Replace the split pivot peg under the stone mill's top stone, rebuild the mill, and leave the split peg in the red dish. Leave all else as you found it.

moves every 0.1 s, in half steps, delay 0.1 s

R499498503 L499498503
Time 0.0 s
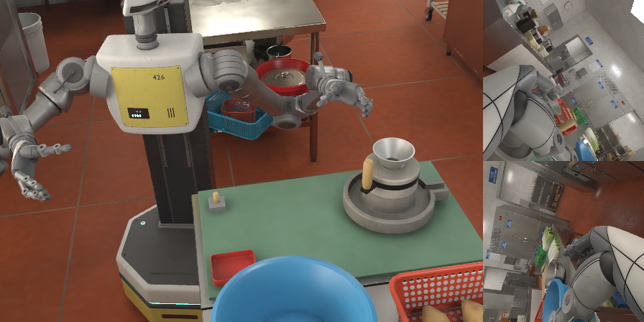C537 R378695511591484462469533411104t509490633i525612635m507613635r489613631e290751593 L554710587468488406405502532104t509510633i525388635m506387635r489387631e521783693

R499496503 L499496503
R499488503e500488500 L499488503e500488500
R499476503e500476500 L499476503e499476498
R499462503e500464500 L499462503e499464498
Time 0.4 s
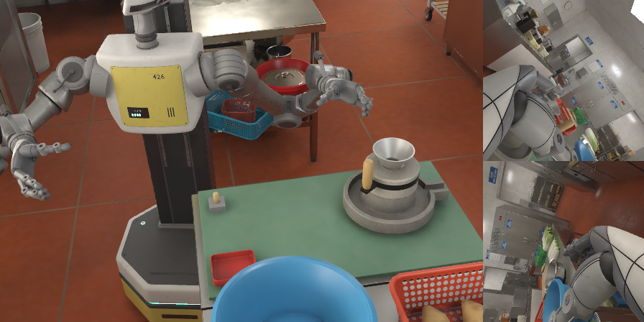C537 R378692511591484462469533411104t509490633i525612635m507613635r489613631e290749592 L554707587468488406405502532104t509510633i525388635m506387635r489387631e522780693

R499454503e501458497 L499454503e504456499
R499444503e502450495 L501444502e510450498
R501446502e501450496 L501446502e508450499
R501448502e499452498 L499448503e506452498
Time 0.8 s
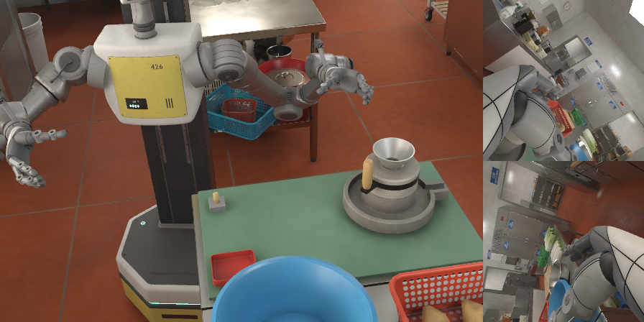C537 R378682511591484462469533411104t509490633i525612635m507613635r489613631e290739592 L554697587468488406405502532104t509510633i525388635m506387635r489387631e523770693

R499452503e500454500 L499452503e502456499
R499454503e500456500 L499454503e502456499
R499458503e501460502 L499458503e498458501
R499456503e500458500 L499456503e499458498
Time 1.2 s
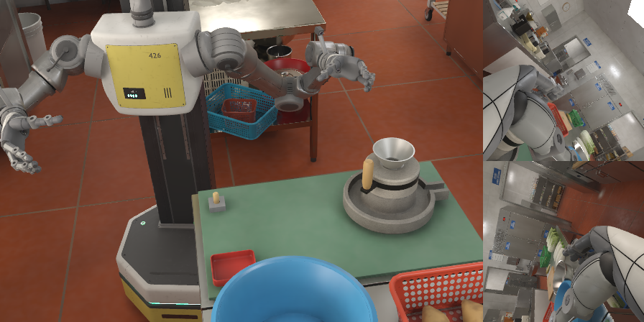C537 R379673511591484462469533411104t509490633i525612635m507613635r489613631e290730592 L554688587468488406405502532104t509510633i525388635m506387635r489387631e523761693

R499458503e501460502 L499458503e497460499
R499456503e500458500 L499456503e499458498
R499456503e500458500 L499456503e500456500
R499454503e500458500 L499454503e502456499
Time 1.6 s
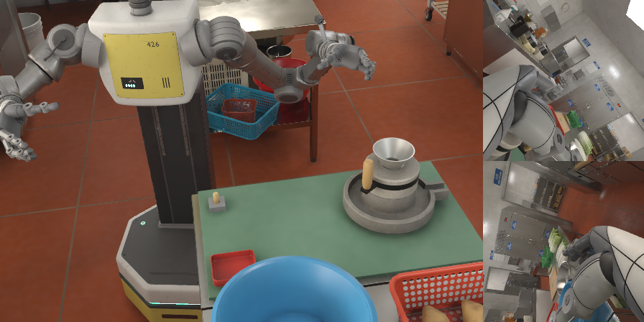C537 R378664511591484462469533411104t509490633i525612635m507613635r489613631e290721592 L554679587468488406405502532104t509510633i525388635m506387635r489387631e523752693

R499454503e500458500 L499454503e502456499
R499454503e500456500 L499454503e501456497
R499456503e500458500 L499456503e499458498
R499456503e500458500 L499456503e499458498
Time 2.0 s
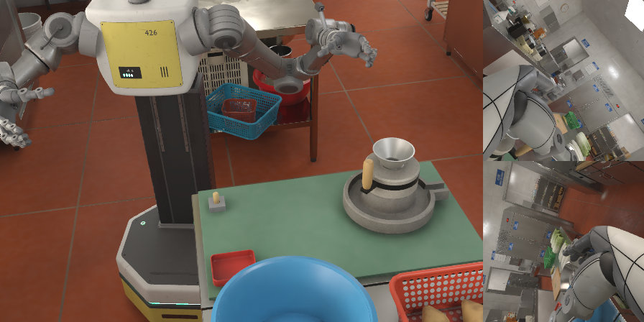C537 R378655511591484462469533411104t509490633i525612635m507613635r489613631e290712592 L554670587468488406405502532104t509510633i525388635m506387635r489387631e523743693

R499458503e501458502 L499458503e497458499
R499462503e499462504 L499464503e491462499
R499474504e500472506 L499474503e489472500
R499486504 L499486503e493484498
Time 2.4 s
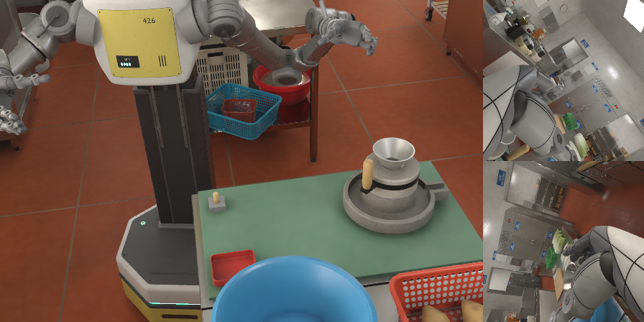C537 R379647511591484462469533411104t509490633i525612635m507613635r489613631e290704592 L554662587468488406405502532104t509510633i525388635m506387635r489387631e521736693

hold
hold
hold
hold
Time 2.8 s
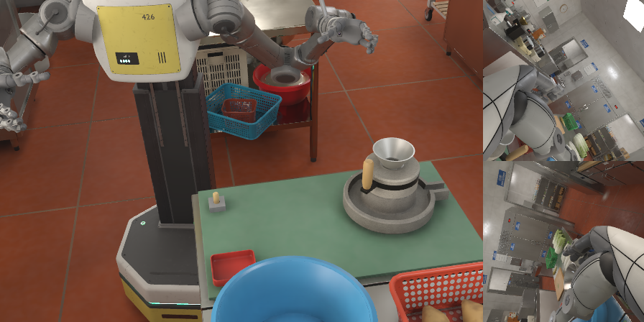C537 R379647511591484462469533411104t509490633i525612635m507613635r489613631e290704593 L554662587468488406405502532104t509510633i525388635m506387635r489387631e521735693

Lr499514501
Lr499542493
Li501500500r500564464
Lr501549446
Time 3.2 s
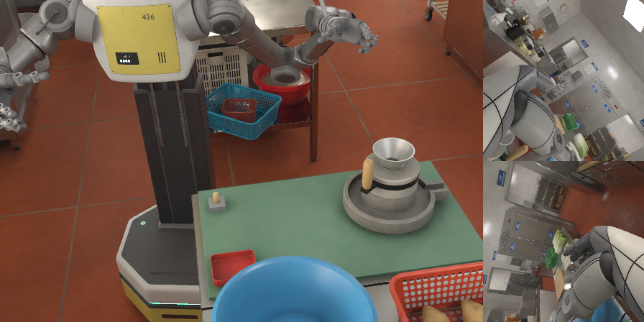C537 R379647511591484462469533411104t509490633i525612635m507613635r489613631e290704593 L554662587468488406405502532104t509510633i525388635m506387635r487434620e521735693

Lr502523455
hold
Lr501501493
Lt500497501i500501501m500501500r500500495
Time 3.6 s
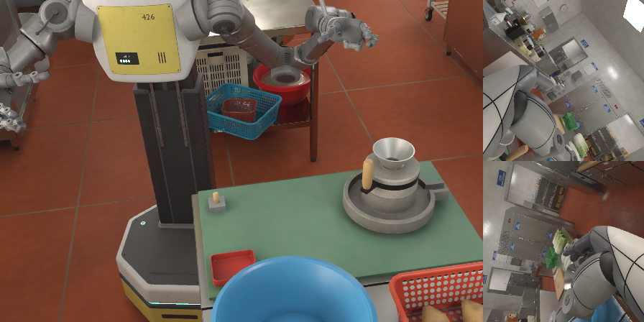C537 R379647511591484462469533411104t509490633i525612635m507613635r489613631e290704593 L554662587468488406405502532104t509510633i526388635m506387635r489457575e521735693

L503498501t501494501i500505501m500504500
L508498499t501491501i500508501m500508500
L508498499t502490500i500509500m500510500
Lt502491499m500510500
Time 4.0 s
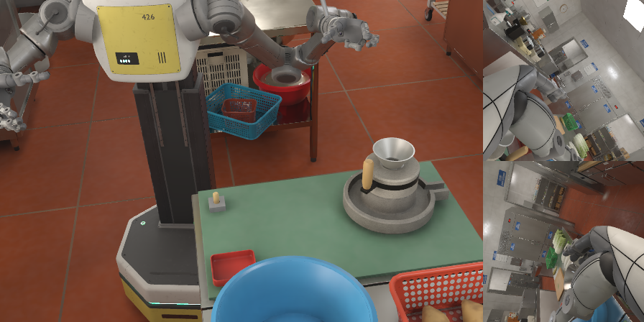C537 R379647511591484462469533411104t509490633i525612635m507613635r489613631e290704593 L555662587468488406405502532087t510500634i526398638m506395635r489457572e522735693

Lt501491500m500510500
Lt501491500i500503499m500510500
Lt502490500i500507499m500511500
Lt502490500i500509500m500511500
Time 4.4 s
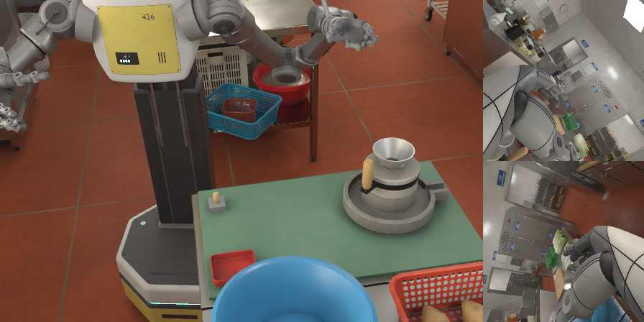C537 R379647511591484462469533411104t509490633i525612635m507613635r489613631e290704593 L555662587468488406405502532066t512489634i526404636m506409635r489457572e522735693

Lt500497500i500510500m500505500
L499496504t500498500i500510500m500505500
L498496505t500498500i500504500
Lt500501500m500501500
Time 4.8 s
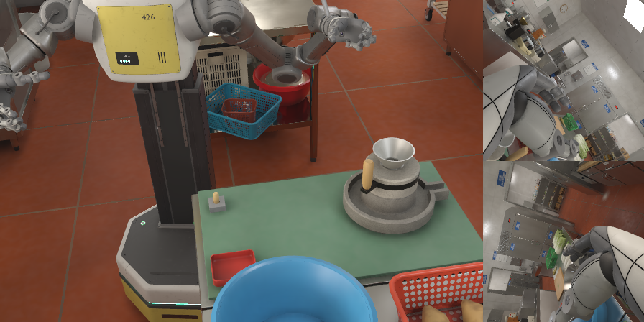C537 R379647511591484462469533411104t509490633i525612635m507613635r489613631e290704593 L555662587468488406405502532051t513483634i526415636m506417635r489457572e522735693

Lt501488498i500506499m500506498r500500498
Lt500499500i500503500m501500500r500499500
Li500501500
L501498502499502503500t499504501m500497501r500500501
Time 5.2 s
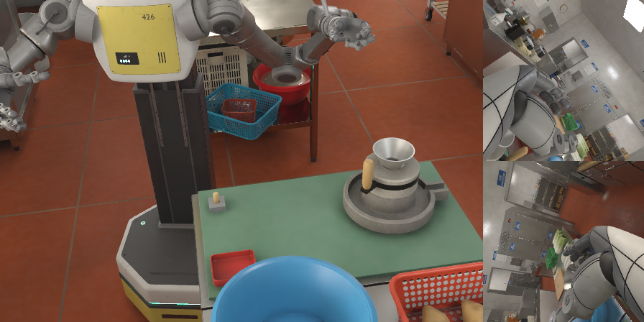C537 R379647511591484462469533411104t509490633i525612635m507613635r489613631e290704593 L555662587468488406405502532046t514480634i526418635m507418635r489456571e522735693

L502498499497504510500
L503498497497506520500e510494498
L507498495495508532500e511490502
L512500493494512541500e514488503
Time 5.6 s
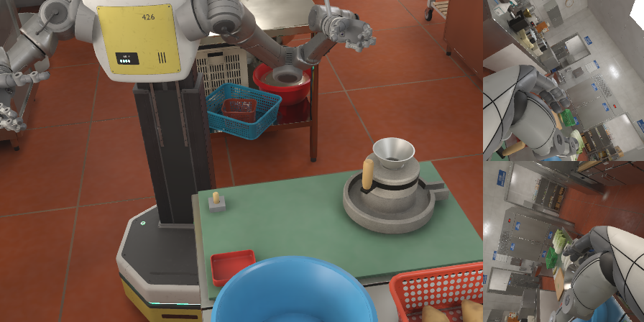C537 R379647511591484462469533411104t509490633i525612635m507613635r489613631e290704593 L556662586467481408407490536048t513482634i526417635m507417635r489457572e523734693

L516502492493514550500e517488500
L519502489492516560500e522486501
L522504485491516569500e523482500
L526508484492518577500e524480502
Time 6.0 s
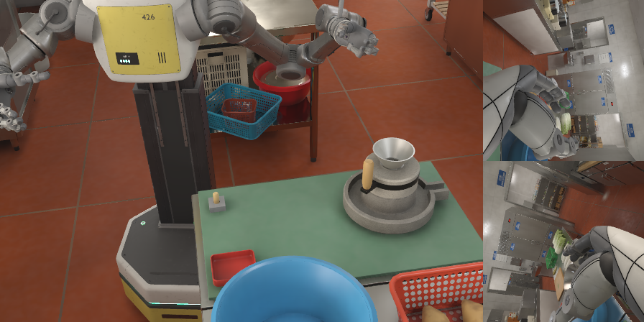C537 R379647511591484462469533411104t509490633i525612635m507613635r489613631e290704593 L560662583469462413423456547048t513482634i526417635m507417635r489457572e527731693

L530512483493518586500e526478501
L535518479496518595500e530474500
L539524477498516601500e532472499
L540532475502514606500e532470499
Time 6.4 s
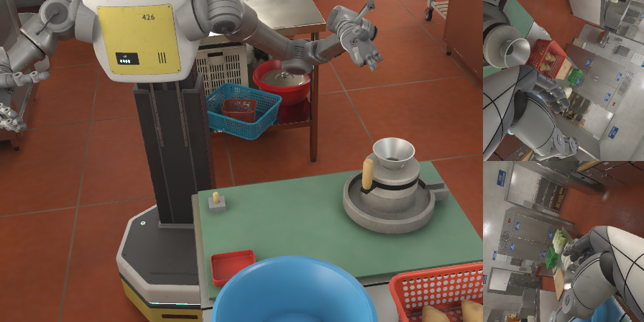C537 R379647511591484462469533411104t509490633i525612635m507613635r489613631e290704593 L568665579490444418472422556048t513482634i526417635m507417635r489457572e533726693

L540538475504512611500e532468499
L539544473508510614500e533466497
L536550476511508617500e533466497
L532554478515504618500e533464497
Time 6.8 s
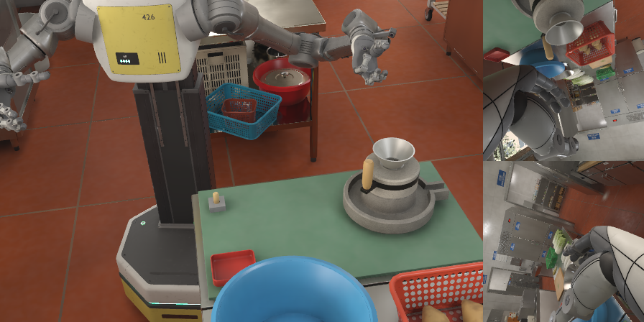C537 R379647511591484462468533411104t509490633i525612635m507613635r489613631e290704593 L578675573527455414543426552048t513482634i526417635m507417635r489457572e539720692

L528558479518502619500e532464495
L524558483519500616500e530464493
L519558487521498616500e530464493
L513554489524494613500e527466492
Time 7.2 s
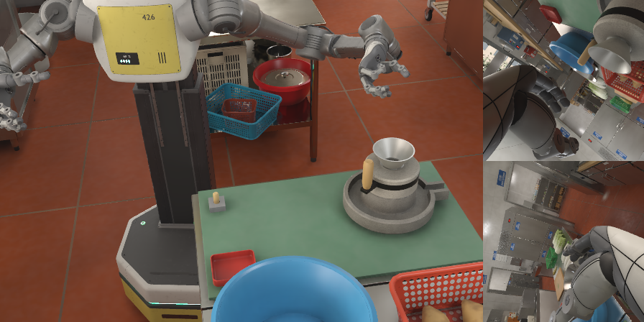C537 R379647511591484462468533411104t509490633i525612635m507613635r489613631e290704593 L585689568546501411586477545048t513482634i526417635m507417635r489457572e545713691

L510548492525492608500e526466490
L508542497525490604500e524468491
L506538500526490599500e523470492
L504530501523488592500e520472491
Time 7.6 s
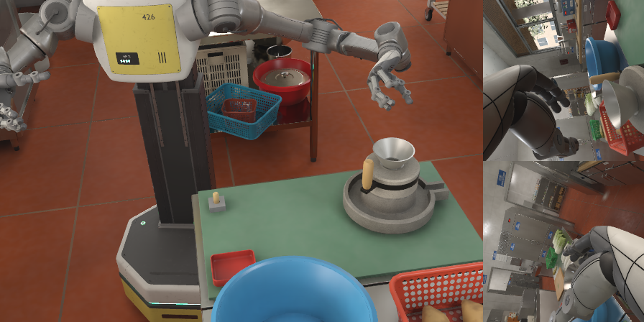C537 R379647511591484462469533411104t509490633i525612635m507613635r489613631e290704593 L586701567532548418579534551048t513482634i526417635m507417635r489457572e550706689

L504524501522488584500e518472491
L505518502521488575500e516476492
L506512504520488567500e514478493
L504510505517490558500
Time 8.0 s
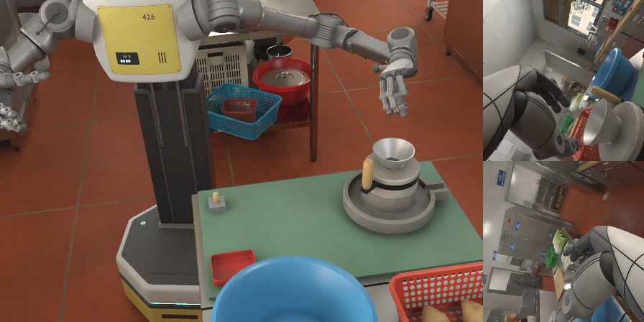C537 R379647511591485462468533411104t509490633i525612635m507613635r489613631e290704593 L587706568505571430546561564048t513482634i526417635m507417635r489457572e553701688

L504506505513490548500
L503504503511492541500
L503500503509492531500e506494493
L503500501507496519500
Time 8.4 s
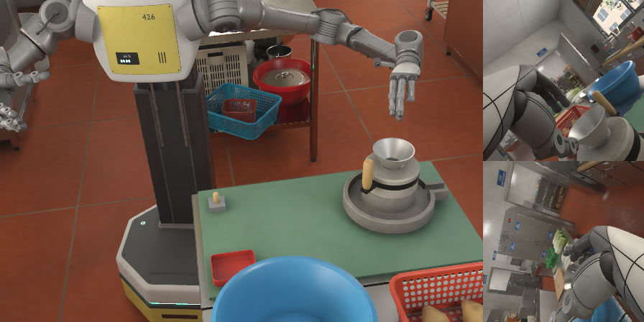C537 R379647511591484462468533411104t509490633i525612635m507613635r489613631e290704593 L587708568486575436523566572048t513482634i526417635m507417635r489457572e555698687

L501498502503498509500
L499498503
hold
hold
hold
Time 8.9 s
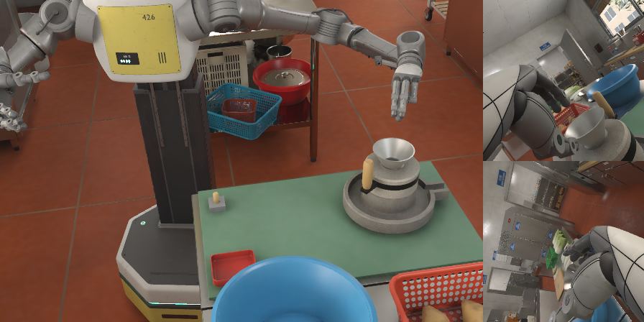C537 R379647511591484462469533411104t509490633i525612635m507613635r489613631e290704593 L587708568483576437519565573048t513482634i526417635m507417635r489457572e555698687

L495510493t500498500i500501500m500501500
L491526482t501495500i500504500m500504500
L488538473498498501500t501494500i500505500m500505500
L487544471t501495500i500505500m500505500
L488542474t501496500i500505500m500505500
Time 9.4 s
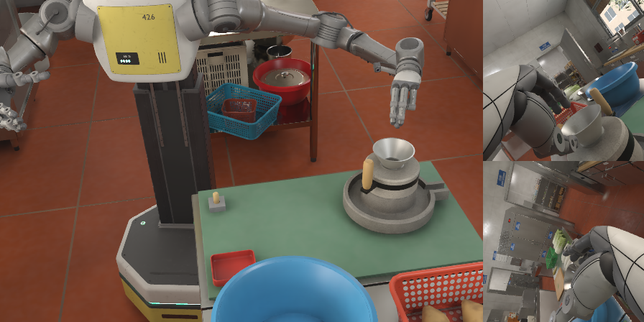C537 R379647511591485462468533411104t509490633i525612635m507613635r489613631e290704593 L586714564483575436518566573039t514477634i526421635m507421635r489457572e555703683

L491534482t501496500i500505500m500505500
R497498503 L493528486t501496500i500505500m500505500
L494524489t501496500i500505500m500505500
L495514493t501496500i500505500m500505500
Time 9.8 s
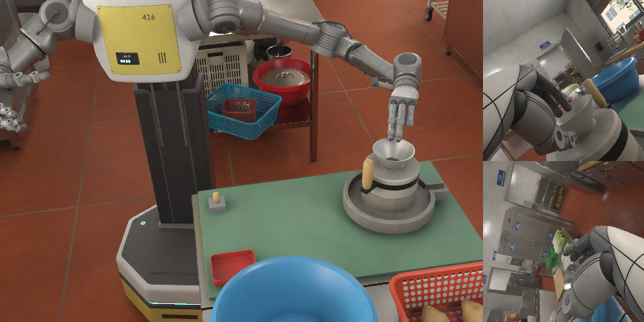C537 R379647511591485462468533411104t509490633i525612635m507613635r489613631e290704593 L584722559483575436518566573028t515472634i526428636m507428635r489457572e554707680

Lt501496500i500505500m500505500
Lt501496500i500505500m500505500
Lt501496500i500505500m500505500
Lt501496500i500506500m500505500
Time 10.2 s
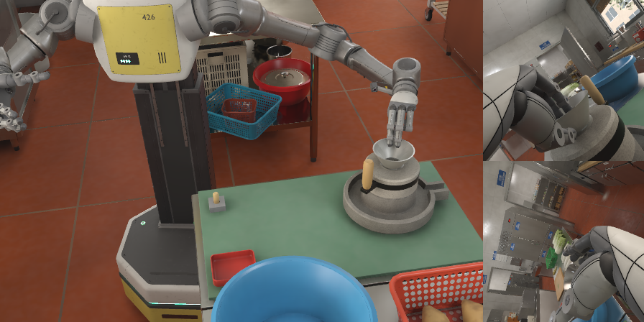C537 R379647511591484462468533411104t509490633i525612635m507613635r489613631e290704593 L584724559484575436518566573017t516467634i526434636m506434635r489457572e554708680

Lt501496500i500506500m500505500
Lt501496500i500506500m500505500
Lt501496500i500506500m500505500
Lt501496500i500505500m500505500
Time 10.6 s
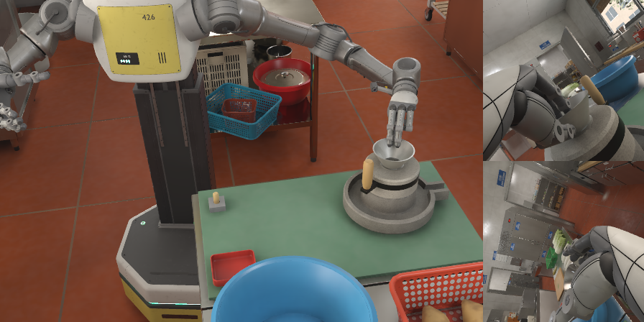C537 R379647511591484462468533411104t509490633i525612635m507613635r489613631e290704593 L584723559484575436518566573005t516462634i526441636m507440636r489457572e554708679

L499498503t501496500i500501499
Lt501493498i498506498m500504498
Lt503476490i496514494m499511493r500500497
Lt505463480i494522490m498519488
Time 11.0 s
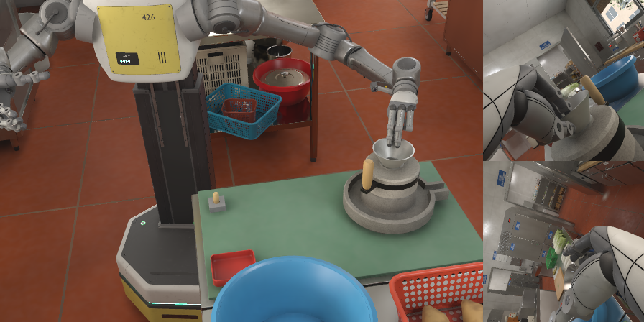C537 R379647511591484462468533411104t509490633i525612635m507613635r489613631e290704593 L584723559484575436518566573000t517459634i526443636m507443636r489457571e554708679

Lt506459476i494523488m498521487r500500497
Lt505459476i493524488m498521487r500500497
Lt505460477r500500497
L499496503t505460477r500500497
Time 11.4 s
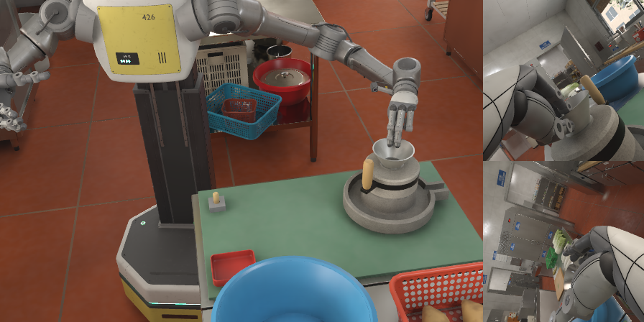C537 R379647511591484462469533411104t509490633i525612635m507613635r489613631e290704593 L584724559484575436518566573000t517457634i526444636m507443635r489456567e554708679

L499490503t505460476r500499497
L499480503t505460476r500499497
L497468503t505460476r500499497
L495458504t505460476r500499497
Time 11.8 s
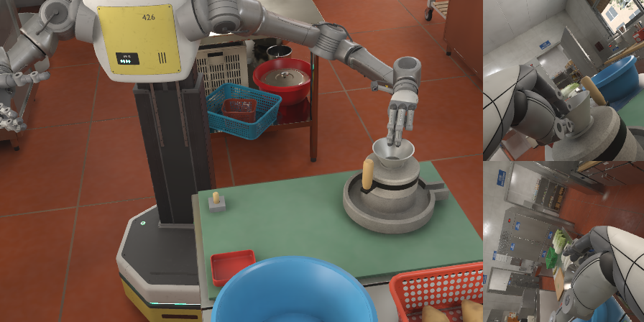C537 R379647511591485462468533411104t509490633i525612635m507613635r489613631e290704593 L584721559484575436518566573000t517457633i526445636m507443635r489455563e555706680

L489446504t505460476
L478432504t505460477r500499499
L456422503500498500500t505460477r500499499
L435416503t505460477
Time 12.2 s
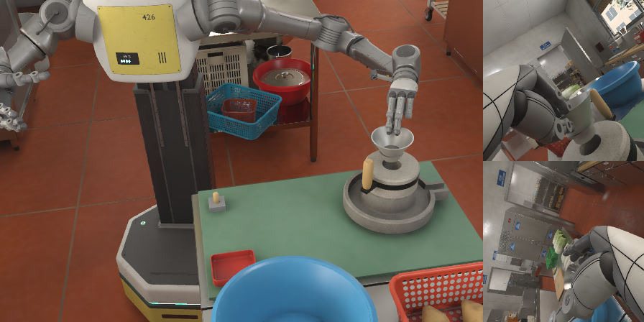C537 R379647511591484462469533411104t509490633i525612635m507613635r489613631e290704593 L581710559484575436518566573000t517457633i526445636m507443635r489454561e557697684

L416430492499496498500t505460477e503460526
L405448479498496501500t505460477e505466515
L403484463498496501500t505460477e509480495
L409516450t505460477e513490478
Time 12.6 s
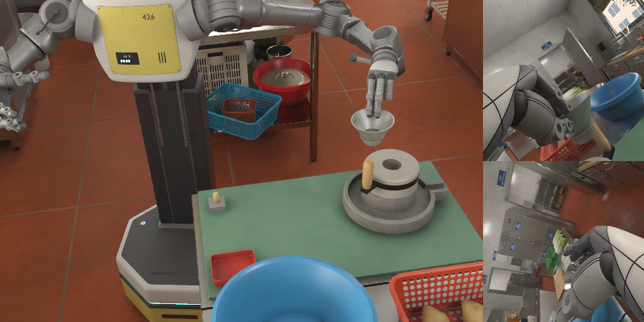C537 R378647511591484462469533411104t509490633i525612635m507613635r489613631e290704593 L564698556486576436516565574000t517457633i526445636m507443635r489454560e558689687

L419542442498498501500t505460477
L429560441498498501500t505460477
L439570444498496501500t505460477
L445576443t505460477
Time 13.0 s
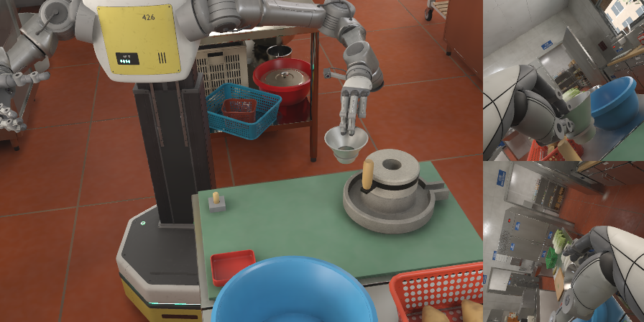C537 R379647511591485462468533411104t509490633i525612635m507613635r489613631e290704592 L549708543487575436514566574000t517457633i526445636m507443635r489454560e561691678

L452576445t505460477
L460574449t505460477
L463572452499498498500t505460477
L466572453t505460477
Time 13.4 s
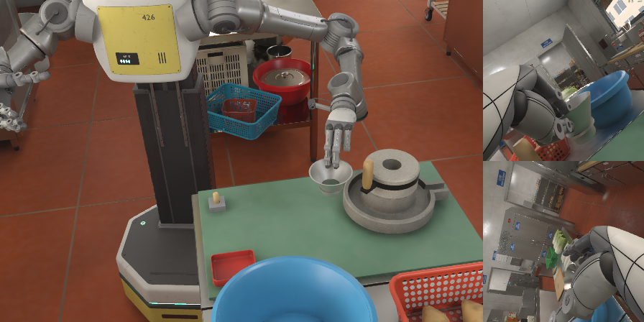C537 R379647511591485462468533411104t509490633i525612635m507613635r489613631e290704593 L539723532488575435513566574000t517457633i526445636m507443635r489454560e561702667

L468574454500498500500t505460477
L468574454t505460477
L472572457t505460477m498522486
L474566465t505460477
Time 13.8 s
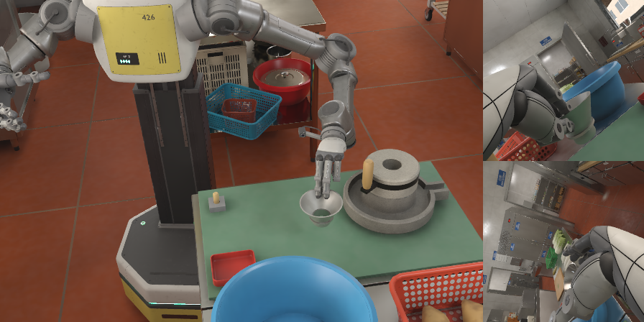C537 R379647511591485462468533411104t509490633i525612635m507613635r489613631e290703593 L533739522489575435512566574000t517457633i526445636m507443635r489454560e555715657

L482552479t505460477
L490534491500498500500t505460477
L496516499t505460477
Lt505460477
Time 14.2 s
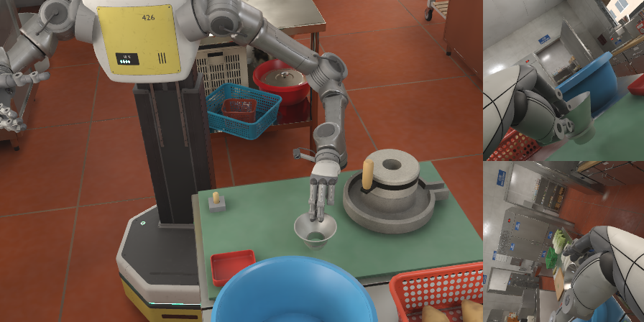C537 R379647511591485462468533411104t509490633i525612635m507613635r489613631e290703593 L530749517489575435512566574000t517458633i526445636m506443635r489454560e550723654

L499498503t505460477
Lt505460477
Lt504460477
L500504500498500501500t504460477
L502514499496500501500t504460477e460548500
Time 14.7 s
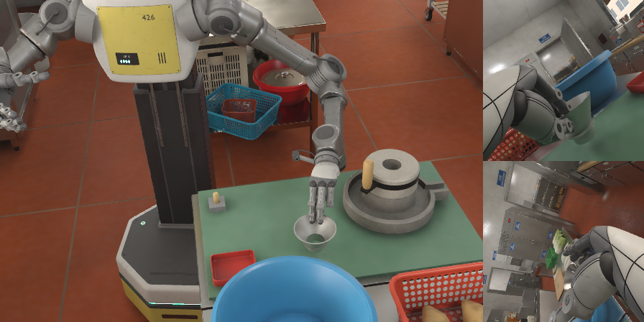C537 R379647511591484462468533411104t509490633i525612635m507613635r489613631e290704593 L530750517489575435512566574000t517458633i526445636m506443635r489454560e549725654

L503520501495500504500t504460477e449558500
L501520502495500504500t504460477
L499518503t504460477
L499514503t504460477
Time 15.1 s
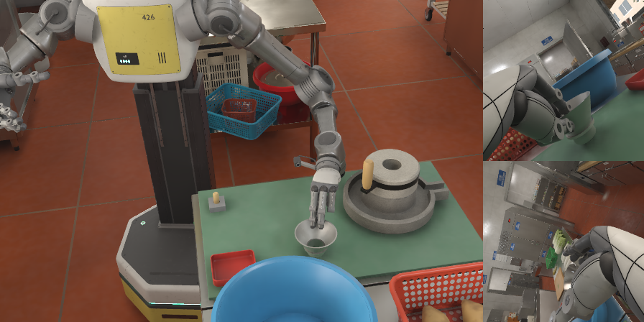C537 R379647511591484462468533411104t509490633i525612635m507613635r489613631e290703593 L531754517487573433510568572000t517458633i526445636m506443635r489454560e540735654

L499506503t504460477
L498500501t504460477
Lt504460477
Lt504460477
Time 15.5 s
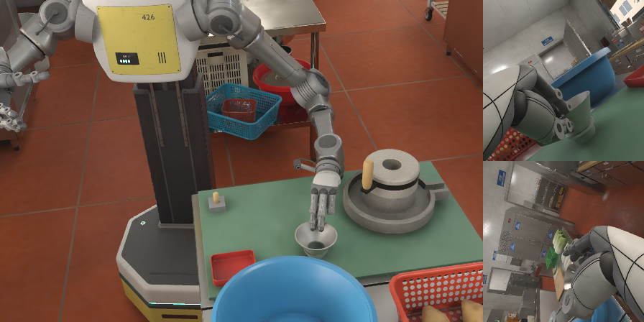C537 R379647511591484462469533411104t509490633i525612635m507613635r489613631e290703593 L531755517487573433510569572000t517457633i526445636m506443635r489454560e539736654

Lt502469485i494518492m499517490
L499498503t501489496i498506498m500506497
L499496504t500501500i499500500m501500500
Li499499500m500499500
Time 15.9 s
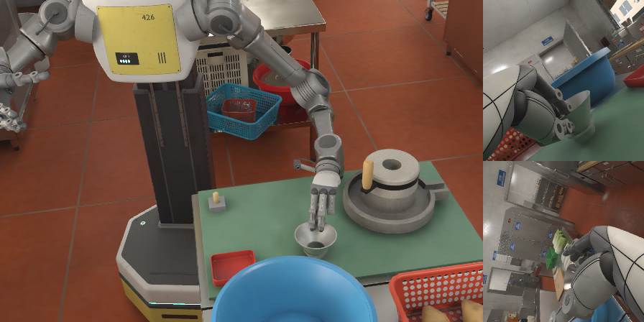C537 R379647511591484462469533411104t509490633i525612635m507613635r489613631e290704593 L531755517487573433510569572000t517460634i526444636m507443635r489454560e539736654

Li500499500
Lt500499499i500499499m499499499
L499496503t500502499i500497499m500497499
L500486506t499506500i501489500m500493500r500501503
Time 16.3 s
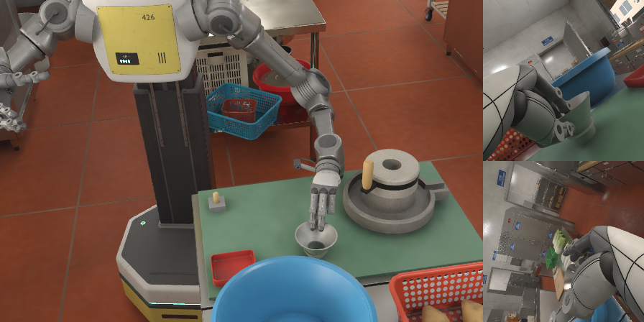C537 R379647511591484462469533411104t509490633i525612635m507613635r489613631e290704593 L531755517487573433510569572004t517461633i526442635m506441635r489454560e539735654

L500474513t498510500i500487499m500490500r500501506
L503464520t498510501i499488500m500490501r500501507
L505458526t498510500i499491500m501490500r500501506
L510454528500502500500t498510500i499491500m501490500r500501505
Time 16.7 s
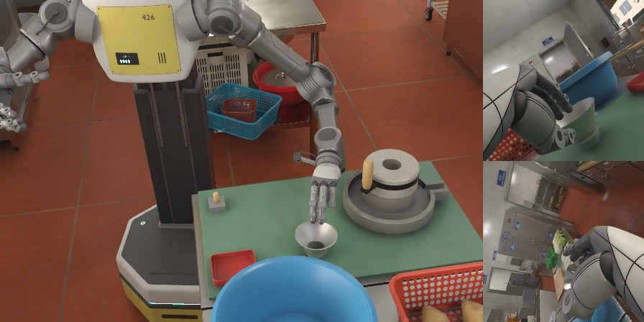C537 R379647511591484462469533411104t509490633i525612635m507613635r489613631e290704593 L531749521488573433510568572029t515472634i526427635m506428635r489455567e544729658

L514452531502504499500t498510500i500490500m500489500
L524446542504506499500t498511500i500490500m500489500r500501502
L537438555506508498500t498511500i500490500m500489500
L547432566508512497500t498511500i500489500m500489500e531436550
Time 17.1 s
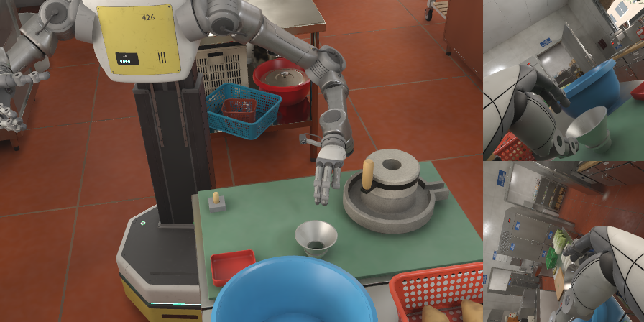C537 R379647511591484462469533411104t509490633i525612635m507613635r489613631e290704593 L537738529486575435514566574055t513486634i526414635m507414635r489457571e553717665

L551430569507512495500t498511500i500489500m500489500e525438551
L557432569507514495500t498510500i500489500m500489500
L561436567509516495500t499508500i500491500m500491500
L568440564511518496500
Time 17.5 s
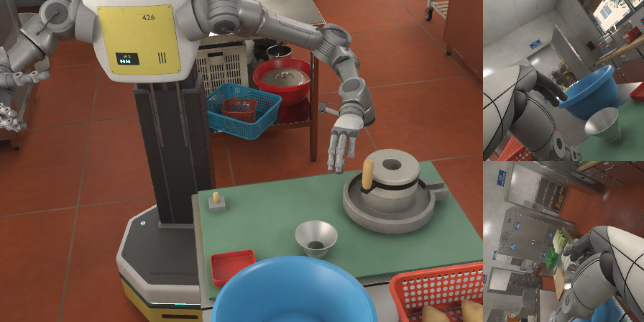C537 R379647511591484462469533411104t509490633i525612635m507613635r489613631e290704593 L548725543482579441523562575083t511499634i526400635m507400635r489457571e557704676

L574446562511518494500t500501500
L583456559512520493500
L591468552514522493500
L596490535516524492500
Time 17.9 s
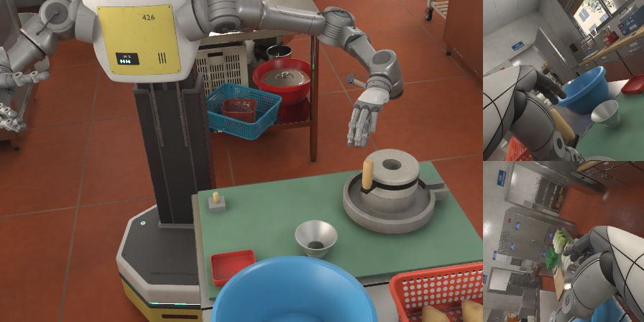C537 R379647511591484462469533411104t509490633i525612635m507613635r489613631e290704593 L564716555478584451537554576086t510500634i526398635m507398635r489457571e561692678

L596512518516524492500
L591528503514522493500
L579536495512520493500
L557532494511514494500
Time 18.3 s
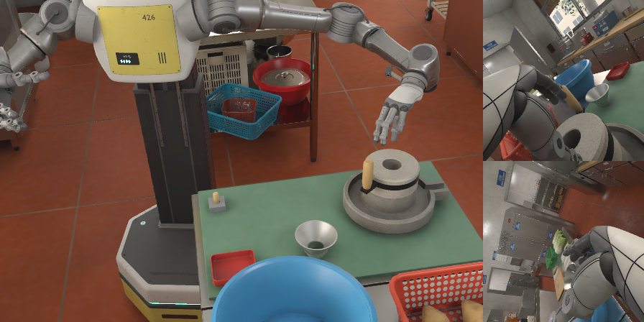C537 R379647511591485462468533411104t509490633i525612635m507613635r489613631e290704593 L583721557475590463551545573086t510500634i526398635m507398635r489457571e566687664

L537522495507510495500
L517510500
hold
L499498503
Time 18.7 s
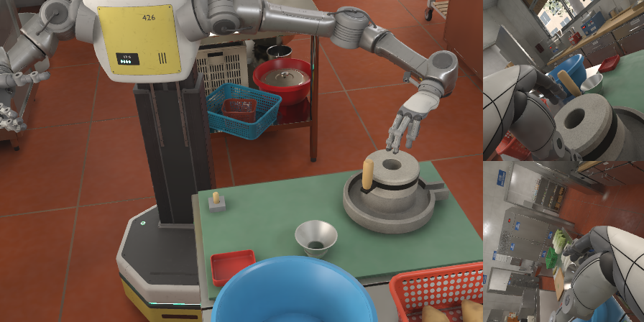C537 R379647511591484462468533411104t509490633i525612635m507613635r489613631e290704593 L588725557475591467555542572086t510500634i526398635m507398635r489457571e567686657

hold
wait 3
L498498501
hold
hold
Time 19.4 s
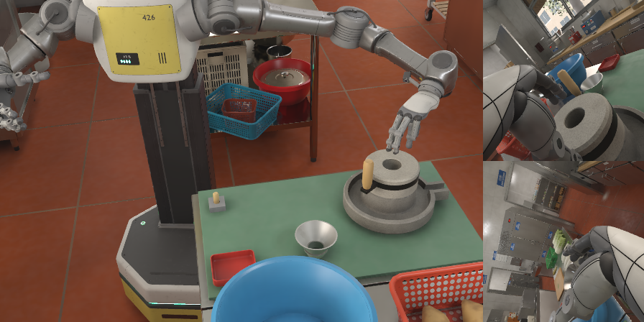C537 R379647511591484462469533411104t509490633i525612635m507613635r489613631e290704593 L588725556475591467555541572086t510500634i526398635m507398635r489457571e567686657

hold
L497508503t500497500i500504500m500503500
L498520505502500499500t501496500i500505500m500505500
L498532505t501496500i500505500m500505500
L499538504t501496500i500505500m500505500e494528489
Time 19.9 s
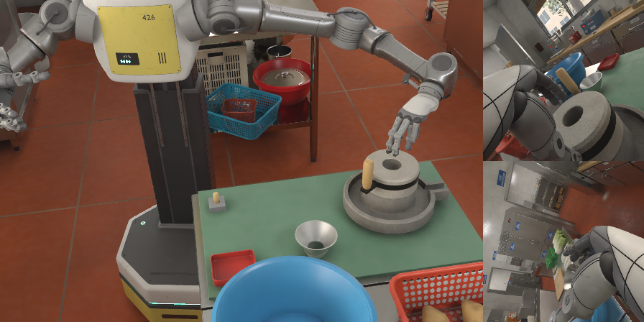C537 R379647511591484462468533411104t509490633i525612635m507613635r489613631e290704593 L588728557475591468555541573079t511497634i526402635m507402635r489457571e567688656

L499538503t501496500i500505500m500505500
L496536501t501496500i500505500m500505500
L497534503t501496500i500505500m500505500
L497526503t501496500i500505500m500505500
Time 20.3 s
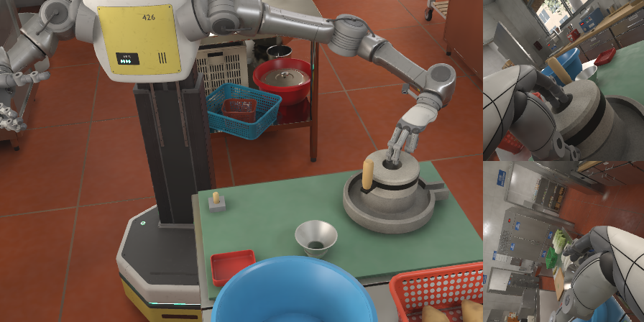C537 R379647511591485462468533411104t509490633i525612635m507613635r489613631e290704593 L588736557475591468555541573068t512492634i526408635m507408635r489457571e565693655

L497514503t501496500i500505500m500505500
Lt501495500i500505500m500505500
Lt501495500i500505500m500505500
Lt501496500i500505500m500505500
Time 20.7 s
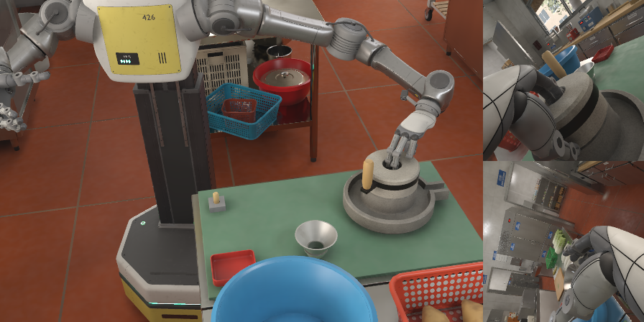C537 R379647511591484462468533411104t509490633i525612635m507613635r489613631e290704593 L588739557475591468555540573056t512487634i526415635m507414636r489457571e565695655

Lt500501500i500505500m500505500
Lt500501500i500499500m500505500
Li500499500m500505500
Lm500505500
Lt500498500i500501500m500501500
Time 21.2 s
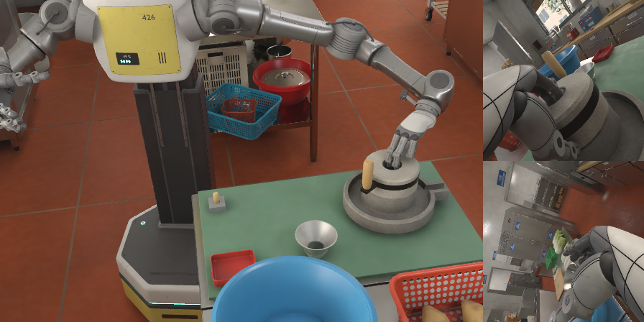C537 R379647511591484462468533411104t509490633i525612635m507613635r489613631e290704593 L588739557475591468555540573052t512487634i526416635m507422636r489457571e565694655

Lt501480498i499509499m500508497r500500499
Lt503463492i498518497m499516494r500500497
Lt505453485i498523494m499522490r500500497
Lt504455486i499520495m499523491r500500497
Lt505453484i499522494m499526490r500500497
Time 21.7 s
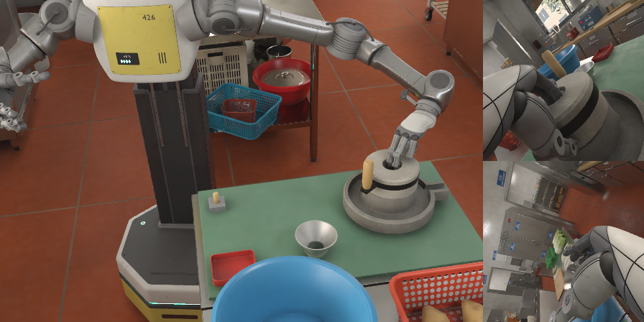C537 R379647511591484462469533411104t509490633i525612635m507613635r489613631e290704593 L588739557476592469555540573045t513483634i525421635m507422635r489457568e565694655

Lt505453484r500500497
Lt505453484r500500497
Lt505453484r500499497
Lt505453483r500499497
Lt504453483
Lt504453484r500499498
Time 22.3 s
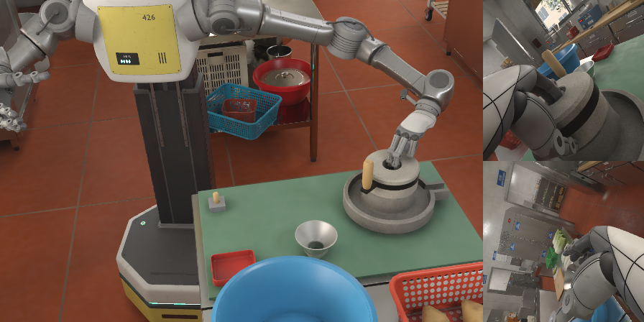C537 R379647511591484462468533411104t509490633i525612635m507613635r489613631e290704593 L588739557476592469555539574044t513483634i525421635m508423636r489455562e565694655

L499492503t504453484
L499482503t504453484r500498499
L498470501t504453483
L497456503t504453483
L497442503t505452483i498521494m498523490
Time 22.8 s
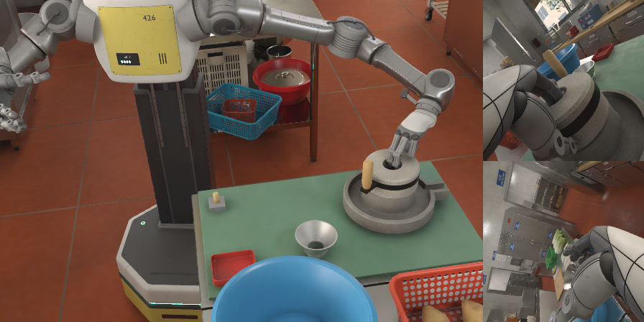C537 R379647510591485462468533411104t509490633i525612635m507613635r489613631e290704593 L588737556476592470555538574045t513484634i525422635m508423637r489454561e566692656

L495436504t505452483
L492418507494502502500t505452483
L484424508t505452483m497524488
L463432505493506505500t505452483
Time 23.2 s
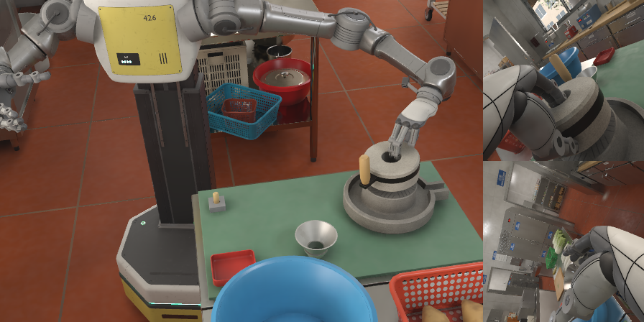C537 R379647511591485462468533411104t509490633i525612635m507613635r489613631e289704593 L587727557477593471557537574045t513483634i524422635m509423637r489453561e567685658

L434454505493510505500t505452483
L413464506493514505500t505452483
L403472508493516505500t505452483e492522520
L400482507494516507500t505452483e492528514
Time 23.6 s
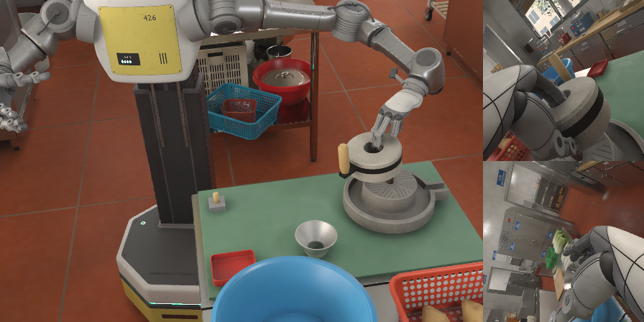C537 R379647511591485462468533411104t509490633i525612635m507613635r489613631e289704593 L572722557475593473563537569045t513484634i524422635m509423637r489453561e567683663

L400496507494518507500t505452483e492530507
L405512507494518507500t505452483e492530503
L410526505494518507500t505452483e492536496
L419540506495518508500t505452483e490544491
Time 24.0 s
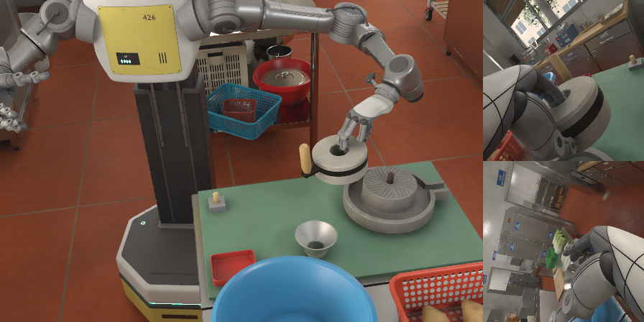C537 R379647511591485462468533411104t509490633i525612635m507613635r489613631e290704593 L552727558472593476571537560045t513484634i524422635m509423637r489453561e566687665

L432548506494518507500t505452483e489548487
L444552505494516507500t505452483e487550483
L453554505496512506500t505452483e487552481
L462550506496510506500t505452483e486550484
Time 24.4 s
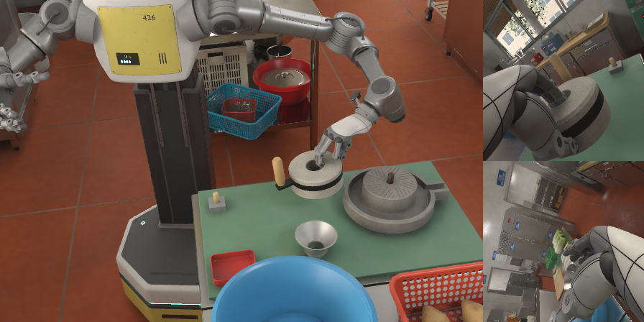C537 R379647511591485462468533411104t509490633i525612635m507613635r489613631e290704593 L540741558469593480577537552045t513484634i524422635m509423637r489453561e564695662

L468546505496510506500t505452483e486546484
L479534506494508507500t505452483e486540486
L487520505t505452483e490530489
L495504504t505452483e493520494
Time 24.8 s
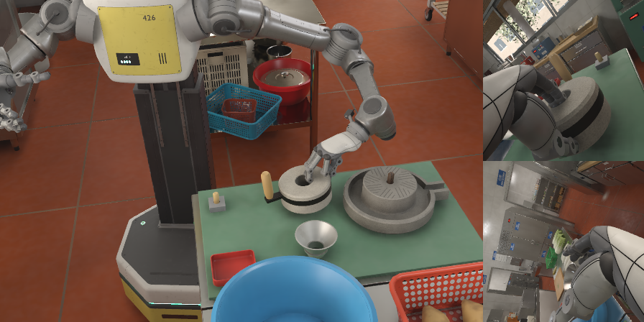C537 R379647511591485462468533411104t509490633i525612635m507613635r489613631e290704593 L535752558468593481580537547045t513484634i524422635m509423637r489453561e562702660

Lt505452483e496512495
Lt505452483
Lt505452483
Lt505452483
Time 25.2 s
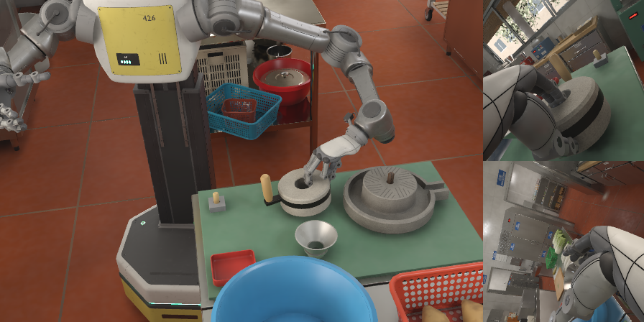C537 R379647511591485462468533411104t509490633i525612635m507613635r489613631e290704593 L535753558468593481580537547045t513484634i524422635m509423637r489453561e562702660

L499486504496500508500t505452483
L499490504498500511500t505452483
L501494504497500514500t505452483
L501494502497500514500t505452483
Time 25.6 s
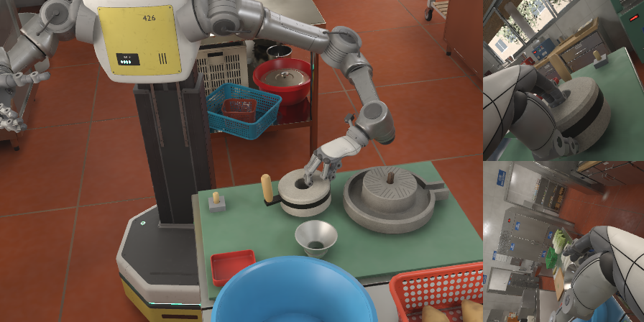C537 R379647511591485462468533411104t509490633i525612635m507613635r489613631e290704593 L535754558465592481579540547045t513484634i524422635m509423637r489453561e561704659

L501498504497500514500t505452483
L499498504497500516500t505452483
L499500504497500514500t505452483
L499500503t505452483
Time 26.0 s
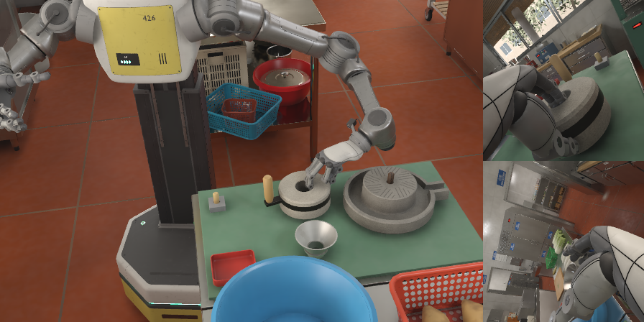C537 R379647511591485462468533411104t509490633i525612635m507613635r489613631e290704593 L535757558459589481576544548045t513484634i524422635m509423637r489453561e559708658

L501502504t505452483
L499502504495500508500t505452483
L499496504t505452483
Lt505452483
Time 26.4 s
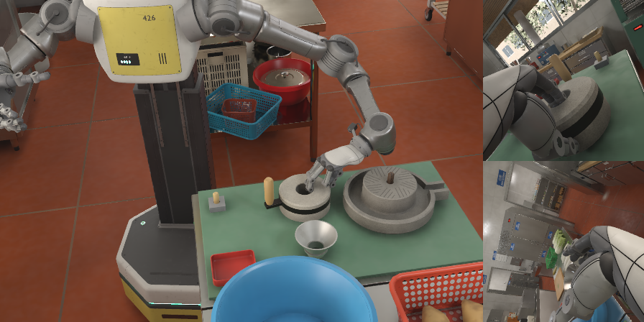C537 R379647511591485462468533411104t509490633i525612635m507613635r489613631e290704593 L535759558458589481575546547045t513483634i524422635m509423637r489453561e558710657

Lt505453484i499522493
L499494504t505453484
Lt505453484m497525488
L498504505498500505500t502475495i500512497m498513495
Lt500501500i500501500m500501500
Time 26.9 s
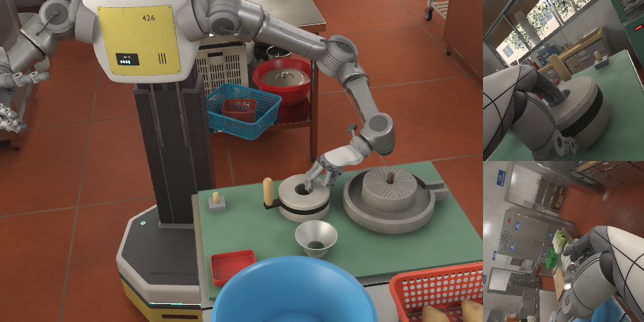C537 R379647511591484462468533411104t509490633i525612635m507613635r489613631e290704593 L535759558458589481575546547045t513483634i524421635m509422637r489453561e558710657

L499502504i499500500m499500500
Li500501500m500501500
L499500504499500503500t500501500i500501500m500500499
Li500500499m500500499
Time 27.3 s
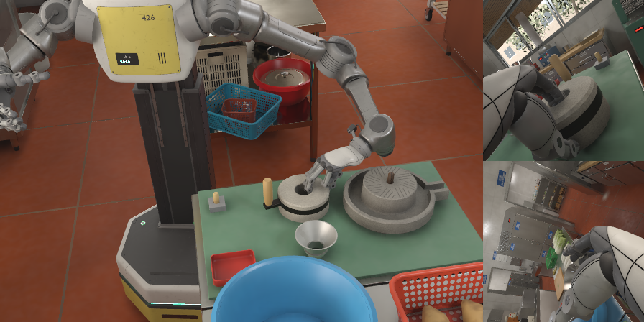C537 R379647511591484462469533411104t509490633i525612635m507613635r489613631e290704593 L535759558457588480575547547050t513485634i524418636m509419638r489453561e558711657

L499492504t499504500i500497500m500496499
L499480503500500500500i501492500m499491498r500502505
L499466503501500497500t499504500i501488500m498489498r500501506
L498456501t500501500i501493499m498494498r500501506
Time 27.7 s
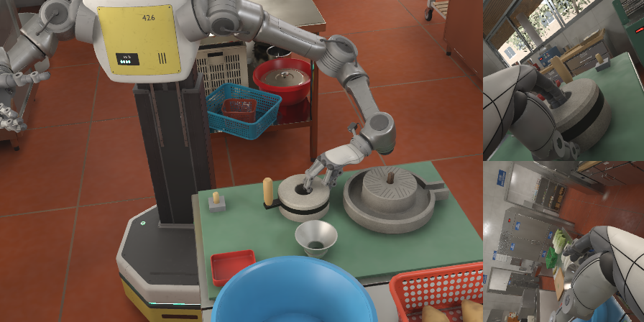C537 R379647511591484462469533411104t509490633i525612635m507613635r489613631e290704593 L535756558457588481575546547063t512489634i525410636m508411636r489455565e559708658

L498448501501500497500t500499500i501499500m499499500r500501505
L503438501t500498500i501503500m499502500r500502504
L516434498502498495500i500503500r500501503
L540434492503496490500i500502500
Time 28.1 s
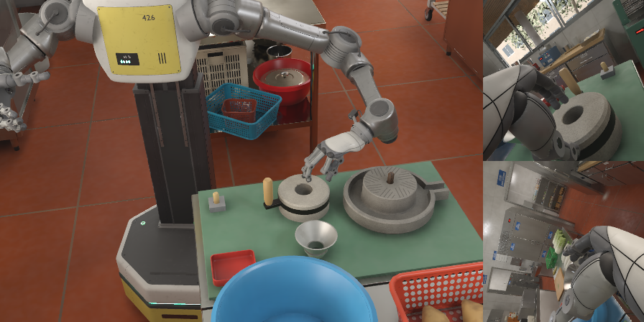C537 R379647511591484462469533411104t509490633i525612635m507613635r489613631e290704593 L537745558460590481576544548062t512488634i526410635m507410635r489457570e563700659

L562440484506494487500t500499500r500500501
L576446481509492484500
L585454477508492482500
L590462478510492481500
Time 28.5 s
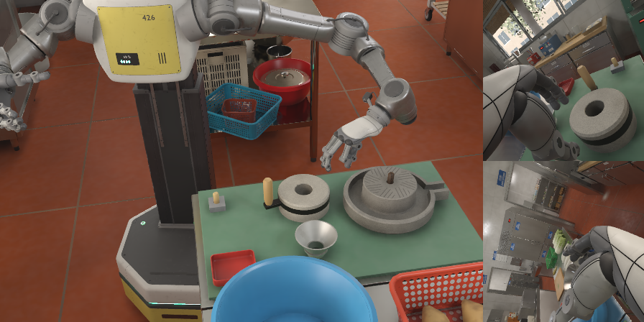C537 R379647511591484462468533411104t509490633i525612635m507613635r489613631e290704593 L552734554470594485577533554061t512487634i526411635m507410635r489457571e567688653

L592472477510490479500
L590482478510490479500
L588492478510490479500
L580500481508492482500
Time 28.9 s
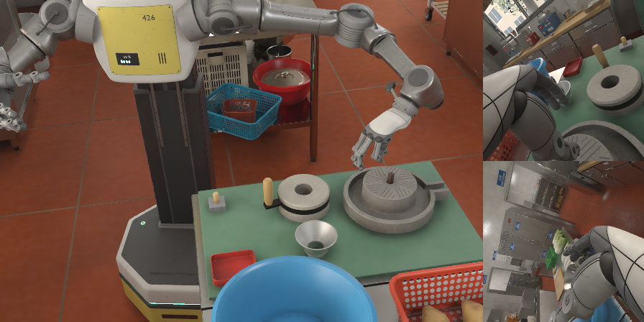C537 R379647511591484462468533411104t509490633i525612635m507613635r489613631e290704593 L572730549483598490577519561060t512487634i526411635m507410635r489457571e569679644

L565504485507494485500
L543504491504496488500
L524502496504496492500
L508500499
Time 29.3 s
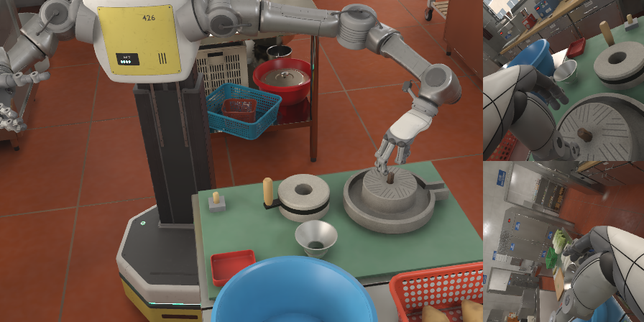C537 R379647511591485462468533411104t509490633i525612635m507613635r489613631e290704593 L583732546491599493576511564060t512487634i526411635m507410635r489457571e569677637

L501498502
L497498503499500498500
hold
hold
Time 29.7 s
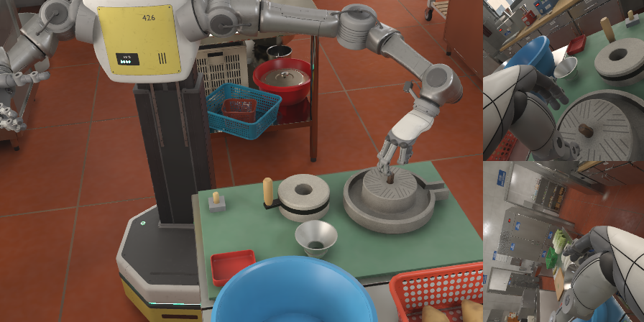C537 R379647511591484462468533411104t509490633i525612635m507613635r489613631e290704593 L583732546492600494576510565060t512487634i526411635m507410635r489457571e569677637

L496512506t501496500i500504500m500503500e496516501
L493526511t501495500i500505500m500505500e497526503
L492538514i500505500m500505500e496528506
L493538511498500501500t501496500i500505500m500505500
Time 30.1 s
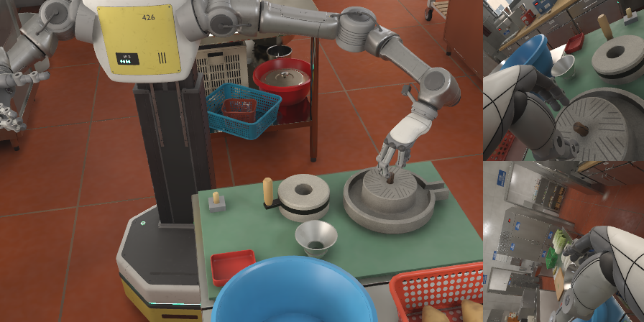C537 R379647511591484462469533411104t509490633i525612635m507613635r489613631e290704593 L582737547492599494576510565052t513483634i526416635m507415635r489457571e568680638

L496534506t501496500i500505500m500505500
L497528503i500505500m500505500
L497514503t500497500i500505500m500505500
L497504503t500497500i500505500m500505500
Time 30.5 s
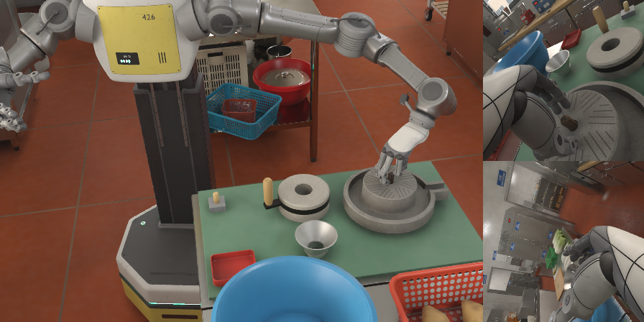C537 R379647511591485462468533411104t509490633i525612635m507613635r489613631e290704593 L582743548492599493575511565041t514479634i526422635m506421635r489457571e568684639

Lt500497500i500505500m500505500
Lt501497500i500505500m500505500
Lt500497500i500505500m500505500
Lt501497500i500505500m500505500
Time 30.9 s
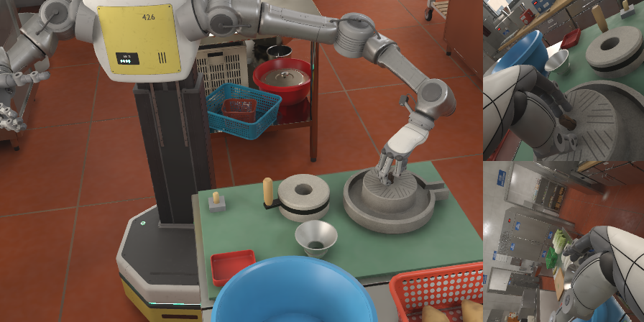C537 R379647511591484462468533411104t509490633i525612635m507613635r489613631e290704593 L582743548492599493576511565031t514476634i526428635m506428635r489457571e568684639

Lt501497500i500505500m500505500
Lt501496500i500505500m500505500
Li500505500m500505500
Lt501496501i500505500m500505500
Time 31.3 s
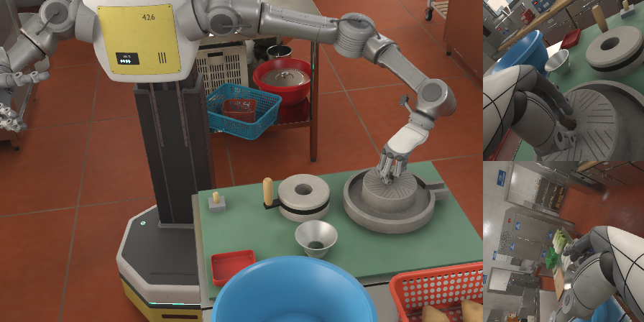C537 R379647511591484462469533411104t509490633i525612635m507613635r489613631e290703593 L582743548492599493576511565021t515471634i526435636m506434635r489457571e568684639

Li500505500m500505500
Lt501496500i500505500m500505500
Lt501494500i500506500m500505500
Lt501494500i500500499m500505500
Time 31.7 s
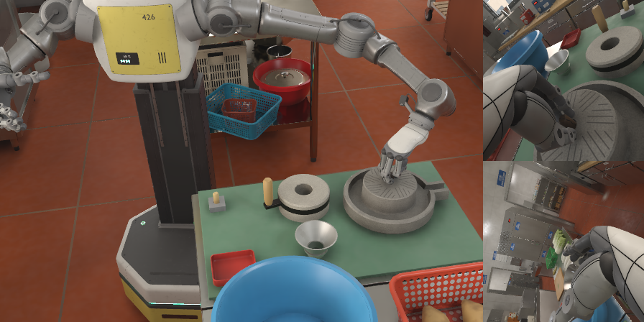C537 R379647511591484462468533411104t509490633i525612635m507613635r489613631e290703593 L582743548492599493576511565011t516467634i526440636m506440636r489457571e568684639

Lt501495500m500500499
Lt500495498i499505498m500503498
Lt501488496i498510498m500507497r500500497
Lt501486495i497512497m500509496
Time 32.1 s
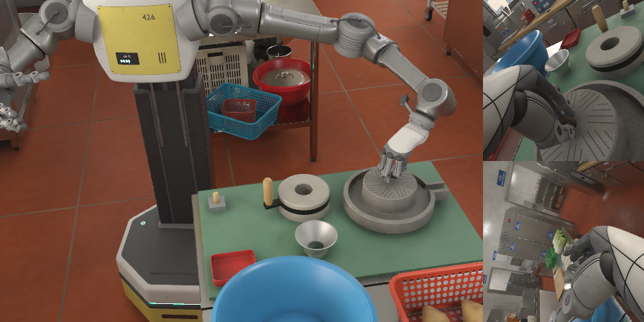C537 R379647511591485462468533411104t509490633i525612635m507613635r489613631e290703593 L582743548492599493576511565008t516464634i526440636m507441635r489457570e568684639

Lt501486495r500500497
Lt501485495r500500497
Lt501485495r500500497
Lt501484495r500500497
Lt501482494i498511496m499509496r500499497
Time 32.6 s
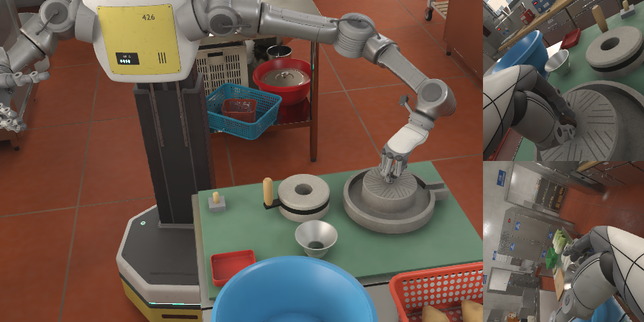C537 R379647511591484462468533411104t509490633i525612635m507613635r489613631e290703593 L582743548492599493576511565007t516464634i526441636m507441635r489457566e568684639

L499496503t502480493m499510495r500499497
L499494503t502479493r500499497
L499492503t502480493r500499498
Lt502480493r500499498
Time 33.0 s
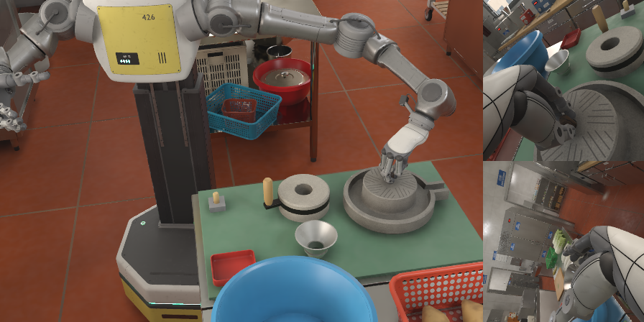C537 R379647511591485462468533411104t509490633i525612635m507613635r489613631e290704593 L582743548492599493576511565006t516464634i527442636m507441635r489455562e568684639

Lt502480493r500499499
L499490503t502480493r500499499
L499488503t502480493
L499486503t502480492i496511495
L497482503t502480492
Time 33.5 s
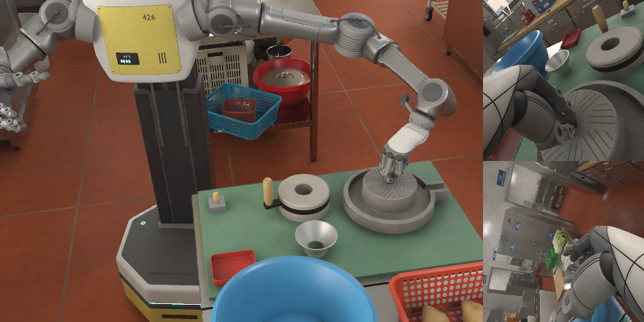C537 R379647511591485462468533411104t509490633i525612635m507613635r489613631e290703593 L582743548492599493575511565006t516464634i527441636m507441635r489454560e568684639

L497478503t502480493
L497478503t502480493i497512495
L497478503t502480493
L499478503t502480493
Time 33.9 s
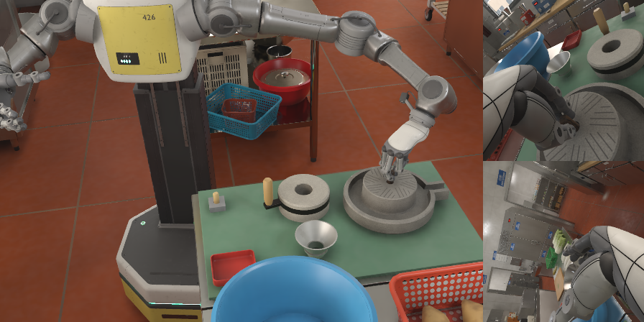C537 R379647511591485462469533411104t509490633i525612635m507613635r489613631e290703593 L582740548492599493576511565006t516464634i526441636m507442635r489454560e568682639

L499474503t501480493
Lt501480493
Lt501480493
L498500505t501480493
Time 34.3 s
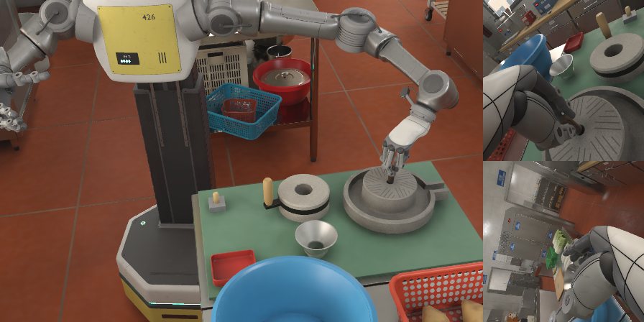C537 R379647511591484462469533411104t509490633i525612635m507613635r489613631e290703593 L582737548492599493576511565006t516464634i526441636m507442635r489454560e568680639

Lt501480493
L499496503t501482494i498511496m499509495
L497484503t501484495i498509497m499508496
L494472500t501485495m499507496
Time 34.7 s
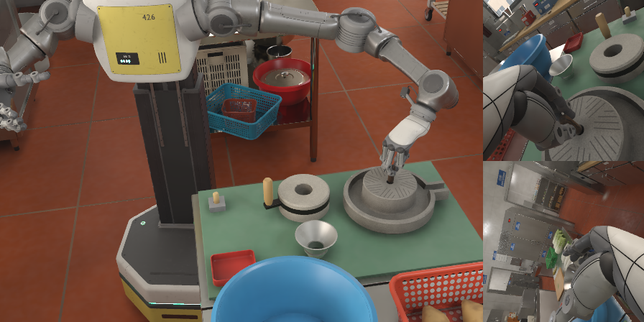C537 R379647511591485462469533411104t509490633i525612635m507613635r489613631e290704593 L582737548492599493576511565006t516464634i527442636m507442635r489454560e569680639

L481464494499504503500t501486496i498508497
L465466485496508506500t500487496i498508497m499506497
L438484471492512514500t500488496i498507497
L414502457492516518500t500488497m500505498
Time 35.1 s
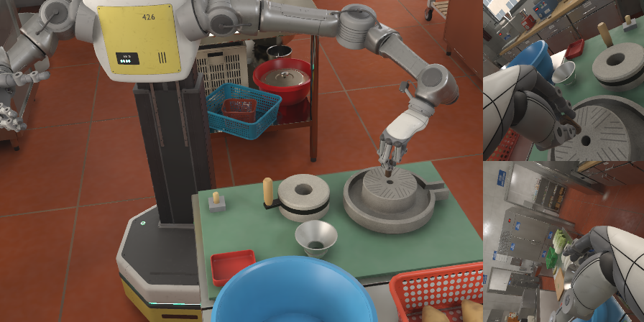C537 R379647511591484462468533411104t509490633i525612635m507613635r489613631e290704593 L577730545489599491577514562006t516464634i527442636m506442635r489454560e568679638

L401508451492518518500t500488497
L396508449491518516500t500489497
L397508450491516516500t500489496i498506498
L397508450491514516500t500489496
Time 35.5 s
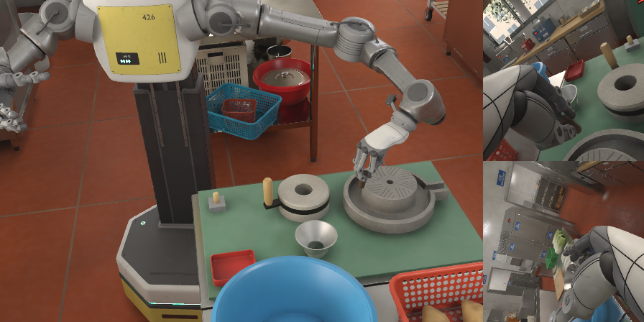C537 R379647511591485462468533411104t509490633i525612635m507613635r489613631e290703593 L556733535476596488582527550007t516464634i526441636m507442635r489454560e566688630

L399508452492514514500t500489497e474554448
L397508450492512514500t500489497
L399508450492512514500t500489497
L399508450494512513500t500489497
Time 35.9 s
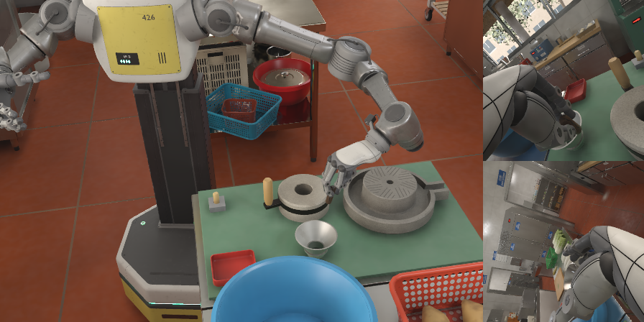C537 R379647511591484462468533411104t509490633i525612635m507613635r489613631e290704593 L535735524465593486583537541007t516464634i526441636m507442635r489454560e560698619

L397508450493510511500t500489497
L397508450493510511500t500489497
L399508450493510511500t500489497
L403506450493510511500t500489497
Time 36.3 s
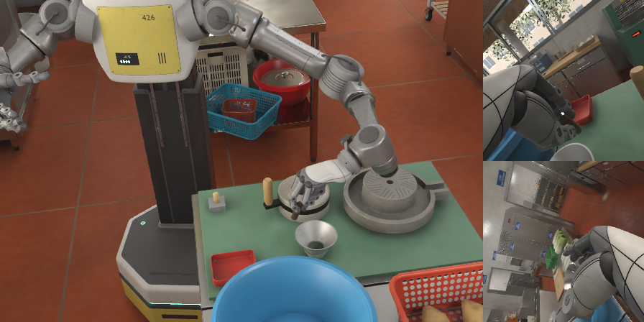C537 R379647511591484462468533411104t509490633i525612635m507613635r489613631e290704593 L514737513456589486583546532007t516464634i526441636m507442635r489454560e552706607

L406508453495508508500t500489497
L410508456495508508500t500489497
L410506456495508508500t500489497
L410506456495508508500t500489497
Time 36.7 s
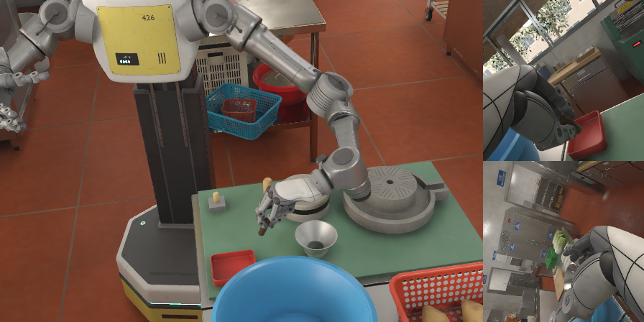C537 R379647511591484462468533411104t509490633i525612635m507613635r489613631e290703593 L494739502450585486582552525007t516464634i526441636m507442635r489454560e542711595

L415512459495506508500t500489497e436526442
L423518464496506506500t500489497e437526451
L449528476497504503500t500489497
L475528490t500489497
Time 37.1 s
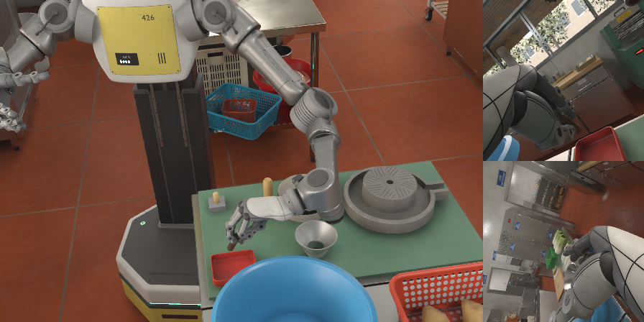C537 R378647511591484462468533411104t509490633i525612635m507613635r489613631e290704593 L477742494445582487580557519007t516464634i526441636m507442635r489454560e531716585

L494520502t500489497
Lt500489497
Lt500489497
Lt500489497
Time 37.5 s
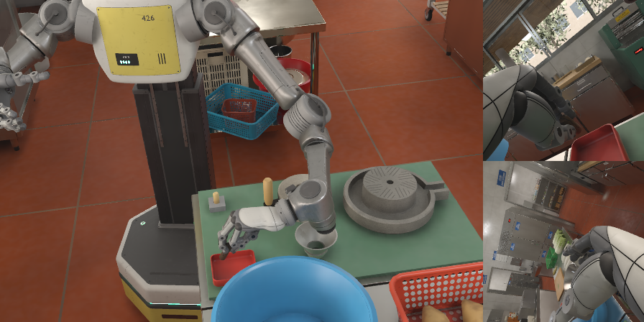C537 R379647511591484462469533411104t509490633i525612635m507613635r489613631e290704593 L476746493444582487580557519007t516464634i526441636m507442635r489454560e530717585

L498500501t500489497
L498508501t500489497
L496520501t500489497
L494534502t499489497
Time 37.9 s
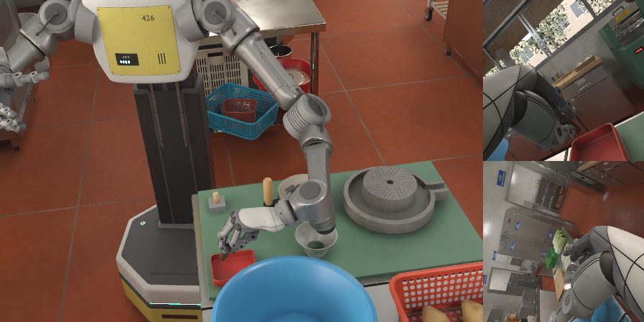C537 R378647511591484462469533411104t509490633i525612635m507613635r489613631e290704593 L476747493444582486580557519007t516464634i526441636m507442635r489454560e529718585

L494544500t499489497m500505498
L496540501t499489497
L496532501t499489497
L499522503t499489497
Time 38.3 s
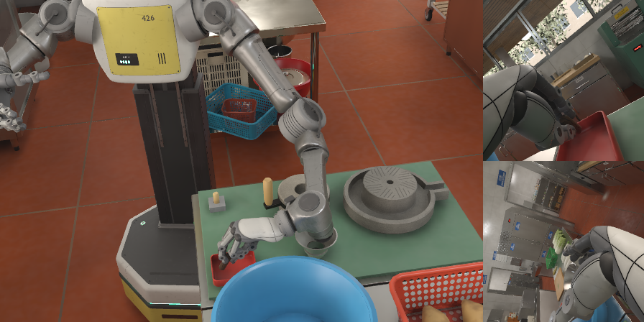C537 R378647511591484462468533411104t509490633i525612635m507613635r489613631e290704593 L475756492444582487580557519007t516464634i526441636m507442635r489454560e525721584

L499518503t499489497
L499510503t499489497
Lt499489497
Lt499489497
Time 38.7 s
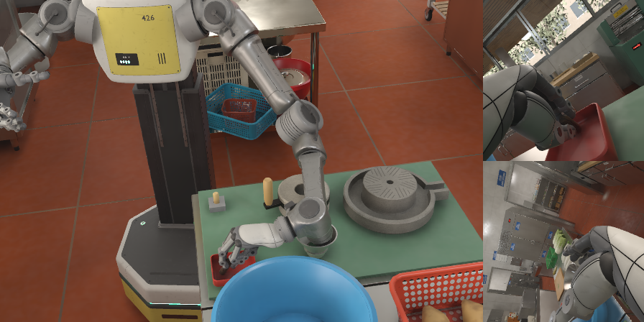C537 R378647511591484462469533411104t509490633i525612635m507613635r489613631e290704593 L475759493444582486580557519007t516464634i526441636m507442635r489454560e524721584

Lt499489497
Lt499489497
Lt499489497
Lt499492498i499505499m499504498
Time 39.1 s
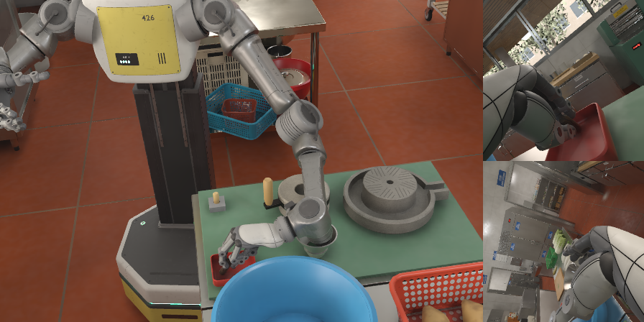C537 R378647511591484462469533411104t509490633i525612635m507613635r489613631e290704593 L475759492444582486580557519007t516464634i526441636m507442635r489454560e524721584

L499502503t500497499i500502499m500501499
L499500503t500501500i500500499m500499500
Li500499500
L499498503t500501500i499499500m500499500
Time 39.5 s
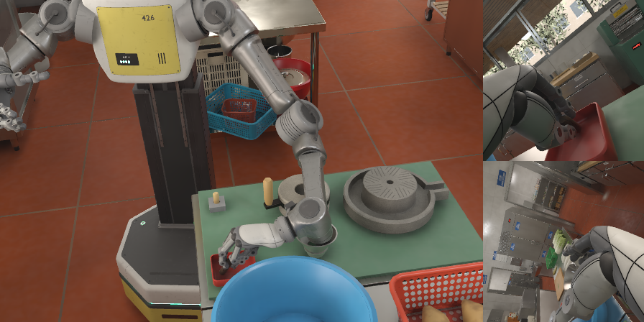C537 R378647511591484462469533411104t509490633i525612635m507613635r489613631e290704593 L475759492444582486580557519009t516466634i527440636m507441635r489454560e524721584

L504490505i499499500m500499500
L508480505t500503500i500497500m500497500
L513468506t499506500i500491500m500490500r500501503
L514458510t499509500i500487500m500487500r500502506
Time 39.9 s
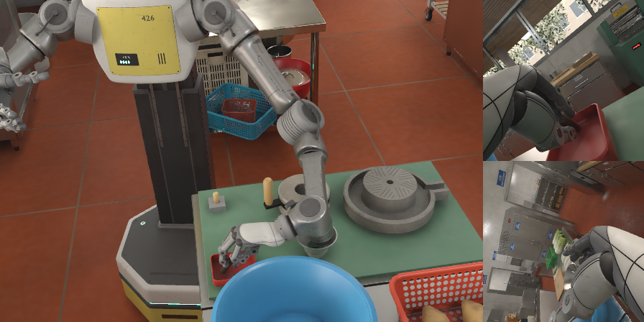C537 R378647511591484462469533411104t509490633i525612635m507613635r489613631e290704593 L476757493445582486580557519014t515468634i526437636m507438635r489454560e527720585

L509452524501502496500t498510500i499487500m500487500r500503507
L501454542501504491500t498510500i499489500m500489500r500501506
L487468569503506484500t498510500i500490500m500490500r500500505
L476484592503510480500t499506500
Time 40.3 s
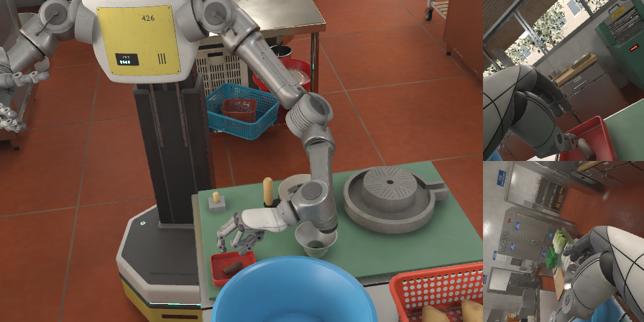C537 R379647511591484462469533411104t509490633i525612635m507613635r489613631e290704593 L478748499448585488583553518042t514480634i525422636m507422635r489456568e536717592

L470494605504512475500t500502500r500500502e550484554
L470496605504512475500t500499500
L470496605504510475500t500498500
L470498605504510477500
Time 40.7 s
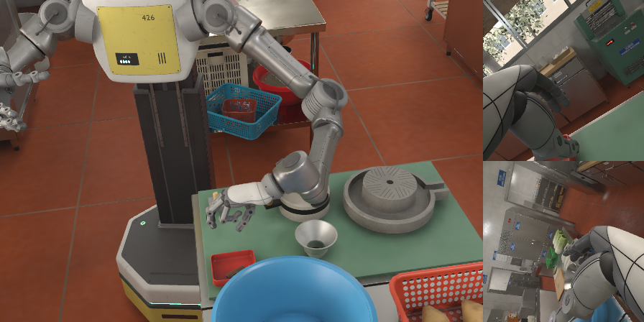C537 R379647511591484462469533411104t509490633i525612635m507613635r489613631e290704593 L472747520464593493592537513051t513483634i526416636m507417635r489456571e547712603

L471498602504512477500
L472498598504512477500
L472496591505510479500
L475496584504508482500
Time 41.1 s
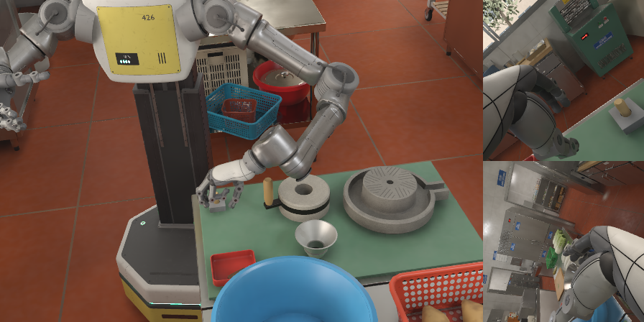C537 R379647511591484462469533411104t509490633i525612635m507613635r489613631e290704593 L467747540480598497598520507050t513482634i526416636m507417635r489456571e554703608

L483498564503508486500
L488498543503506490500
L493500522
hold
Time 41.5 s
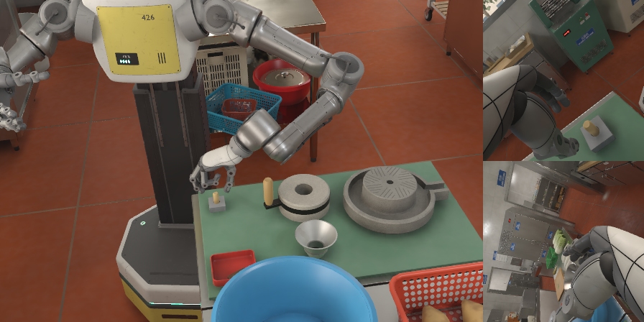C537 R378647511591484462469533411104t509490633i525612635m507613635r489613631e290704593 L464747552489599499599511503050t513482634i526416636m507417635r489456571e556699608

hold
hold
L501510508t501496500i500505500m500503500
L503524514501500497500t501493500i500508500m500507500e497518510
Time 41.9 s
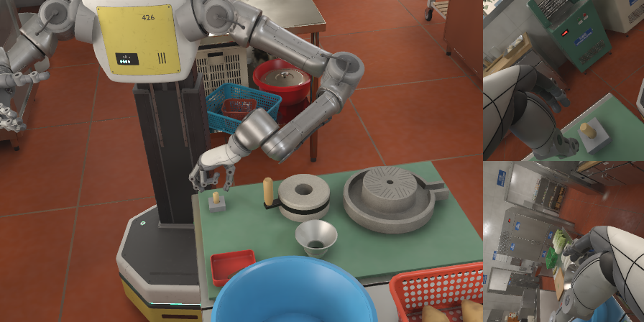C537 R379647511591484462469533411104t509490633i525612635m507613635r489613631e290703593 L464748552489599499599511503049t513482634i526417636m507417635r489456571e556700609

L504534516t502490500m500510500
L502536512t501495500i500506500m500505500
L501534508t501496500i500505500m500505500
L500528506i500503500m500501500
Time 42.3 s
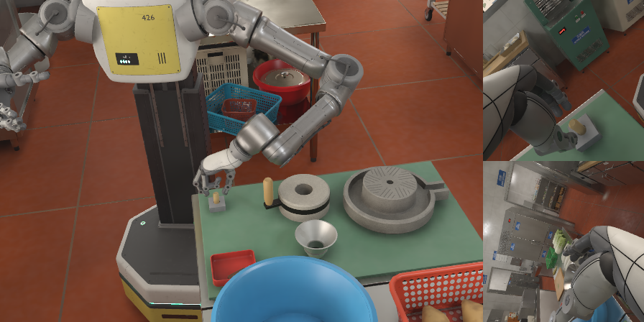C537 R379647511591484462469533411104t509490633i525612635m507613635r489613631e290704593 L465755555490599500599510503032t515473634i526426636m507426635r489456571e555704611

L499516503t500493499i499504499m500504499r500500499
Lt500498500i500501500m500501500r500500501
Lr500500501
Li500499500
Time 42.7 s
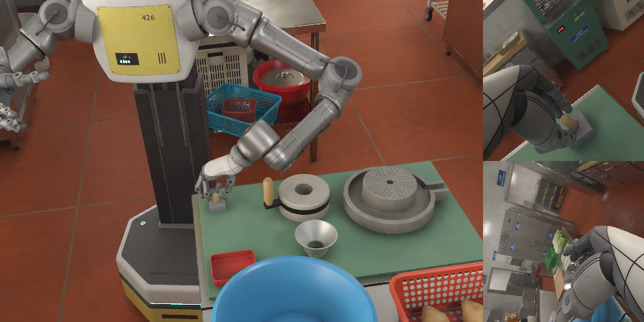C537 R378647511591484462469533411104t509490633i525612635m507613635r489613631e290704593 L465758555490599500599510503025t515470634i526429636m507428635r489456572e555705612

Lt500499500i500503500m500501500
Lt501495500i500506500m500505500
hold
Lt501495500i500506500m500505500
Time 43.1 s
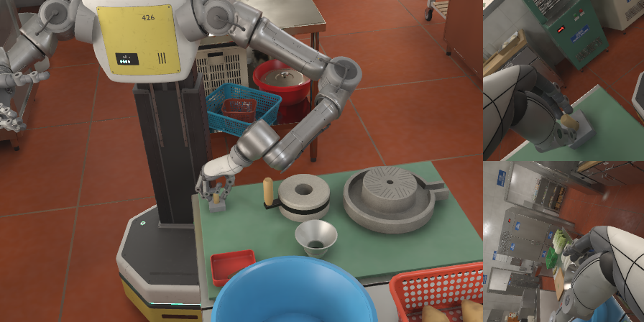C537 R379647511591484462469533411104t509490633i525612635m507613635r489613631e290704593 L465758555490599500599510503017t516466634i526434636m507432635r489456572e555705612

Lt501496500i500506500m500505500
Lt501496500i500506500m500505500
Lt500501500i500503499m500505500
Lt500501500i499501499m500505500
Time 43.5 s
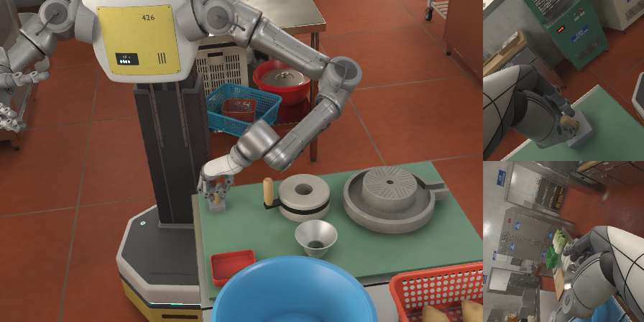C537 R378647511591484462469533411104t509490633i525612635m507613635r489613631e290704593 L465758555490599500599510503010t516464635i526438636m507438635r489456572e555705612

Lm500505500
Lt501496499i499502499m500500499
Lt501491498i500505499m500501499r500500498
Lt501490498r500500497
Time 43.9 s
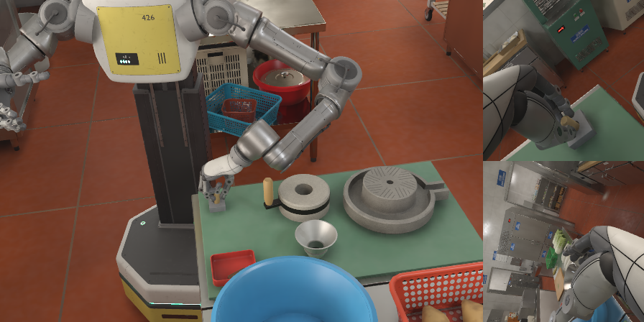C537 R378647511591484462469533411104t509490633i525612635m507613635r489613631e290704593 L465758555490600500599510503009t516464634i526439635m507440635r489456571e555705612

Lt501492498i499505499m500503499r500500497
Lt500493498i498506498r500500497
Lt500493498r500500497
Lt500492498r500500497
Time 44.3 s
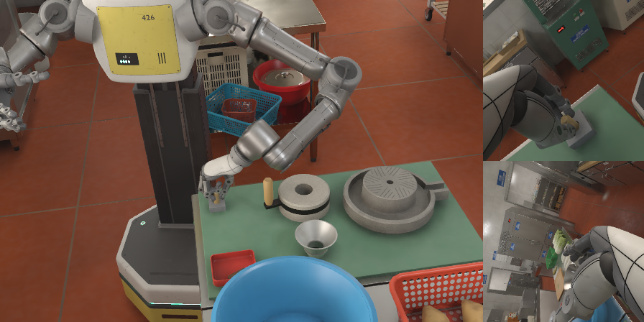C537 R378647511591484462469533411104t509490633i525612635m507613635r489613631e290704593 L465758555490599500599510503008t516464634i526439636m507440635r489456567e555705612

Lt500492498r500500497
L499496503t501490497i499506498m499503498r500499497
L499488503t501489497i499507498m499504498r500499497
L501480502t501489496r500499497
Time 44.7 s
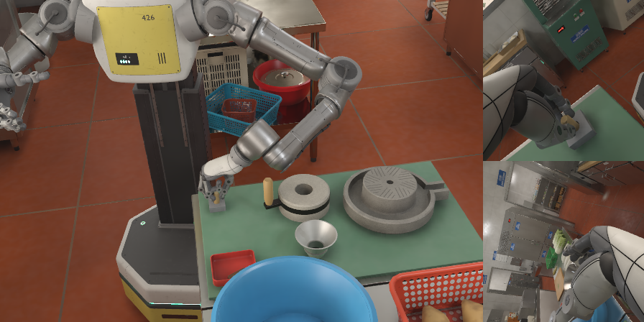C537 R379647511591484462469533411104t509490633i525612635m507613635r489613631e290704593 L465757555490599500599510503007t516463634i526439636m506441635r489455563e555704612

L500470500t501489496i498508497
L500464500t500489497r500499498
L510456503502498499500t500489497
L525452506502496499500t500488497r500499499
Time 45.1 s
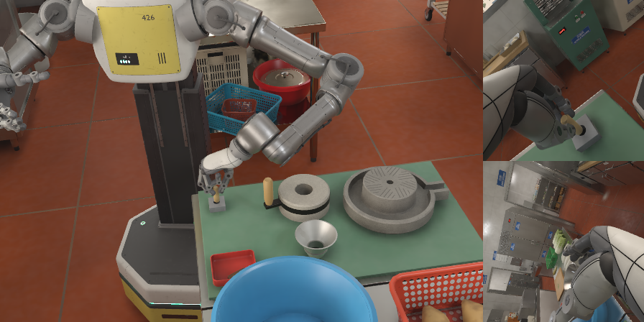C537 R378647511591484462469533411104t509490633i525612635m507613635r489613631e290704593 L466750555490600500599510503007t516463634i526439636m506442635r489454560e557700611

L556456507500490500500t500488496
L583462512500486500500t500487496i498509497
L600468512500482500500t500487496
L604470511500482500500t500488496
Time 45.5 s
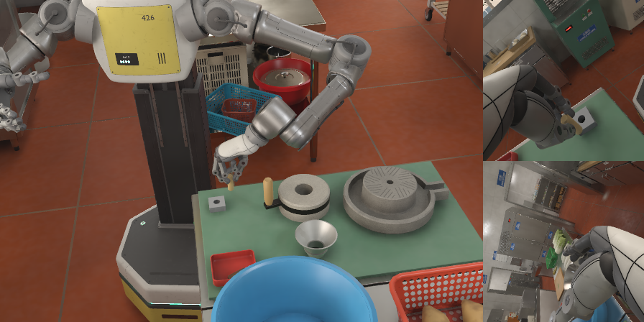C537 R379647511591484462469533411104t509490633i525612635m507613635r489613631e290704593 L481742556490600499599510512006t516463634i526439636m506441635r489454560e564688622

L603472509500482500500t500488496e526440571
L605472506500482500500t500488496e520442567
L606476504499482498500t500488496e514450563
L606478504501482497500t500488496e510458556
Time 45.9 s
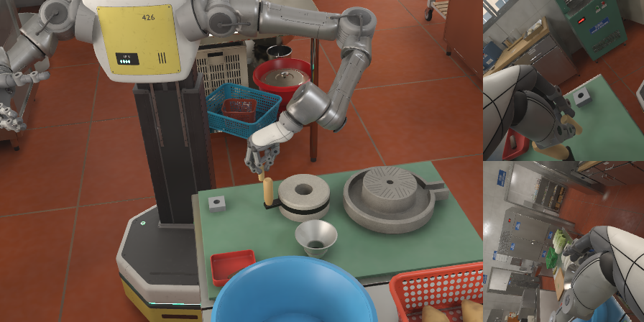C537 R379647511591484462469533411104t509490633i525612635m507613635r489613631e290704593 L502736557490599498596510525006t516463634i526439636m506441635r489454560e569676637

L605478502501482497500t500488496
L608480499502480499500t499488496
L607482497500480500500t499488496
L607486495499480498500t499488497
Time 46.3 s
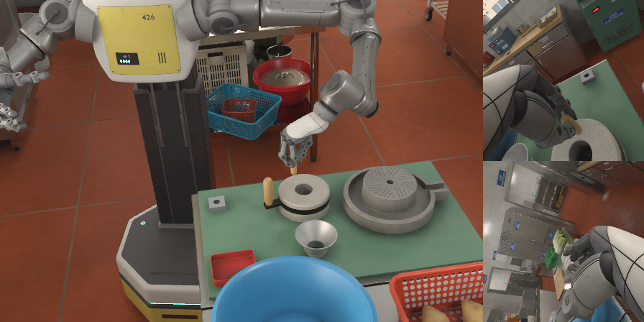C537 R379647511591484462469533411104t509490633i525612635m507613635r489613631e290704593 L524732557490599497592511538006t516463634i526439636m506441635r489454560e570670647

L606488493501482497500t499488497
L607488491501482497500t499488496
L608490488499480498500t499488496e499506504
L608494486499480498500t499488496e500510494
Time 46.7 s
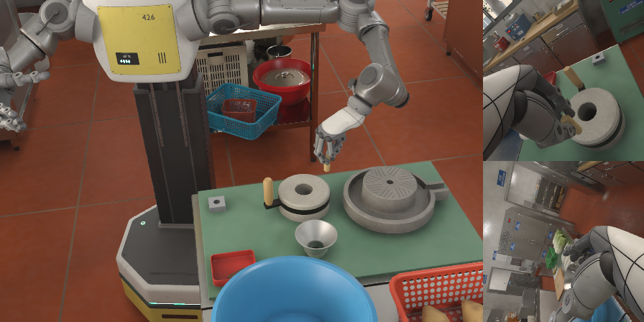C537 R379647511591484462469533411104t509490633i525612635m507613635r489613631e290704593 L547730554491599496586510550006t516463634i526439636m506442635r489454560e570670650

L601496486501482497500t499488496m500502499e499510485
L594496485501482497500t499488496e501506474
L590500484499484498500t499488496
L587502483499484498500t499488496
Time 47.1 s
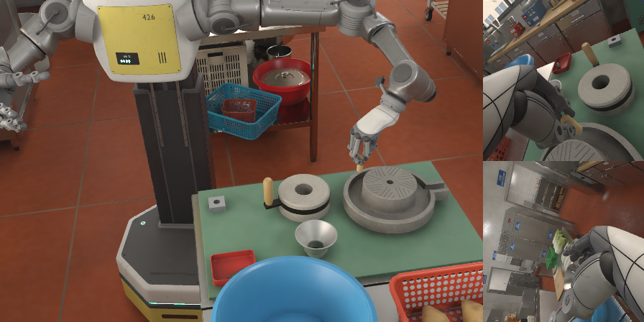C537 R379647511591485462468533411104t509490633i525612635m507613635r489613631e290704593 L567730551491599495579510560006t516463634i526439636m506441635r489454560e570672646

L582504485501484497500t498488496i498510496
L572508487501486497500t498488496
L546516492499492498500t498488496
L521524499499496498500t498488496
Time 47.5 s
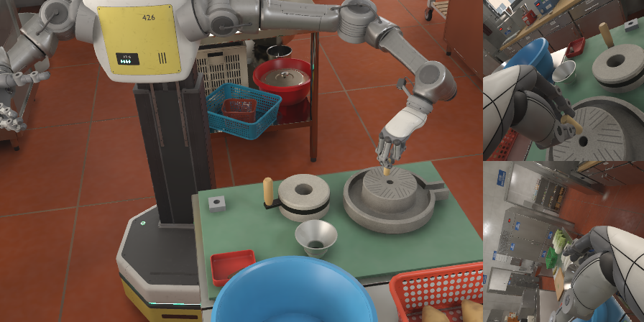C537 R379647511591485462468533411104t509490633i525612635m507613635r489613631e290704593 L581732547492599494574510566006t516463634i527440636m506441635r489454560e569675640

L505518502t498488496
Lt498488496
Lt498488496
Lt498488496
Lt498488496
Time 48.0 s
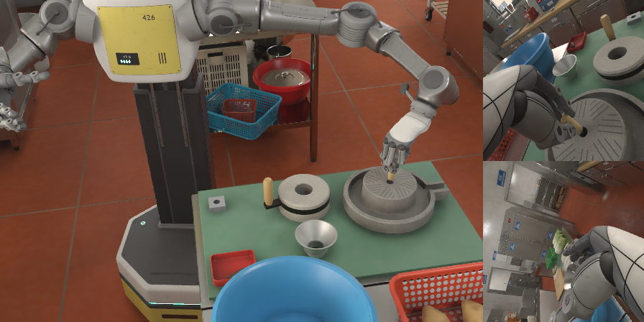C537 R379647511591484462468533411104t509490633i525612635m507613635r489613631e290704593 L582734547492600494574510567006t516463634i527440636m506441635r489454560e569676639

Lt498488496
Lt498488496
Lt498488496
Lt498488496
Lt498488496
Lt498488496
Lt498488496
L497500503t498481494i497512495m500505498
L495504504503500501500t499478492i496514494m500506497
L495508504t499478492
L496508501502500499500t499478492
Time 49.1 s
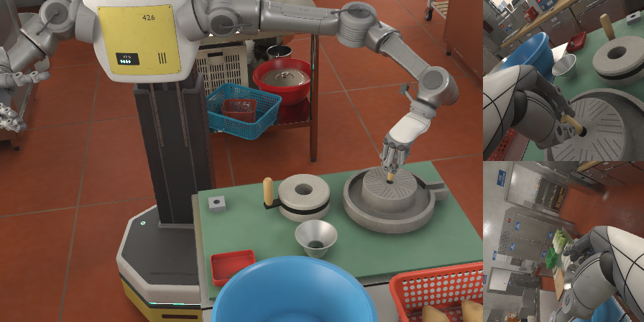C537 R379647511591484462468533411104t509490633i525612635m507613635r489613631e290704593 L582735548492600495574509567005t516462634i526440636m506442634r489454560e569677639

L496510501t499478492i497515494
L497510503t499478492
L497508503t499478492
L499504503t498478492
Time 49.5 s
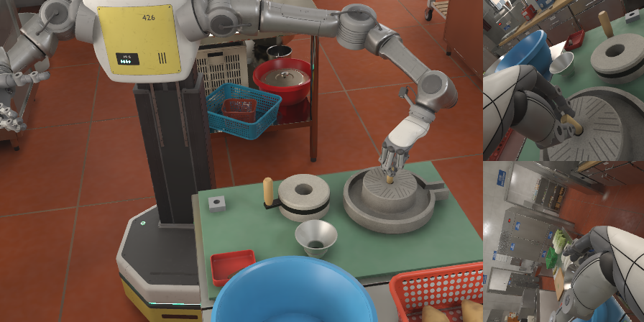C537 R379647511591484462469533411104t509490633i525612635m507613635r489613631e290704593 L582738548492600496574509567005t516462634i527440636m507442634r489454560e569678639

Lt498479492
L499504503t498479492
L497508503t498479492m500505498
L497512503t498479492
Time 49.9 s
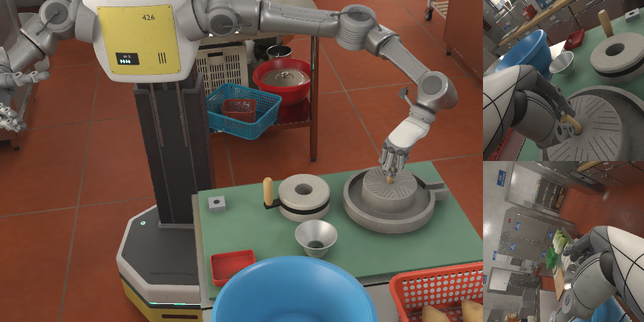C537 R379647511591484462469533411104t509490633i525612635m507613635r489613631e290704593 L582738547492600496574509567005t517462634i527440636m507442634r489454560e569678638

L497518503t498479492
L499522503t498479492
L499524503t498479492
L499524503t498479492i495516493
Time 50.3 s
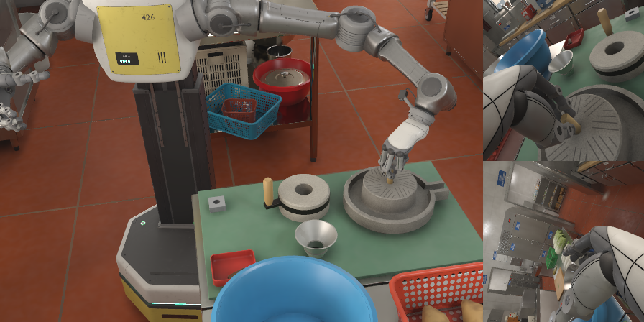C537 R378647511591484462469533411104t509490633i525612635m507613635r489613631e290704593 L582740547492600495574509567005t517462634i527440636m507442634r489454560e568680638

L497524503t498479492
L498524505t498479492
L498522505t498479492
Lt498479492
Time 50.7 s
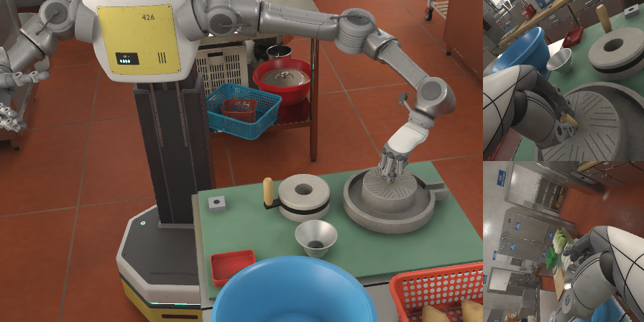C537 R379647511591484462469533411104t509490633i525612635m507613635r489613631e290704593 L582742548492600495574509567005t517462634i526440636m507442634r489454560e568681638

Lt498479492
Lt498479492
Lt498479492
Lt499489497i498508497m500502499
L499512503t500499500i500500501m500500501
Lt500501500i500499500m500499500
L497506503
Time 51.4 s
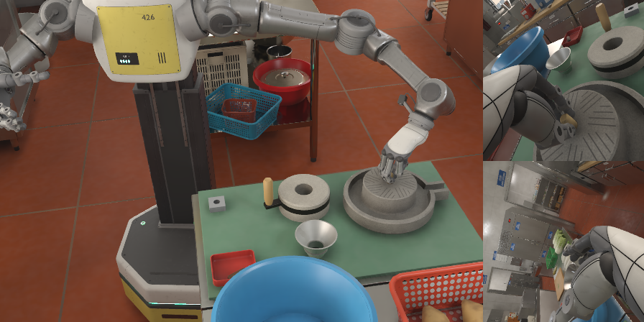C537 R379647511591484462468533411104t509490633i525612635m507613635r489613631e290704593 L582744547492600496574508567007t516463634i527438636m507441635r489454560e568682637

L497496503t500501500i500500499m500499499
L497484503i500499500m500499500
L497470503t499505500i499495500m500494500r500500501
L497456503t499509500i499489499m500487500r500502505
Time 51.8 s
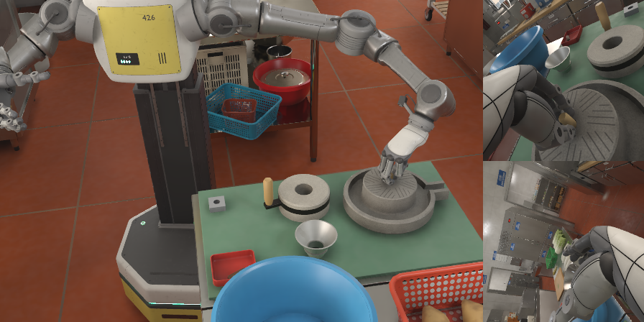C537 R379647511591485462468533411104t509490633i525612635m507613635r489613631e290704593 L582742547492600496574508567011t516465634i527437636m507439634r489454560e568680638

L491448505498500501500t498511500i499488500m500486501r500501506
L479444508497502503500t498510500i500489500m500487501r500501506
L454458515494506507500t498510500i500490500m500490501r500501506
L423484522490510512500t498510500i500490500m500490500e499512545
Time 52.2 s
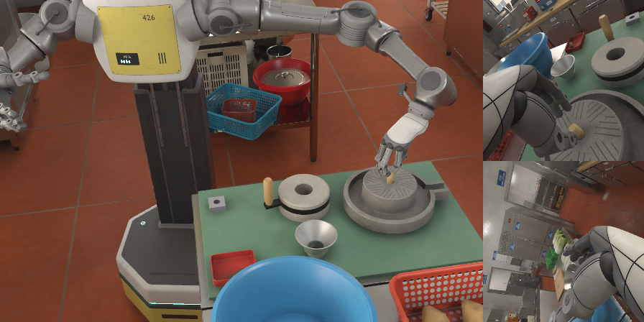C537 R379647511591484462469533411104t509490633i525612635m507613635r489613631e290704593 L579732548491599494574510566038t514477634i526423636m507423635r489455567e569674642

L401510528487512517500t498511500i500490500m500490500r500501503
L396522530485512518500t498511500i500490500m500489500
L396530530485512518500t498511500i500489500m500489500
L398536529487514517500t498511500i500489500m500489500
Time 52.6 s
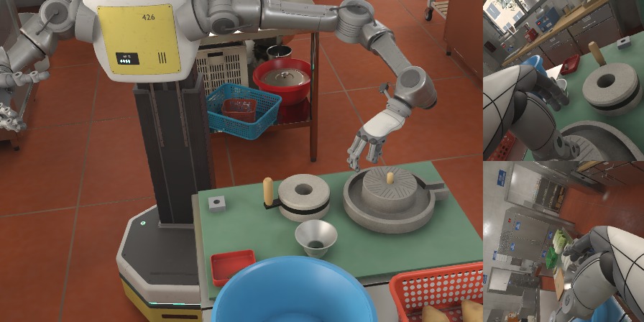C537 R379647511591484462469533411104t509490633i525612635m507613635r489613631e290704593 L559734553480597487577524559065t512491634i526410636m507409636r489457571e568682654

L403542525487512517500t499509500i500490500m500490500
L413542523488512515500
L430538519490510512500t500501500
L450526514493506509500
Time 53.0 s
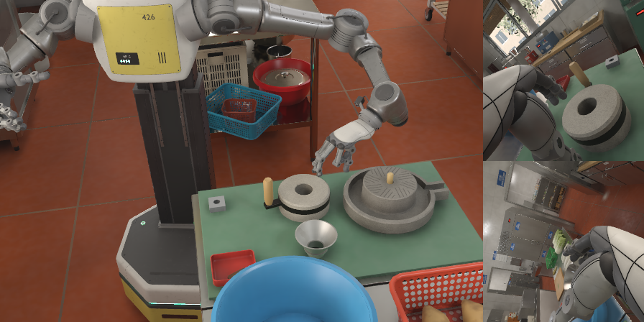C537 R379647511591484462469533411104t509490633i525612635m507613635r489613631e290703593 L540743557469593481579537549087t510501634i526398636m507398636r489457571e565693659

L469516509
L485506505499502503500e494518500
hold
hold
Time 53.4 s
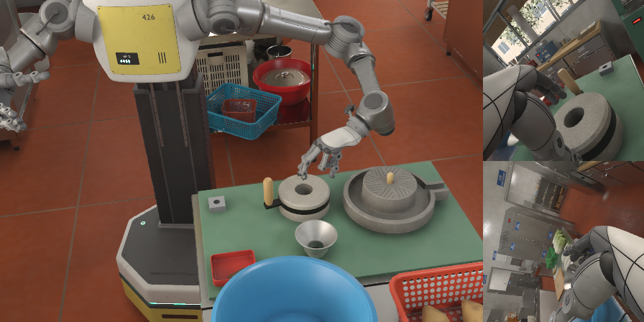C537 R379647511591484462469533411104t509490633i525612635m507613635r489613631e290703593 L534746558465591479579540547086t510500634i526398636m507398636r489457571e563697660

hold
L498508501t500499500i500502500m500503500
L497522499t500497500i500504500m500505500
L497534499501500502500
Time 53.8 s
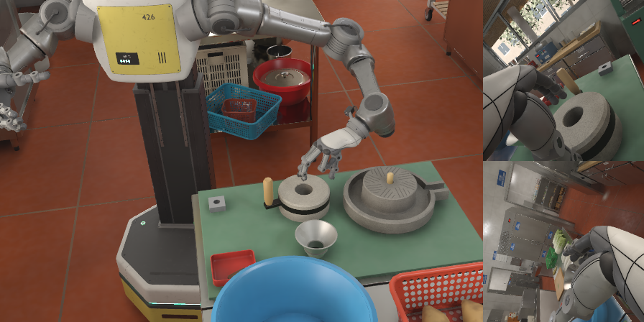C537 R379647511591484462469533411104t509490633i525612635m507613635r489613631e290704593 L534748558465591479579541547083t510499634i526400636m507401636r489457571e563698660

L498538501t500497500i500504500m500505500
L499540503t500498500i500504500m500505500
L499538503t500498500i500504500m500505500
L499532503499500498500t500498500i500504500m500505500
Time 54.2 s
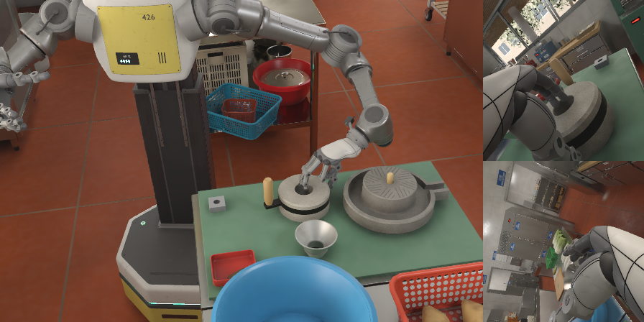C537 R379647511591485462468533411104t509490633i525612635m507613635r489613631e290703593 L534757558464591480578541547074t511496634i526405636m507407636r489457571e561703658

L499526503t500498500i500504500m500505500
L498514501t500498500i500504500m500505500
L498504501t500498500i500504500m500505500
Lt500498500i500505500m500505500
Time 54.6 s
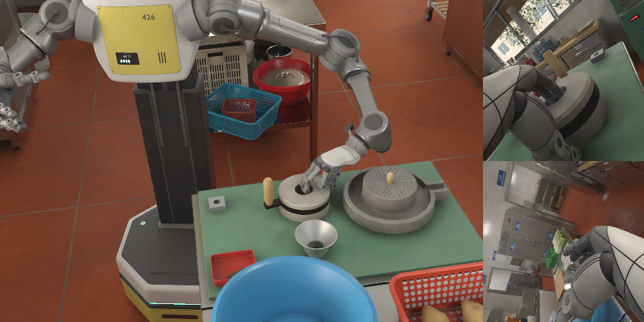C537 R379647511591485462468533411104t509490633i525612635m507613635r489613631e290703593 L534761558465591480578541547066t511494634i526410636m507413636r489457571e560705658

Lt500497500i500505500m500505500
Li500505500m500505500
Lt501497500i500505500m500506500
Lt501497500i500505500m500506500
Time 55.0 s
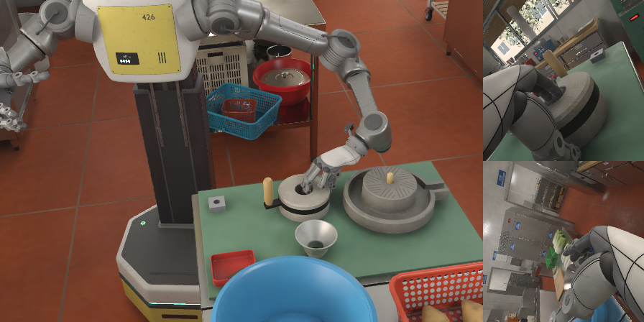C537 R379647511591484462468533411104t509490633i525612635m507613635r489613631e290704593 L534761558465591479578541547057t512491634i526416636m507420636r489457571e560705658

Lt501496500i500506500m500506500
Lt501496500i500501500m500500499
Lt501495500m500499499
Lt500498499i500502499m500503499
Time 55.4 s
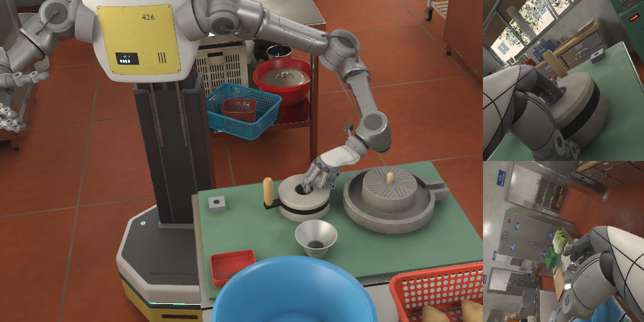C537 R379647511591484462468533411104t509490633i525612635m507613635r489613631e290704593 L534761558465591480579541547052t512487634i526418636m507421635r489457571e560705658

Lt501483498i499512498m500512497r500500499
Lt503466492i498520495m499520493r500500497
Lt504454486i498524493m499525490
Lt504455486i498522494r500500497
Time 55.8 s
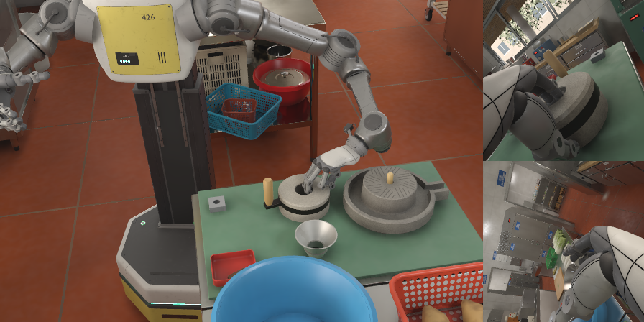C537 R379647511591484462469533411104t509490633i525612635m507613635r489613631e290704593 L534761558465592480579540547045t513484634i525423635m507423635r489457568e560705658

Lt504454485i498523494m498526490r500500497
Lt504454485r500500497
Lt504455485i498524493r500500497
Lt504454485r500499497
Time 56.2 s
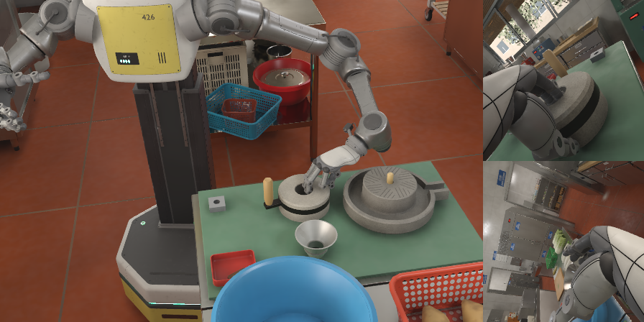C537 R379647511591484462469533411104t509490633i525612635m507613635r489613631e290703593 L534761558466592480579540547045t513484634i525423635m507423636r489457565e561705658

L499492504t504454485r500499497
L499486504t504454485
L499478503t504454485r500499498
L501466504t504454485
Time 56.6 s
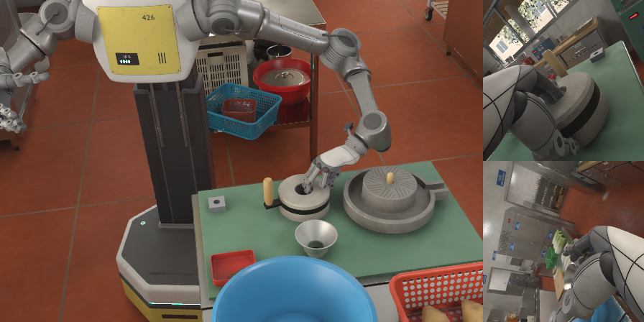C537 R379647510591485462468533411104t509490633i525612635m507613635r489613631e290704593 L534760558466592481579539547045t513485634i525424635m507425636r489455562e561704658

L503444503t504452484i498522494m499524489r500499499
L505424502497498503500t505452484i498522493r499498499
L513404502495494504500t505451484
L527380503496490506500t505451484e512462515
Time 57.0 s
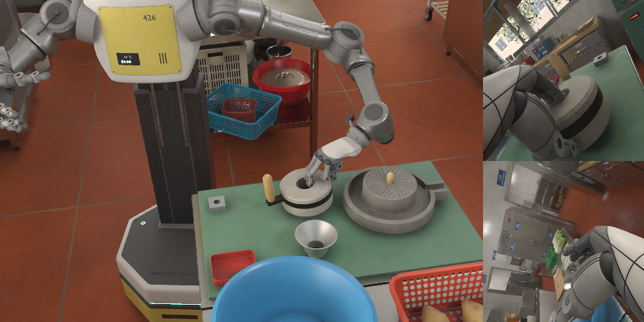C537 R379647511591485462469533411104t509490633i525612635m507613635r489613631e290703593 L536750558468593480579538549046t512487634i525425635m508425637r489453560e564696660

L542376504496488506500t505451484e511460517
L548382504496486506500t505451484e510458516
L559396504496484506500t505451485e509460512
L566404501496484506500t505451485e507466506
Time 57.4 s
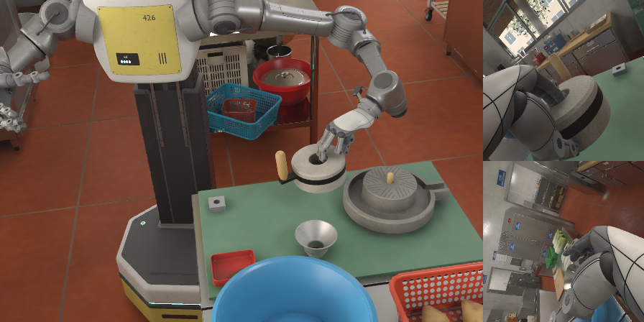C537 R379647511591485462469533411104t509490633i525612635m507613635r489613631e290704593 L546729558470593477574538556046t512487634i526425635m508425637r488453560e566686664

L580420503496482506500t505451484e506474500
L590436501496482506500t505451484e504484494
L597460503494482507500t505451484e504492488
L596478501493482505500t505451485e502504482
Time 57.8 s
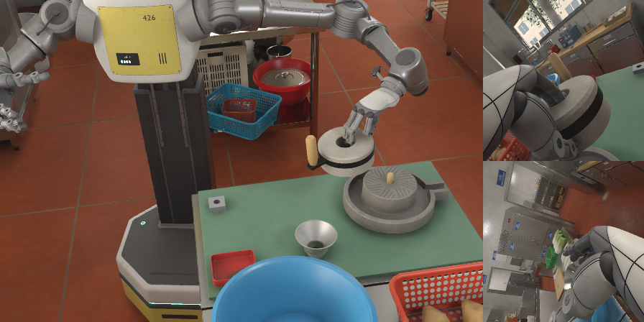C537 R379647511591485462468533411104t509490633i525612635m507613635r489613631e290704593 L565718557472592474566538565046t512487634i526425635m508425637r488453560e567680664

L591496503495484504500t505451485e502512476
L580504503495486504500t505451485e502516471
L569508502494490502500t505451485e501520468
L561510503494490502500t505451484e501520468
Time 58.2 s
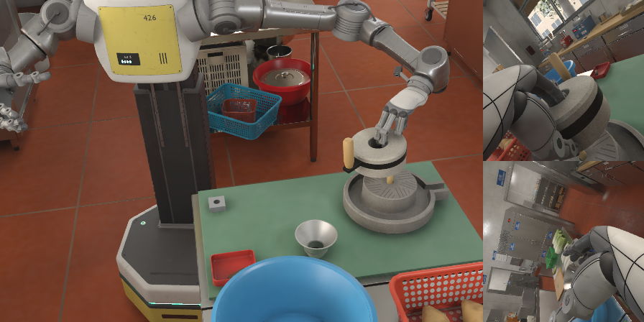C537 R379647511591485462468533411104t509490633i525612635m507613635r489613631e289704593 L583722557475592471559539571046t512487634i526425635m508425637r488453560e568682659

L537510503t505451484e500518472
L518508504t505451485e498518482
L501498504t505450485e498516488
Lt505450485e498510494
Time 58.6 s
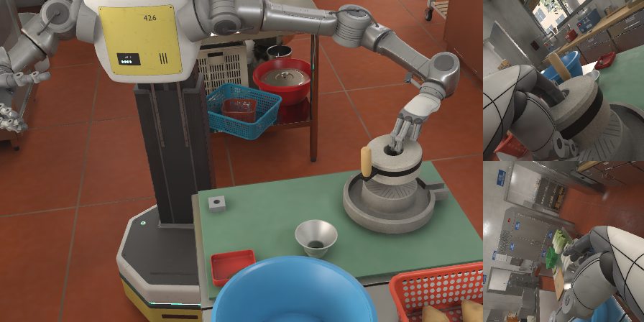C537 R379647511591485462468533411104t509490633i525612635m507613635r489613631e289704593 L589727557476592470557538573046t512487634i525425635m508425637r488453560e568685656

Lt505450485
Lt505450485
Lt505450484
Lt505450484
L498484505t505450485
L498488505492498507500t505450485
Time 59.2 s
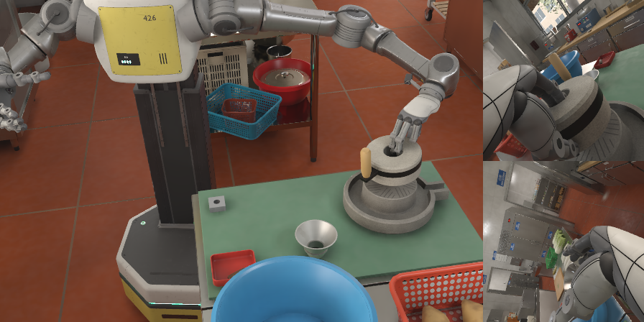C537 R379647511591485462468533411104t509490633i525612635m507613635r489613631e289704593 L589727556476592470557538572046t512487634i525425635m508425637r488453560e568685656

L498492505491498512500t505450485
L498494505492500514500t505450484
L497494503491500512500t505450485
L497498503490500512500t505450485
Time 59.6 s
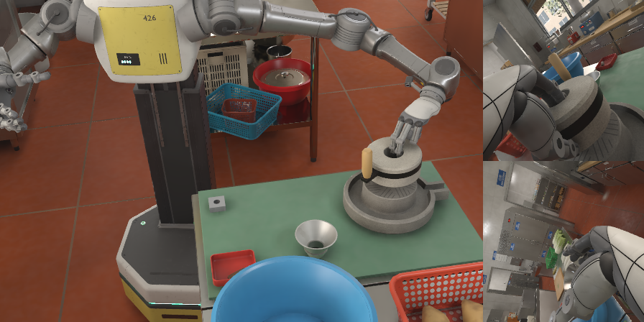C537 R379647511591485462468533411104t509490633i525612635m507613635r489613631e289704593 L588729556471591469555542572046t512487634i525425635m508425637r488453560e567688655

L496502506t505450485
L496506506492500507500t505450485
L498506505492500507500t505450484
L498508505t505450485
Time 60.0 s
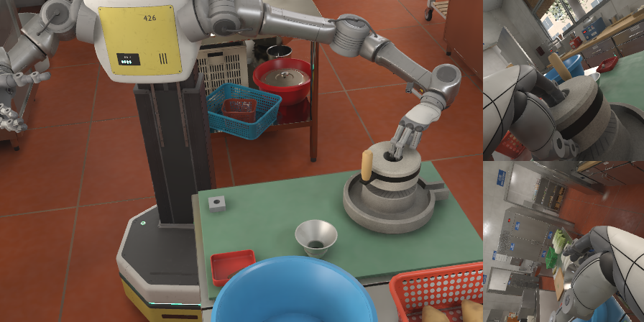C537 R379647511591485462468533411104t509490633i525612635m507613635r489613631e289704593 L588733556468589467553546571046t512487634i525425635m508426637r488453560e566692653

L498508505493500505500t505450485
L498504505t505450485
L498500505t505450484
L498500507t505450484
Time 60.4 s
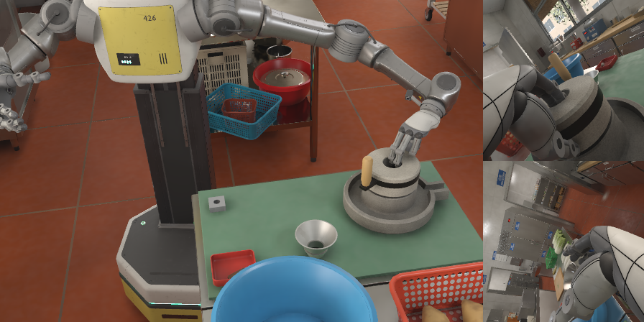C537 R379647511591485462468533411104t509490633i525612635m507613635r489613631e289704593 L588738556467588466553547571046t512487634i525425635m508426637r488453560e565695652

L498496507t505450485
Lt505451485
Lt505451485
Lt505451485
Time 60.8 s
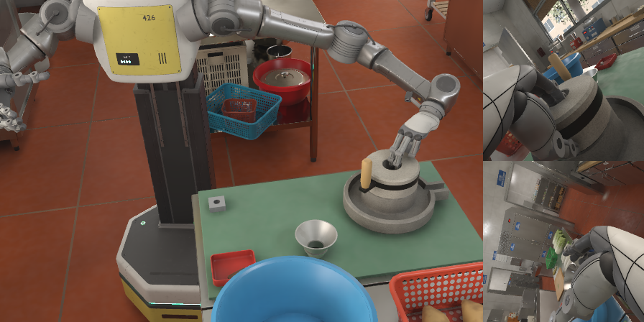C537 R378647511591484462468533411104t509490633i525612635m507613635r489613631e290704593 L588739556468588466553547571046t512487634i525424635m508425637r488453560e565695651

Lt505451485
L497504503496500501500t502474496i499512497m499513495
Lt500501500i500501500m500501500
L498502505i500499500m500499500
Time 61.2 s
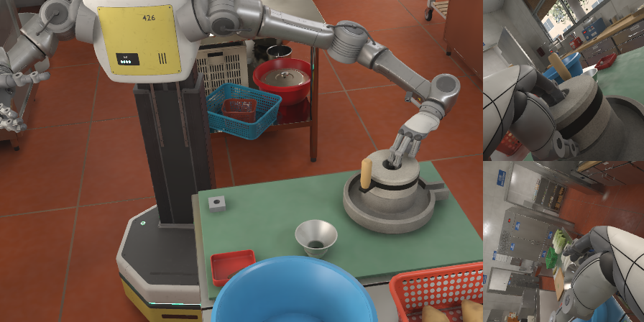C537 R379647511591484462469533411104t509490633i525612635m507613635r489613631e290704593 L588739556469589466554546571047t512487634i525424635m508425637r488453560e565695651

hold
L498502505t500500499i500500499m500500499
L498500505499500503500t500501500m500500499
L497492503t499503500i500496500m499496499
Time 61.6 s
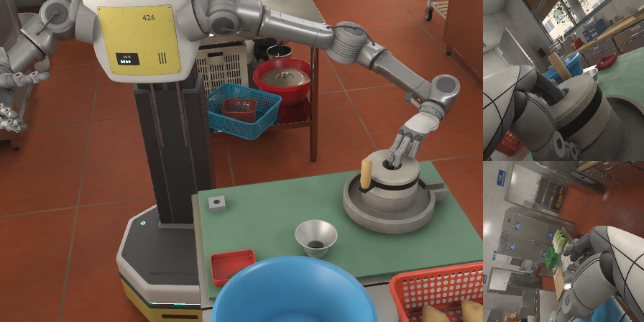C537 R379647511591485462469533411104t509490633i525612635m507613635r489613631e290704593 L588739556467588465553548570051t512489633i525421635m509422637r488453560e565696651

L497480503500500500500i500492500m499490498r500502505
L499466503i500489500m498487498r500501505
L498456501502500499500t500499500i500493500m499492499r501501506
L497446499t500497500m500498500r501501506
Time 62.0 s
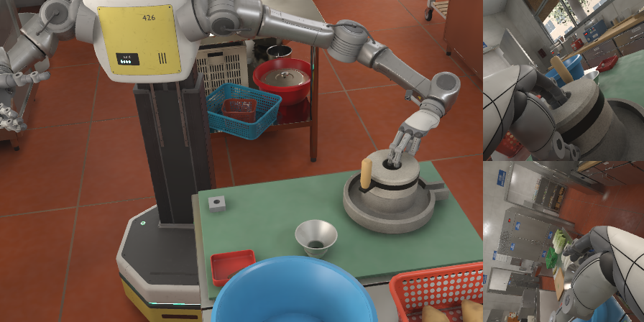C537 R379647511591484462469533411104t509490633i525612635m507613635r489613631e290704593 L588735556467588465553548570064t512492634i525412635m507411635r488454565e566693652

L494436500t501496500
L476434498497496499500i500501500m500501500r500502504
L446436492494488500500t501496500r500501502
L419448487492482503500
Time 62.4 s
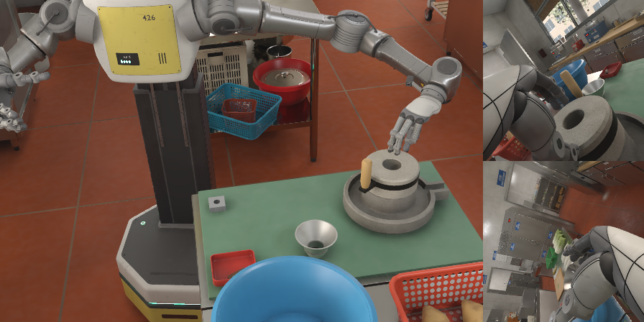C537 R379647511591484462469533411104t509490633i525612635m507613635r489613631e290704593 L585723555469588465552547572061t512488633i525411635m507411635r489456571e567686659

L404460482491478503500t500499500
L399476473488478502500
L398490467486476503500
L402508459486476503500
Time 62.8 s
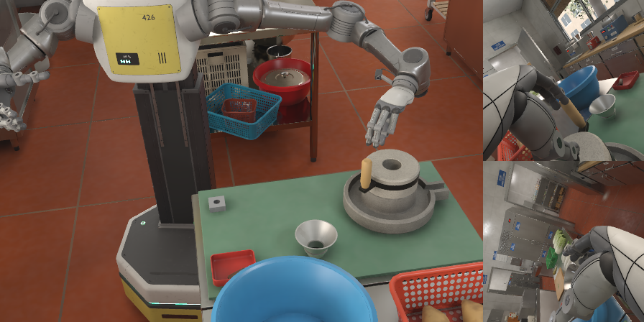C537 R378647511591484462469533411104t509490633i525612635m507613635r489613631e290704593 L566716549474585455540552575060t512487633i525411635m507411635r489457571e564688671

L405526456487476505500
L413540453487478505500
L421550452488480502500
L430556453490482502500
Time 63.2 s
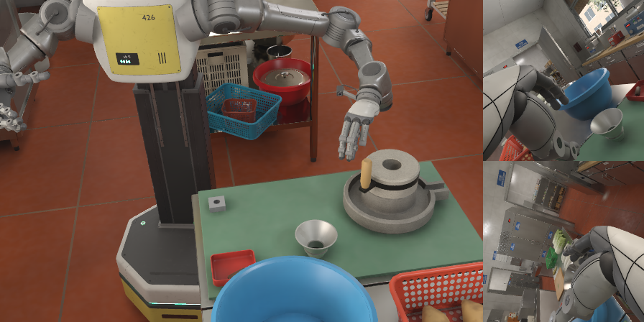C537 R379647511591484462469533411104t509490633i525612635m507613635r489613631e290704592 L548722539480581444526559576060t512487633i525411635m507411635r489457571e562696670

L439560456492484501500
L446562458492486501500
L451560460492486501500
L458552466494488502500
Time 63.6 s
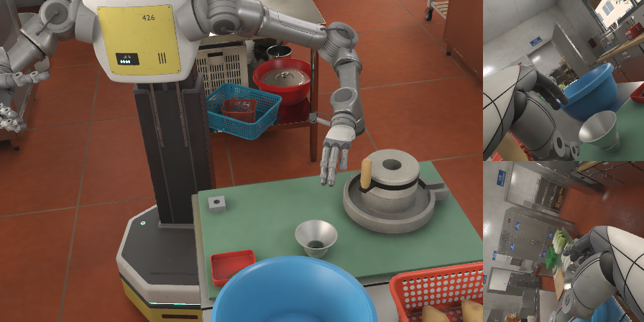C537 R379647511591485462468533411104t509490633i525612635m507613635r489613631e290704592 L537734530486577438517564575060t512487633i525411635m507411635r489457571e558709664

L470538477496492501500
L483522487497496499500
hold
L496500501
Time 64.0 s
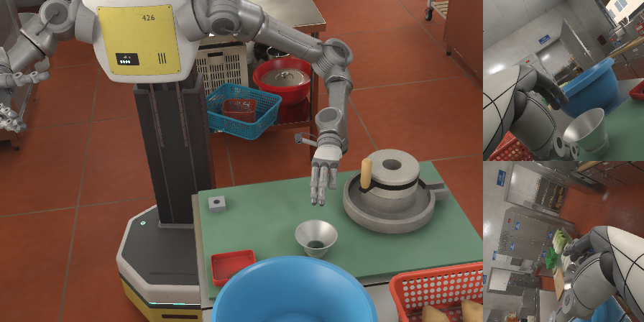C537 R379647511591485462468533411104t509490633i525612635m507613635r489613631e290704592 L532742525489575435513566574060t512487633i525411635m507411635r489457571e555715660

hold
hold
L499510496t501497500i500503500m500503500
L497524491t501495500i500505500m500505500
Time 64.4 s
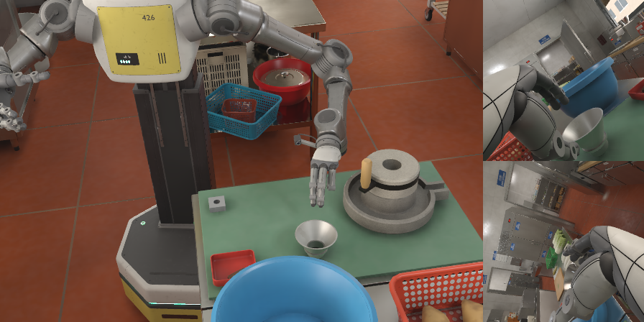C537 R379647511591484462468533411104t509490633i525612635m507613635r489613631e290704593 L532742524489576435513566574058t513486633i525412635m507411635r489457571e555716660

L495534487i500505500m500505500
L495536485500498500500t501496500i500505500m500505500
L495534485t501497500i500505500m500505500
L496530484t500497500i500505500m500505500
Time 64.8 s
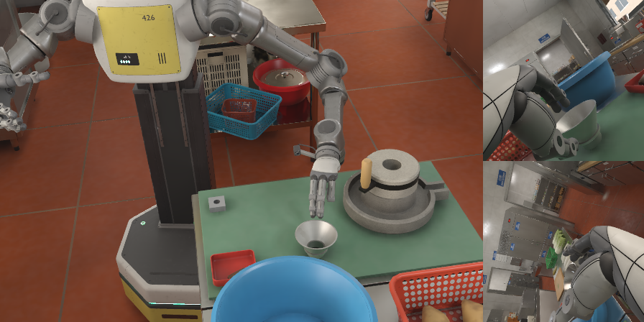C537 R379647511591485462468533411104t509490633i525612635m507613635r489613631e290704592 L531750521489576435512566575046t513481633i525419635m507418635r489457571e550723657

L498528488t500497501i500505500m500505500
L497522491t500497501i500504500m500505500
L498512494t501497500i500504500m500505500
Lt501495500i500504500m500505500
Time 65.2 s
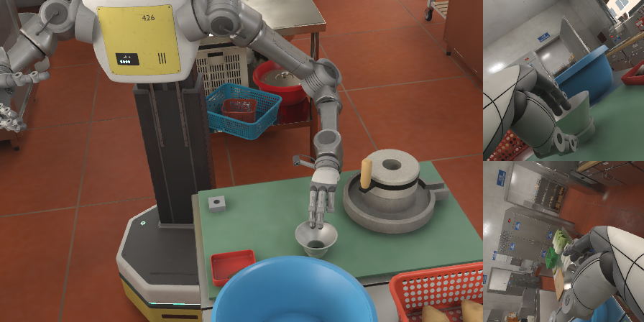C537 R379647511591484462468533411104t509490633i525612635m507613635r489613631e290704592 L530755518489576435512565575037t514477634i525425635m507425635r489457571e546728655

Lt501495500i500504500m500505500
L499498503t501496500i500504500m500505500
L499498503t501496500i500504500m500505500
Lt501496500i500504500m500505500
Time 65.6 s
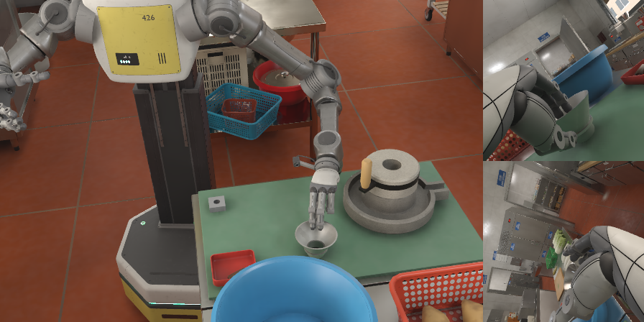C537 R379647511591484462469533411104t509490633i525612635m507613635r489613631e290704593 L530755518489576435512565575025t515472634i525430635m507431635r489457571e546728655

Lt501496500i500505500m500505500
Lt501496500i500505500m500505500
Lt501496500i500505500m500505500
Lt501496500i500505500m500505500
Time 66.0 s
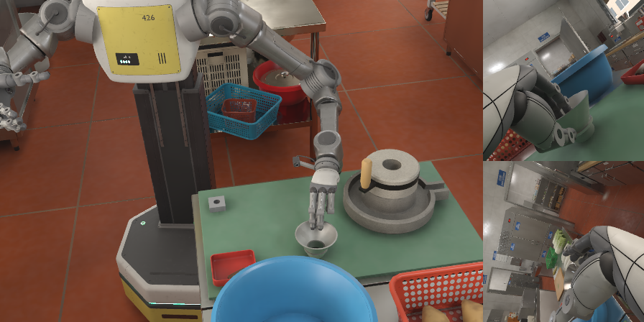C537 R379647511591484462469533411104t509490633i525612635m507613635r489613631e290704593 L530755518489576435512565575014t516467634i525436635m507438635r489457571e546728655

Lt501496500i500505500m500505500
Lt501496500i500505500m500505500
Lt501496500i500505500m500500499
Lt501496500i500505500m500499500
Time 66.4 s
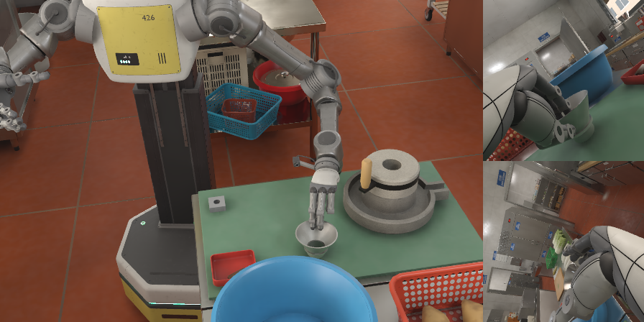C537 R379647511591484462469533411104t509490633i525612635m507613635r489613631e290704592 L530755518489576435512565575004t516462634i526442636m507442635r489457571e546728655

Lt501496500m500498500
Lt501496500i500501499
Lt501492497i499506497m500504498
Lt503476490i496514494m499512494r500500497
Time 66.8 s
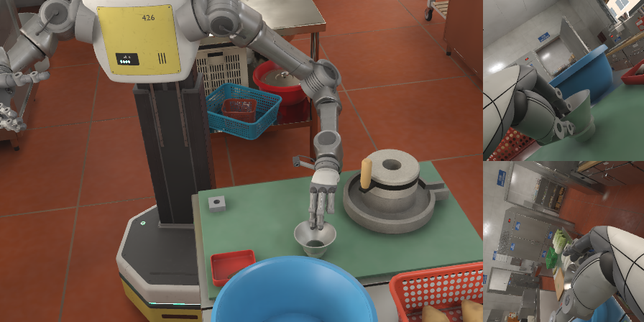C537 R379647511591484462469533411104t509490633i525612635m507613635r489613631e290704592 L531755518489576435512565575001t517459634i526443636m507441635r489457571e546728655

L499496503t505463479i494522490m498519489
L499490503t505460476i493523488m498520488r500500497
L499478503t505460477i494524488r500500497
L502456510t505461477r500500497
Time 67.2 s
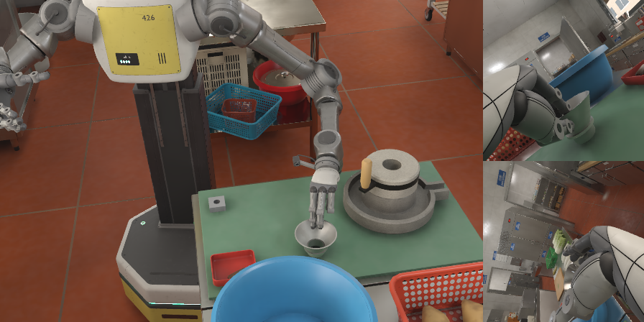C537 R379647511591484462469533411104t509490633i525612635m507613635r489613631e290704592 L531754518489576436512565575000t517457633i526444636m507443634r489456567e548727655

L507434519t505461477r500500497
L515414535500502500500t505461477r500499497
L522402547t505461477r500499497
L525398557498502501500t505461477r500499497
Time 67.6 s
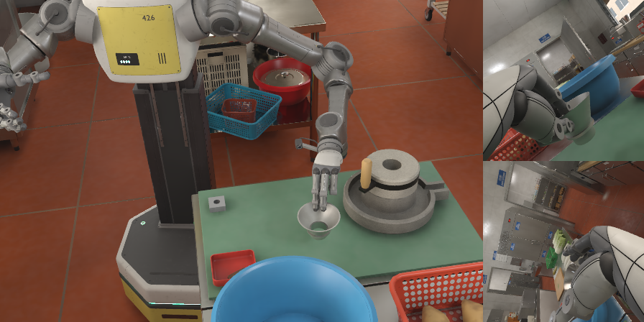C537 R379647511591484462469533411104t509490633i525612635m507613635r489613631e290704592 L534738525489576436512565575000t517457633i525444636m507443634r489456563e558710660

L528400558498502501500t505461477
L532402559498504501500t504461477r500499498
L538404558499504498500t504461477e510436556
L548410561t504461477r499498499e500450558
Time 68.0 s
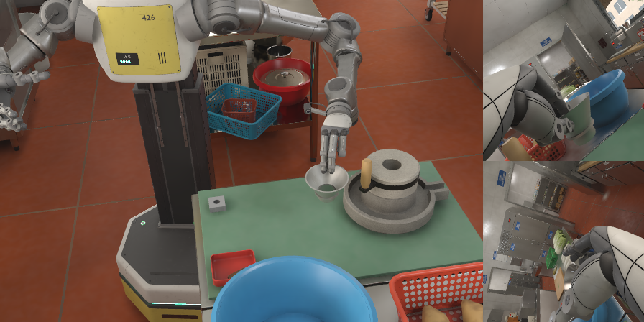C537 R379647511591484462469533411104t509490633i525612635m507613635r489613631e290704593 L540718536487576436514566574000t517457633i525444636m507443634r489455561e562694672

L557416562500502500500t504461477e494458560
L568428564498504501500t504461478
L580442562498504501500t504461478
L596468559500504500500t504461477m498519489
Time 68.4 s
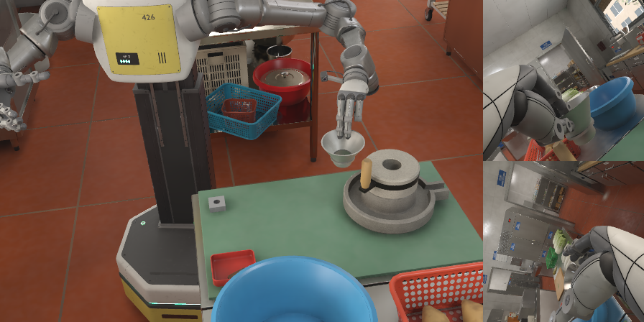C537 R379647511591484462469533411104t509490633i525612635m507613635r489613631e290704593 L554703549486576436516566574000t517457633i525444636m507443634r488453560e560688684

L601492550500504500500t504461477
L599518538t504461478
L591534528498502501500t504461478
L582546521t504461478
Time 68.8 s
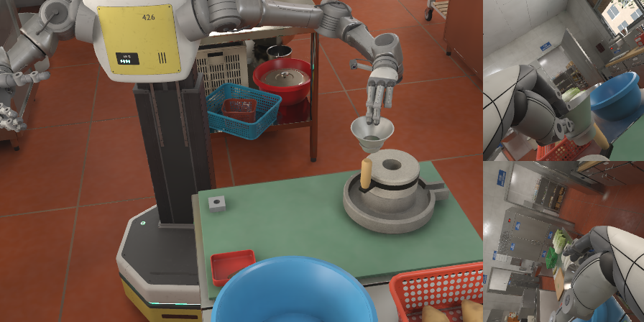C537 R379647511591485462469533411104t509490633i525612635m507613635r489613631e290704593 L573705557484575436518566573000t517457633i525444636m508443635r488453560e558694685

L570548517500502500500t504461478
L545544511t504461478
L519534506t504461478
L503518503t503461478
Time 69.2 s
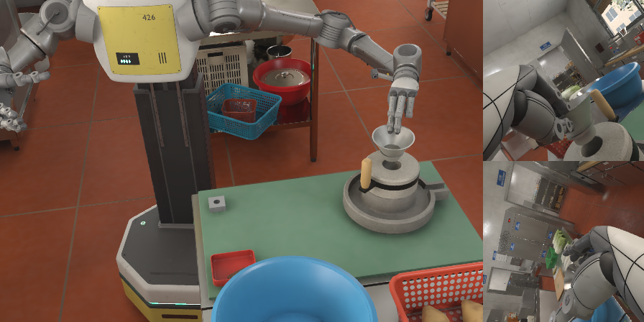C537 R379647511591485462468533411104t509490633i525612635m507613635r489613631e290704593 L584715559483575436518566573000t517457633i525444636m508443635r488453560e557699682

Lt503461478
Lt503461478
Lt503461478
Lt503461478
L499500503496500501500t503461478
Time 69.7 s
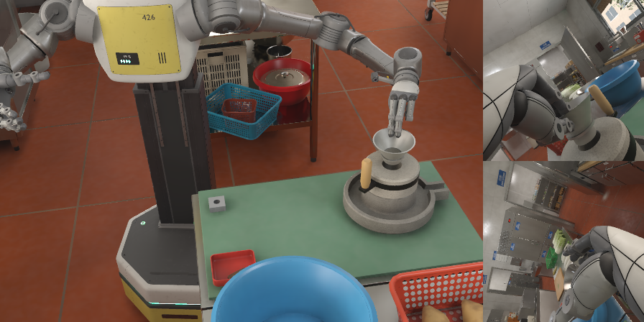C537 R379647511591484462468533411104t509490633i525612635m507613635r489613631e290704593 L584716559484575436518566573000t517457633i525444636m508443635r488453560e557700682

L499504503494500502500t503461478
L499508503491500503500t503461478
L500510500491500503500t503461478
L500512500492500503500t503461478
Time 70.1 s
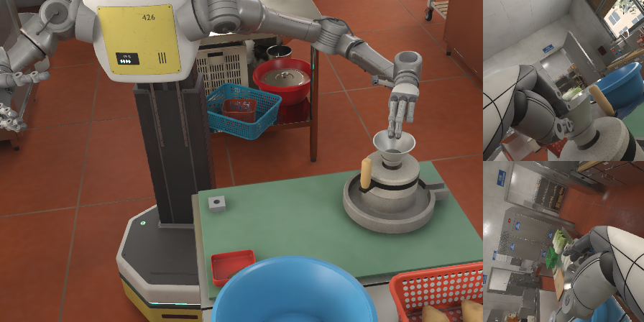C537 R379647511591485462468533411104t509490633i525612635m507613635r489613631e290704593 L584718558482572433517570570000t517457633i525444636m508443635r488453560e555705681

L498516501t503461478
L497516503t503461478e491522493
L497516503t503461478e491520493
L499514503t503461478e493514494
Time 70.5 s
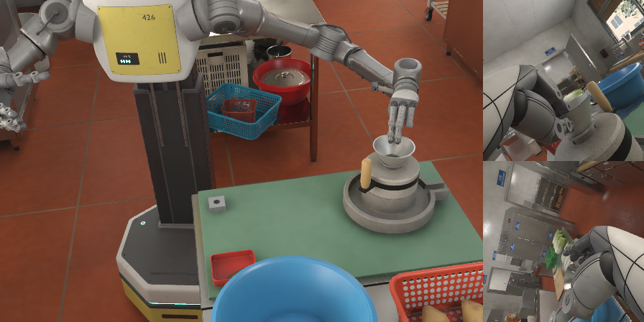C537 R379647511591485462468533411104t509490633i525612635m507613635r489613631e290704593 L584721558481571432516571569000t517457633i525444636m508443635r488453560e553709679

L499514503t503461478e498508494
Lt503461478
Lt503461478
Lt503462478
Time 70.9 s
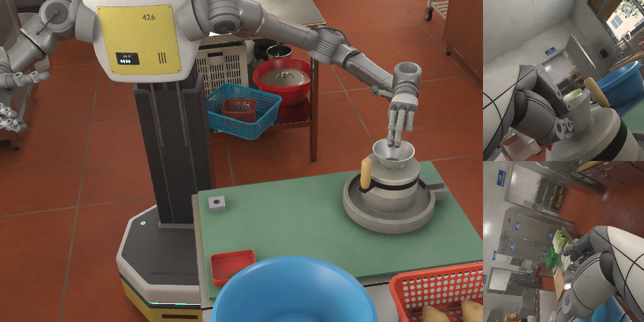C537 R379647511591484462468533411104t509490633i525612635m507613635r489613631e290704593 L584724558481571432516571569000t517457633i525444636m508443635r488453560e553710679

Lt503462478
L499498503t501470485i495518491m498514492
Lt500489497i499506498m499505498
Lt500501500i499500500m499500500
Li498499500m500499500
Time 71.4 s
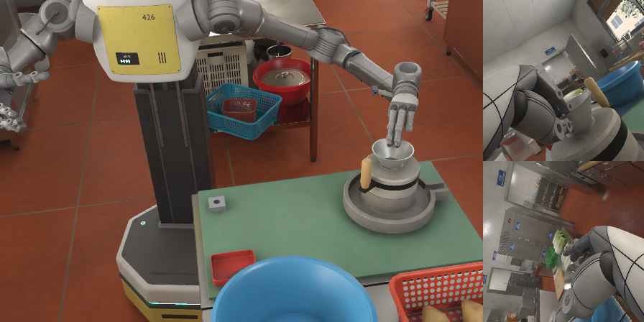C537 R379647511591484462469533411104t509490633i525612635m507613635r489613631e290704593 L584723558482571432516571569000t517458634i527444636m508443635r488453560e553710679

Lt500500499i499499499
Lt500500499m500500499
L499494504t500502500i499497500m500498499
L499484509t499506500i500491500m500493499r500501503
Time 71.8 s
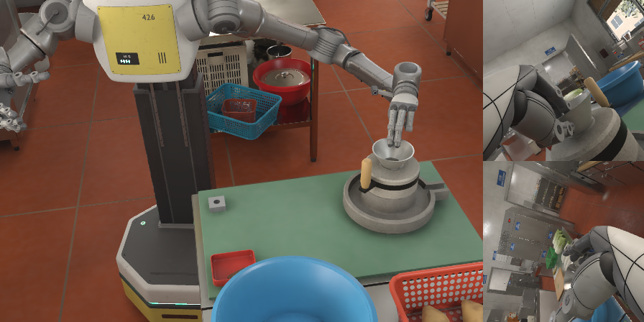C537 R379647511591484462468533411104t509490633i525612635m507613635r489613631e290704593 L584724558482571432516571569002t517460633i526442635m508441635r488453560e553710679

L501474515t498510501i500488500m500489500r501503507
L503462520t498511501i500488500m499489501r501503507
L503456525t498511501i500490500m499490501r500502507
L505454530t498510500i500490500m499490500
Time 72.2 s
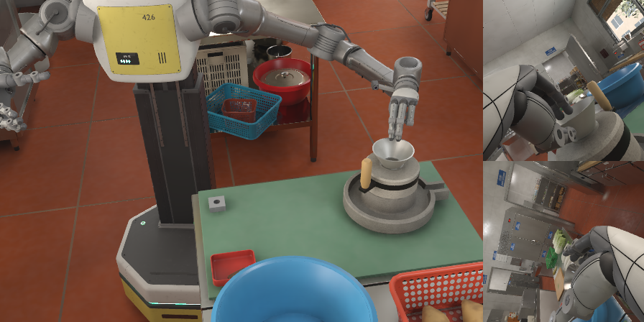C537 R379647511591484462469533411104t509490633i525612635m507613635r489613631e290704593 L585718561482571432516571569026t515471634i525429636m507429635r489456567e553706683

L507454538t498511500i500490500m500490500r500500503
L512448551t498511500i500489500m500489500
L516444567t498511500i500490500m500489500
L517442577i500492500m500492500
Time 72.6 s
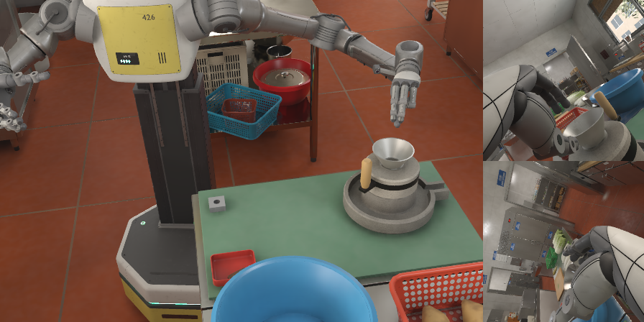C537 R379647511591484462469533411104t509490633i525612635m507613635r489613631e290704593 L587708570482571432516571569053t513484634i525415636m507415635r489456571e553699690

L517444575
L512456557
L509472537m500499500
L504486518
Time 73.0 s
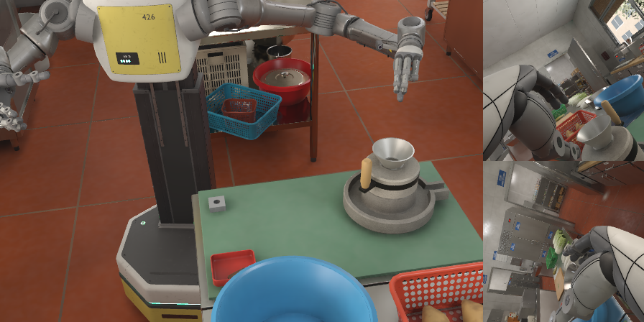C537 R379647511591484462469533411104t509490633i525612635m507613635r489613631e290704593 L591699583482571431516571569064t512489634i525409636m507409635r489456571e552693697

L501494508
hold
hold
hold
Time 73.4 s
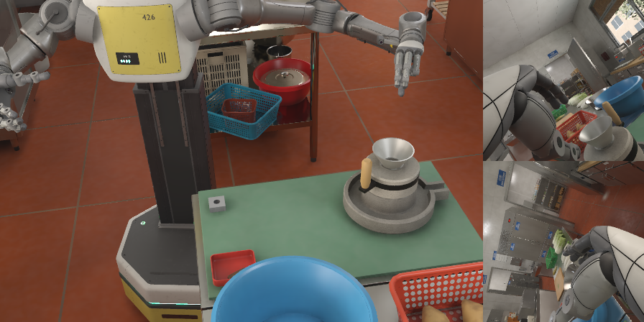C537 R379647511591484462469533411104t509490633i525612635m507613635r489613631e290704593 L591698585482571432516571569065t512490634i525409636m507409635r489456571e552693698

hold
hold
hold
hold
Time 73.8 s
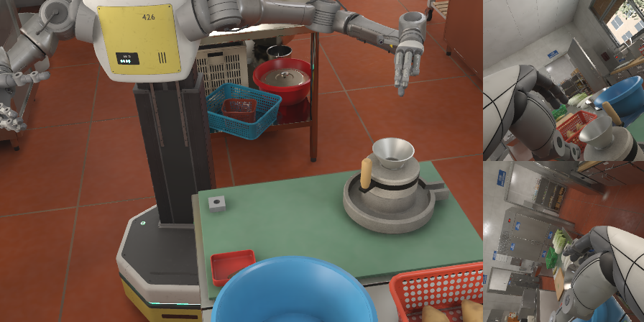C537 R379647511591484462469533411104t509490633i525612635m507613635r489613631e290704593 L591698585482571432516571569065t512490634i525409636m507409635r489456571e552693698

hold
hold
hold
hold
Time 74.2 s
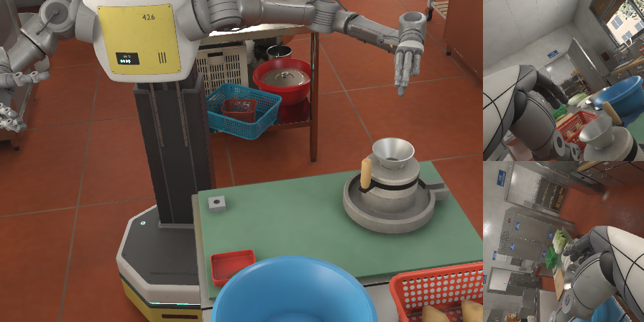C537 R379647511591484462469533411104t509490633i525612635m507613635r489613631e290704593 L591698585482571432516571569065t512490634i525409636m507409635r489456571e552693698

done
